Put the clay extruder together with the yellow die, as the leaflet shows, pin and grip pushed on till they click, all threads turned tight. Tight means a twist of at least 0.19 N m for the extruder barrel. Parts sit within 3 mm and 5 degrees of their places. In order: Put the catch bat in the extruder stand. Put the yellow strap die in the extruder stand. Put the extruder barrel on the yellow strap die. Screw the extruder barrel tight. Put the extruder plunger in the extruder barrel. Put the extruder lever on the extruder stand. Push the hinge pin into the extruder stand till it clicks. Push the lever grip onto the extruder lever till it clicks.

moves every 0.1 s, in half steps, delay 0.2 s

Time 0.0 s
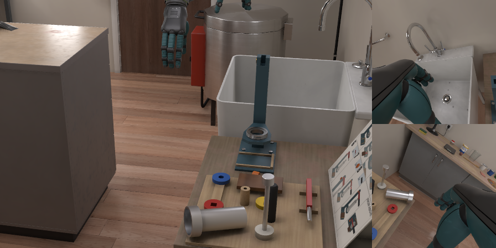C525 R497614609502600502483502401096t515488623i521606624m504606625r487607622e440514590 L541597689502600494410499457096t515512623i521394624m504394625r487393622e531525767

hold
B500500506
B500500520
B500500539
B500500554
B500500561
B500500557
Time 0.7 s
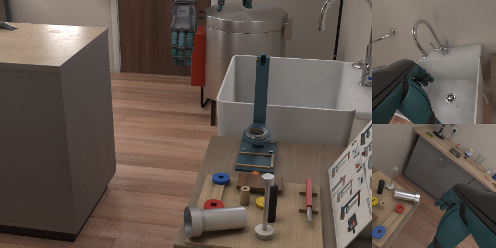C525 R508614616502600502492502400096t515488623i521606624m504606625r487607622e453514591 L544597700502600494414499448096t515512623i521394624m504394625r487393622e527525776

B500500545
B500500526
B499496509
B497486500
B494475498
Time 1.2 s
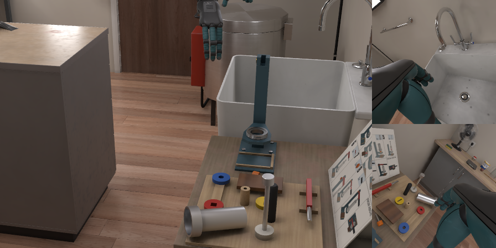C525 R522614627502600503506502400096t515488623i521606624m504606625r487607622e471513595 L547597715503600495422499437096t515512623i521394624m504394625r487393622e520525788

B493472499
B496481500
hold
hold
hold
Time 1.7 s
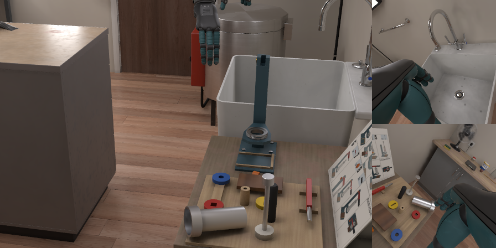C525 R520613616502600502506502400096t515488623i521606624m504606625r487607622e469514585 L545597704503600495422499438096t515512623i521394624m504394625r487393622e518525778

hold
hold
hold
hold
hold
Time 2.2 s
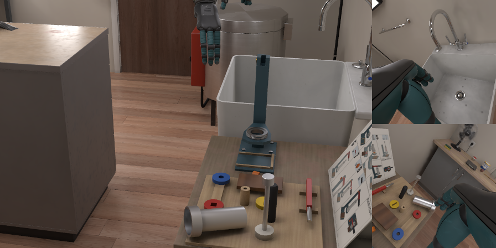C525 R520614617502600503506502400096t515488623i521606624m504606625r487607622e469514585 L545597705503600495422499438096t515512623i521394624m504394625r487393622e518525779

R500504500 L500504500
R500514500e500514500 L500514500e500514500
R500526500e498528499 L500526500e500526500
R499538502e500538500 L500538500e500538500
R500546500e504542501 L500546500e500544500
R500554500e507546501 L500554500e501550498
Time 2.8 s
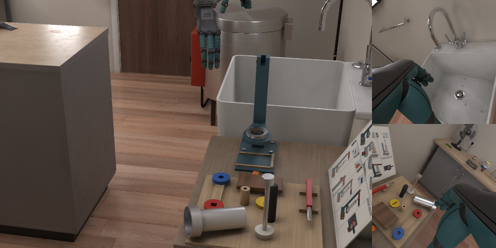C525 R520620617502600503506502400096t515488623i521606624m504606625r487607622e469518585 L545603705503600495422499438096t515512623i521394624m504394625r487393622e518529778

R500550500e504546501 L500550500e501546498
R500544500e500544500 L500544500e500542500
R500542500e498542499 L500542500e500542500
R500540500e498542499 L499540502e500542500
R500540500e500542500 L500542500e500542500
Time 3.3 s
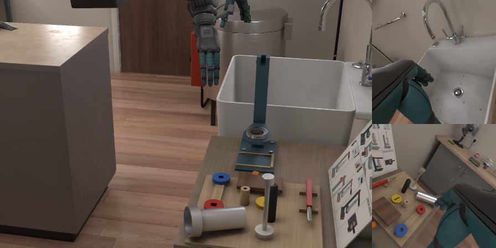C525 R520632617502600503506502400096t515488623i521606624m504606625r487607622e470530585 L545616705503600495422499438096t515512623i521394624m504394625r487393622e518541778

R500540500e500540500 L500540500e500540500
R500538500e500538500 L500538500e500540500
R500536500e499538502 L500536500e500538500
R500542500e500542500 L500542500e500540500
R500544500e500542500 L500544500e500542500
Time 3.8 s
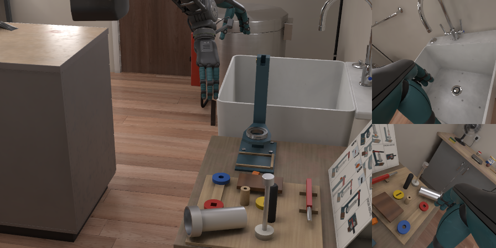C525 R520641617502600503506502400096t515488623i521606624m504606625r487607622e470540585 L545625705503600495422499438096t515512623i521394624m504394625r487393622e518552778

R500542500e500542500 L500544500e500542500
R500540500e500542500 L500540500e500542500
R500540500e500542500 L500540500e500540500
R500540500e500540500 L500540500e500540500
R500534500e497538500 L500534500e499538502
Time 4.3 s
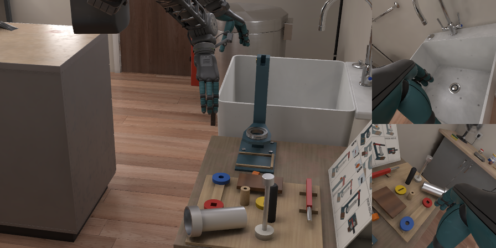C525 R520653617502600503506502400096t515488623i521606624m504606625r487607622e470551585 L545637705503600495422499438096t515512623i521394624m504394625r487393622e518562778

R500524500e490532499 L500522500e499532502
Re493520499 L500510500
hold
hold
hold
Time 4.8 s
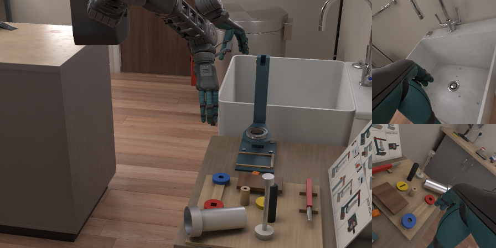C525 R520657617502600502506502400096t515488623i521606624m504606625r487607622e469557585 L545641705503600495422499438096t515512623i521394624m504394625r487393622e518568779

R500502500
R500502500
R500508500e502506501 L500508500e500508500
R500520500e500518500 L500520500e500520500
R500534500e500534500 L500534500e500534500
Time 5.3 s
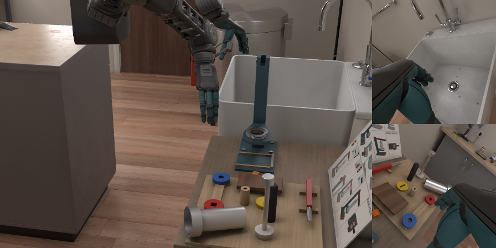C525 R520658617502600503506502400096t515488623i521606624m504606625r487607622e469558585 L545641705503600495422499438096t515512623i521394624m504394625r487393622e518569779

R500546500e503542500 L500546500e500542500
R500552500e507546501 L500554500e501548498
R500548500e504544501 L500550500e501544498
R500544500e500542500 L500544500e500542500
R500542500e497542500 L500540500e500542500
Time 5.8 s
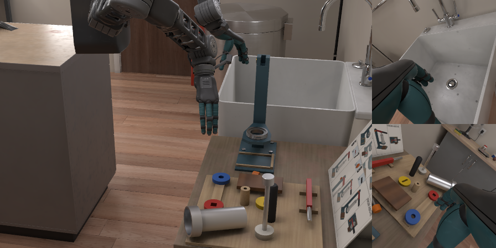C525 R520669617502600503505502400096t515488623i521606624m504606625r487607622e470568585 L545653705503600495422499438096t515512623i521394624m504394625r487393622e518579778

R500544500e500544500 L499544502e500546500
R500544500e500544500 L500544500e500544500
R500544500e500544500 L500544500e500544500
R500544500e500544500 L500544500e500544500
R500542500e500544500 L500544500e500544500
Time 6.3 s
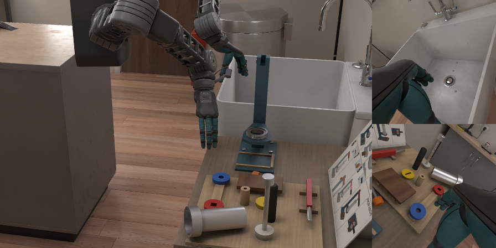C525 R520680617502600503506502400096t515488623i521606624m504606625r487607622e470579585 L545664705503600495422499438096t515512623i521394624m504394625r487393622e518591778

R500542500e500542500 L500542500e500542500
R500534500e496540499 L500534500e499538502
R500520500e491530498 L500520500e499528502
hold
R500502500
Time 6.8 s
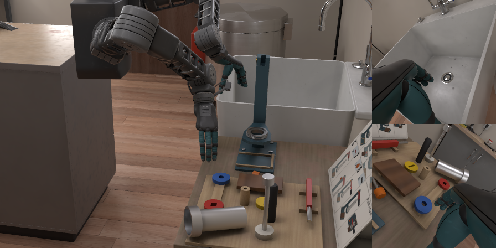C525 R520689617502600503506502400096t515488623i521606624m504606625r487607622e469589585 L545673705503600495422499438096t515512623i521394624m504394625r487393622e518601779

hold
L500502500
hold
B501504500
B503513500
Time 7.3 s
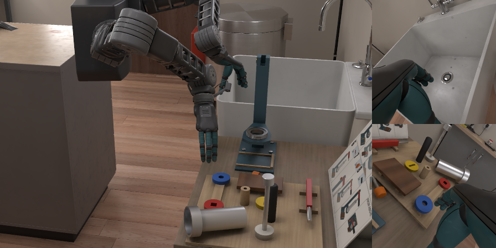C525 R520690617502600503506502400096t515488623i521606624m504606625r487607622e469590585 L545673705503600495422499438096t515512623i521394624m504394625r487393622e518601779

B505523500
B506526500
B504517500
B501505494
B499499481
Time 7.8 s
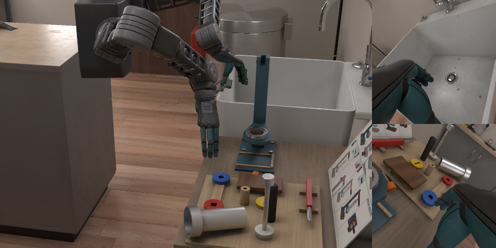C525 R522690628502600503506503400096t515488623i521606624m504606625r487607622e471590594 L547673715503600495422500438096t515512623i521394624m504394625r487393622e520601788

B500498464
B500499449
B500500438
B500500430
B500500426
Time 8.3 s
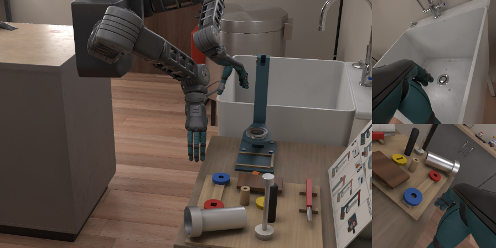C525 R508690615502600502492503400096t515488623i521606624m504606625r487607622e452590590 L544673699502600495414499449096t515512623i521394624m504394625r487393622e527601775

B500500426
B500501430
B500501439
B500500451
B500500465
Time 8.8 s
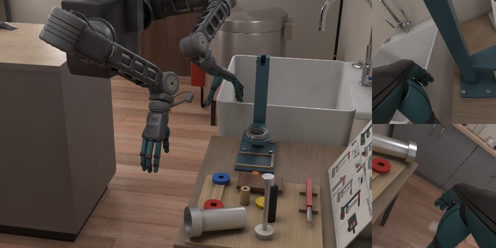C525 R477690599503600502467503406096t515488623i521606624m504606625r487607622e418590589 L533673671501600494404499472096t515512623i521394624m504394625r487393622e536601750

B500500481
hold
hold
hold
hold
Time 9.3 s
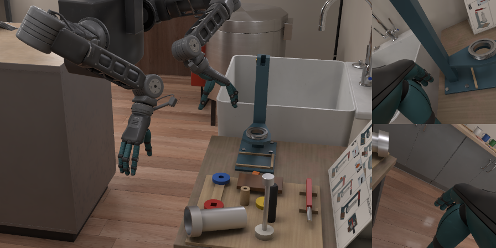C525 R469690597503600502461503408096t515488623i521606624m504606625r487607622e409590591 L529673665501600494402499478096t515512623i521394624m504394625r487393622e538601743

hold
hold
R500502503503502500500
R500506506508502499500
R502508510514504496500e487504499
R504510514521508494500e486504501
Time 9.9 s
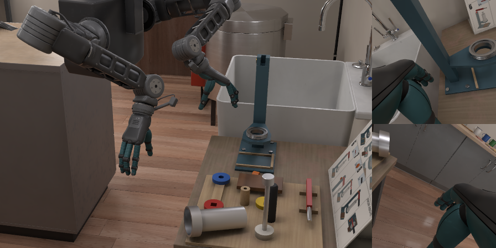C525 R469690597503600503460504408096t515488623i521606624m504606625r487607622e408590590 L529673665501600494402499478096t515512623i521394624m504394625r487393622e538601743

R507512519525510493500e482506500
R510514525530510489500e479512500
R516512530536512486500e472514499
R526508534543514481500e469518499
R537502537547516477500e469522499
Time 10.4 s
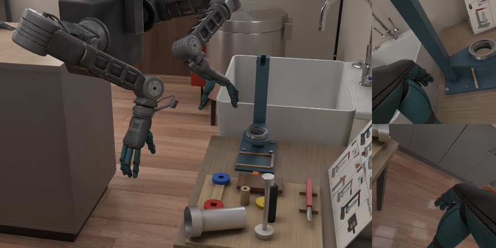C525 R471693603510597523455526415096t515488623i521606624m504606625r487607622e403592590 L529673665501600494402499478096t515512623i521394624m504394625r487393622e538601743

R550494540549516471500e467526498
R562484538550518464500e464530498
R575472533552522458500e464534498
R587456525552526452500e472536499
R597440513552528447500e474538499
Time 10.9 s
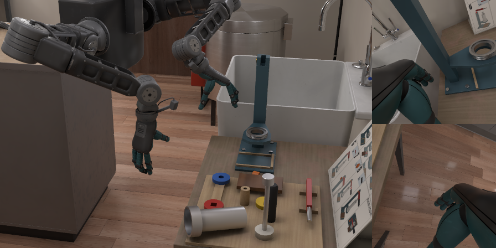C525 R484690614538573557456568442096t515488623i521606624m504606625r487607622e395599590 L529673665501600494402499478096t515512623i521394624m504394625r487393622e538601743

R605424496548532441500e474546499
R606412476548538439500e479552497
R604402453547544437500e484554497
R597398428541550438500
R587400406538554441500
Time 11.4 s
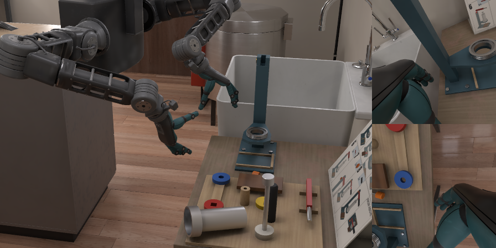C525 R511670613579515560489599489096t515488623i521606624m504606625r487607622e389611589 L529673665501600494402499478096t515512623i521394624m504394625r487393622e538601743

R573408386537560445500
R559424371536564452500
R546444362537566461500
R533464359536566471500
R523480358540568479500e531548495
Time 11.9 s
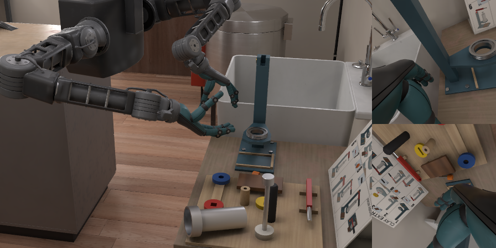C525 R532643580591458503541590515096t515488623i521606624m504606625r487607622e391625588 L529673665501600494402499478096t515512623i521394624m504394625r487393622e538601743

R513486357546570484500e536540495
R503502359556570490500e542536494
R495508374561564494500e546534495
R492522400562558498500e549528495
R492534427563550504500
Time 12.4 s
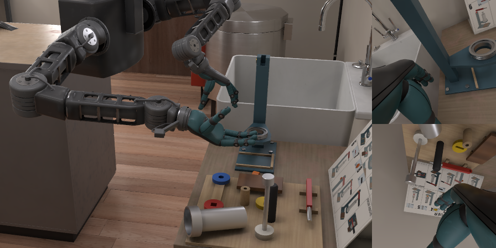C525 R534641542567461436562576519096t515488623i521606624m504606625r487607622e400636587 L529673665501600494402499478096t515512623i521394624m504394625r487393622e538601743

R498542453562542508500
R503544479562534511500
R507538498562528511500
R509524514562522508500
R513506522561520503500
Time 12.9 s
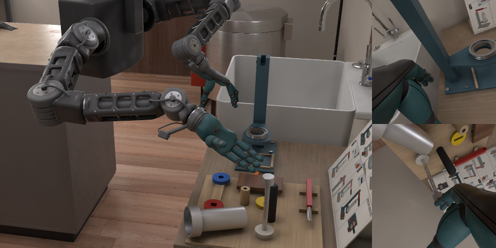C525 R532653530539510408566566535096t515488623i521606624m504606625r487607622e414640587 L529673665501600494402499478096t515512623i521394624m504394625r487393622e538601743

R515488529561518500500e552494501
R518478534557516499500e552488501
R518474540552512498500
R516474543548508499500
R513474543540502500500
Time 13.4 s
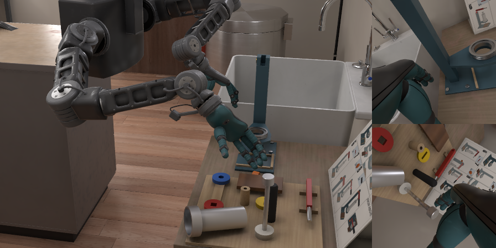C525 R536653539526556421572543554096t515488623i521606624m504606625r487607622e427639587 L529673665501600494402499478096t515512623i521394624m504394625r487393622e538601743

R511476539531500501500
R509480532526500501500
R506484524520500501500
R504490514513500501500
R500494506
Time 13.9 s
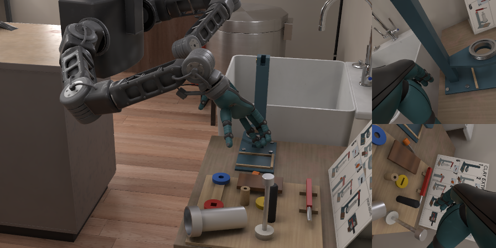C525 R538648548525575438572528563096t515488623i521606624m504606625r487607622e434637588 L529673665501600494402499478096t515512623i521394624m504394625r487393622e538601743

hold
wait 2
Rm500498500
Ri498500500m500481499r500489501
Ri496500500m500456485r500458494
Ri495500500m502444462r502436467
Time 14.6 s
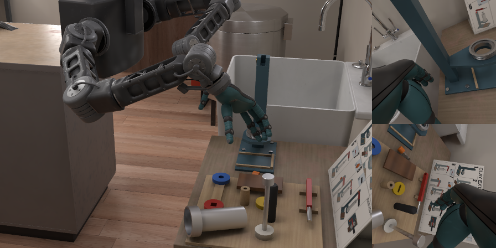C525 R538647550525577441572526564096t515488623i521606624m504605625r487607622e435637588 L529673665501600494402499478096t515512623i521394624m504394625r487393622e538601743

Ri496500500m502457456r503447447
Rm502481467r502475456
Rm501495486r501496477
Rm500498493r500499493
Rt500501501i500498501m500500496r500500495
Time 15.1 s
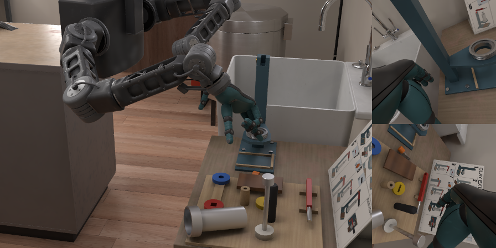C525 R538647550525577441572526564072t515488623i515605624m506544580r490540573e435637588 L529673665501600494402499478096t515512623i521394624m504394625r487393622e538601743

R501510508503496503500t500505501i500493501 L506492511495502503500
R502524523507490504500 L516480527485506505500
R501540541512484505500t500506501 L528464551475510507500
R501552554515478507500t500506502i500498500m500500499r500500499 L533456566468514512500
R500562561518474510500t500518504i500487502m500500497r500500497 L541448575463518515500
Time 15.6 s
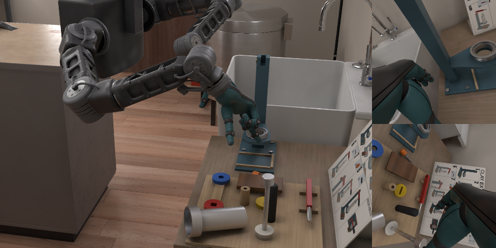C525 R538650552526579444569525568064t515492624i515596627m506544575r490540566e435639588 L531670668498599487402496481096t515512623i521394624m504394625r487393622e542599754

R502570568521472510500t500505502i500501500m500500499r500500499 L547442580457520516500e512502696
R502574574522470511500t500517502i500488501m500500498r500501498 L547438586454520516500e489514708
R501578575524468513500t501527500i501476499m500500497r500500497 L547438589453520517500e465534705
R501578575524468513500t501532498i502468498 L547440586456518517500
R501576572522470511500t500482497i499520497m500500503r500500503 L547444580457518516500
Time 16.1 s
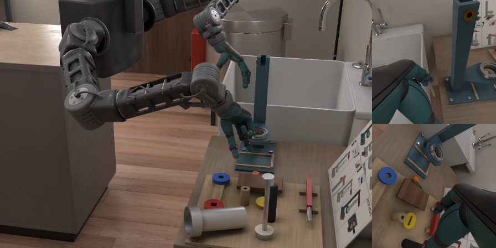C525 R539668570530589465548517586042t515508627i516585628m506544572r490540564e436646591 L541655687481587455402480503096t515512623i521394624m504394625r487393622e543602804

R502570568521472510500t499480497i498521497m500500502r500500504 L542450571460516516500
R500560558518476510500t499468497i498532497m500500502 L537458561465514512500
R502548547515480507500m500500501 L530466547474512509500
R502536534510484506500t500490499 L522474532481508507500
R502524523507490504500 L514484520488504505500
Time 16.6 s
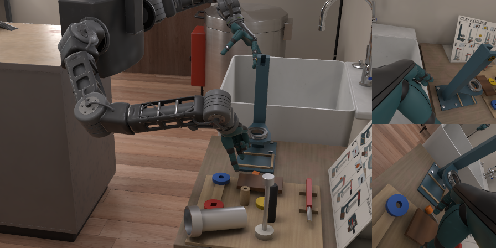C525 R539686589527596489524504597052t515501625i515593626m506544573r490540566e441653595 L551641705463564432407473525096t515512623i521394624m504394625r487393622e527613834

R501510511 L506494508495502503500
hold
hold
R501500498 L500500500
R501508498
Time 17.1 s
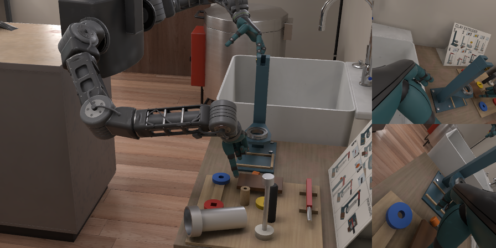C525 R539690593525597495518500598062t515495624i515598625m506544574r490540566e443654596 L553638708459557429409473530096t515512623i521394624m504394625r487393622e524614837

R505524497
R511540496501500498500
R514550496
R513548498
R508538499
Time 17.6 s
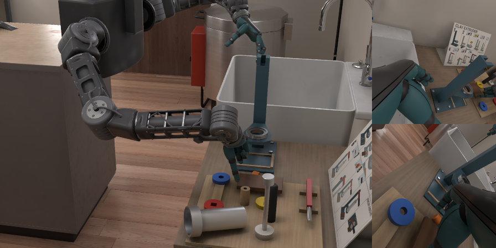C525 R540695592526597496518499598062t515495624i515598625m506544574r490540566e445656598 L553638708459558429409473530096t515512623i521394624m504394625r487393622e524614837

R506524500
hold
R501502498
hold
R500500500
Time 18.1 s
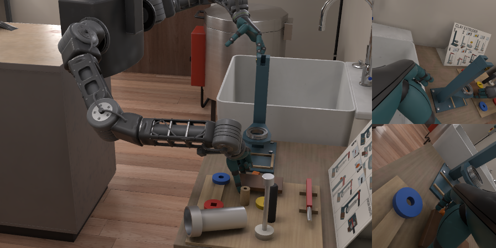C525 R542702592526596496518500598062t515495624i515598625m506544574r490540566e447658600 L553638708459558429409473530096t515512623i521394624m504394625r487393622e524614837

Rt500511500i500488500
Rt500512500i500487500
Rt500511500i501488500
Rt500503500i501500500
Rt500512500i501487500m500500499r500500499
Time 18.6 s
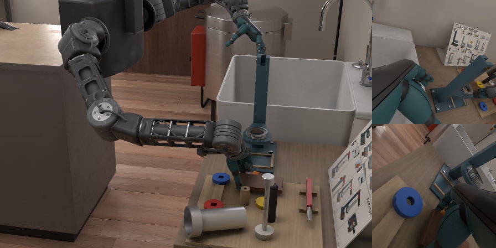C525 R542702592526596496518500598049t515503624i515589625m506544574r490540566e447658600 L553638708459558429409473530096t515512623i521394624m504394625r487393622e524614837

Rt501528498i502472497m500500497r500500497
Rt502540494i503459492
Rm500500497r500500497
Rt503542492i504459491m500500497r500500497
Rm500500497
Rm500500497r500500497
hold
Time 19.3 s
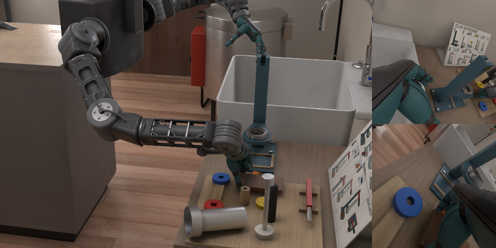C525 R542702592526596496518500598046t515505624i513587625m506544569r490540562e447658600 L553638708459558429409473530096t515512623i521394624m504394625r487393622e524614837

Rm500500497r500501497
R500492500e498492493
R500474500
R493458508t501541492m500501497r500501498
R482456527500500497500
R467468551500500494500
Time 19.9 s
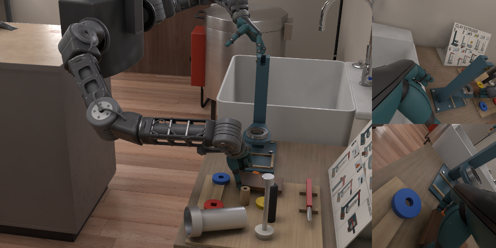C525 R542699592526597496518500598046t516505624i513587625m506544565r490541558e446656598 L553638708459558429409472530096t515512623i521394624m504394625r487393622e524615837

R451482574500500494500r500501499
R441492589500500494500
R440498594501500493500
R440500594501500493500
R441502595501498493500e428494491
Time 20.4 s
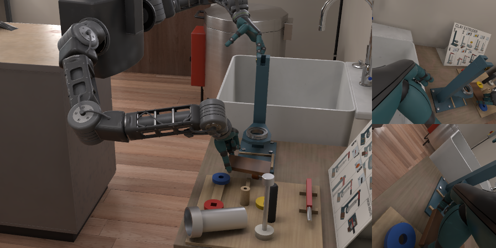C525 R531693609530595494518500598046t515505624i514587625m506545563r490543556e427659594 L553638708459558429409472530096t515512623i521394624m504394625r487393622e524615837

R444502595501498493500
R447504592501500493500
R458508582500500494500
R479516564500500494500
R500522540
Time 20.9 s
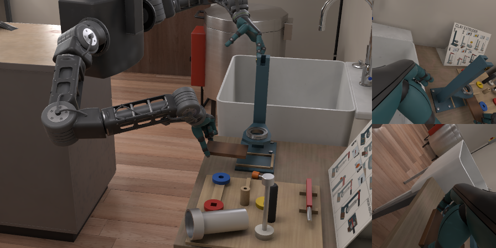C525 R517694633535593494518500598046t515505624i514587625m506545563r490543556e412657593 L553638708459558429409472530096t515512623i521394624m504394625r487393622e524615837

R514522517
R516518503
hold
hold
R500500500t500541492
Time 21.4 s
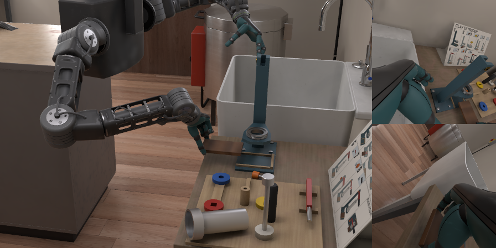C525 R518699640537593494518499598046t515505624i514587625m506545563r490543556e413661594 L553638708459558429409473530096t515512623i521394624m504394625r487393622e524615837

R500500500
R501500498499498502500
R503500497496498505500
R505500497495498509500
R507500498495498512500
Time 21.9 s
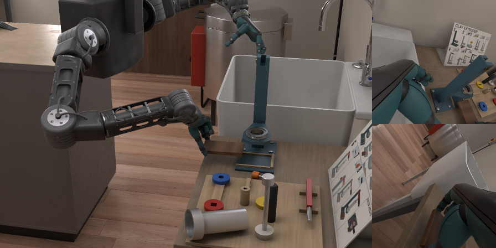C525 R518699639536593493517500598046t513505624i514587625m506545563r490543556e415661595 L553638708459558429409473530096t515512623i521394624m504394625r487393622e524615837

R507498498495498512500
R505500497495498512500
R505504497496498510500
R508514497t504541493
R513516501
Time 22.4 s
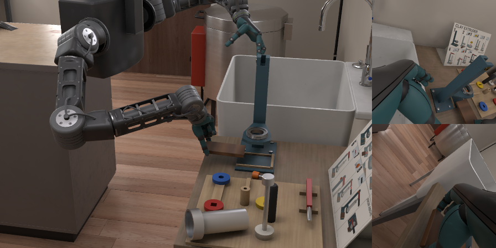C525 R519700639527596490515506599046t513505624i514587625m506545563r490543556e421662595 L553638708459558429409473530096t515512623i521394624m504394625r487393622e524615837

R516512503
R520506504504500498500
R527508497510502495500
R535512490511502491500
R543514487505500488500
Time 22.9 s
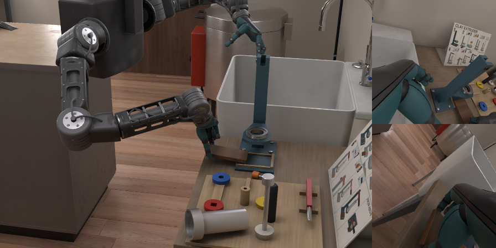C525 R523702639526596491515505599047t516504624i513586625m506545563r490543556e425664597 L553638708459558429409473530096t515512623i521394624m504394625r487393622e524615837

R550512488501500487500
R555510489499500489500
R548508491499500492500t500542492
R536506492497500495500
R525504495498500496500
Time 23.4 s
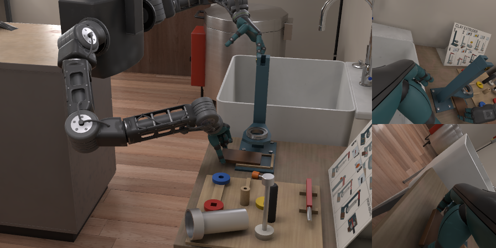C525 R536706636535593495516499599046t515504624i513586625m506545563r490543556e431668601 L553638708459558429409473530096t515512623i521394624m504394625r487393622e524615837

R515502498
R508500499
hold
hold
hold
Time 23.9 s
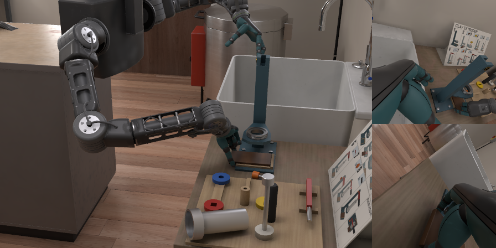C525 R540706635537593494516500599046t515504624i513587625m506545563r490543556e434668602 L553638708459558429409472530096t515512623i521394624m504394625r487393622e524615837

R503498500t500524498i503477498
Rt499502500i500498500
R503496500t500498500i500502500
R500494500t499496500i499504500
R497482500t499493500i500509500m500499502r500499502
R490468499t499491500i501511500m500499506r500499505
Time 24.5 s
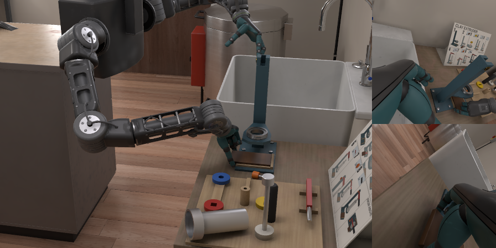C525 R540706635537593494516500599051t516501624i514589625m506545563r490543556e434668602 L553638708459558429409472530096t515512623i521394624m504394625r487393622e524615837

R485452495t500495500i501507500r500498508
R483442486t500499500i501502500m500500506r500498506
R490448454498502496500m500500506r500499505
R497462421498502490500t500501500r500500503
R503474396498502487500m500500503
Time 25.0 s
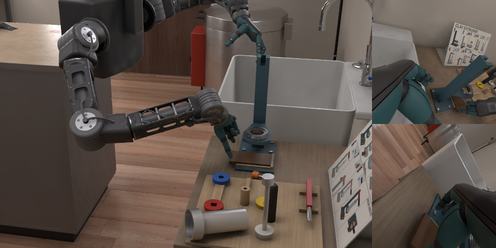C525 R537694631538592494517500599061t515495624i515598625m506544571r490540564e432664598 L553638708459558429409473530096t515512623i521394624m504394625r487393622e524615837

R506482389498502487500
R510486384496504489500m500500501
R510488384496504489500
R512490383496504486500
R512496386496502486500e510484495
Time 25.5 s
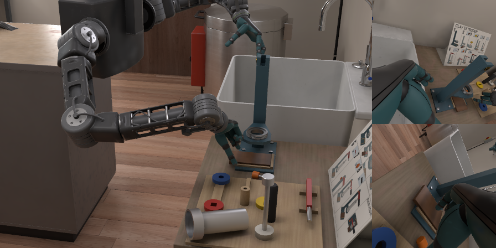C525 R539689603548587491519500598061t515495624i515598625m506544574r490541566e429660595 L553638708459558429409473530096t515512623i521394624m504394625r487393622e524615837

R515504391495504485500
R517510398494504482500
R520524419496504480500
R520532438496504480500
R518534460494506482500
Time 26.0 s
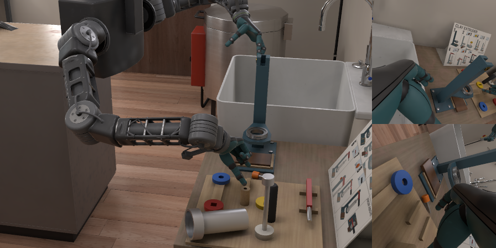C525 R545691574561578487522500598061t515495624i515598625m506544574r490541566e434658595 L553638708459558429409473530096t515512623i521394624m504394625r487393622e524615837

R514528475495506485500
R508518488
hold
R501500498
hold
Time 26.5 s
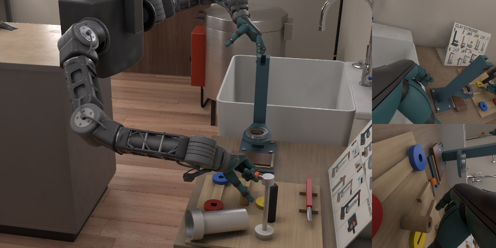C525 R547695569567572483524500597061t515495624i515598625m506544574r490541566e436661597 L553638708459558429409472530096t515512623i521394624m504394625r487393622e524615837

Rt500505500i500494500
R500500500
R504504498t500505500i500495500
R515514498t500505500i500496500
R527524494i500496500
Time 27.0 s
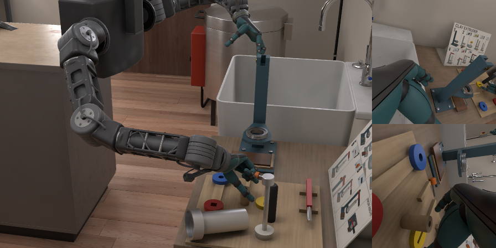C525 R548696569567572483525500597053t515500624i515592625m506544574r490541566e436661597 L553638708459558429409473530096t515512623i521394624m504394625r487393622e524615837

R535532490t501516500i501483500m500500498r500500498
R536536489t500506500i500494500m500500499r500499500
R529530494t500499500i500503500m500500501r500500501
R520520496m500500501
R510510498m500500501
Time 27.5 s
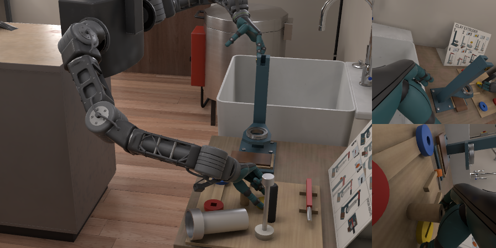C525 R555703567568572483524500597039t515510625i515583626m506544573r490540565e448659601 L553638708459558429409473530096t515512623i521394624m504394625r487393622e524615837

R504504498498500499500
hold
hold
R497500500t500505500i500494500
R497502500t500511500i500488500
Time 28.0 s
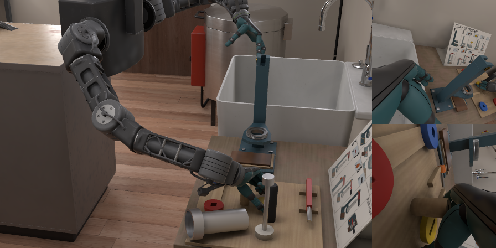C525 R557704567568571483524500597047t515504625i515589625m506544574r490541566e450659602 L553638708459558429409473530096t515512623i521394624m504394625r487393622e524615837

Rt500511500
Rt500510500i500489500
Rt500504500i500495500
Rt501501500r500500499
Rt501505499i501492499m500500497r500500497
Rt501508499i501490499
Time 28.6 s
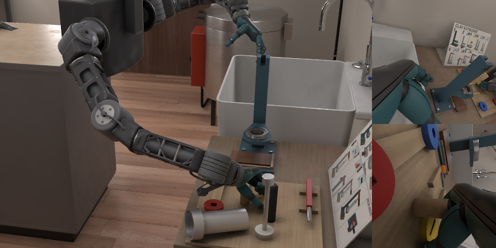C525 R556705567568571483524500597032t515513624i514577626m506544571r490541563e450659602 L553638708459558429409473530096t515512623i521394624m504394625r487393622e524615837

Rm500500497r500500497
Rt501512499i502489499m500500497r500500497
R500498500m500500497
R499482502i502489498m500500497r500500497
R499462504m500500497r500501497
R500446521500498500500
R501440541t501511499m500500497r500501497
R502442568500496500500e462504486
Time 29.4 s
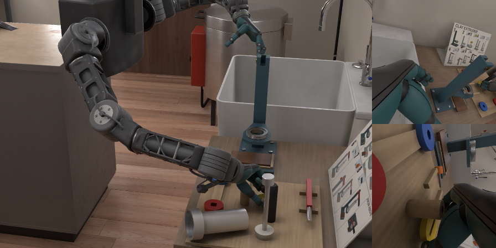C525 R556698569568571483524500597032t515514624i516577625m506544567r490541559e447659601 L553638708459558429409472530096t515512623i521394624m504394625r487393622e524615837

R502446586502496501500m500500497r500501498
R503448598502494501500
R503450600
R504452602501496498500i500489499m500501499r500501499
R503456603503496500500
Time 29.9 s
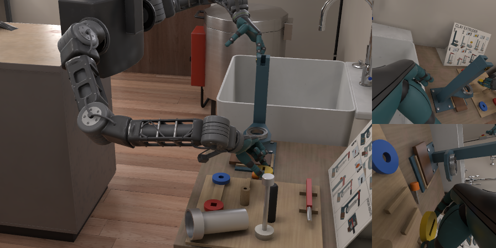C525 R557685588568572485521501598032t515513624i516577625m506544564r490543556e439661598 L553638708459558429409472530096t515512623i521394624m504394625r487393622e524615837

R503460603503494500500
R502464605e503498500
R502468605502496501500
R498474599502496501500
R497488585
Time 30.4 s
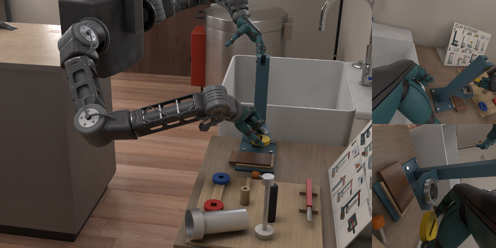C525 R557674617568573488518500598032t515513624i514577626m506545563r490543555e438661598 L553638708459558429409473530096t515512623i521394624m504394625r487393622e524614837

R498502567501496498500
R498516538
R499524513500498500500
R500518500
hold
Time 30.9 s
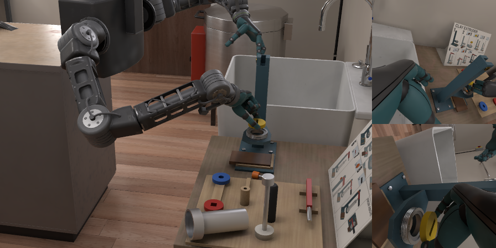C525 R557676632568573490515500599032t515513624i514577626m506545563r490543555e439663600 L553638708459558429409472530096t515512623i521394624m504394625r487393622e524614837

hold
hold
R500502500
R501504498498498499500
R504506498
R504506498498498499500
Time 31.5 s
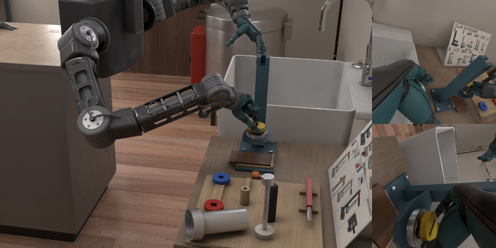C525 R557677631568573490515500599032t515513624i514577626m506545563r490543555e439664600 L553638708459558429409473530096t515512623i521394624m504394625r487393622e524614837

R503508500
R500510500
R498510499
R498508499
R500506500
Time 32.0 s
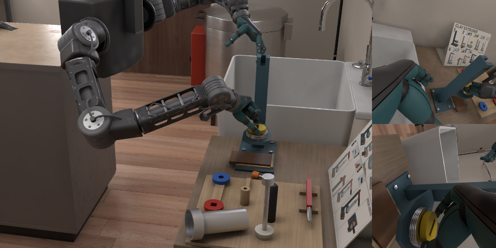C525 R557679631569572490514500599032t515513624i514577626m506545563r490543555e439665601 L553638708459558429409473530096t515512623i521394624m504394625r487393622e524614837

R500504500
hold
hold
R500502500t500505500i501494500
Rt501500500i500499500
R497500500t500498500i500502500
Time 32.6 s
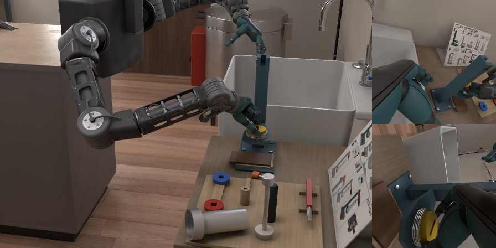C525 R557679631569572490514500599033t514513624i514577626m506545563r490543555e439665601 L553638708459558429409473530096t515512623i521394624m504394625r487393622e524614837

R496498502t500496500i500504500
R486488504t500490500i500512500m500499503r500499502
R475474505t501485500i501519499m500499506r500499505
R460460500500506497500t501491500i501513499r500499505
R453456491501514496500i501505500m500500506r500499505
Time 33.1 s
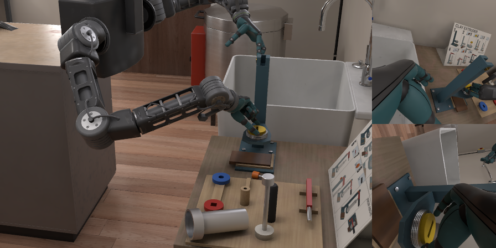C525 R554677632569572490514500599048t514504625i514589626m506544565r490543557e436664600 L553638708459558429409473530096t515512623i521394624m504394625r487393622e524614837

R458474469502532491500m500500506r500499505
R471498448503550487500t500501500r500499504
R480514435503560484500i500499500m500500503r500499504
R485516432504562483500
R487518430504562480500
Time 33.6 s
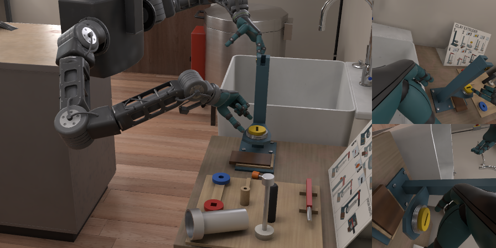C525 R545673620567566465550496587054t515500625i515594626m506543574r490541565e420662595 L553638708459558429409472530096t515512623i521394624m504394625r487393622e524614837

R488520429503564481500
R488520429504566483500
R489520427504566483500
R491520426503566481500
R489520424502566483500
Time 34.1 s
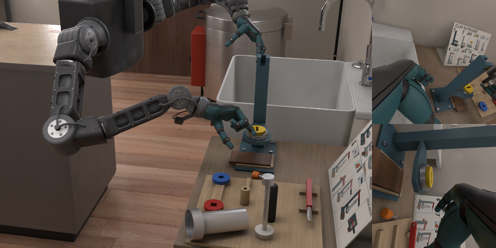C525 R542677602551559437584483551053t515500625i515593626m506543574r490541566e413675605 L553638708459558429409472530096t515512623i521394624m504394625r487393622e524614837

R489520424503566484500
R491520426503566484500
R493522425502568483500
R493520425502568483500
R493520425504566483500
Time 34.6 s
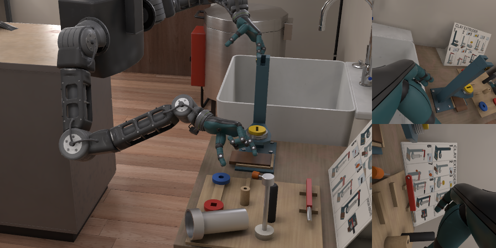C525 R538681581517555418595468497053t515500625i515593626m506543574r490541566e423691626 L553638708459558429409473530096t515512623i521394624m504394625r487393622e524614837

R493518423504564483500
R493520423503564484500e587490525
R495518424503566484500e583472493
R496516425503564484500e585460481
R496514425503560484500e582448473
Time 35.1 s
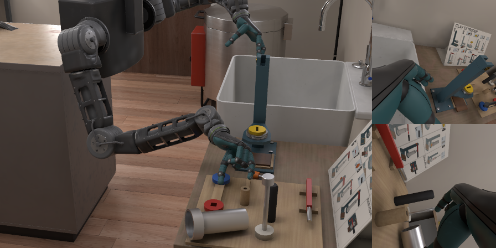C525 R534686562478559422572455446053t515500625i515593626m506543574r490541566e442692635 L553638708459558429409472530096t515512623i521394624m504394625r487393622e524615837

R494512437503552487500e572444469
R493510447502544489500
R494508458502534491500
R497508470504524493500e539462486
R499504486501512496500e520478486
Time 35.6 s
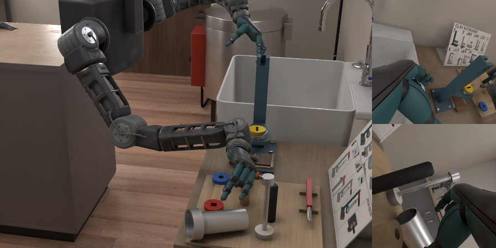C525 R532689546454564438536450421053t515500625i515593626m506543574r490541566e460679629 L553638708459558429409473530096t515512623i521394624m504394625r487393622e524614837

hold
R500500500
hold
hold
hold
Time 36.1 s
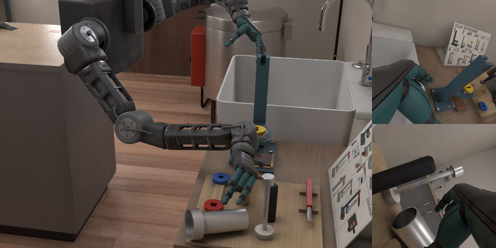C525 R531690544452565441531450419053t515500625i515593626m506543574r490541566e462676627 L553638708459558429409472530096t515512623i521394624m504394625r487393622e524615837

R498500499
R494502498500502500500 L500500497500502500500 B500500502
R490502494 L499500492 B500500504
R484500491502502501500 L499500489500502500500 B500500506
R479500487502504501500 L498500487500504500500 B500500508
R475500486500504500500 L496500483500504500500 B500500510
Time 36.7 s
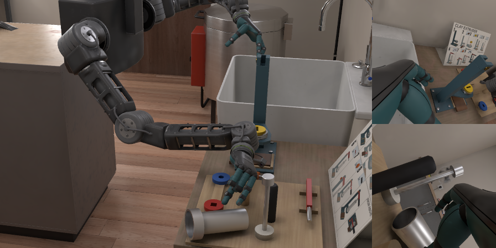C525 R531690544452565441531450419053t515500625i515593626m506543574r490541566e462676627 L553638708459558429409473530096t515512623i521394624m504394625r487393622e524614837

R471500485500506500500 L497500479500504500500 B500500512
R465500483500506500500 L497502476500506500500 B500500513
R460500479500506500500 L497502473500506500500 B500500515
R457500476500506500500 L495500472500506500500 B500500517
R453502475500508500500 L495500469500508500500e520486477 B500500519
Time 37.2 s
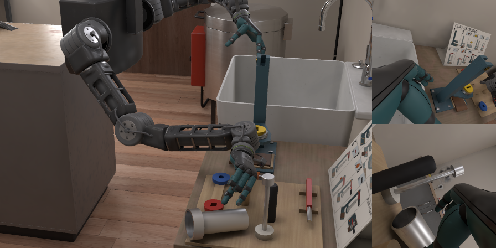C525 R531689544452565442530450419053t515500625i515593626m506543574r490541566e462678626 L553639708459558429409473530096t515512623i521394624m504394625r487393622e523613837

R450502472500508500500 L496500468500508500500e522486472 B500500520
R446500471500508500500 L496498465500508500500 B500500521
R444500470500510500500 L493500462500508500500 B500500522
R440500469500510500500 L492500461500510500500 B500500523
R438500467500510500500 L493500459500510500500 B500500524
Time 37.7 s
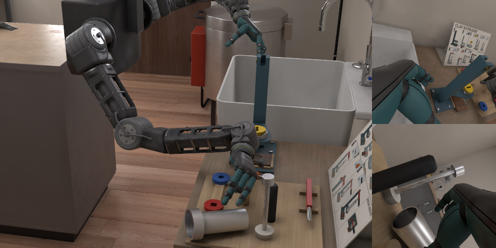C525 R531690544452565442531450419053t515500625i515593626m506543574r490541566e462681625 L553638708459558429409472530096t515512623i521394624m504394625r487393622e521611836

R437500466500510500500 L496500459500510500500 B500500524
R437502466500510500500 L494500458500510500500 B500500525
R437500466500510500500 L493500457500510500500 B500500525
R434500466500510500500 L493500457500510500500 B500500526
R434500466500510500500 L494500458500510500500 B500500526
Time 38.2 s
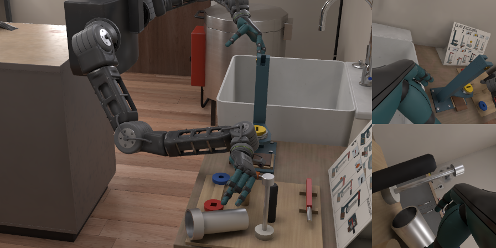C525 R531690544452566442531450419053t515500625i515593626m506543574r490541566e462684623 L553638708459558430409472531096t515512623i521394624m504394625r487393622e519610835

R434502466500512500500 L494500458500510500500 B500500525
R437502466500512500500 L494500458500510500500e522492469 B500500525
R438500467500510500500 L493500459500510500500 B500500524
R440500469500508500500 L494500461498508499500 B500500524
R441500470500510500500 L492500461500508500500 B500500523
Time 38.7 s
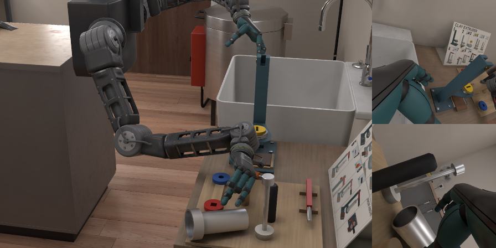C525 R531690544452566442530450419053t515500625i515593626m506543574r490541566e462686622 L553638708459558430409472531096t515512623i521394624m504394625r487393622e515609834

R444500470499510502500e465500483 L493500462500508500500 B500500522
R447500470499508502500 L495500464500508500500 B500500521
R450500472500508500500 L496500468500508500500 B500500520
R453500475500508500500 L495500469500508500500 B500500518
R457502479500506500500 L497500473500506500500 B500500517
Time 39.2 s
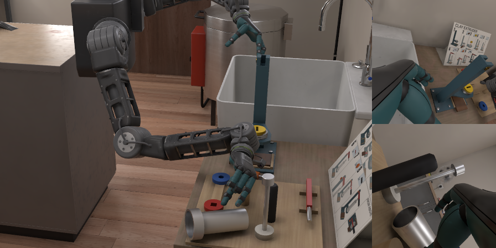C525 R531689544452565441531450419053t515500625i515593626m506543574r490541566e461686620 L553639708459558429409472530096t515512623i521394624m504394625r487393622e512610833

R462500480500506500500 L497500476500506500500 B500500515
R468500482500506500500 L496500478 B500500513
R472500484500506500500 L499500480498504499500 B500500511
R476500487 L499500483498504499500 B500500510
R479500490500502500500 L498500487500504500500 B500500508
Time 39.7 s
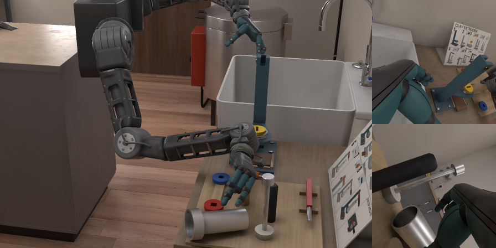C525 R531690544452565442530450419053t515500625i515593626m506543574r490541566e462687620 L553638708459558429409473530096t515512623i521394624m504394625r487393622e510610832

R485500493500502500500 L498500490 B500500506
R491500495 L500500494 B500500504
hold
R498500499
hold
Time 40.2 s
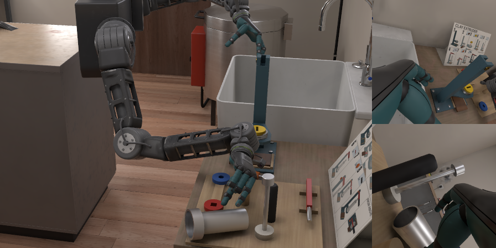C525 R532689544452565441531450419053t515500625i515593626m506543574r490541566e462687621 L553639708460558429409473530096t515512623i521394624m504394625r487393622e509610832

hold
hold
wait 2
Re499494502 L500502500e500496500
R500502500 Le501492498
Re497484503 Le502490501
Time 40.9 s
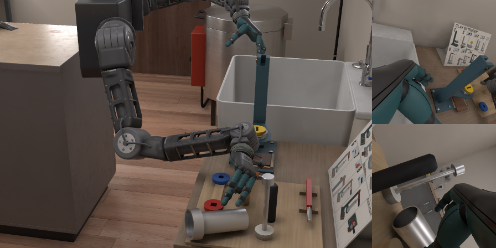C525 R532690544452565441531450419053t515500625i515593626m506543574r490541566e461687620 L553638709460558429409473530096t515512623i521394624m504394625r487393622e509610832

Re498482506 Le502488501
Re498478506 Le502484501
Re498474506 Le502482501
Re498470506 Le502480501
Re498466509 Le502478501
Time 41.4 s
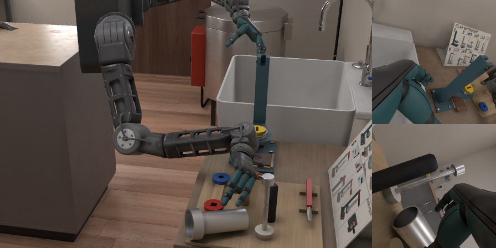C525 R532690544452565441531450419053t515500625i515593626m506543574r490541566e461682622 L553639709460558429409473530096t515512623i521394624m504394625r487393622e509606832

Re498464509 Le503476500
Re499462507 Le501474498
Re499462507 Le501474498
Re501462508 L498502499e501476498
Re502462507 Le501476498
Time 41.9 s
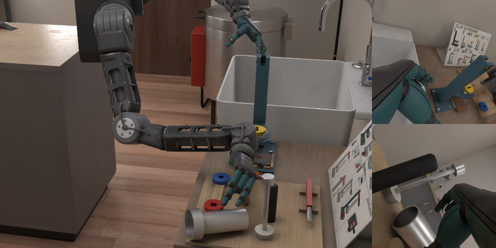C525 R532690544452565441531450419053t515500625i515593626m506543574r490541566e461672624 L553639709460558429409473530096t515512623i521394624m504394625r487393622e510600832

Re502462507 Le501476498
R502500501e502462507 Le501476498
Re505462507 Le501476498
Re505462507 Le501476498
Re505460507 L499500502e501476498
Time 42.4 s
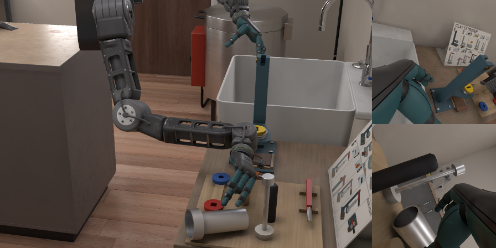C525 R532690544452565441531450419053t515500625i515593626m506543574r490541566e462663625 L553639708460558429409473530096t515512623i521394624m504394625r487393622e510594831

Re506458505 Le500476497
R499500502e508458507 L500498500e501476496
Re508460507 Le501476496
R502500501e507468504 Le501480496
Re506476502 Le500488497
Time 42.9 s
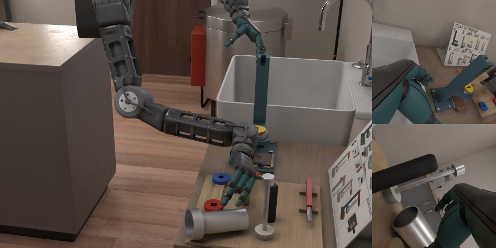C525 R531690544452565441530450419053t515500625i515593626m506543574r490541566e464652627 L553638708460558429409473530096t515512623i521394624m504394625r487393622e511588830

hold
Re500490503 Le500492500
L500498500
R500498500
hold
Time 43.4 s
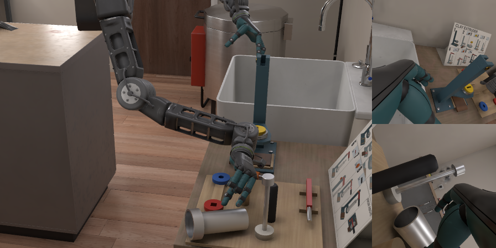C525 R531690544452565441530450419053t515500625i515593626m506543574r490541566e465648627 L553639708460558429409473530096t515512623i521394624m504394625r487393622e511586830

hold
R497500497
R486506488
R476516476502500501500
R468526467
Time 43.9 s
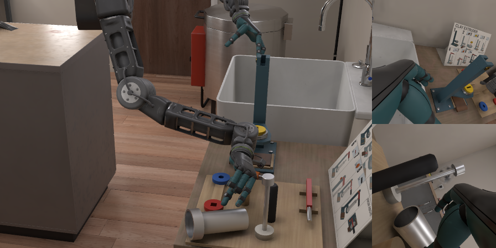C525 R531690543452565441530450419053t515500625i515593626m506543574r490541566e464648627 L553639709460558429409473530096t515512623i521394624m504394625r487393622e511586830

R469530465502502501500
R475526473
R485520481
R492512491
R497504497
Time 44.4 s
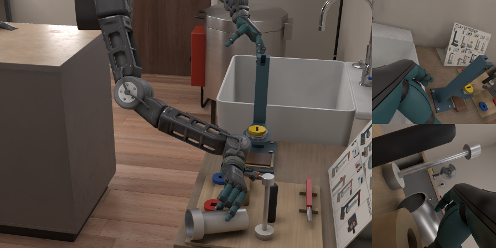C525 R524697536451565442530451418053t515500625i515593626m506543574r490541566e463647625 L553639708460558429409473530096t515512623i521394624m504394625r487393622e511586830

hold
hold
hold
R500500503t500505500i500495500
R499502504t500511500i500489500
R499502504t500511500i500489500
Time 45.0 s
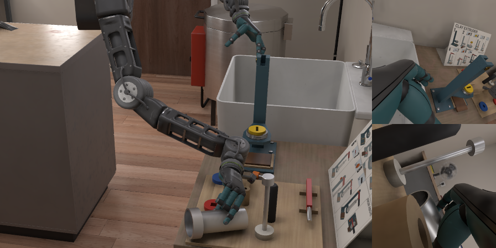C525 R524697536451565442530451418053t515500625i515593626m506543574r490541566e463647625 L553639708460558429409473530096t515512623i521394624m504394625r487393622e511586830

R499502504t500510500i500489500
Rt500510500i500489500
Rt500501500i500498500
Rt501512498i501487498m500500498r500500498
Rt502527495i503473494m500500497r500500497
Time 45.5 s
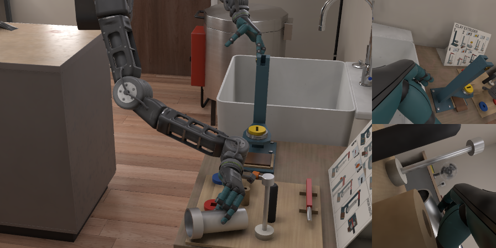C525 R523697537451565442530451418035t515512625i515580626m506544574r490541566e462648625 L553639708460558429409473530096t515512623i521394624m504394625r487393622e511586830

Rt503537490i504464489m500500497
Rt503536491m500500497r500500497
R500496500t504541488i506462487m500500497r500500497
R500480500t503540488m500500497
R502462501500500497500m500500497r500500497
R505446515502500491500i503461487m500500497
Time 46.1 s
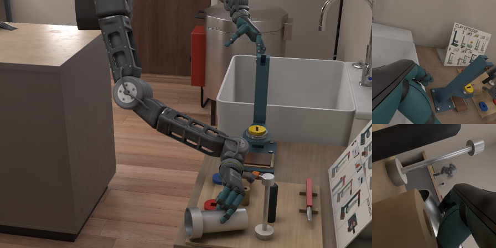C525 R523696537451566442530451418032t516514624i517577625m506544569r490541561e462648625 L553639709460558429409473530096t515512623i521394624m504394625r487393622e511586830

R508438536504502480500
R514440563508504470500m500500497r500501497
R520446578510504461500t508539488i493462486
R523448583510506455500t513539488i491462485m500501498
R523448583511506454500
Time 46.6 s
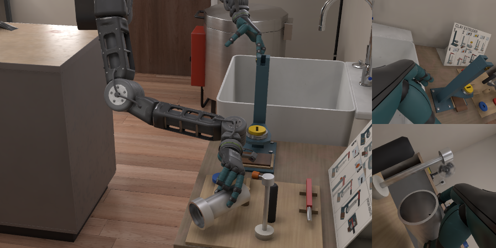C525 R526684546462575446521450416029t509515624i530575626m506544565r490541558e454652630 L553639708460558429409473530096t515512623i521394624m504394625r487393622e511586830

R523450581511506454500t510541488i503463487m500501499r500502499
R523450581511504454500t502541488i506464488e491514547
R524450582511506454500e492512549
R524452582511506454500i493462485e490508533
R524454582512504455500t502541487i507464488e487506518
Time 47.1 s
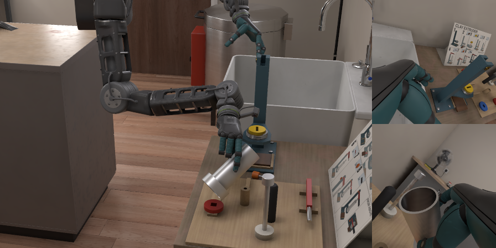C525 R533672568495590456498456410032t519514625i520577626m506545563r490543556e450656643 L553638709460558429409473530096t515512623i521394624m504394625r487393622e511585830

R525456580512504455500t499540488e482502503
R527458582511504454500e484500497
R526460583511506454500i496462486e486500498
R526462586511506454500t508541487i493462485e489500498
R527466587512504455500t512540487e492502509
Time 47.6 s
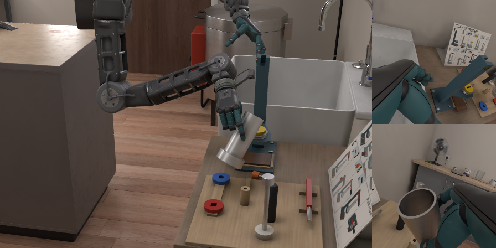C525 R541661590531588465478471407031t513514624i528576626m506545563r490544556e446657645 L553639708460558429409473530096t515512623i521394624m504394625r487393622e511586830

R529470589512504455500e493502508
R530474590511504454500t506541487i503463487e497504516
R530478590511504454500e499502507 L500500500
R530484587511504457500t498540488i506464488e501502511
R525498569510504467500e499500504
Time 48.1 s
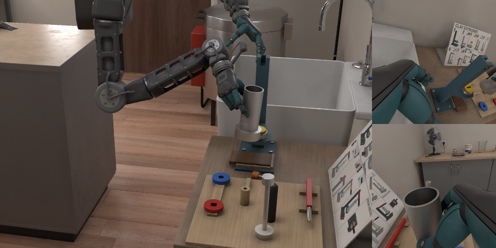C525 R549653614563572471466492406032t523514624i513576625m506545563r490544556e444658647 L553639708460558429409473530096t515512623i521394624m504394625r487393622e511586830

R519512551510502474500t497538489i506465489e496498499
R509524526506500484500e490498494
R502526507504500493500e487500497
R498518499t499537490
hold
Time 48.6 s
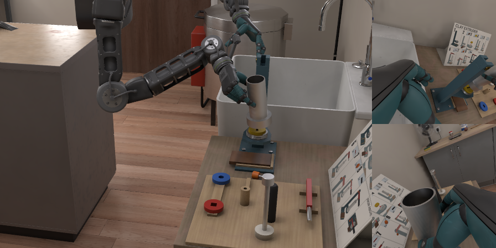C525 R554654627578557474464508407032t520514624i513577625m506545563r490544556e443658647 L553639709460558429409473530096t515512623i521394624m504394625r487393622e511586830

hold
Rt500537490i506465489
hold
R503498503499500507500
R506500505498498511500
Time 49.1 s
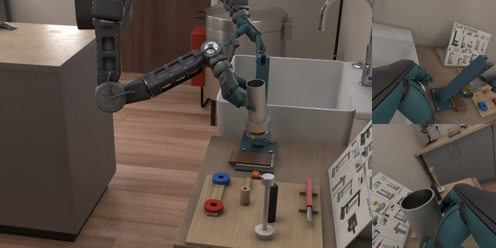C525 R554656627578557475464508407032t516514625i514577625m506545563r490544556e442658647 L553639709460558429409473530096t515512623i521394624m504394625r487393622e511585830

R508500507497498513500t502538489
R505502504497498513500
R503500503
Rt503539489i506463488
hold
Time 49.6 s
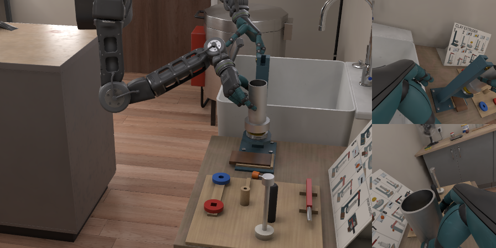C525 R555657628573564474464503407032t514514624i514577625m506545563r490544556e446658648 L553639709460558429409473530096t515512623i521394624m504394625r487393622e511585830

hold
R498504499503500497500t508540488i498462486
R500508497507500495500
R500512497507500495500t514539489
R500510497505502494500
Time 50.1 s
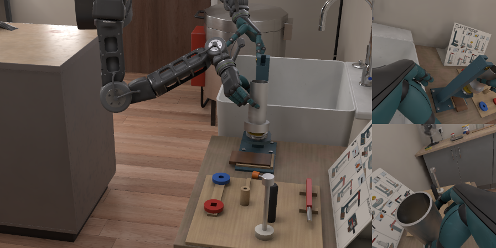C525 R555658628573563476465505407032t512514624i513577625m506545563r490544556e445658648 L553639709460558429409473530096t515512623i521394624m504394625r487393622e511585830

R500508500504500495500t506539488i506464488
R500506500t502539489i506465489
R502504501
R502504504t500539489
R502504507
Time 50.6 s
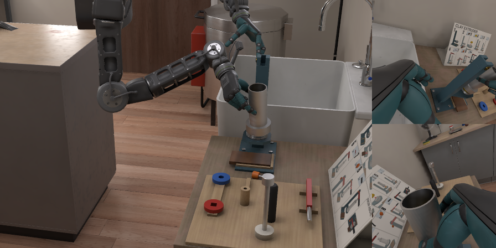C525 R555660628575562478465509407032t519514625i514577625m506545563r490544556e444658649 L553639709460558429409473530096t515512623i521394624m504394625r487393622e511585830

R502502507499500502500i505464488
R503502508496500502500t501540488i505463487
R504504511495500503500e508500497
R504506511495500503500e507500495
R503506508492500503500
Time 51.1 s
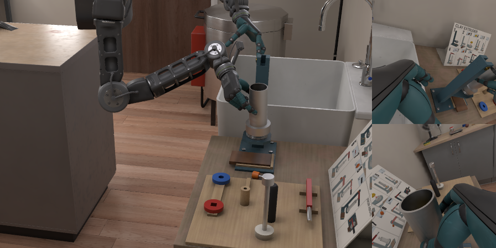C525 R556660630575562476465506407032t516514624i513577625m506545563r490544556e445658649 L553639708460558429409473530096t515512623i521394624m504394625r487393622e511586830

R500506506492500503500t503539489i506463488
R500508506495500503500
R499508502496500502500
R499508502
hold
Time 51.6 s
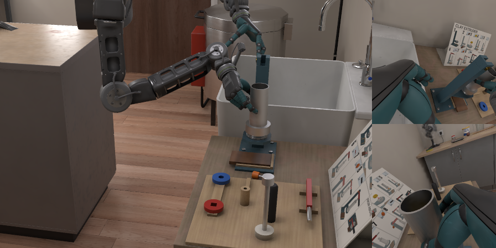C525 R557660631573562472465499406032t515514624i513577625m506545563r490544556e446658648 L553638708460558429409473530096t515512623i521394624m504394625r487393622e511585830

Rt502538489i506465488
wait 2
R497500500t502540488i506464488
R497492500
R498486499t502541488i506463488
R498482496503500497500
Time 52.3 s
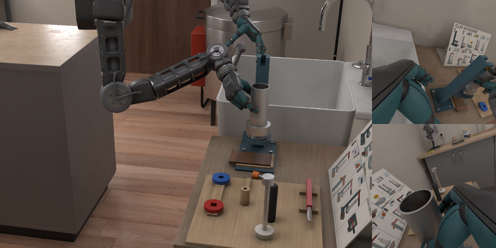C525 R556660631573562471465498406033t515513624i513576625m506545563r490544556e446658648 L553639708460558429409473530096t515512623i521394624m504394625r487393622e511586830

R498484490507500495500
R495488485511500494500
R492492485512500495500t505539489
R492492485510500495500
R497494492505500497500
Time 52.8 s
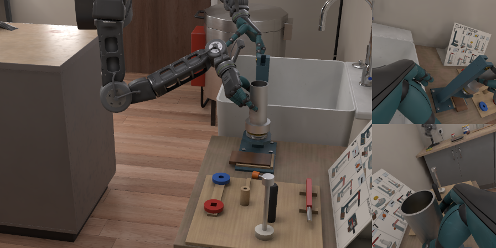C525 R556657629575561475465505407032t512514624i514577625m506545563r490544556e445658648 L553638709460558429409473530096t515512623i521394624m504394625r487393622e511585830

hold
hold
hold
R500504500503500500500t506540488
R501508498e498498496
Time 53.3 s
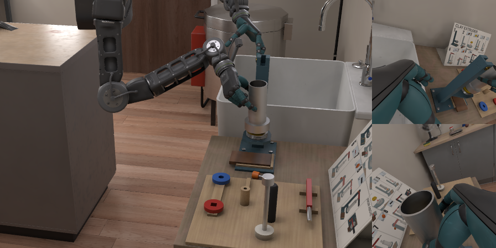C525 R555656628576561477465509407032t512514624i514577625m506545563r490544556e444658648 L553639709460558429409473530096t515512623i521394624m504394625r487393622e511586830

R501510498506500500500e498498496
R501510498
R500510500503500500500
R502508501
R500504503
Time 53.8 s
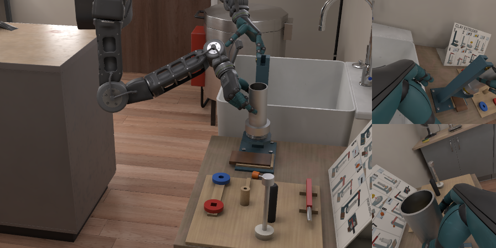C525 R555659628576562479465512407032t513514624i514577625m506545563r490544556e444658648 L553639709460558429409473530096t515512623i521394624m504394625r487393622e511585830

R502502504
R502502507
R503500508499500502500
R503500508496500502500
R505500510494500500500
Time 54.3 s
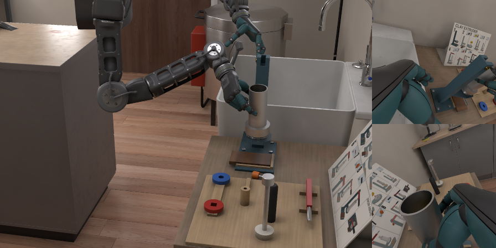C525 R556660629575562479465511407032t513514624i514577625m506545563r490544556e444658649 L553639709460558429409473530096t515512623i521394624m504394625r487393622e511585830

R505500510493500502500
R503500508492500503500t507540488
R503502505492500503500
R502504504493500502500
R500504503496500502500
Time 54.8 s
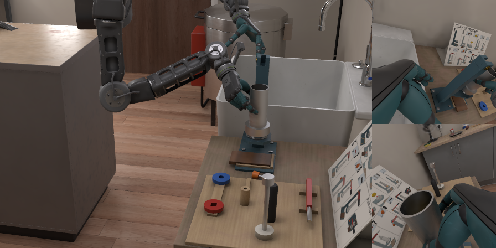C525 R556661631574562474464504407032t512514624i514577625m506545563r490544556e446658649 L553639708460558429409473530096t515512623i521394624m504394625r487393622e511585830

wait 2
R502500501500500500500t504521497i503480496
Rt499500500i500499500
R502498501t500498500i500502500
R500492500t500496500i500504500
R497470500500496500500t501490499i500509500m500499503r500499502
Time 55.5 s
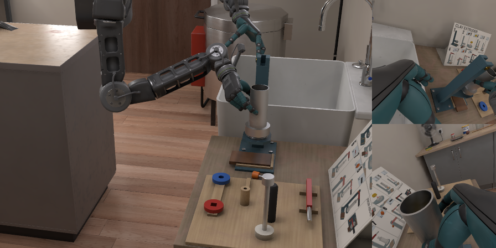C525 R556661631574562473464501407034t513512624i515579625m506545563r490544556e446658649 L553639708460558429409473530096t515512623i521394624m504394625r487393622e511585830

R493448499500486503500t502490500i501513500m500499506r500499505e498496477
R495446490498456509500t502494500i500507500r500499505e471484435
R499458483497424516500t501500500i500501500m500500506r500499505e440466395
R503468481497408519500t501502500m500500506r500499505e431460403
R505470485497406519500t500502500r500499504e445470441
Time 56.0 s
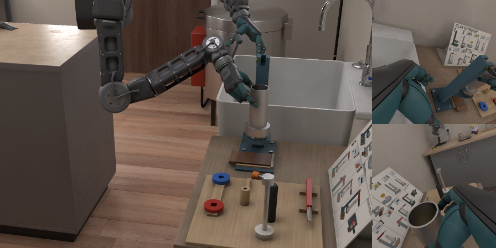C525 R556652631575565488484500401050t514503624i515591625m506544569r490542560e440655637 L553638709460558429408473530096t515512623i521394624m504394625r487393622e511585830

R509476489494406519500r500499503e468480467
R511482491490404521500t500501500r500499502e499484467
R514486491484402521500m500500501e522464432
R515490492477398520500e535436393
R512494495470396519500e546416381
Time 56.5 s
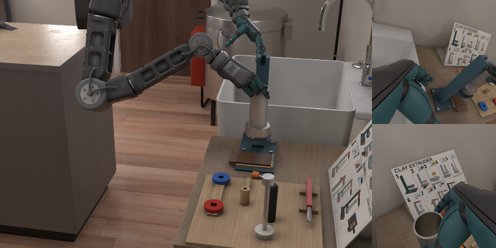C525 R557647630548578539564499423046t515505624i515588626m506544574r490540566e436648623 L553639709460558429409473530096t515512623i521394624m504394625r487393622e511585830

R513496498466396515500e558412397
R512496505462396510500e567418420
R509498508460396503500
R505500507457398494500
R502500507458398485500
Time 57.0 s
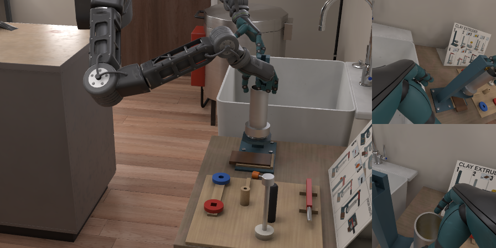C525 R558646630499594534600499504046t515505624i515588626m506544574r490540566e450627600 L553639708460558429408473530096t515512623i521394624m504394625r487393622e511585830

R499500510460400479500
R496500507464400471500
R493502505469400462500
R490502502476402455500
R489504501482402450500e492514506
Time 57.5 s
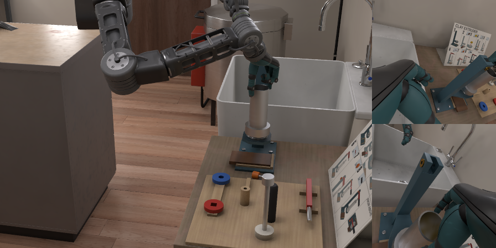C525 R558646630504600497558500581046t515505624i515588626m506544574r490540566e459619596 L553638709460558429409473530096t515512623i521394624m504394625r487393622e511585830

R491504498491404447500e492522512
R492506493502404446500
R495506490511402448500
R496508489518402452500e538506512
R501510490524406460500
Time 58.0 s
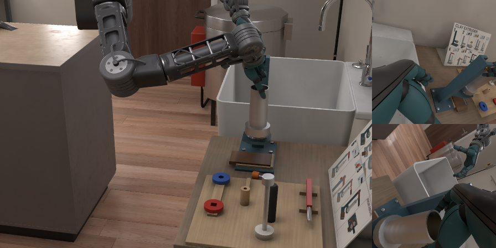C525 R557646630547587514475498597046t515505624i515588626m506544574r490540566e459624598 L553639709460558429409473530096t515512623i521394624m504394625r487393622e511586830

R505510491525414468500e578492520
R507510495521430476500e576480516
R505508497513452485500e556472506
R500506497505476494500
R498502499
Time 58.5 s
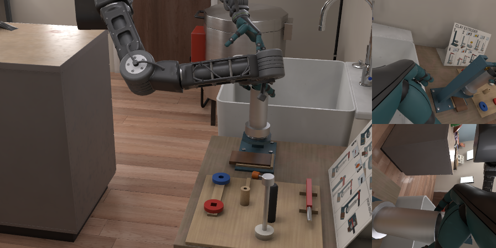C525 R557647630542564565416499555046t515505624i515588626m506544574r490540566e475621602 L553638709460558429408473530096t515512623i521394624m504394625r487393622e511585830

hold
hold
R499496502501502498500t500511500i500490500
R497492503501504498500t500512500i500489500
R496492502501506498500t500512500i500489500
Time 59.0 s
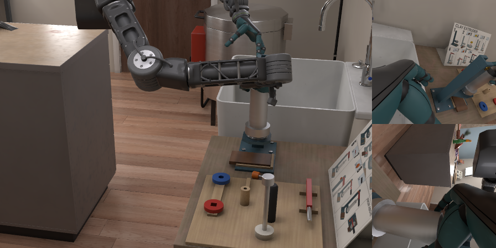C525 R557647630539562568413500549046t515505624i515588626m506544574r490540566e476620602 L553639709460558429409473530096t515512623i521394624m504394625r487393622e511585830

R499496502500508500500t501500500i500501500
R499498502499514502500t500506500i501497500m500500499r500500499
R496498502492526506500t500511499i501491499m500500497r500500497
R495498503481554518500t500514498i501488498
R496496507474584530500t501516498i501485498m500500497r500500497
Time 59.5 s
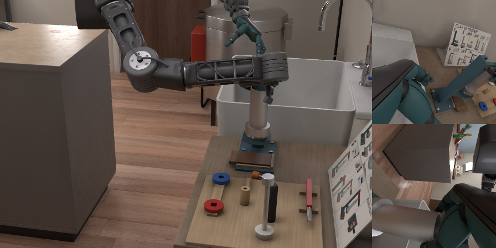C525 R557646631544563564418500557034t515513625i515580626m506544574r490540565e470620600 L553638709460558429409473530096t515512623i521394624m504394625r487393622e511585830

R498494509475598541500t502516498m500500497r500500497e422456456
R501492508479600548500i502484498m500500497
R505494507488598553500t504516498m500500497r500500497
R509494505497596553500m500500497r500501497
R509496502507598553500
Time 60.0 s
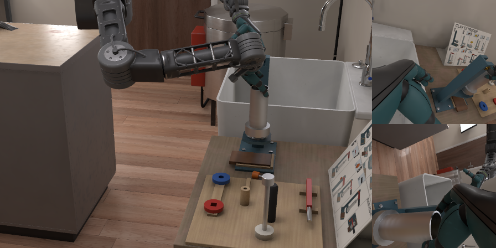C525 R557646631547588511479499598032t514515624i515579625m506544569r490540561e456610590 L553639709460558429409473530096t515512623i521394624m504394625r487393622e511586830

R510498498517602554500t503515498i501485498m500500497r500501497
R510500495526604549500
R507500492533604544500
R504502490539604534500i501484498m500501498r500501499e475468486
R502502489543604527500e461464484
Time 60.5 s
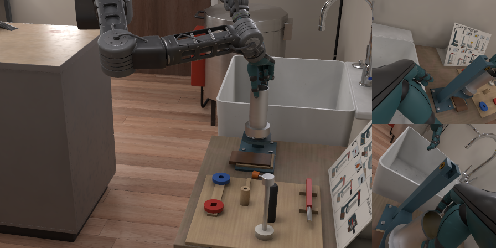C525 R558646631499600503570499571032t515515624i515580625m506544565r490542556e457603588 L553638709460558429409473530096t515512623i521394624m504394625r487393622e511585830

R496504489544600517500e445512500
R495504490543598508500e435560517
R492506491541598501500e426584531
R488506492541600496500e425596546
R488508495537602487500e428612567
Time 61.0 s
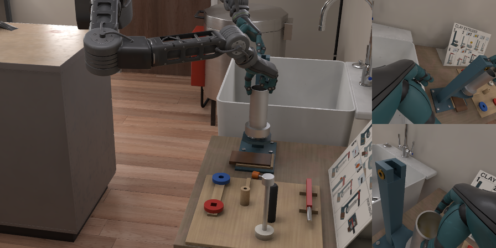C525 R557647630502592538600499499033t516514624i515579626m506545563r490543556e443609589 L553638709460558429409473530096t515512623i521394624m504394625r487393622e511585830

R487508499533602484500e443626591
R489508504527598481500
R491508508520596480500
R494506510514590481500
R495504512510580482500i501488498r500501500e528584620
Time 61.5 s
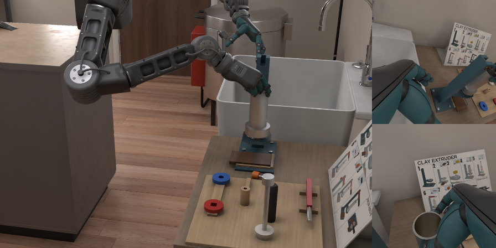C525 R556647630556574537556500417034t517512625i515577626m506545563r490543556e430640613 L553639709460558429409473530096t515512623i521394624m504394625r487393622e511586830

R498504511505564485500e535556594
R502502507501538493500
hold
hold
hold
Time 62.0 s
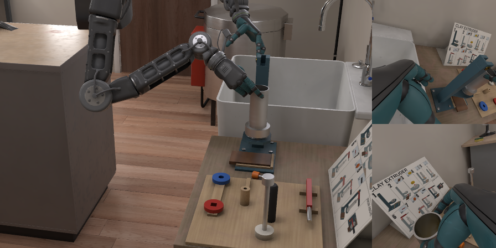C525 R556647630574566509512500401034t515512624i515577625m506545563r490543556e435653633 L553639709460558429409473530096t515512623i521394624m504394625r487393622e511585830

R506502502500498503500t501513499i500492499
R507502501499494504500t500504500i500498500
R507500501498486506500t500498500i500501500
R507498498496474507500t500496500i500503500
R508496497497448513500t500495500i500507500m500500501e485484471
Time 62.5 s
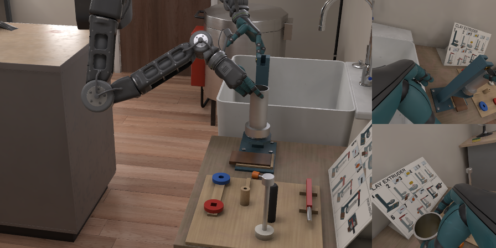C525 R556647630573567511515500401035t515512625i515578625m506545563r490543556e435652631 L553639709460558429409473530096t515512623i521394624m504394625r487393622e511586830

R508494491494424519500t500495500i501508500m500499505r500498504e487486475
R508494491489408522500t500498500i500506500m500500506r500499505e499466441
R511492494482402521500t500501500i500502500m500500506r500499505
R515490495474398520500m500500506r500499505
R515492498470396519500m500499505r500499505e551396383
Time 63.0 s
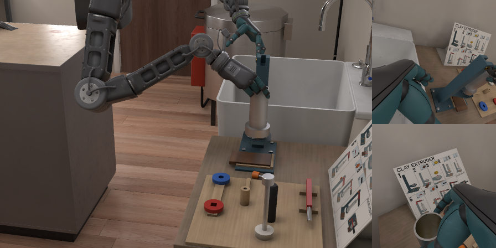C525 R557647630547578541566500425044t515506625i515586625m506544568r490542560e434644617 L553639709460558429409473530096t515512623i521394624m504394625r487393622e511586830

R513492503466394515500r500498504e566404409
R511494509461392508500m500500502e572414433
R508494509457392500500e573428452
R505494510457394492500
R502496510459394483500
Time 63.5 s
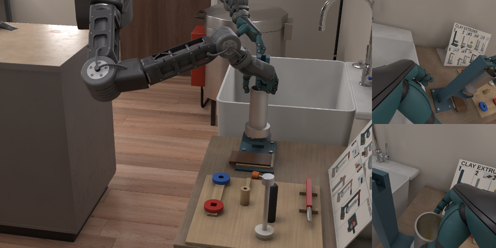C525 R558646630497594533600501507042t515508625i515586625m506544574r490540566e450621595 L553638709460558429408473530096t515512623i521394624m504394625r487393622e511585830

R498498511461394474500
R495500509464396466500
R490500505469396457500
R489502501476396448500
R489502498486396443500
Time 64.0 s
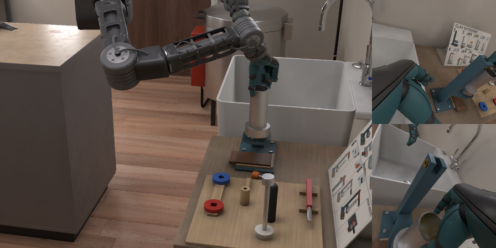C525 R558646631511599494545500589042t515508625i515586625m506544574r490540566e459615593 L553638709460558429409473530096t515512623i521394624m504394625r487393622e511586830

R488504495496398444500
R491506492506400444500
R495508490516398448500
R499510489525398453500
R504508490527404463500
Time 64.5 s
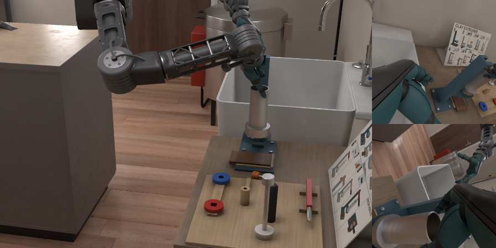C525 R557646631551584520465499594042t515508625i515586625m506544574r490540566e459621597 L553639708460558429409473530096t515512623i521394624m504394625r487393622e511586830

R507508495525420474500e588488524
R505506497516444485500e567476511
R503502497505474494500
hold
R500502500499500502500
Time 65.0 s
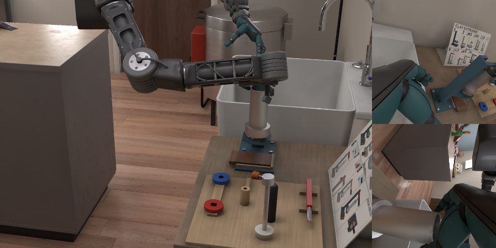C525 R557647630539562568413499550042t515508625i515586625m506544574r490540566e475620602 L553639709460558429409473530096t515512623i521394624m504394625r487393622e511586830

hold
hold
R500500500501502498500t500511500i500488500
R500502500
R500502500501504498500t500510500
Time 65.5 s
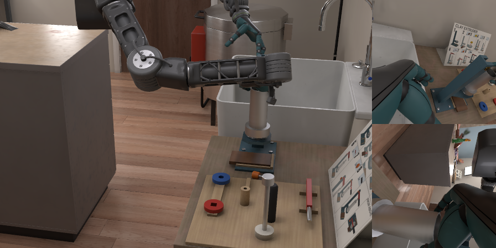C525 R557647630539562568413499550042t515508625i515586625m506544574r490540566e475620602 L553638708460558429409473530096t515512623i521394624m504394625r487393622e511585830

R500500500498508499500t500501500i501500500
R499500502496514502500t501506499i501494499m500500497r500501498
R497500503492526506500t501512498i501488498r500500497
R496498505481556518500m500500497
R496496507474584530500t501515498i501484498m500500497r500500497
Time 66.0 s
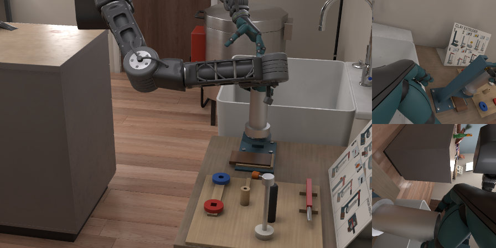C525 R557647631545564562419500559033t515513624i515579625m506544572r490540564e471620600 L553638709460558429409473530096t515512623i521394624m504394625r487393622e511586830

R498494509475598541500t502515498m500500497r500500497e422454456
R503492508479600548500m500500497e449442461
R508494507488598553500m500500497r500501497
R509494505497596553500
R510496504507598553500m500500497r500501497
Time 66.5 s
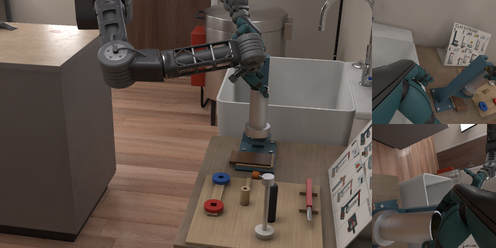C525 R557647631546588511479499598032t514514624i514579625m506544568r490540560e456610590 L553638709460558429409473530096t515512623i521394624m504394625r487393622e511585830

R511498499517600554500
R511498496526602549500m500500497r500501498
R509500492531604543500
R504502490539604534500
R502502489543604527500m500501499r500501499
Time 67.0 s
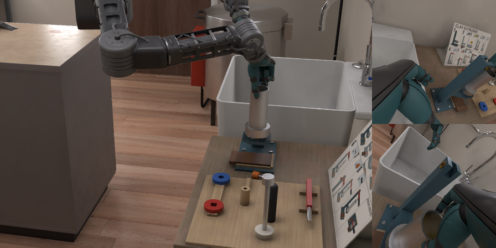C525 R558647631502600500563499578033t515514624i515578625m506544564r490542557e457603588 L553639709460558429409473530096t515512623i521394624m504394625r487393622e511585830

R498504490544600517500e446520501
R495504490542598510500e433576522
R491506492541600501500e423598537
R490506494539602494500e424598551
R489506498537602487500e430610569
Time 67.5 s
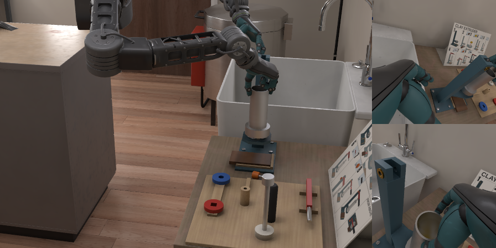C525 R558647630501593538600500499033t515513624i515578625m506545563r490543556e443611590 L553639709460558429409473530096t515512623i521394624m504394625r487393622e511585830

R487508502533602484500e443624593
R489508506526598480500
R492506509518596479500
R494506510516590479500
R497504513510580482500e527582624
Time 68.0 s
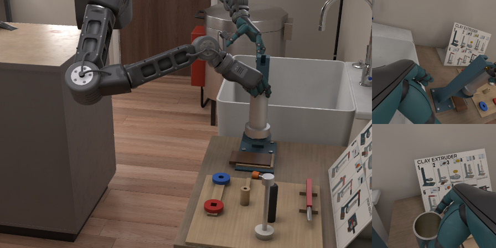C525 R556648630551576540563499422034t515513624i515577625m506545563r490543556e431641614 L553639708460558429409473530096t515512623i521394624m504394625r487393622e511585830

R499504513505564485500e535556597
R503502508501538493500e528530556
Rt503517498i501487498
R506502502500502500500
hold
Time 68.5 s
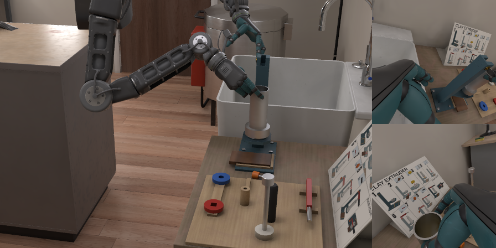C525 R556648630574567510513500401034t514512624i515577625m506545563r490543556e435653634 L553639709460558429409473530096t515512623i521394624m504394625r487393622e511585830

hold
R501500498500500500500
hold
R503500500
hold
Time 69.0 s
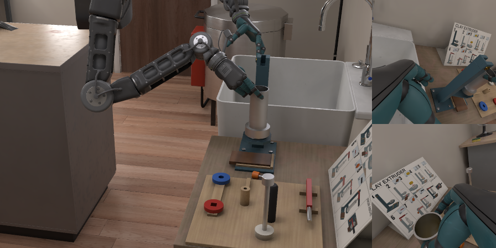C525 R556648630574566510513500401034t515512624i515577625m506545563r490543556e435653635 L553639709460558429409473530096t515512623i521394624m504394625r487393622e511585830

Rt503514499i501490499
R504500501499498502500t501505500i500496500
R506500502499494504500t500499500i500501500
R507500501498486506500t500497500i500503500
R507498498499476507500t500496500i500505500
R505496494498454511500t500494500i500509500m500499505r500498504e485484468
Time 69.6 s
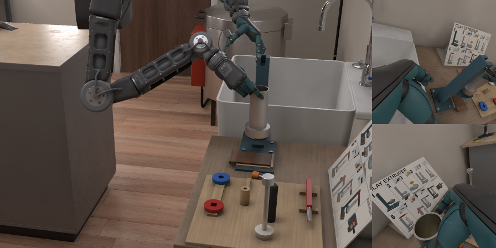C525 R556648630573568512517499401037t514510624i514578626m506545563r490543556e435653633 L553639709460558429409473530096t515512623i521394624m504394625r487393622e511585830

R505494491494430516500t500497500i500507500m500498507r500497506e480466443
R508494491489414519500t501500500i501504500m500498508r500498508
R511492491483404522500m500500506
R514490493477400523500m500501504r500500504
R515490498470398519500t500501500m500501503
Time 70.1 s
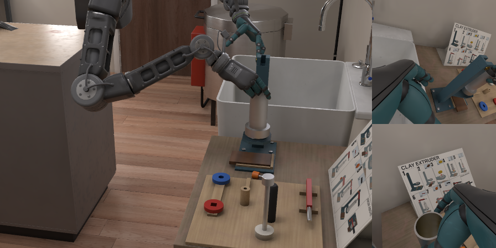C525 R557648630543579543570500429043t515507624i515586626m506543571r490540563e433640613 L553639709460558429409473530096t515512623i521394624m504394625r487393622e511585830

R513494503466396515500r500500502e565390410
R512494505461394508500e574406437
R509496508459394501500e575424459
R506496508457394494500e569446478
R502498510458394485500
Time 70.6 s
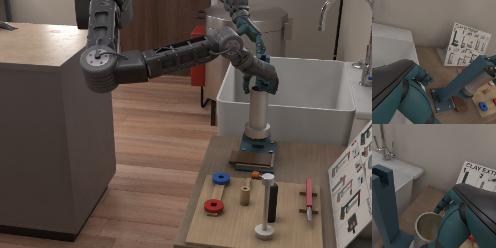C525 R558647630496595531599500513043t515507624i515586626m506544574r490540566e449614591 L553638708460558429409473530096t515512623i521394624m504394625r487393622e511585830

R498498511459394475500
R494500510462396467500
R492500506467396458500
R490502502475396452500
R489504498483398446500
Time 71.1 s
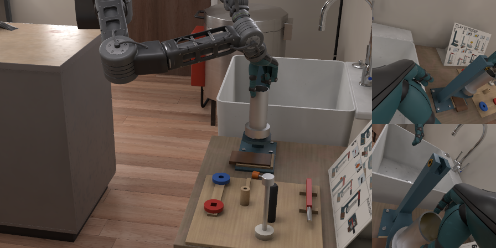C525 R558646631509599495548500588043t515507624i515586626m506544574r490540566e459610591 L553639709460558429409473530096t515512623i521394624m504394625r487393622e511585830

R488504495493402444500
R490506494505404446500
R494506492512404450500
R499508489521402452500
R504510490525402459500
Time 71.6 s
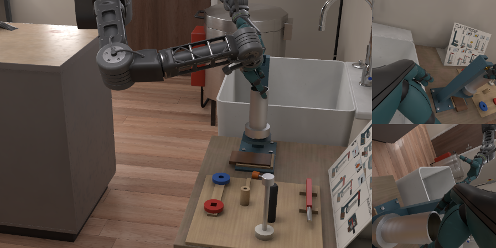C525 R557647631551583522463499593043t515507624i515586626m506544574r490540566e457617594 L553639708460558429409473530096t515512623i521394624m504394625r487393622e511585830

R505510494526412470500
R505508497519432482500e584498528
R504504498509462492500e551492515
hold
R498500499500498500500
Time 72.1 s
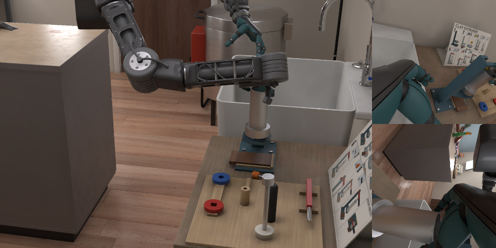C525 R557647631539562568413499550043t515507624i515586626m506544574r490540566e475620602 L553638709460558429409473530096t515512623i521394624m504394625r487393622e511586830

hold
hold
R500500500500502500500t500507500i500494500
R500500500500504497500t500512500i500489500
R498500499500506497500i500489500
R498500499500508500500t500502500i500499500
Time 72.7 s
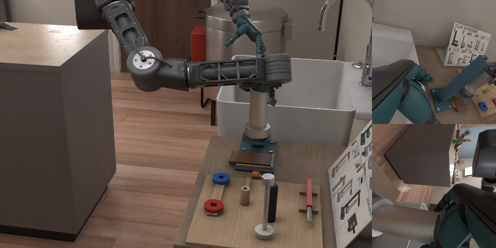C525 R557647631539562568413500550038t515510624i515583626m506544574r490540566e475620602 L553638709460558429409473530096t515512623i521394624m504394625r487393622e511585830

R497500500497514503500t500507499i500495499m500500498r500500498
R497500503492524506500t501512498i501490498m500500497r500500497
R496498505481554518500t501513499i501489499m500500497
R496494507474586530500t502517498i501486498m500500497r500500497
R498494509475600541500i501485498m500500497r500500497
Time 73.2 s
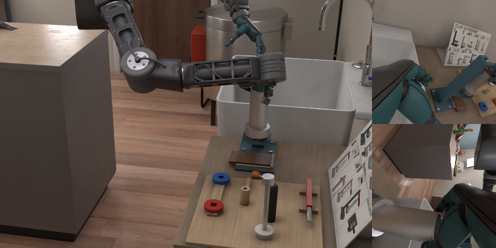C525 R557648631549568554426500567033t514514624i515579625m506544571r490540563e467620598 L553638709460558429409473530096t515512623i521394624m504394625r487393622e511586830

R502494510479600548500m500500497e449448464
R506492508488598553500t504515498m500500497r500500497e478444470
R509494505498596554500m500500497e500450479
R510496504508598555500
R511496499517600554500m500500497r500501497
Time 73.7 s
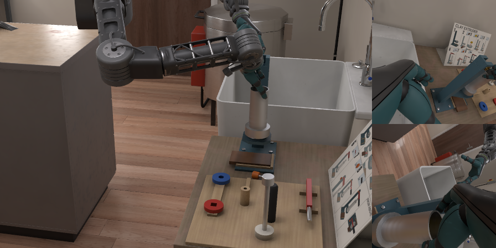C525 R557647631539592502496499600032t514515624i515579625m506544567r490541560e456608590 L553638709460558429409473530096t515512623i521394624m504394625r487393622e511585830

R511498496526602549500
R508500494533604542500
R505502491539604534500m500501498r500501499
R502502489543604527500
R498504490544602517500e443512498
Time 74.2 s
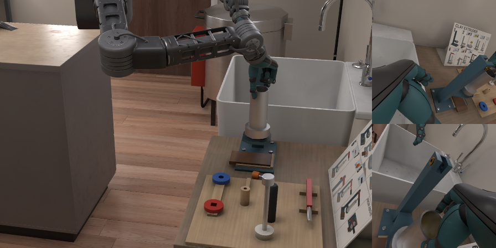C525 R558647630496600506576499565032t515514624i515579625m506544564r490542556e456603588 L553639708460558429409473530096t515512623i521394624m504394625r487393622e511585830

R495504490543598508500e434554515
R492506493541598501500e427580529
R491506495541600496500e425594546
R489506498537602487500
R489508501534602482500
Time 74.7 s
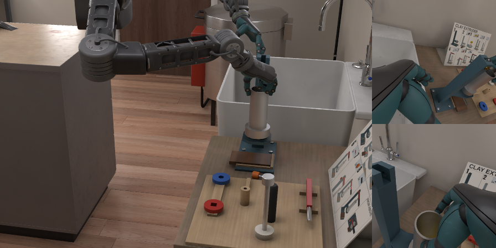C525 R557648630509590543598499482033t516514624i515578625m506545563r490542556e439615592 L553638709460558429409473530096t515512623i521394624m504394625r487393622e511585830

R490508505528598480500
R492506509521596479500t500517498r500501500
R495506512514592481500e511610640
R498504511509580484500e529584626
R501504511505564485500e535560600
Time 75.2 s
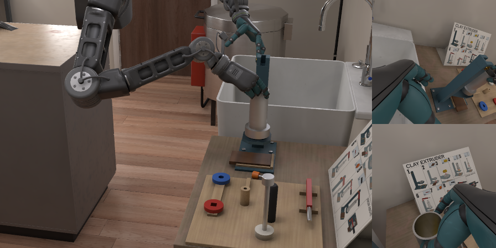C525 R556649630560572534549500413034t515512624i515577625m506545563r490543556e430646621 L553639709460558429409473530096t515512623i521394624m504394625r487393622e511585830

R503502508502538491500e527534560
hold
hold
R504502501499500502500
hold
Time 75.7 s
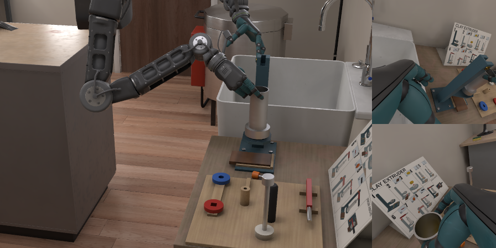C525 R556648630575566511513501401034t514513624i515577625m506545563r490543556e434653635 L553639709460558429409473530096t515512623i521394624m504394625r487393622e511585830

Rt503518498i501488499
R501500498500500500500
hold
hold
R503500500
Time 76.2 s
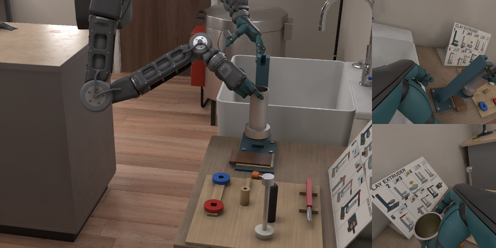C525 R556648630575566510513501401034t514512624i515577625m506545563r490543556e434653635 L553639709460558429409473530096t515512623i521394624m504394625r487393622e511585830

Rt503514499i501491499
R504500501497498503500t501506500i500496500
R506500502498494506500t500499500i500501500
R507498501496488507500t500497500i500503500
R506498500498478509500t500495500i500505500
R507498495497454513500t500494500i500508500m500499505r500498504e485482468
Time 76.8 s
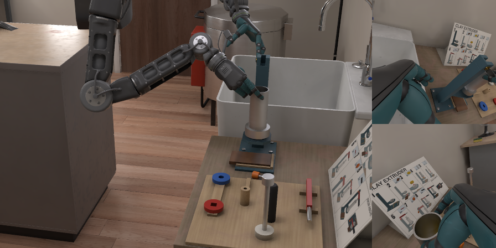C525 R556648630573568512517499401037t514510625i515579626m506545563r490543556e435653633 L553639709460558429409473530096t515512623i521394624m504394625r487393622e511585830

R506496490494428516500t500498500i500506500m500498507r500497506e480466440
R508492488490412518500m500498508r500497507
R511492491483404522500t501502500m500500506r500499506
R512490495477400523500m500501505
R514490499472398520500
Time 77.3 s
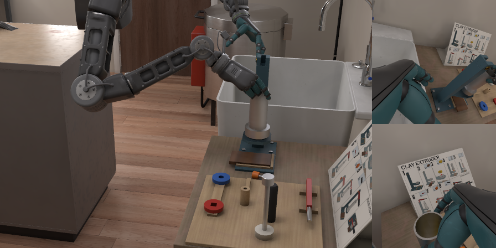C525 R557648630538581544576499436043t515507625i515586626m506543572r490540564e433640612 L553639708460558429409473530096t515512623i521394624m504394625r487393622e511586830

R513492503466396515500m500500502r500500501e565390410
R512494505461394508500r500500501e575406438
R509496508459394501500e577424461
R506496508457394494500e572446478
R502498510458394485500
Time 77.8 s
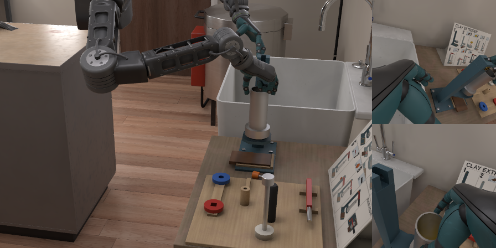C525 R558647630496595531599500513042t515508625i515586626m506543574r490540566e449614591 L553638708460558429408473530096t515512623i521394624m504394625r487393622e511585830

R499498510460394476500
R494500510462396467500
R492500506467396458500
R489502504475396452500
R490502499485398447500
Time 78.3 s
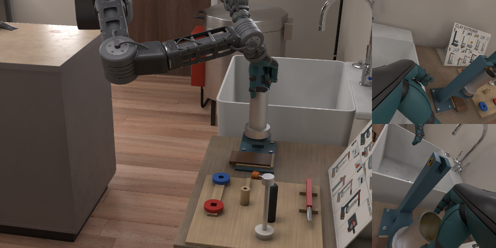C525 R558647631509599495548500588042t515508625i515586626m506543574r490540566e458611591 L553638709460558429409473530096t515512623i521394624m504394625r487393622e511586830

R490504496493402447500
R491506492502404446500
R494506489512404447500
R496508489521400452500
R501510490527400460500
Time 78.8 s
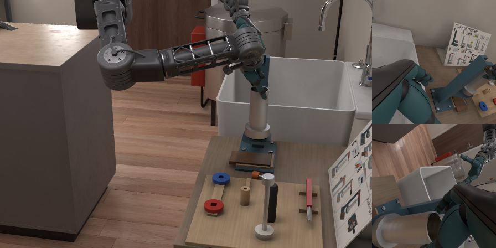C525 R557647631551583521463500593042t515508625i515586626m506543574r490540566e458618594 L553639709460558429409473530096t515512623i521394624m504394625r487393622e511586830

R507510492526414470500
R508508497521434481500e584498531
R504504498509462492500
hold
hold
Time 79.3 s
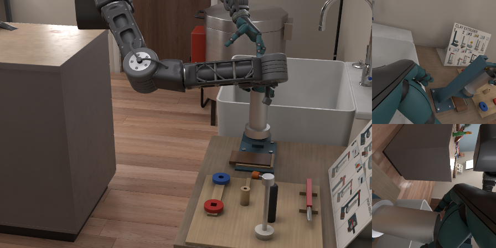C525 R557648631539562568414499550042t515508625i515586626m506543574r490540566e475620602 L553638709460558429408473530096t515512623i521394624m504394625r487393622e511585830

R499502502499500502500
R500500500t500506500i500494500
R500500500501502498500t500511500i500489500
R500502497500504497500i500489500
R498502499500506497500t500501500i500499500
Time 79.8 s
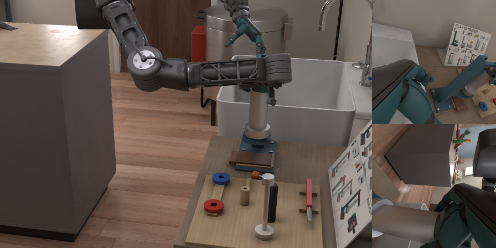C525 R557648630539562568413500550036t515512625i515581626m506543574r490540566e475620602 L553638709460558429409473530096t515512623i521394624m504394625r487393622e511585830

R498500499500508500500t501506499i501495499m500500498r500500498
R497500500497514503500t502512498i502489498m500500497r500500497
R497500503492528506500t501513498i501488498m500500497
R496496505481558518500t502516498i502485498m500500497r500500497
R496496507472586532500i501485498m500500497r500500497
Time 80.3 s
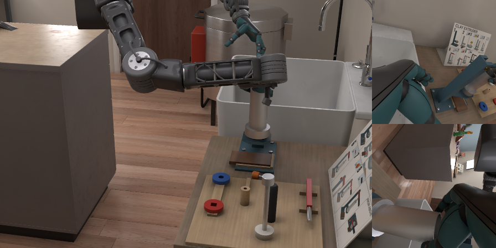C525 R557648631548566558423500563033t515514624i515579625m506543571r490540563e470621600 L553638709460558429409473530096t515512623i521394624m504394625r487393622e511585830

R499494507473600543500m500500497e425454456
R503494508479602548500m500500497r500500497
R508494507489598552500
R509494505498596554500m500500497r500501497
R511496502508598555500
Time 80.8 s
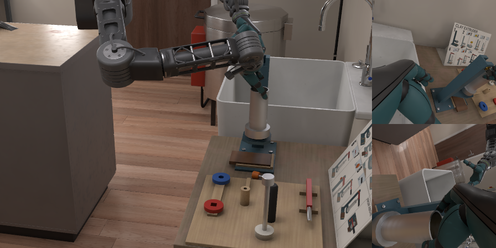C525 R557648631543590505489500599032t514515624i514579625m506544567r490540559e456611591 L553639709460558429409473530096t515512623i521394624m504394625r487393622e511586830

R511498499518602553500m500500497r500501498
R510498495527604548500
R507500492533604542500
R505502491539604534500m500501499r500501499e472470486
R501502490544604525500e458468485
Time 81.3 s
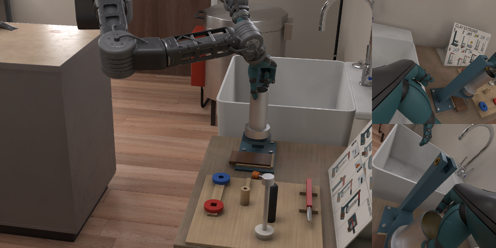C525 R558648631495600507577500563032t515515624i515579625m506544564r490542557e457605589 L553638709460558429409473530096t515512623i521394624m504394625r487393622e511585830

R498504490545600515500e442516500
R495504490542596507500e433558516
R492504493540598500500e423580531
R490506494539602494500e423596549
R489506498537602487500
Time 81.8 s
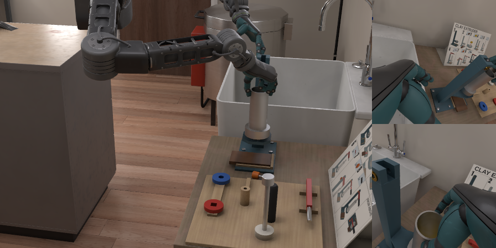C525 R557648630505591541599499489033t515514624i515578625m506545563r490542556e443611590 L553638709460558429409473530096t515512623i521394624m504394625r487393622e511585830

R487508502533602481500
R489508506527598478500
R492506509518596479500
R495506512514590481500e514606639
R498504511510580482500e529582626
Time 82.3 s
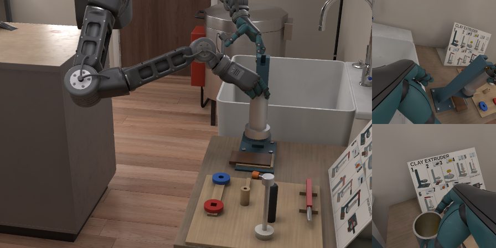C525 R556649630556574536555499416033t516513624i515577625m506545563r490542556e430641615 L553639709460558429409473530096t515512623i521394624m504394625r487393622e511585830

R501504511505562485500e533556600
R503502508501534493500
hold
hold
hold
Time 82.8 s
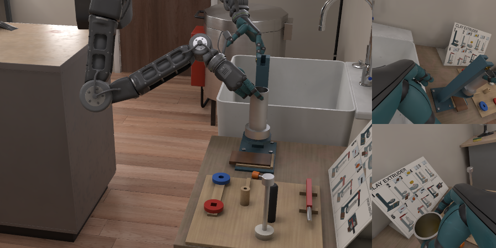C525 R556649630574566510513500401033t514513624i515577625m506545563r490542556e434654635 L553639709460558429409473530096t515512623i521394624m504394625r487393622e511585830

R500500500500500500500
hold
R503500500
hold
R498500499500500500500
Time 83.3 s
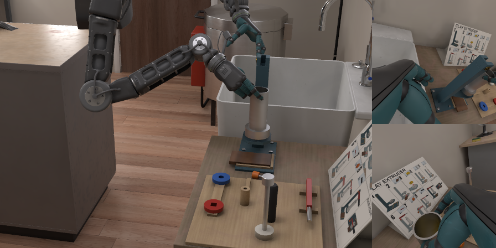C525 R556649630575566510513500401034t515512624i515577625m506545563r490542556e434654635 L553639709460558429409473530096t515512623i521394624m504394625r487393622e511585830

hold
hold
hold
R504500501499498504500t502515499i501490499r500501500
R507500501498494506500t500506500i500496500
R507498501499486507500t500499500i500501500r500499500
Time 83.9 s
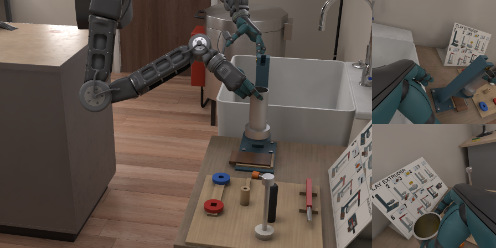C525 R556649630575566510513500401034t515512624i515577625m506545563r490542556e434654635 L553638709460558429409473530096t515512623i521394624m504394625r487393622e511585830

R507496498499476507500t500497500i500503500r500499500
R508496494497452513500t500496500i500505500e485482466
R508494491494428516500t500495500i500508500m500499504r500499504e483464435
R508494491489412519500i500506500m500500506r500499505e489434390
R511492491483406522500t500499500m500500506r500500507e509404362
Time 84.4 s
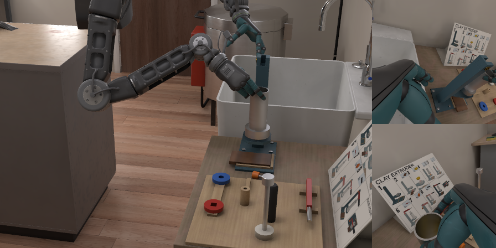C525 R557649630565572526537500407040t515508625i515581625m506545563r490542556e432649627 L553638709460558429409473530096t515512623i521394624m504394625r487393622e511585830

R512490495477402523500t500502500m500500506r500499506e530386365
R514492499472398520500m500499505r500499505e550380385
R513494503466394515500e564388408
R513494506461394508500m500500502e575400432
R511494509459394501500e575422456
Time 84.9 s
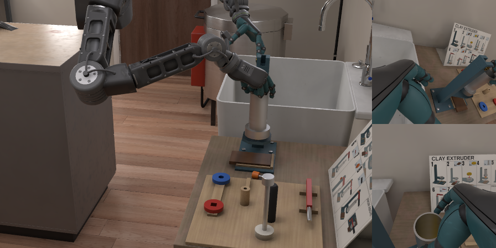C525 R557648630516588545594500467042t515508625i515586625m506543573r490540565e441622596 L553638708460558429409473530096t515512623i521394624m504394625r487393622e511585830

R505494510457394494500e572446478
R502498510458394485500
R499498510460394476500
R495500509462396467500
R492500506467396458500
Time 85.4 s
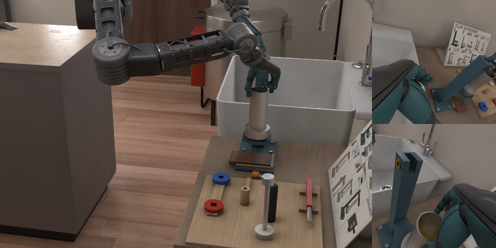C525 R558647630495600506577500564042t515508625i515586625m506544574r490540566e457610591 L553639708460558429409473530096t515512623i521394624m504394625r487393622e511585830

R489502504475396452500
R487502499485398447500
R488504495493402444500
R491506492503404444500
R495506490511404448500
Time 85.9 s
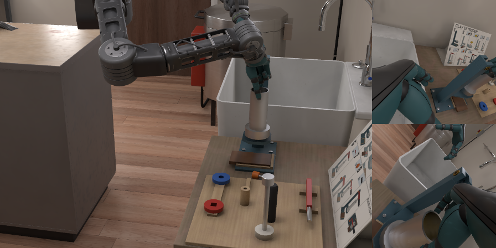C525 R557647631534594499505499600042t515508625i515586625m506544574r490540566e456614592 L553638708460558429409473530096t515512623i521394624m504394625r487393622e511585830

R499508489519400453500
R502510491525400459500
R505510494526414470500
R505508497521432481500e583498530
R504504498509462492500
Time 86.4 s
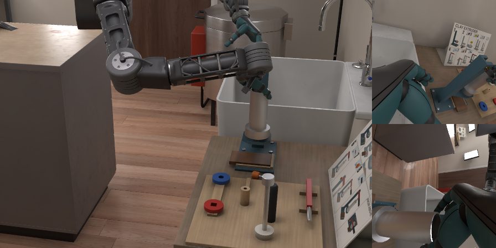C525 R557648630547567558423499564042t515508625i515586625m506544574r490540566e469622600 L553639708460558429409473530096t515512623i521394624m504394625r487393622e511585830

R503500497501486498500
hold
hold
hold
Ri500498500
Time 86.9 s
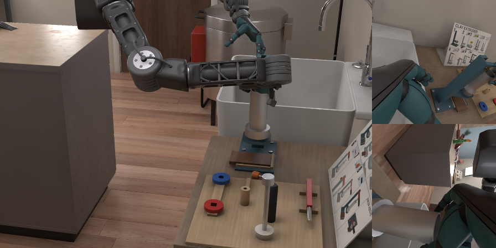C525 R557648630538562568413499549042t515508625i515586625m506544574r490540566e476620602 L553639708460558429409473530096t515512623i521394624m504394625r487393622e511585830

R500500500501502498500t500511500i500489500
R500500500503504497500i500489500
R498500499501506498500t500510500i500495500
R498500499500508500500t500501500i501496500
R499500502496514502500t501509499i501489499m500500498r500500498
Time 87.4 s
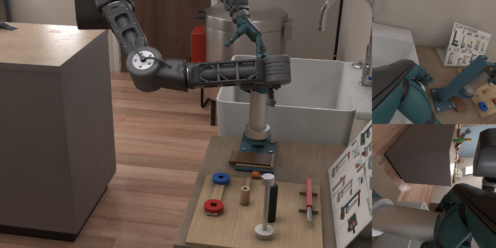C525 R557648630540561568414500551034t515513625i515580625m506544574r490540566e474621602 L553638709460558429409473530096t515512623i521394624m504394625r487393622e511585830

R497500503492524506500t502516497i502481497m500500497r500500497
R496498505483552517500t502519497i502479496m500500497
R498496506475580529500t502521497i502478496m500500497r500500497
R499494507474596539500i502477496m500500497r500500497
R503494508479598545500t503520497m500500497e449450464
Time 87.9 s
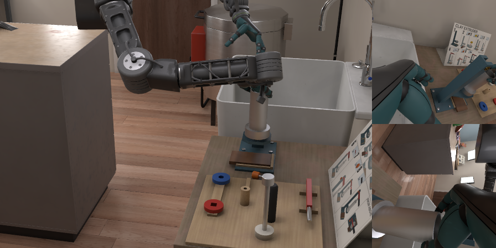C525 R557648631551571549431499573032t514514624i515578625m506544571r490540563e462619596 L553638709460558429409473530096t515512623i521394624m504394625r487393622e511585830

R508494507487598552500m500500497r500501497
R509494505495596554500
R511496502507596553500m500500497r500501497
R511498499514598552500
R510500495522598548500m500500497r500501498
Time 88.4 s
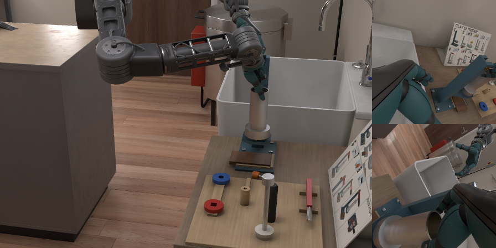C525 R557648631532595497510499599032t514514624i514578625m506544567r490541559e457608590 L553639709460558429409473530096t515512623i521394624m504394625r487393622e511585830

R508500494530596542500
R505502491536596534500
R502502489539598528500m500501499r500501499
R499504489540596521500e454498495
R496504489542594513500e442528505
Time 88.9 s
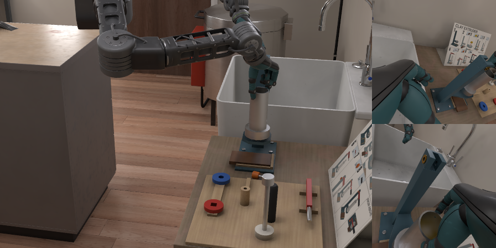C525 R558648630494599511583499556032t515514625i514578625m506544563r490542556e454603587 L553638709460558429409473530096t515512623i521394624m504394625r487393622e511585830

R492506491541594504500e430556519
R491506492540596500500e427574532
R488506495538598493500e427594550
R487508499535598488500e433614574
R487508502529596482500
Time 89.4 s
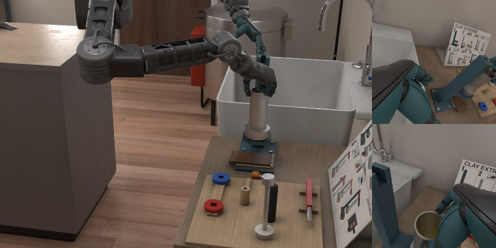C525 R557649630512588545597500475033t515513625i515577626m506545563r490543556e438617593 L553638708460558429409473530096t515512623i521394624m504394625r487393622e511585830

R488508505526594480500
R491508508518586479500
R495506512512574484500t507522497i502481496
R502504513505548491500e517556578
R508504509501522496500e514524533
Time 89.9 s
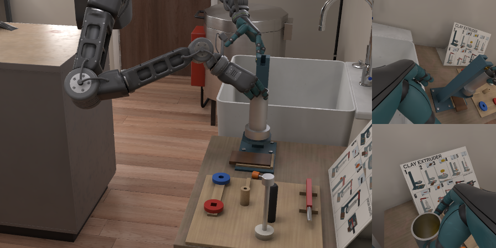C525 R556649629560572535550500413031t510514624i515575626m506545563r490543556e429645621 L553639708459558429409473530096t515512623i521394624m504394625r487393622e511585830

Rt512520498
R512504508
Rt512517498i501485496
R513502506t505507500i500494499
Rt500499500i500501500
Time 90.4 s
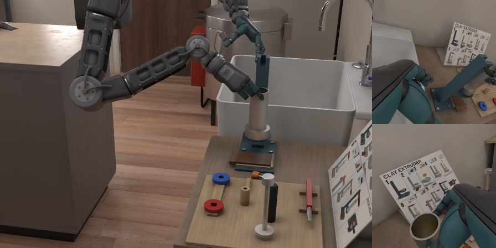C525 R555649629566571527537501407029t508515623i515575625m506545563r490543556e430648624 L553639708460558429409473530096t515512623i521394624m504394625r487393622e511586830

R512500508t500497500i501503500
R510498506t501496500i501505500
R500486503t504492501i500511500m500499504r500498504
R488470495500500500500t507492501i500510500m500498507r500499505
R479456482500502500500t506496501i499506500m500499509r500499506
R475450465501506498500t504501501i500501500r500499506
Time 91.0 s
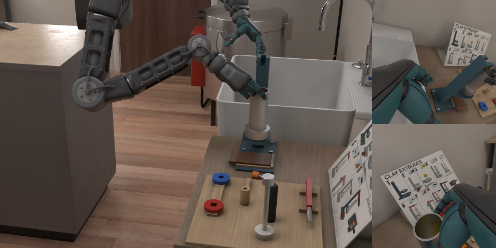C525 R556647630566570526536500407041t509508624i515584626m506544565r490542558e431648624 L553638709460558429409473530096t515512623i521394624m504394625r487393622e511585830

R476466434500514497500t502503500i500498500m500501504r500499505e482490490
R478492404498524496500m500500502e477492499
R482514384500528494500m500500502e476498506
R486524379500528494500r500500501e482500511
R487530378500526494500e489502509
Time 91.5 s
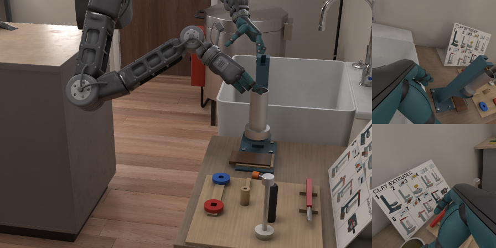C525 R550640613571569517525499403042t515508624i515586625m506543573r490541565e426646623 L553638708460558429409473530096t515512623i521394624m504394625r487393622e511585830

R486530379500526494500e496502507
R485534381500528494500e503506505
R485532381500528494500e512506505
R486532379498528496500e519506503
R485532381498528493500e524506500
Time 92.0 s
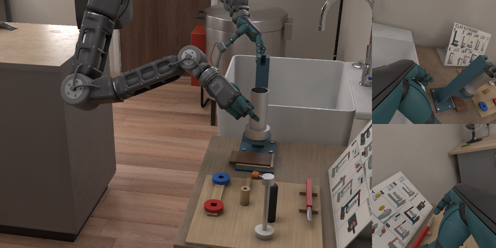C525 R547647581576565501501499400042t515508624i515586625m506543574r490541566e425647625 L553639708460558429409473530096t515512623i521394624m504394625r487393622e511586830

R483532382498530493500e528506498
R481530388500530494500e535506496
R484522399498526496500e536504495
R487520414498522496500e535502493
R488516434500518497500e529500494
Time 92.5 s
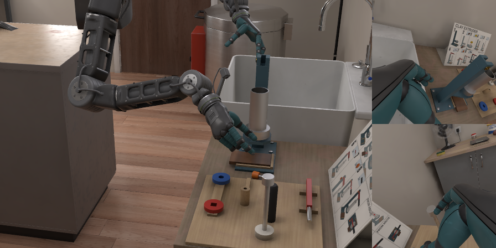C525 R543655548577560480475499403042t515508624i515586625m506543574r490541566e433648624 L553639708460558429409473530096t515512623i521394624m504394625r487393622e511585830

R491512452500514497500e522500496
R495506472498510499500
hold
R498500499
hold
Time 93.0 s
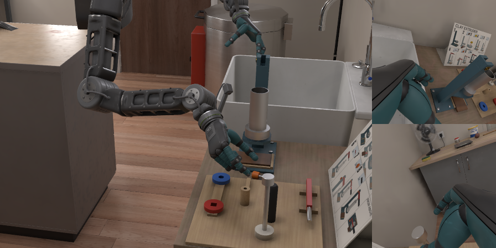C525 R541657536576559471465499406042t515508624i515586625m506543574r490541566e438648623 L553639708460558429409473530096t515512623i521394624m504394625r487393622e511585830

R501500498t500503500i500497500
R512508495t500505500i500495500
R526520491
R536528486i500497500
R540532484t500501500
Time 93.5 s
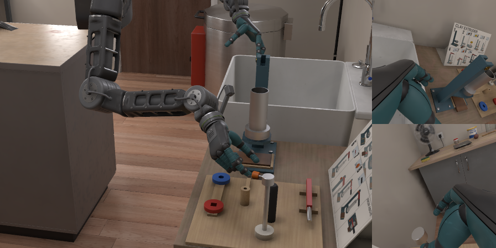C525 R543659535576559471464499407036t515512624i515582626m506543574r490541566e440648622 L553639708460558429409473530096t515512623i521394624m504394625r487393622e511585830

R536528486500498500500t500505500i500494500
R526520491t500501500i500499500
R512510495i500501500
hold
R500502500t500499500
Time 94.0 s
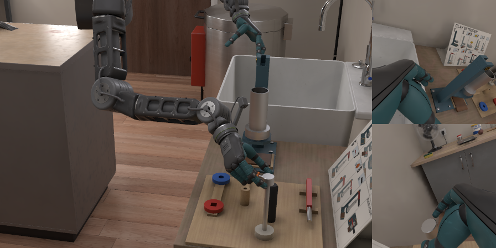C525 R551665532576559471465499406033t515514624i515579626m506543574r490541566e448647621 L553638708460558429409473530096t515512623i521394624m504394625r487393622e511585830

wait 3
Rt500510500i500491500
R502500501t500512500i500488500
Rt500512500i500488500
Rt500510500i500487500
Rt500510500i500488500
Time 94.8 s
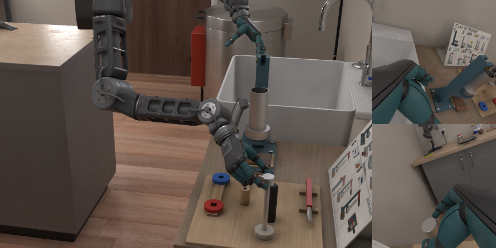C525 R551665532576559471465499406020t515522624i515572626m506543574r490541566e448647621 L553639709460558429409473530096t515512623i521394624m504394625r487393622e511585830

Rt500500499i500497499
R500500500t501509497i502491496m500500498r500500499
Rt502517494i503483493m500500497r500500497
Rt502522493i503480493
Rm500500497r500500497
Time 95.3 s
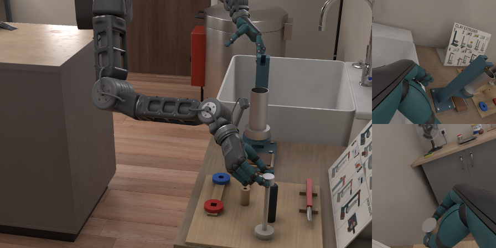C525 R551666532576559471465499406014t515526624i516565625m506544573r490541565e448647621 L553639709460558429409473530096t515512623i521394624m504394625r487393622e511585830

Rm500500497r500500497
Ri503480493m500500497
Rt502520494m500500497r500500497
hold
Rm500500497r500501497
hold
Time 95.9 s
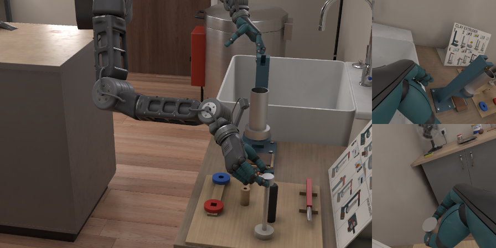C525 R551665532576559471465499406013t515527624i515565625m507544566r490541558e448647621 L553639709460558429409473530096t515512623i521394624m504394625r487393622e511585830

Rm500500497r500501498
R500492500
R500474500m500501498r500501498e495494490
R496456507e488494490
R486442522e476498497
R475436541e467504508
R467434562503500500500e460508516
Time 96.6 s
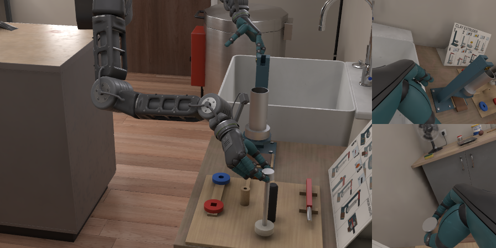C525 R550659533576559471465499406013t515527624i515565625m507545563r490543556e446647620 L553638708460558429409473530096t515512623i521394624m504394625r487393622e511585830

R467432575504500498500e463512521
R473432583505500497500e473512522
R483432586505500497500e486510519
R494432590504500498500e500508516
R501434591504500498500e511506512
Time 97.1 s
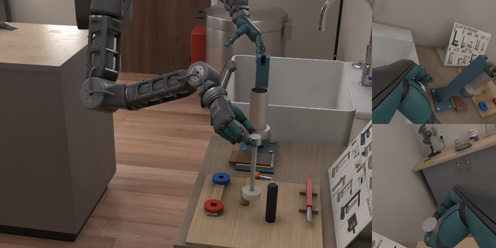C525 R543642551577558473465502406013t515527624i515565625m507545563r490543556e438649625 L553639709460558429409473530096t515512623i521394624m504394625r487393622e511585830

R505436592506500500500e522506508
R511438591506500500500e531504503
R515438593504500498500e541502501
R518438595504500498500e549500498
R521440595504500498500e559496496
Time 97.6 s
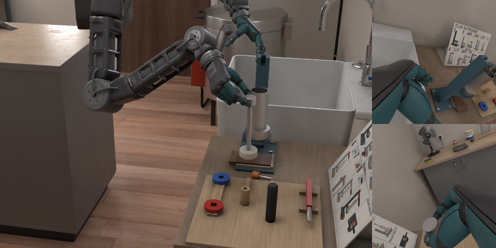C525 R543625577577559475465507407013t515527624i515565625m507545563r490543556e444651627 L553639709460558429409473530096t515512623i521394624m504394625r487393622e511585830

R524440595504500498500e568492495
R525442596e576488497
R525442596e584486501
R526444595503500500500e598490527
R526444595e607500569
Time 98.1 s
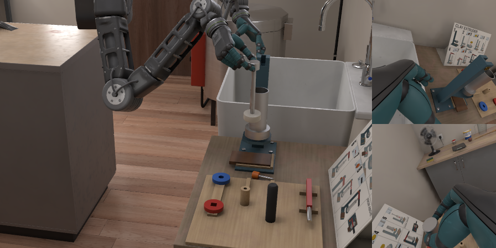C525 R548611600577559476465509407013t515527624i515565625m507545563r490543556e461649627 L553639708460558429409473530096t515512623i521394624m504394625r487393622e511585830

R529448594e607506617
R526456589e591502630
R521474574503498500500e558498604
R513492549504500498500e524500566
R506512521503500497500e495508533
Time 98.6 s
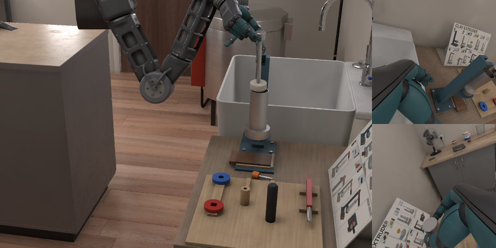C525 R554599623578559477465511407013t515527624i515565625m507545563r490543556e484648651 L553639709460558429409473530096t515512623i521394624m504394625r487393622e511585830

R502522504503500497500
hold
R500504497
hold
hold
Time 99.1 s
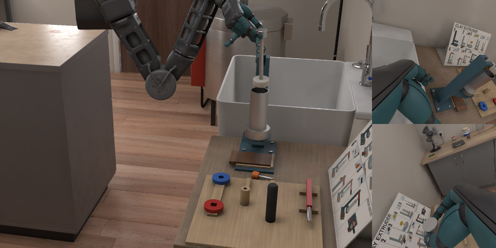C525 R555601627579558479465513407013t514527624i515565625m507545563r490543556e482650656 L553639709460558429409473530096t515512623i521394624m504394625r487393622e511585830

R500506500
R500512500502500501500
R500514500503500500500
R500514500
R500512500
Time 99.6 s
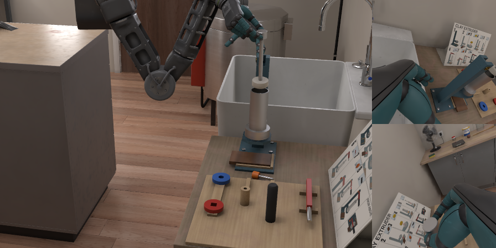C525 R555603627578559479465514407013t514527624i515565625m507545563r490543556e481651657 L553639709460558429409473530096t515512623i521394624m504394625r487393622e511585830

R500508500
R500504497
R497502495
R497502492
R497502492
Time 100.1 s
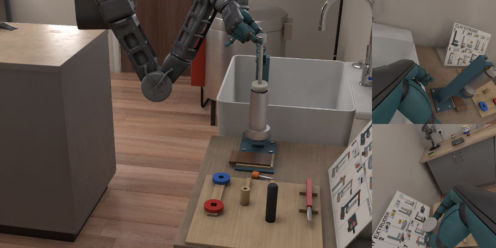C525 R555606627579558479465514407013t514527624i515565625m507545563r490543556e479652657 L553639709460558429409473530096t515512623i521394624m504394625r487393622e511585830

hold
R498502499499500502500
R502504507495500503500
R505506512492500503500
R508506518489500504500
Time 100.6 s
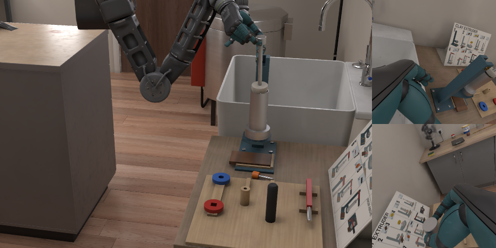C525 R554606626578559479465514407013t515527624i515565625m507545563r490543556e478652656 L553639709460558429409473530096t515512623i521394624m504394625r487393622e511585830

R507506519489500504500
hold
R502500504
hold
hold
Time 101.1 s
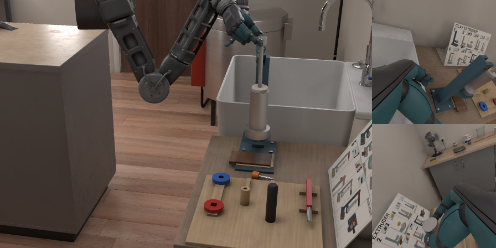C525 R556608629577559475465506407013t515527624i515565625m507545563r490543556e477653656 L553639709460558429409473530096t515512623i521394624m504394625r487393622e511585830

R503518508496500502500
R505536515492500503500e468510491
R504558514492500503500e453516491
R502570507493500502500e443518495
R502578501e439518500
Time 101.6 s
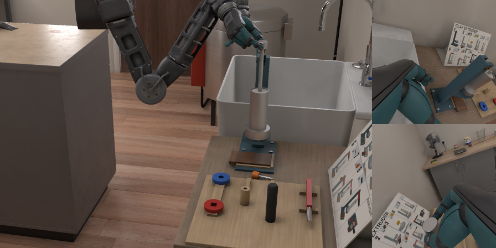C525 R557614631576559472465501406013t515527624i515565625m507545563r490543556e471654655 L553638709460558429409473530096t515512623i521394624m504394625r487393622e511585830

R500578500e442514500
R500574500e448512499
R499566502e456508499
R499552502e468502491
R500534500e480500483
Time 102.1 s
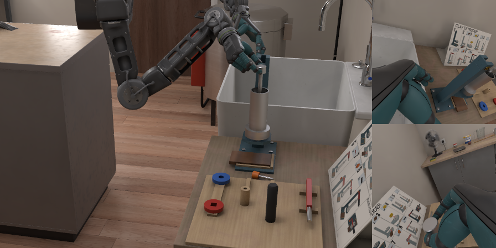C525 R557633631575559471464500407013t515527624i515565625m507545563r490543556e457658654 L553639709460558429409473530096t515512623i521394624m504394625r487393622e511586830

R501518498e492498488
Re498498496
hold
hold
Rt502519495i503484496
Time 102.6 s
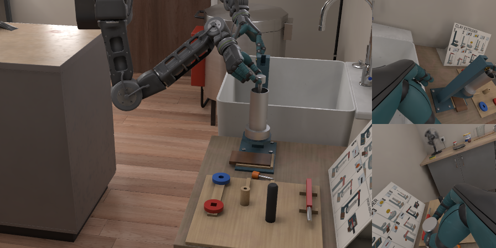C525 R557638631576559471465500406013t515527624i515565625m507545563r490543556e454658652 L553639709460558429409473530096t515512623i521394624m504394625r487393622e511585830

Rt501515497i502488498m500499503
Rt500499502i501505502m499498520r500500502
Rt500480502i503524502m498515549r500499505
Rt499465499i506535499m497552557r500498508
Rt500467498i507531497m500557541r500498508
Ri506518497
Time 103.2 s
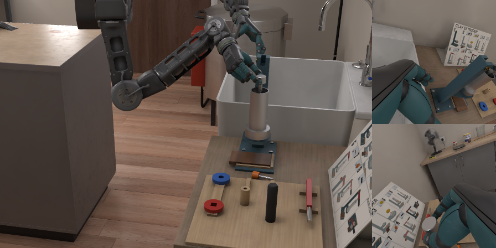C525 R557638631575559471465500406030t515518626i517580628m505546598r490542559e454658652 L553639709460558429409473530096t515512623i521394624m504394625r487393622e511585830

Rt501490498i503507498m502520500r500500503
Rt500495499m501511500
Ri500501500r500500501
hold
hold
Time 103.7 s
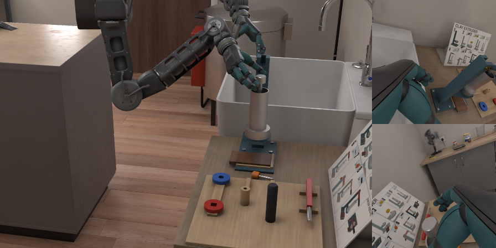C525 R557638631575559471465500406096t515488623i524605624m506605626r490541566e454658652 L553639709460558429409473530096t515512623i521394624m504394625r487393622e511585830

hold
hold
R482486506t500508501i500492501m500492499
R464472511499498502500t500511501i500488501m500488499
R448466502495492509500t500515501i500487501m500489500
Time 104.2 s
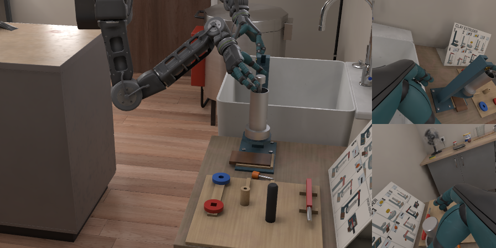C525 R557638631575559471465500406096t515488623i523605624m506606626r490540566e454658652 L553638709460558429409473530096t515512623i521394624m504394625r487393622e511585830

R445472484491482516500t500512500i500489500m500487500e459496459
R460492449486468528500t500512500i500489500m500487500e443486429
R479516421480456538500t500513500i500490500m500488500e433476410
R493536407476452543500t500513500i500490500m500488500e430466404
R503546408477452541500t500511500i500489500m500488500e434456405
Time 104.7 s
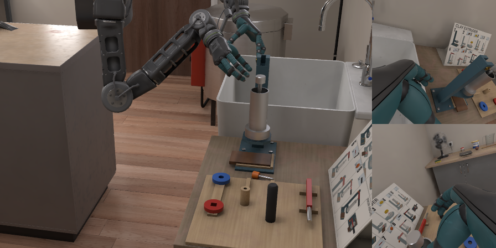C525 R545633626570568479482488402063t515508624i523585626m506585625r490540566e442656640 L553638709460558429409473530096t515512623i521394624m504394625r487393622e511585830

R515558407477452541500t500499500i500500499m500499500
R526566409477450541500t500505499i500497499m500497499r500500499
R538576411476450543500t500502500i500495500m500497500r500499500
R548580417476450543500i500495500m500495500r500499500e508438414
R561584423477450541500t500503500i500496500r500500501e534434415
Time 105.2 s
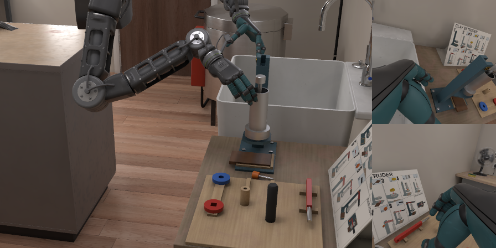C525 R548648604548587489533471410044t515518624i523577625m506576625r490540566e431643617 L553639709460558429409473530096t515512623i521394624m504394625r487393622e511585830

R570586428477452541500t500507499i500498499m500497499r500501499e558434424
R579586436477452541500t500502500i500499500m500499500r500501500e582440439
R587582443477452541500t500506499i500497500m500497499r500500499e601450458
R591576450479452540500t500498501i500502501m500501501r500500501e612466481
R591570457478456537500i500500501
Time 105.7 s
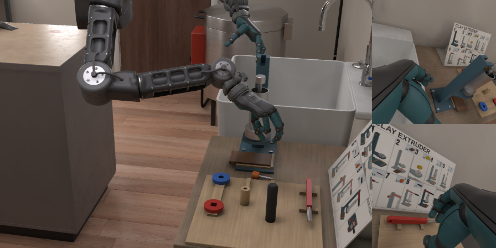C525 R564669585518597484577476441032t515524624i523571625m506571625r490541566e448627600 L553639708460558429408473530096t515512623i521394624m504394625r487393622e511585830

R584560467481460534500i500501500
R575552475482464530500
R561540482486472522500
R546530487490480518500
R525518495495488509500
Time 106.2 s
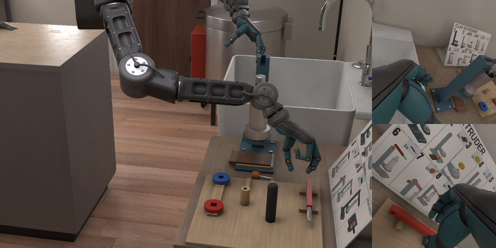C525 R584685574496595470597496475034t515523625i523571625m506571625r490541567e475625605 L553638708460558429409473530096t515512623i521394624m504394625r487393622e511585830

R511506499
R500502500
hold
R500502500
R500516494
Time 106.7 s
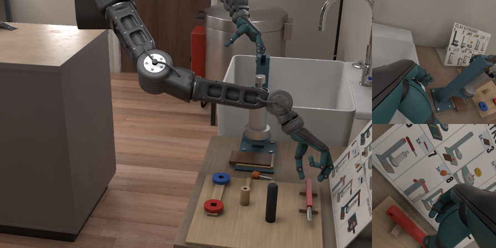C525 R588688573493594466598500482034t515523625i523571625m506571625r490541567e480625608 L553639708460558429409473530096t515512623i521394624m504394625r487393622e511585830

R498534487
R498548485499502502500
R498552485
R499544486498500499500
R498532487
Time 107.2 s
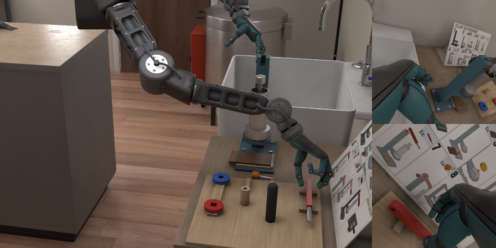C525 R588695570493594466598501481034t515523625i523571625m506571625r490541567e483626611 L553639708460558429409473530096t515512623i521394624m504394625r487393622e511585830

R498516493
R500506497
hold
R500500500
Rt500506500i500496500m500495500
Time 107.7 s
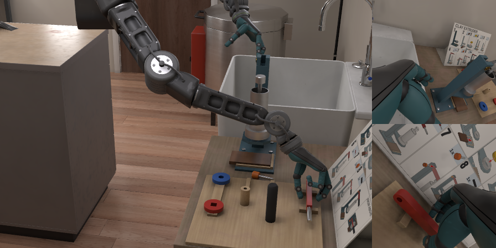C525 R587701568493594466598500481034t515523625i523571625m506571625r490541567e485627613 L553638709460558429409473530096t515512623i521394624m504394625r487393622e511585830

hold
Rt500506500i500496500m500495500
Rt500506500i500496500m500495500
Ri500496500m500495500
Rt500505500i500496500m500495500
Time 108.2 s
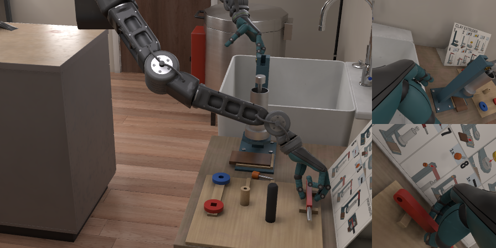C525 R587701568493594466598500481022t515529625i523567625m506566625r490541567e485627613 L553639709460558429409473530096t515512623i521394624m504394625r487393622e511585830

Rt500505500i500496500m500495500
Rt500501500i500496500m500495500
Rt500500499i500496500m500495500
Ri500495500m500499499
Ri500495500m500500499
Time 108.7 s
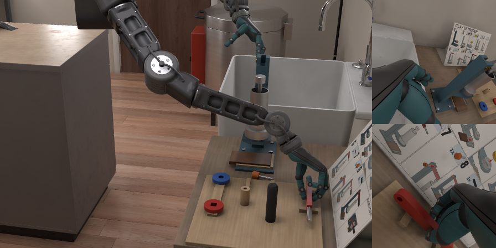C525 R587701568493594466598500481013t515532625i523561625m506559626r490541567e485627613 L553639709460558429409473530096t515512623i521394624m504394625r487393622e511585830

Ri500495500
Rt500506499i500498499m500496499r500500499
Rt501513497i499496498m500493498r500500497
Rt502519494i498493496m500491496
Rr500500497
Ri499491497m499491496r500500497
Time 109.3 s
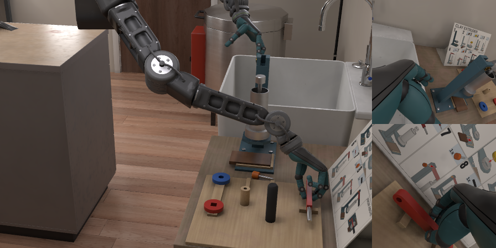C525 R587701568493594466598500481010t515533624i524558625m506558625r490541565e485627613 L553639708460558429409473530096t515512623i521394624m504394625r487393622e511585830

hold
Rr500500497
R500498500
R500482500i498492497r500501497
R499462502
R496434507
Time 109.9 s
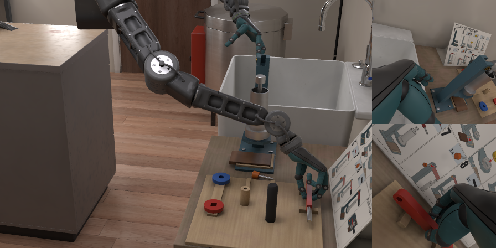C525 R587700569493594466598500481009t516534624i524558625m506558625r490541560e484627612 L553639709460558429409473530096t515512623i521394624m504394625r487393622e511585830

R493416518498500499500m500491496r500501498
R487402531500500497500
R482396540498500496500
R479394545500500494500
R479396551500500494500
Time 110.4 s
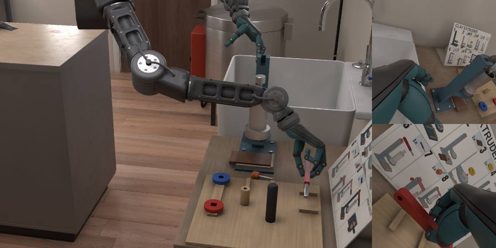C525 R584679575495593465598498481009t516534624i524558625m507557625r490542557e474623603 L553639709460558429409473530096t515512623i521394624m504394625r487393622e511585830

R477398557500502494500e468466467
R476400561500502494500
R475404566498500493500
R475408571498500493500
R473414577500500494500
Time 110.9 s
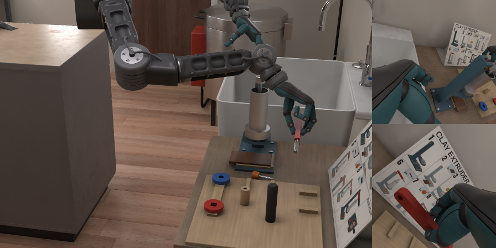C525 R578654590501593463598492481009t516534624i524558625m507557625r490542557e465615595 L553639709460558429409473530096t515512623i521394624m504394625r487393622e511585830

R471418579500500494500
R470424583500500494500
R468426586500502494500
R465430589500502494500
R464434590500500494500
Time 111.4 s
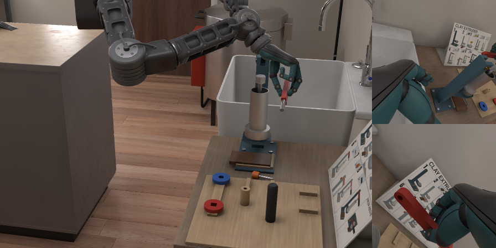C525 R569633613506592462597486481009t516534624i524558625m507557625r490542557e464612593 L553639709460558429409473530096t515512623i521394624m504394625r487393622e511585830

R464438590
R465442589500500497500
R469456579498500496500
R472476566498500493500t500517494r500501499
R482500540498500493500
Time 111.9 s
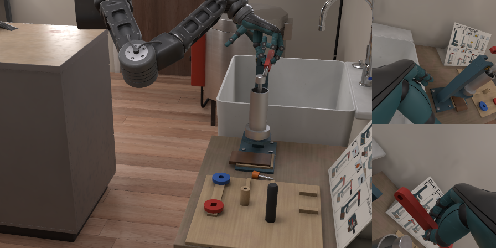C525 R561621633510592461597482482009t516534624i524558625m507557625r490542557e472616598 L553638709460558429409473530096t515512623i521394624m504394625r487393622e511585830

R493518518500500494500e491502498
R500518503
R501506498500500497500
hold
hold
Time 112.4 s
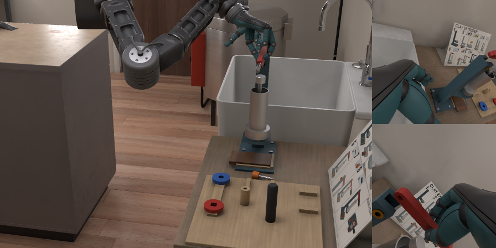C525 R559623638514591460596477482009t516534624i524558625m507557625r490543556e472617598 L553639708460558429409473530096t515512623i521394624m504394625r487393622e511585830

R500502500497496500500
R500508500497492500500
R499510502498492499500
R499506502
R497504500
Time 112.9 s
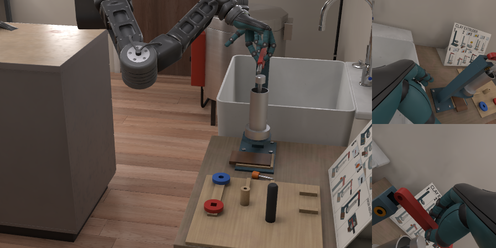C525 R559625638516590460596476486009t516534624i524558625m507557625r490543556e469616597 L553639709460558429409473530096t515512623i521394624m504394625r487393622e511585830

R496500502
R494500500500500503500
R494500500500500506500
R501500498502502510500
R506500500502500515500
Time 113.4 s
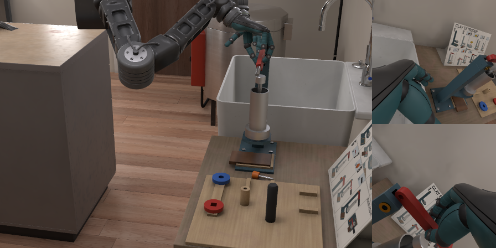C525 R557626638515590460597478486009t516534624i524558625m507557625r490543556e469616596 L553639709460558429409473530096t515512623i521394624m504394625r487393622e511585830

R508502499503500521500
R508504499504500522500
R510506498504500522500t499517494
R508504499504500520500
R506502500
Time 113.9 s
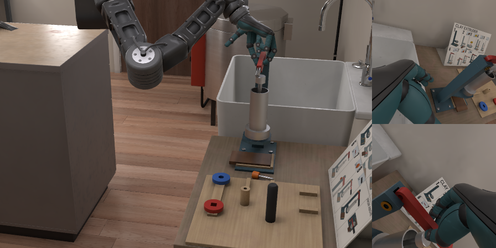C525 R559627638497593463599497485009t516534624i524558625m507557625r490543556e475617600 L553639709460558429409473530096t515512623i521394624m504394625r487393622e511585830

hold
hold
R500498500500500500500
hold
R500504500
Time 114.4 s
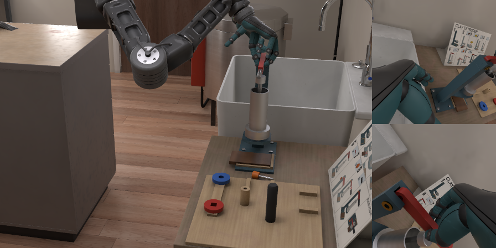C525 R559628638494593464599500485009t516534624i524558625m507557625r490543556e477618601 L553639709460558429409473530096t515512623i521394624m504394625r487393622e511585830

R500510500
R499514502499500502500
R499512502
R500510503
R502508504
R502504504
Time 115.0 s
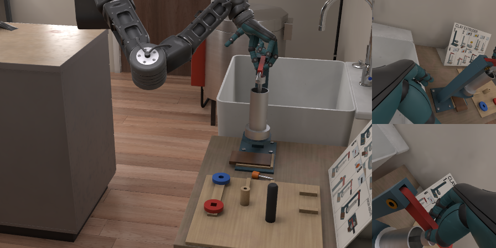C525 R559631638494593463599501485009t516534624i524558625m507557625r490543556e476619601 L553639709460558429409473530096t515512623i521394624m504394625r487393622e511585830

hold
hold
R500502503t499515495i499495498
Rt498502500i499508502m498487489
Rt499485503i499525504m498483475r500499503
R500500500t499467501i494542500m499484458r500499505
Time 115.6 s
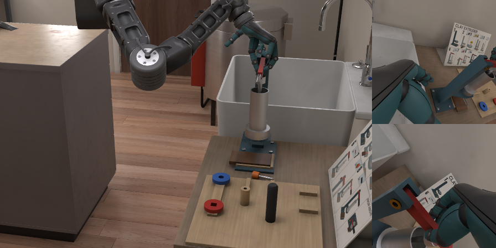C525 R559632639494593463599501485012t515532625i523561626m505556623r490543556e476619602 L553638708460558429409473530096t515512623i521394624m504394625r487393622e511585830

Rt499465499i495533498m501490456r500497508
Rt501470497i495524495m501493468r500498507
Rt501483497i496511497m501500489r500499505
Rt501491498m501501496r500500503
hold
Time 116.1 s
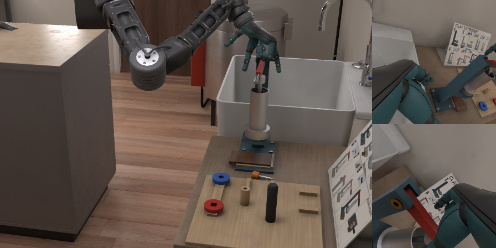C525 R559632639494593463599501485068t515491624i517605624m506543578r490541565e476619602 L553639709460558429409473530096t515512623i521394624m504394625r487393622e511585830

R499490504t500511501i499489501
R501468511t500515501i499488501
R506448505501502498500t500514501i500487501
R510438488501506496500t500510500i500489500
R504456453505514488500t500511500i500489500
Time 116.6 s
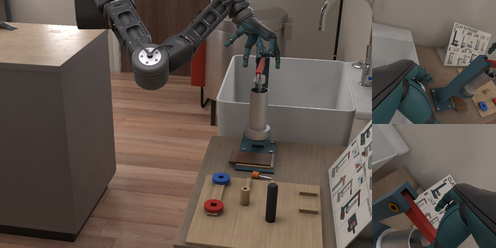C525 R559626640494593464599500485051t515503625i515592626m507544575r490540566e480618603 L553639709460558429409473530096t515512623i521394624m504394625r487393622e511585830

R495492414508524478500t500512500i500490500
R482524399509532471500t500510500i500489500e397470439
R471536414511534469500t500509500i500489500e393466447
R469536436512534468500t500508500i500495500
R464542447512536465500t500499499i500497499e407522494
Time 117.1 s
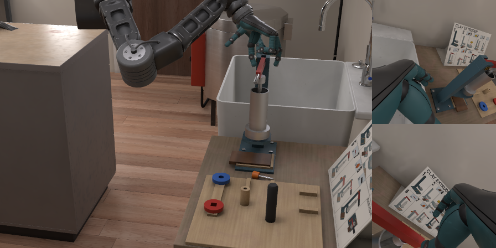C525 R557626620507596471590482461026t515518625i515574626m507544575r490540566e464612593 L553638708460558429409473530096t515512623i521394624m504394625r487393622e511585830

R455550451513540464500t501505499i501491499m500500498r500500499e406554516
R450560454514544462500t500502499i500496499m500500499r500499500
R447564457514548459500t501510499i501492499m500500498r500500498
R448568463513548458500t500501500i500503500m500500501r500500501
R447572470514548456500
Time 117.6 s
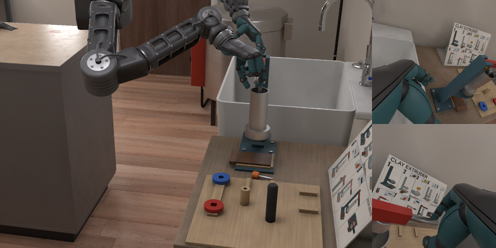C525 R548637610528593477563464431017t515524624i516567625m507544573r490540566e439625598 L553638708460558429409473530096t515512623i521394624m504394625r487393622e511586830

R452576476514548456500i499505501r500500501e427558572
R456580483515548458500e443552575
R462584488515548458500e458552582
R467588495515548458500e469554590
R478598504514548456500e488556593
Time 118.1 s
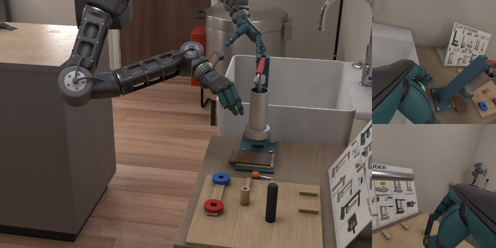C525 R537656603551581472513461409020t515523624i515571625m507544574r490540566e421640617 L553638708460558429409473530096t515512623i521394624m504394625r487393622e511585830

R491610513514548456500e511558597
R510614525513542461500e533554593
R528608535511534469500e554546581
R539594537508524478500e564538564
R544576535506516484500e563528549
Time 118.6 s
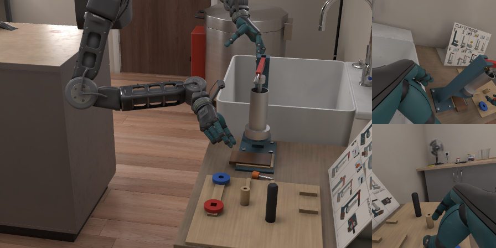C525 R537683607563565459466476409020t515523624i515571625m507544574r490540566e425653640 L553638709460558429409473530096t515512623i521394624m504394625r487393622e511585830

R538558530504510490500e554518536
R528542522502508494500
R518528513
R509512505
hold
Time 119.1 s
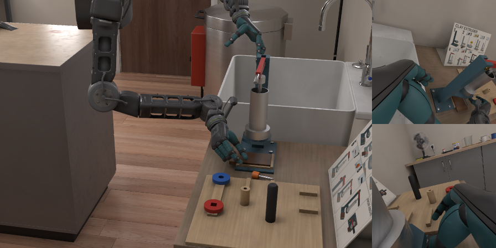C525 R545697613565561454455482413020t515523624i515571625m507544574r490540566e438658649 L553638709460558429409473530096t515512623i521394624m504394625r487393622e511585830

R498500499
hold
R505506494
R517518486
R530526478
R536530473
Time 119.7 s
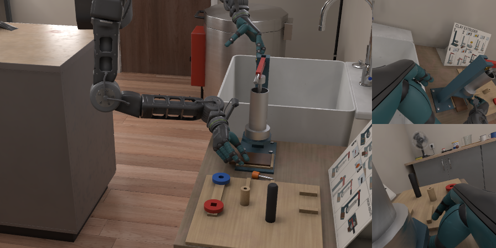C525 R547699612564561454455482413020t515523624i515571625m507544574r490540566e440658649 L553639709460558429409473530096t515512623i521394624m504394625r487393622e511585830

R532530475
R524524481
R513514488
hold
hold
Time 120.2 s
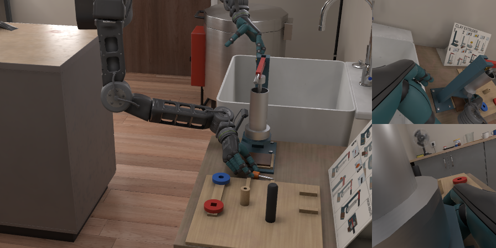C525 R554706607565561454455482413020t515523624i515571625m507544574r490540566e448658648 L553639708460558429409473530096t515512623i521394624m504394625r487393622e511585830

hold
hold
Rt500504501i500495500
R502502501
Rt500504500i500494500
R500502503t500505500i500494500
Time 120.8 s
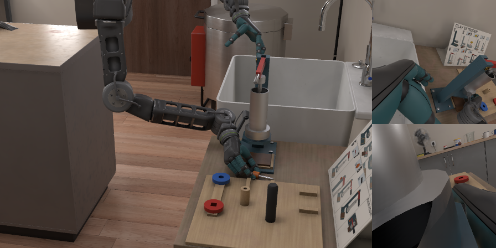C525 R554706606565561454455482413016t515526625i515569626m507544574r490540566e448658648 L553639708460558429409473530096t515512623i521394624m504394625r487393622e511585830

Rt500505500i500493500
Ri500492499
R500504503t500505500i501491499
Rt500503499i501493498
Rt500508497i501489497m500500498r500500498
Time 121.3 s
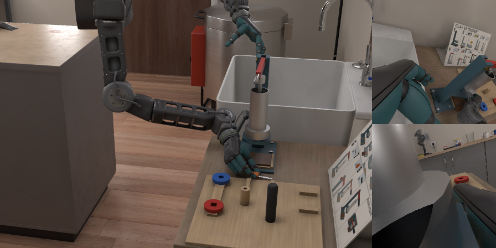C525 R554705606565561454455481413010t515530625i515565626m507544574r490540566e448658648 L553639708460558429409473530096t515512623i521394624m504394625r487393622e511585830

Rt501513496i502485495m500500497r500500497
Rt501514495i502484495
Rt501513496m500500497r500500497
Rm500500497r500500497
Rm500500497
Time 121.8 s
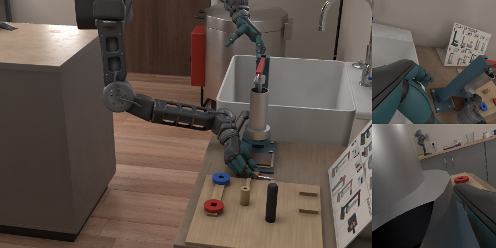C525 R554706606565561454455481413008t515531624i516564626m507544571r490540563e448658648 L553639708460558429409473530096t515512623i521394624m504394625r487393622e511585830

Rm500500497r500500497
hold
Rt502513496m500500497r500501497
hold
Rm500500497r500501498
R497502503
R486490507
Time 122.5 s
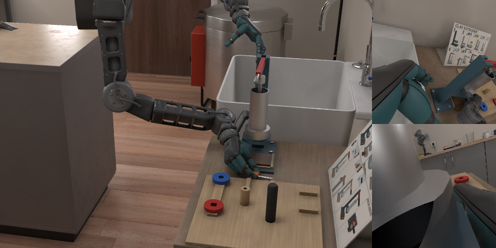C525 R554706607565561454455481413008t516531624i516564626m507544566r490541558e448658648 L553638708460558429409473530096t515512623i521394624m504394625r487393622e511585830

R473476513m500501498r500501499
R455460519t501509498i501489497
R442450527497498500500t501505499i500492498m500501500e435496496
R439438537493494502500t501507499m500500501r500500501e428492491
R441428547488490505500t501509498i501491498e431488491
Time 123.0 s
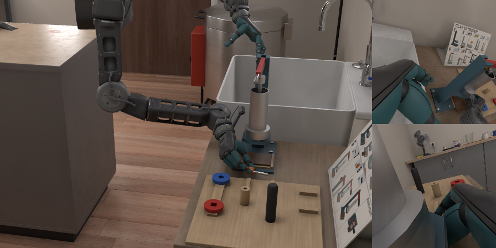C525 R547700610564561454455482413009t516531624i516564626m507545563r490542556e438658648 L553638709460558429409473530096t515512623i521394624m504394625r487393622e511585830

R453418554485490505500t501511497i502490497e443488495
R465414562485490505500t501512497i502488497r500501499
R475414568486490504500t501513496i502487496m500500499
R479414569486490504500t501514496i502485496
R485414572486490504500e492500509
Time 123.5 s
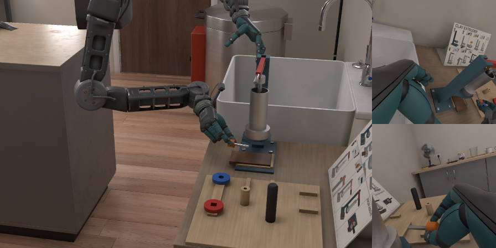C525 R534678625566559454465470411009t516531625i515564626m507545564r490543556e424655648 L553638708460558429409473530096t515512623i521394624m504394625r487393622e511585830

R488414572487492502500e502502510
R495412573489492504500e511506515
R498414572489492504500e520510523
R502414574489492504500e530512526
R508414573490492502500
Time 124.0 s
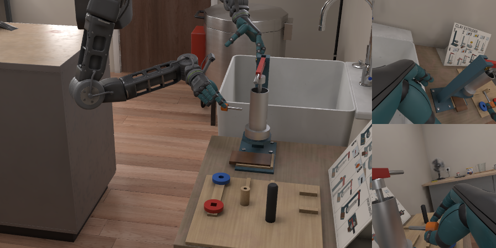C525 R531655644568557453473459413008t516531625i515563626m507545563r490543556e425656651 L553639708460558429409473530096t515512623i521394624m504394625r487393622e511585830

R514416573490492502500
R518424568490492502500
R526436552490492502500
R535452536493494502500
R537474516t501509498i502490497
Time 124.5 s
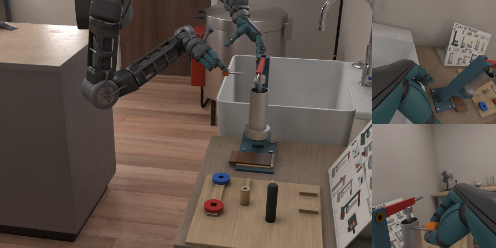C525 R534637660569555453480452415008t516531625i515563626m507545563r490543556e436659661 L553639709460558429409473530096t515512623i521394624m504394625r487393622e511585830

R531492503t500506498i501493498m500500501
R518500497m500500502r500499501
R505500497r500499502
Rt501508498m500500502
hold
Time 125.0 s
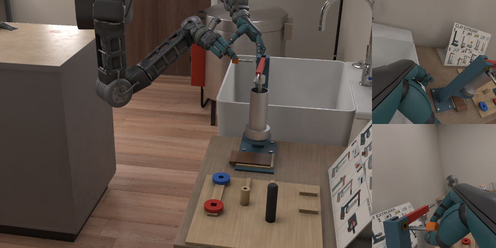C525 R541632663570554453482450415009t515530624i515563626m507545564r490543556e443660664 L553639708460558429409473530096t515512623i521394624m504394625r487393622e511585830

hold
R504498498
R508494497
hold
hold
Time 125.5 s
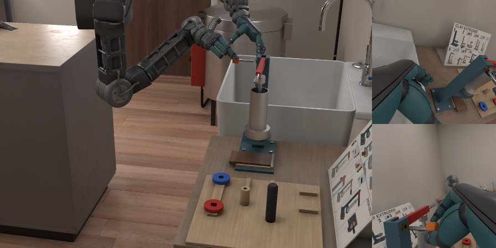C525 R542632663570554453482450415009t516530624i515563626m507545565r490542558e444660664 L553639709460558429409473530096t515512623i521394624m504394625r487393622e511585830

hold
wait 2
R502500501
R504500501
R506500500
R507500498
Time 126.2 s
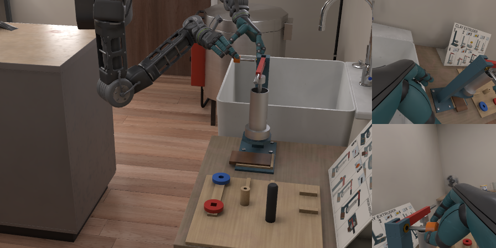C525 R542631663570554453482450415009t516530624i515563626m507545565r490542558e444660665 L553639709460558429409473530096t515512623i521394624m504394625r487393622e511585830

R507500498
R508500499
R508500499
R507500498
hold
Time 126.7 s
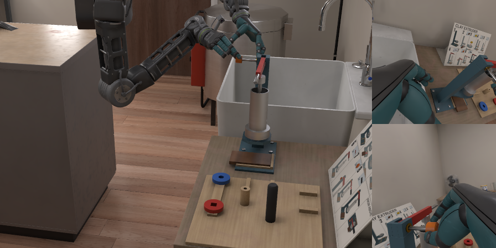C525 R544631663570554453482450415009t516530624i515563626m507545565r490542558e446660665 L553639709460558429409473530096t515512623i521394624m504394625r487393622e511585830

hold
hold
R503500500
R507500498
R510500498
R510502498500498497500
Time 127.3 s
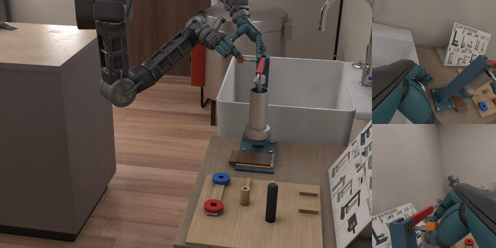C525 R546631662570554453482450415009t516530624i515563626m507545565r490542558e446660665 L553639709460558429409473530096t515512623i521394624m504394625r487393622e511585830

R510502498
R511502496
R511500496
R510500498500500497500
R510500498
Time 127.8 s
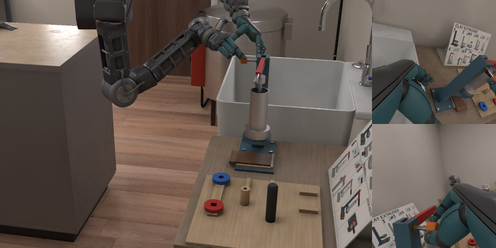C525 R548632662571553454482450415009t515530624i515563626m507545565r490542558e448660665 L553639709460558429409473530096t515512623i521394624m504394625r487393622e511585830

R500500500500500500500t501510497i501491497
Rt502511497i501490497m499500499r500500499
R500500500
Rm500500498r500501498
hold
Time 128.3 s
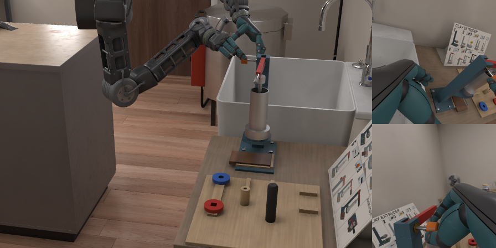C525 R548632662571553453482450415009t515531624i515564626m506545564r490542557e448660665 L553639709460558429409473530096t515512623i521394624m504394625r487393622e511585830

hold
R500500500t502509498
Rt501504499i501496499
R499500502t500499500i500501500
R496500502t500498500i500503500
R485500502t500496500i500504500
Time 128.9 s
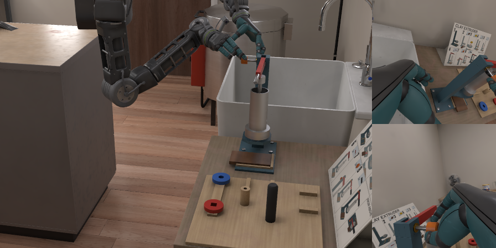C525 R548632662571553453482450415010t515530624i515564626m507545563r490543556e448660665 L553639709460558429409473530096t515512623i521394624m504394625r487393622e511585830

R476500503t500490500i500510500m500500502r500498503
R469500505t500492500i500508500m500500506r500499505
R472502508m499500507r500499505
R483508514i500501499m499500506r500499506
R496516520m500499505r500499505
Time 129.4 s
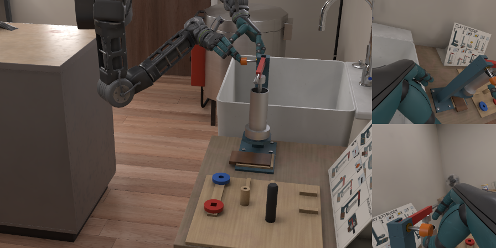C525 R542632663571553454482450415024t515521624i515574626m506544569r490542561e443660664 L553639708460558429409473530096t515512623i521394624m504394625r487393622e511585830

R503520524i500499500m500500502r500499504
R503520521m500500502
R501512514m500500502
hold
hold
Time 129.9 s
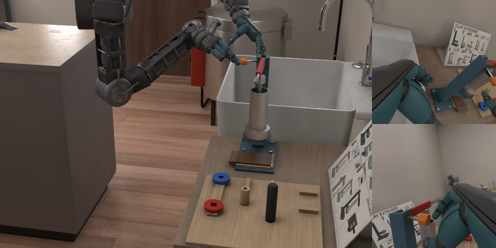C525 R542636668571553453481450415024t515520624i515574626m506544573r490541565e442660666 L553639709460558429409473530096t515512623i521394624m504394625r487393622e511585830

Rr500500501
R501500498
R505504497
R511506496
R515504498
R515498498
R517498499
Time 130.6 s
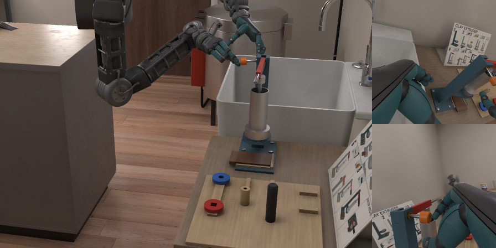C525 R543637667571553453481450415024t515520624i515574626m506544574r490541566e443660666 L553639708460558429409473530096t515512623i521394624m504394625r487393622e511585830

R522498496500498500500
R525498495
R531498495i502498500
R533498492i502498500
R529498494
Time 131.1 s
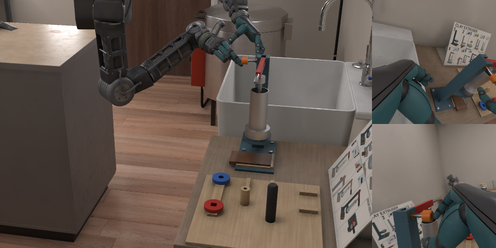C525 R546636667571553453481450415024t515520624i514575625m506544574r490541566e446660668 L553639709460558429409472530096t515512623i521394624m504394625r487393622e511585830

R531498492i502497500
R528498495i503497500
R528498495
R525498495
R522498496
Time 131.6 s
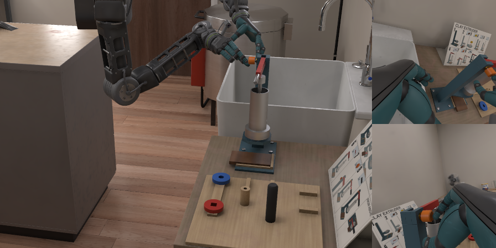C525 R551636666571553453481450416024t515520624i514574625m506544574r490541566e450659668 L553639709460558429409473530096t515512623i521394624m504394625r487393622e511585830

R521498497
R514498499
R506498500i504498501
R497498500i504497501
R490498502
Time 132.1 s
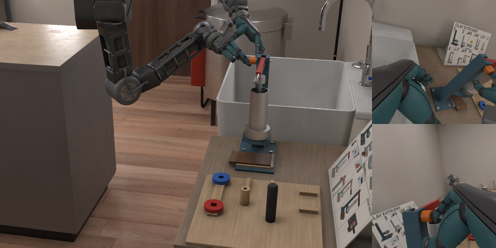C525 R551636666570553452480450416024t515520624i514574625m506544574r490541566e450659669 L553639709460558429409473530096t515512623i521394624m504394625r487393622e511585830

hold
Ri499500500
Ri498502500
hold
Rt500495500i498507499
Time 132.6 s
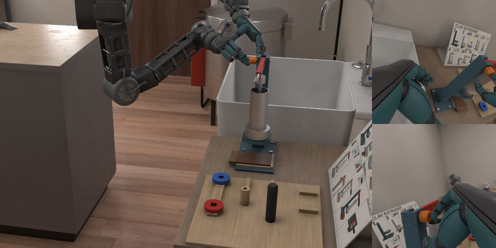C525 R550636666571553454482450415022t515520624i517571626m506544574r490541566e448660668 L553639709460558429409473530096t515512623i521394624m504394625r487393622e511585830

R499500502t500494500
R496500502
Ri500502500
R494500500
R483498504
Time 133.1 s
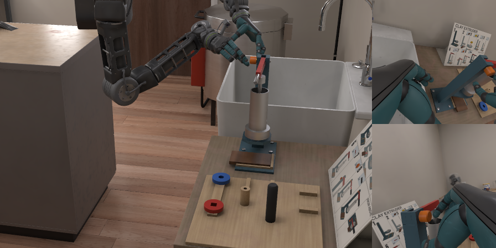C525 R549636667571553454482450415031t515515624i515578625m506544574r490541566e448660668 L553639709460558429409473530096t515512623i521394624m504394625r487393622e511585830

R468498504499500502500e479500487
R465508483495496515500
R472522449492492527500
R483536419487488539500e459496435
R490546401486486546500e465490412
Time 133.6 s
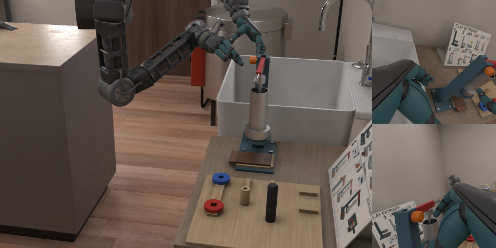C525 R543637665569556454487447416032t515514624i515579625m506544574r490541566e441659663 L553638709460558429409473530096t515512623i521394624m504394625r487393622e511585830

R495550390485486551500e469484407
R498550387484486552500e470478416
R498552387484486552500e473476421
R501554387484486552500e479472423
R505552385484486552500e486470424
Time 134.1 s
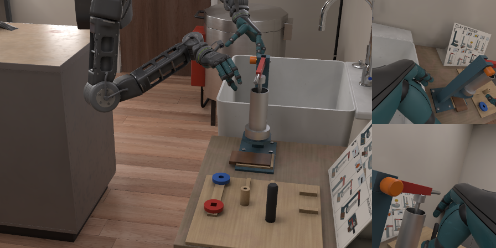C525 R541650638546575452522438424032t515514624i515579625m506544574r490541566e433655641 L553638708460558429409473530096t515512623i521394624m504394625r487393622e511585830

R508550385484486552500e494466428
R509552386485486551500e502466430
R512550386485486551500e509464431
R516550387485486551500e520464435
R520548385484486549500e528462440
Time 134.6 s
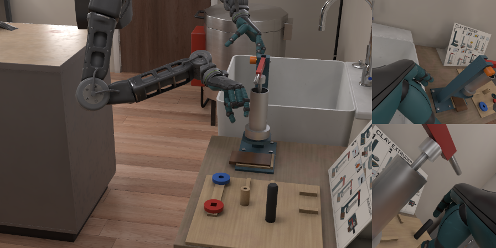C525 R541663608516582445558447438032t515514624i515579625m506544574r490541566e432647622 L553639709460558429409473530096t515512623i521394624m504394625r487393622e511586830

R527546386484486552500e540462445
R533544389484486552500e555464449
R545538393485484551500
R553534403485486551500
R558522421488488545500
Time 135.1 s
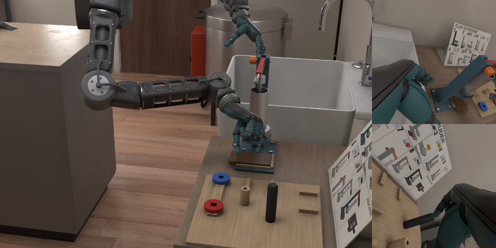C525 R547675578487573433584472453032t515514624i515579625m506544574r490541566e445637608 L553639708460558429408473530096t515512623i521394624m504394625r487393622e511586830

R561512442490488536500
R553504461492490527500
R539500476494494519500
R522500490496496510500
R510500498
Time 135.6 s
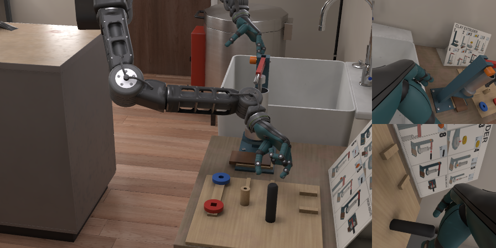C525 R560678561471558424593499463032t515514624i515579625m506544574r490541566e464634608 L553638708460558429409473530096t515512623i521394624m504394625r487393622e511586830

hold
hold
R493510486
R488522471
R483530459
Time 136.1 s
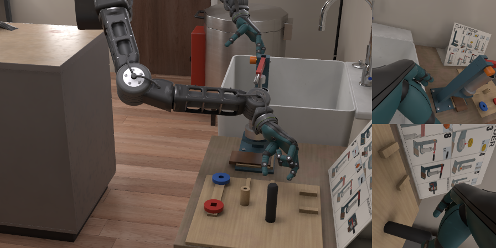C525 R563678560470557423593501464032t515514624i515579625m506544574r490541566e465634608 L553638709460558429409473530096t515512623i521394624m504394625r487393622e511586830

R484532457
R486526464
R490518475
R495508488500500500500
hold
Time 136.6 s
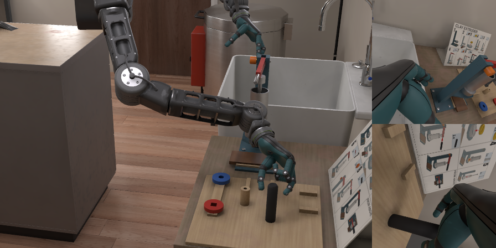C525 R559685550470557423593501464032t515514624i515579625m506544574r490541566e464633608 L553639709460558429409473530096t515512623i521394624m504394625r487393622e511586830

hold
R502500501
Rt500507500i500494500
Rt500513500i500488500
Ri500488500
Rt500511500i500489500
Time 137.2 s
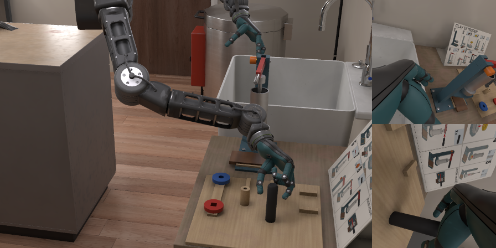C525 R558686549470557423593501464024t515520624i515574625m506544574r490541566e464633608 L553639709460558429409473530096t515512623i521394624m504394625r487393622e511586830

Rt500510500i501489500
Rt500505500
Rt501504498i501495498m500500499r500500499
Rt502510496i502490496m500500497r500500497
Rt502515495i502487495
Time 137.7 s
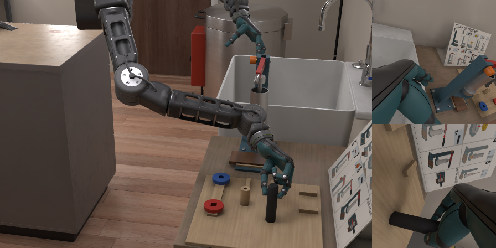C525 R559686549470557423593501464012t515527625i515564626m506544574r490541566e464633608 L553638708460558429409473530096t515512623i521394624m504394625r487393622e511586830

Rm500500497r500500497
Rt501516496i502486496m500500497r500500497
Rm500500497
Rm500500497r500500497
R500498500t501515496i502485495m500500497r500500497
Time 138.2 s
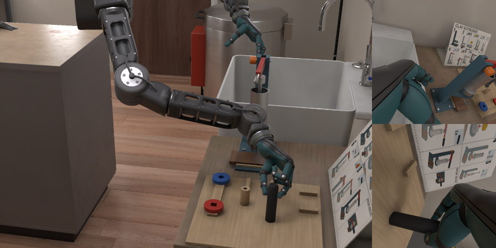C525 R558686549470557423593501464011t515528624i516565625m507544569r490541561e464633608 L553639708460558429409473530096t515512623i521394624m504394625r487393622e511586830

R500482500
R500462500m500500497r500501497
R501440498
R498428499504498498500m500500497r500501498
R496428502515494489500e463464463
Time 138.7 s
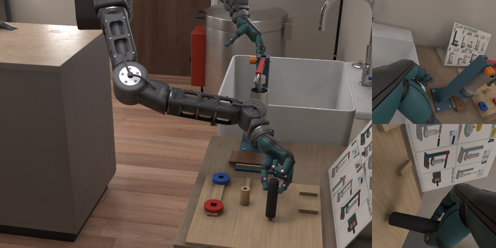C525 R559679549470557423593501464011t515528624i516564625m507544565r490542557e462632605 L553639709460558429409473530096t515512623i521394624m504394625r487393622e511586830

R492436503527488481500m500501498r500501499e448460460
R489444506534484476500e438460462
R488450511535482475500
R486450517535482475500
R483446520535482475500
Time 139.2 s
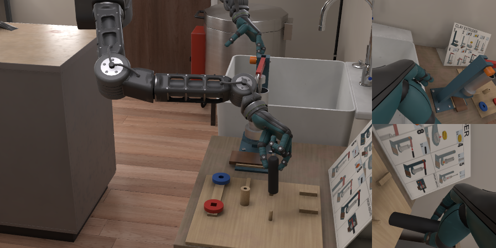C525 R558664552489576436596493474012t515528624i516564625m507545563r490543556e449622596 L553639708460558429409473530096t515512623i521394624m504394625r487393622e511586830

R479444524536482473500
R476444524536482473500
R476446527535482475500
R478446528534482474500
R477450530536484473500
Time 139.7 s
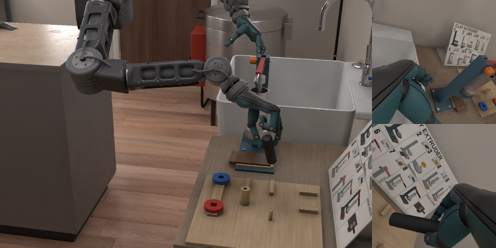C525 R554650560517592463596477486012t515528624i516564625m507545563r490543556e433619595 L553639709460558429409473530096t515512623i521394624m504394625r487393622e511585830

R477454530536482473500
R481460531535482475500
R485466529535482475500
R488470529536482473500
R489474528536482473500
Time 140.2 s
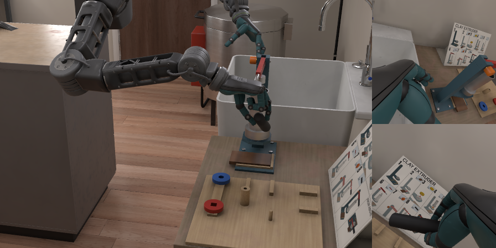C525 R549639569541591497591459491012t515528624i516564625m507545563r490543556e424623600 L553639708460558429409473530096t515512623i521394624m504394625r487393622e511585830

R490478526536482473500
R493484526536482473500
R496488523535482475500
R499490523531482477500
R502494525527486481500t503515496
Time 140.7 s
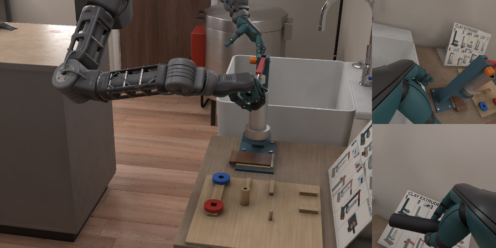C525 R548632578559573535580441489012t515528624i516564625m507545563r490543556e426633607 L553639709460558429409473530096t515512623i521394624m504394625r487393622e511585830

R504498532520490486500
R505500534512494492500
R505498531
R504498517
hold
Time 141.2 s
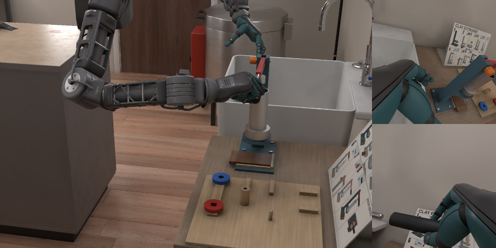C525 R548631585562562547575435486012t516528624i516564625m507545563r490543556e429639613 L553639709460558429409473530096t515512623i521394624m504394625r487393622e511585830

hold
hold
R495502503501502498500
R488502508
R485504511503504500500
R488502511503504500500
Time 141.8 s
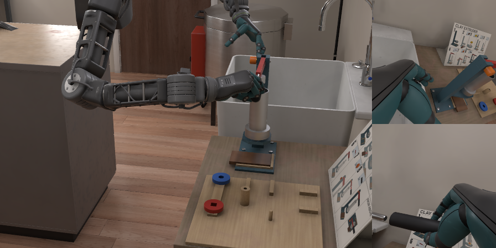C525 R548631586563562547575435485012t516528624i516564625m507545563r490543556e427640614 L553638708460558429409473530096t515512623i521394624m504394625r487393622e511585830

hold
R497500503
hold
hold
R499498502
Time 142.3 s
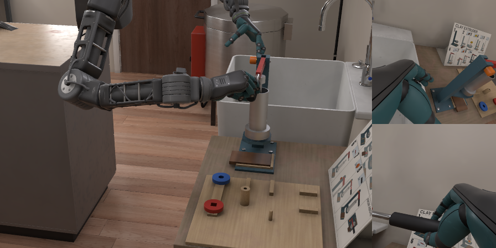C525 R546632588564561546574435483012t516528624i516564625m507545563r490543556e425641616 L553639709460558429409473530096t515512623i521394624m504394625r487393622e511585830

R500498503
R500498506
R502500507
R502500507
R502500507
R502498507
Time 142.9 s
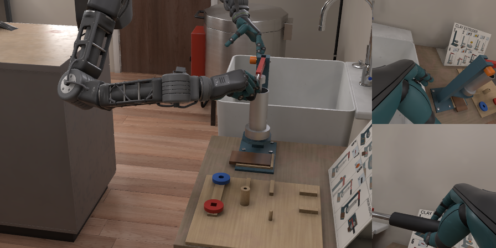C525 R546632589564561546574435483012t516528624i516564625m507545563r490543556e425641616 L553639709460558429409473530096t515512623i521394624m504394625r487393622e511585830

R502500507
hold
hold
R500498500
hold
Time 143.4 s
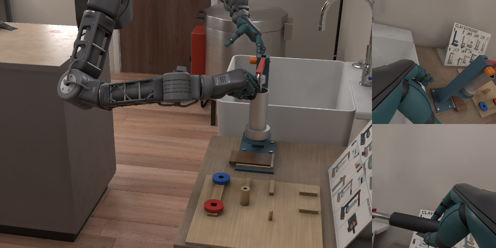C525 R546632591564561546574435483012t516528624i516564625m507545563r490543556e425641617 L553639709460558429409473530096t515512623i521394624m504394625r487393622e511585830

R500500503t501519494i502482494
R505500510t503530488i505471488m500500501r500500501
R509500521500498500500t504536484i506466484
R513498527t505536484i507465483r500501500
R516498530500496500500t505536484
R516500530m500500499
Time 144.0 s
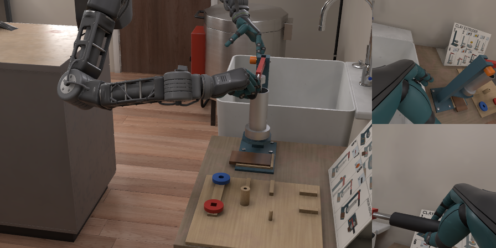C525 R547632593564561547574435483010t515529624i515564625m507545563r490543557e425641617 L553639709460558429409473530096t515512623i521394624m504394625r487393622e511585830

R515500529500498500500
R513500530501498498500e498498499
R512498526501498498500e500498497
R509500521500498500500
R507500517
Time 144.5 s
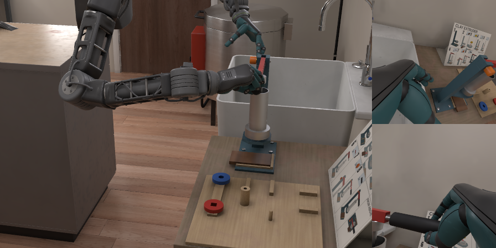C525 R551632601563561549575435485010t515529624i515564625m507545562r490544556e425641617 L553638709460558429409473530096t515512623i521394624m504394625r487393622e511585830

R504500514
R502500515
R504500520
R506502524
R506502524
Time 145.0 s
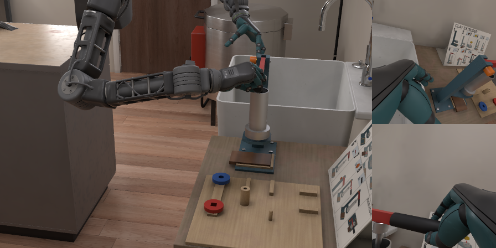C525 R552631604563561548575435485010t514529624i515564625m507545562r490544556e425642617 L553639708460558429409473530096t515512623i521394624m504394625r487393622e511585830

hold
R502502513
R500502503
R498502496
R497502492
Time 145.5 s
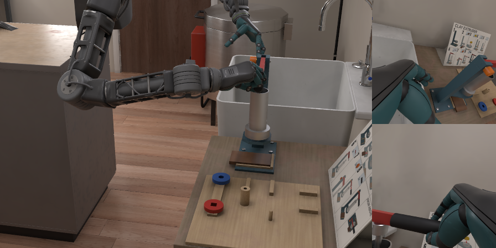C525 R552631604563561548575435485010t513529624i515564625m507545562r490544556e425642617 L553639708460558429409473530096t515512623i521394624m504394625r487393622e511585830

R498502493t505536484
R500500494
hold
hold
R498498496t501519494i503481494
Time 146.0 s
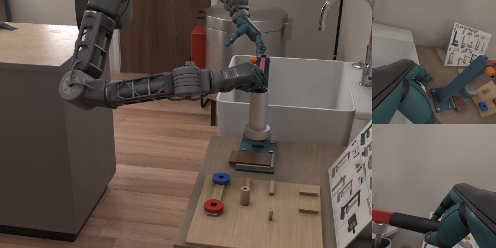C525 R552632603562561549575435485011t515529624i515564625m507545562r490544556e426642617 L553639709460558429409473530096t515512623i521394624m504394625r487393622e511585830

Rt499500500i500499500
R497498495t500498500i500502500
R497498495t500496500i500504500
R497498495t500490500i500510500m500500502r500499502
R495496496t500481499i500519500m500499507r500499505
R490488494t500486500i500514500m500498508r500499505
R479480487t500493500m500499508r500499505
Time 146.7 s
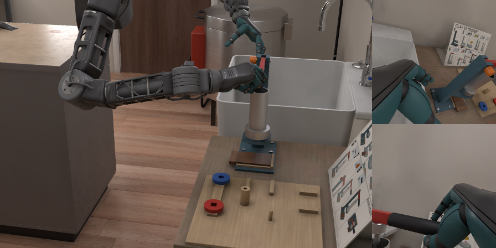C525 R551631602562561549575435485032t515514624i515579626m507544566r490543559e425642617 L553638708460558429409473530096t515512623i521394624m504394625r487393622e511585830

R466468484i500501500m500500505r500499504
R456460486m500501504r500498504
R448456508
R445458529r500499502
R449464543e450492520
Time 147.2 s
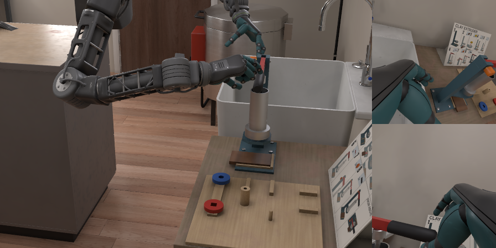C525 R542623600562561549575435486037t515511624i515583625m507544574r490541565e419640617 L553638708460558429409473530096t515512623i521394624m504394625r487393622e511586830

R459472544e458492521
R471480536e469496518
R481486525
R488492514
R496496505
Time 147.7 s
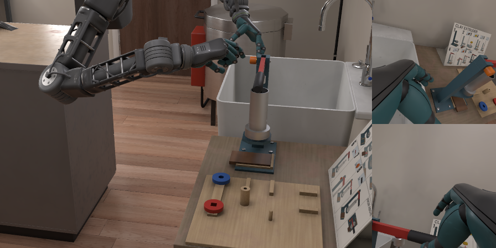C525 R533616610562561549575435485037t515511624i515583625m507544574r490540566e409638622 L553639709460558429409473530096t515512623i521394624m504394625r487393622e511586830

hold
hold
hold
hold
hold
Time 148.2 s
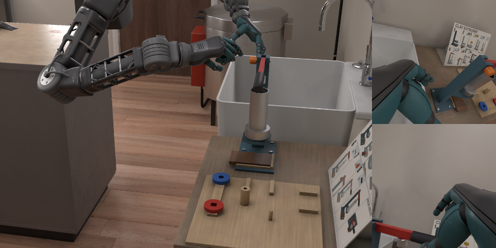C525 R532616610562561549575435486037t515511624i515583625m507544574r490540566e409638622 L553639709460558429409473530096t515512623i521394624m504394625r487393622e511586830

hold
hold
hold
hold
hold
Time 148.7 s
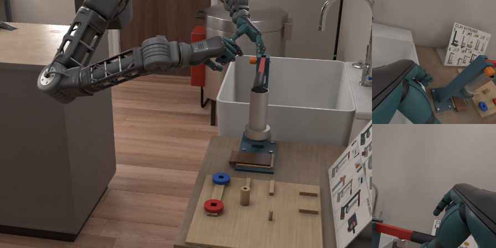C525 R532616610562561549575435486037t515511624i515583625m507544574r490540566e409638622 L553639709460558429409473530096t515512623i521394624m504394625r487393622e511586830

done
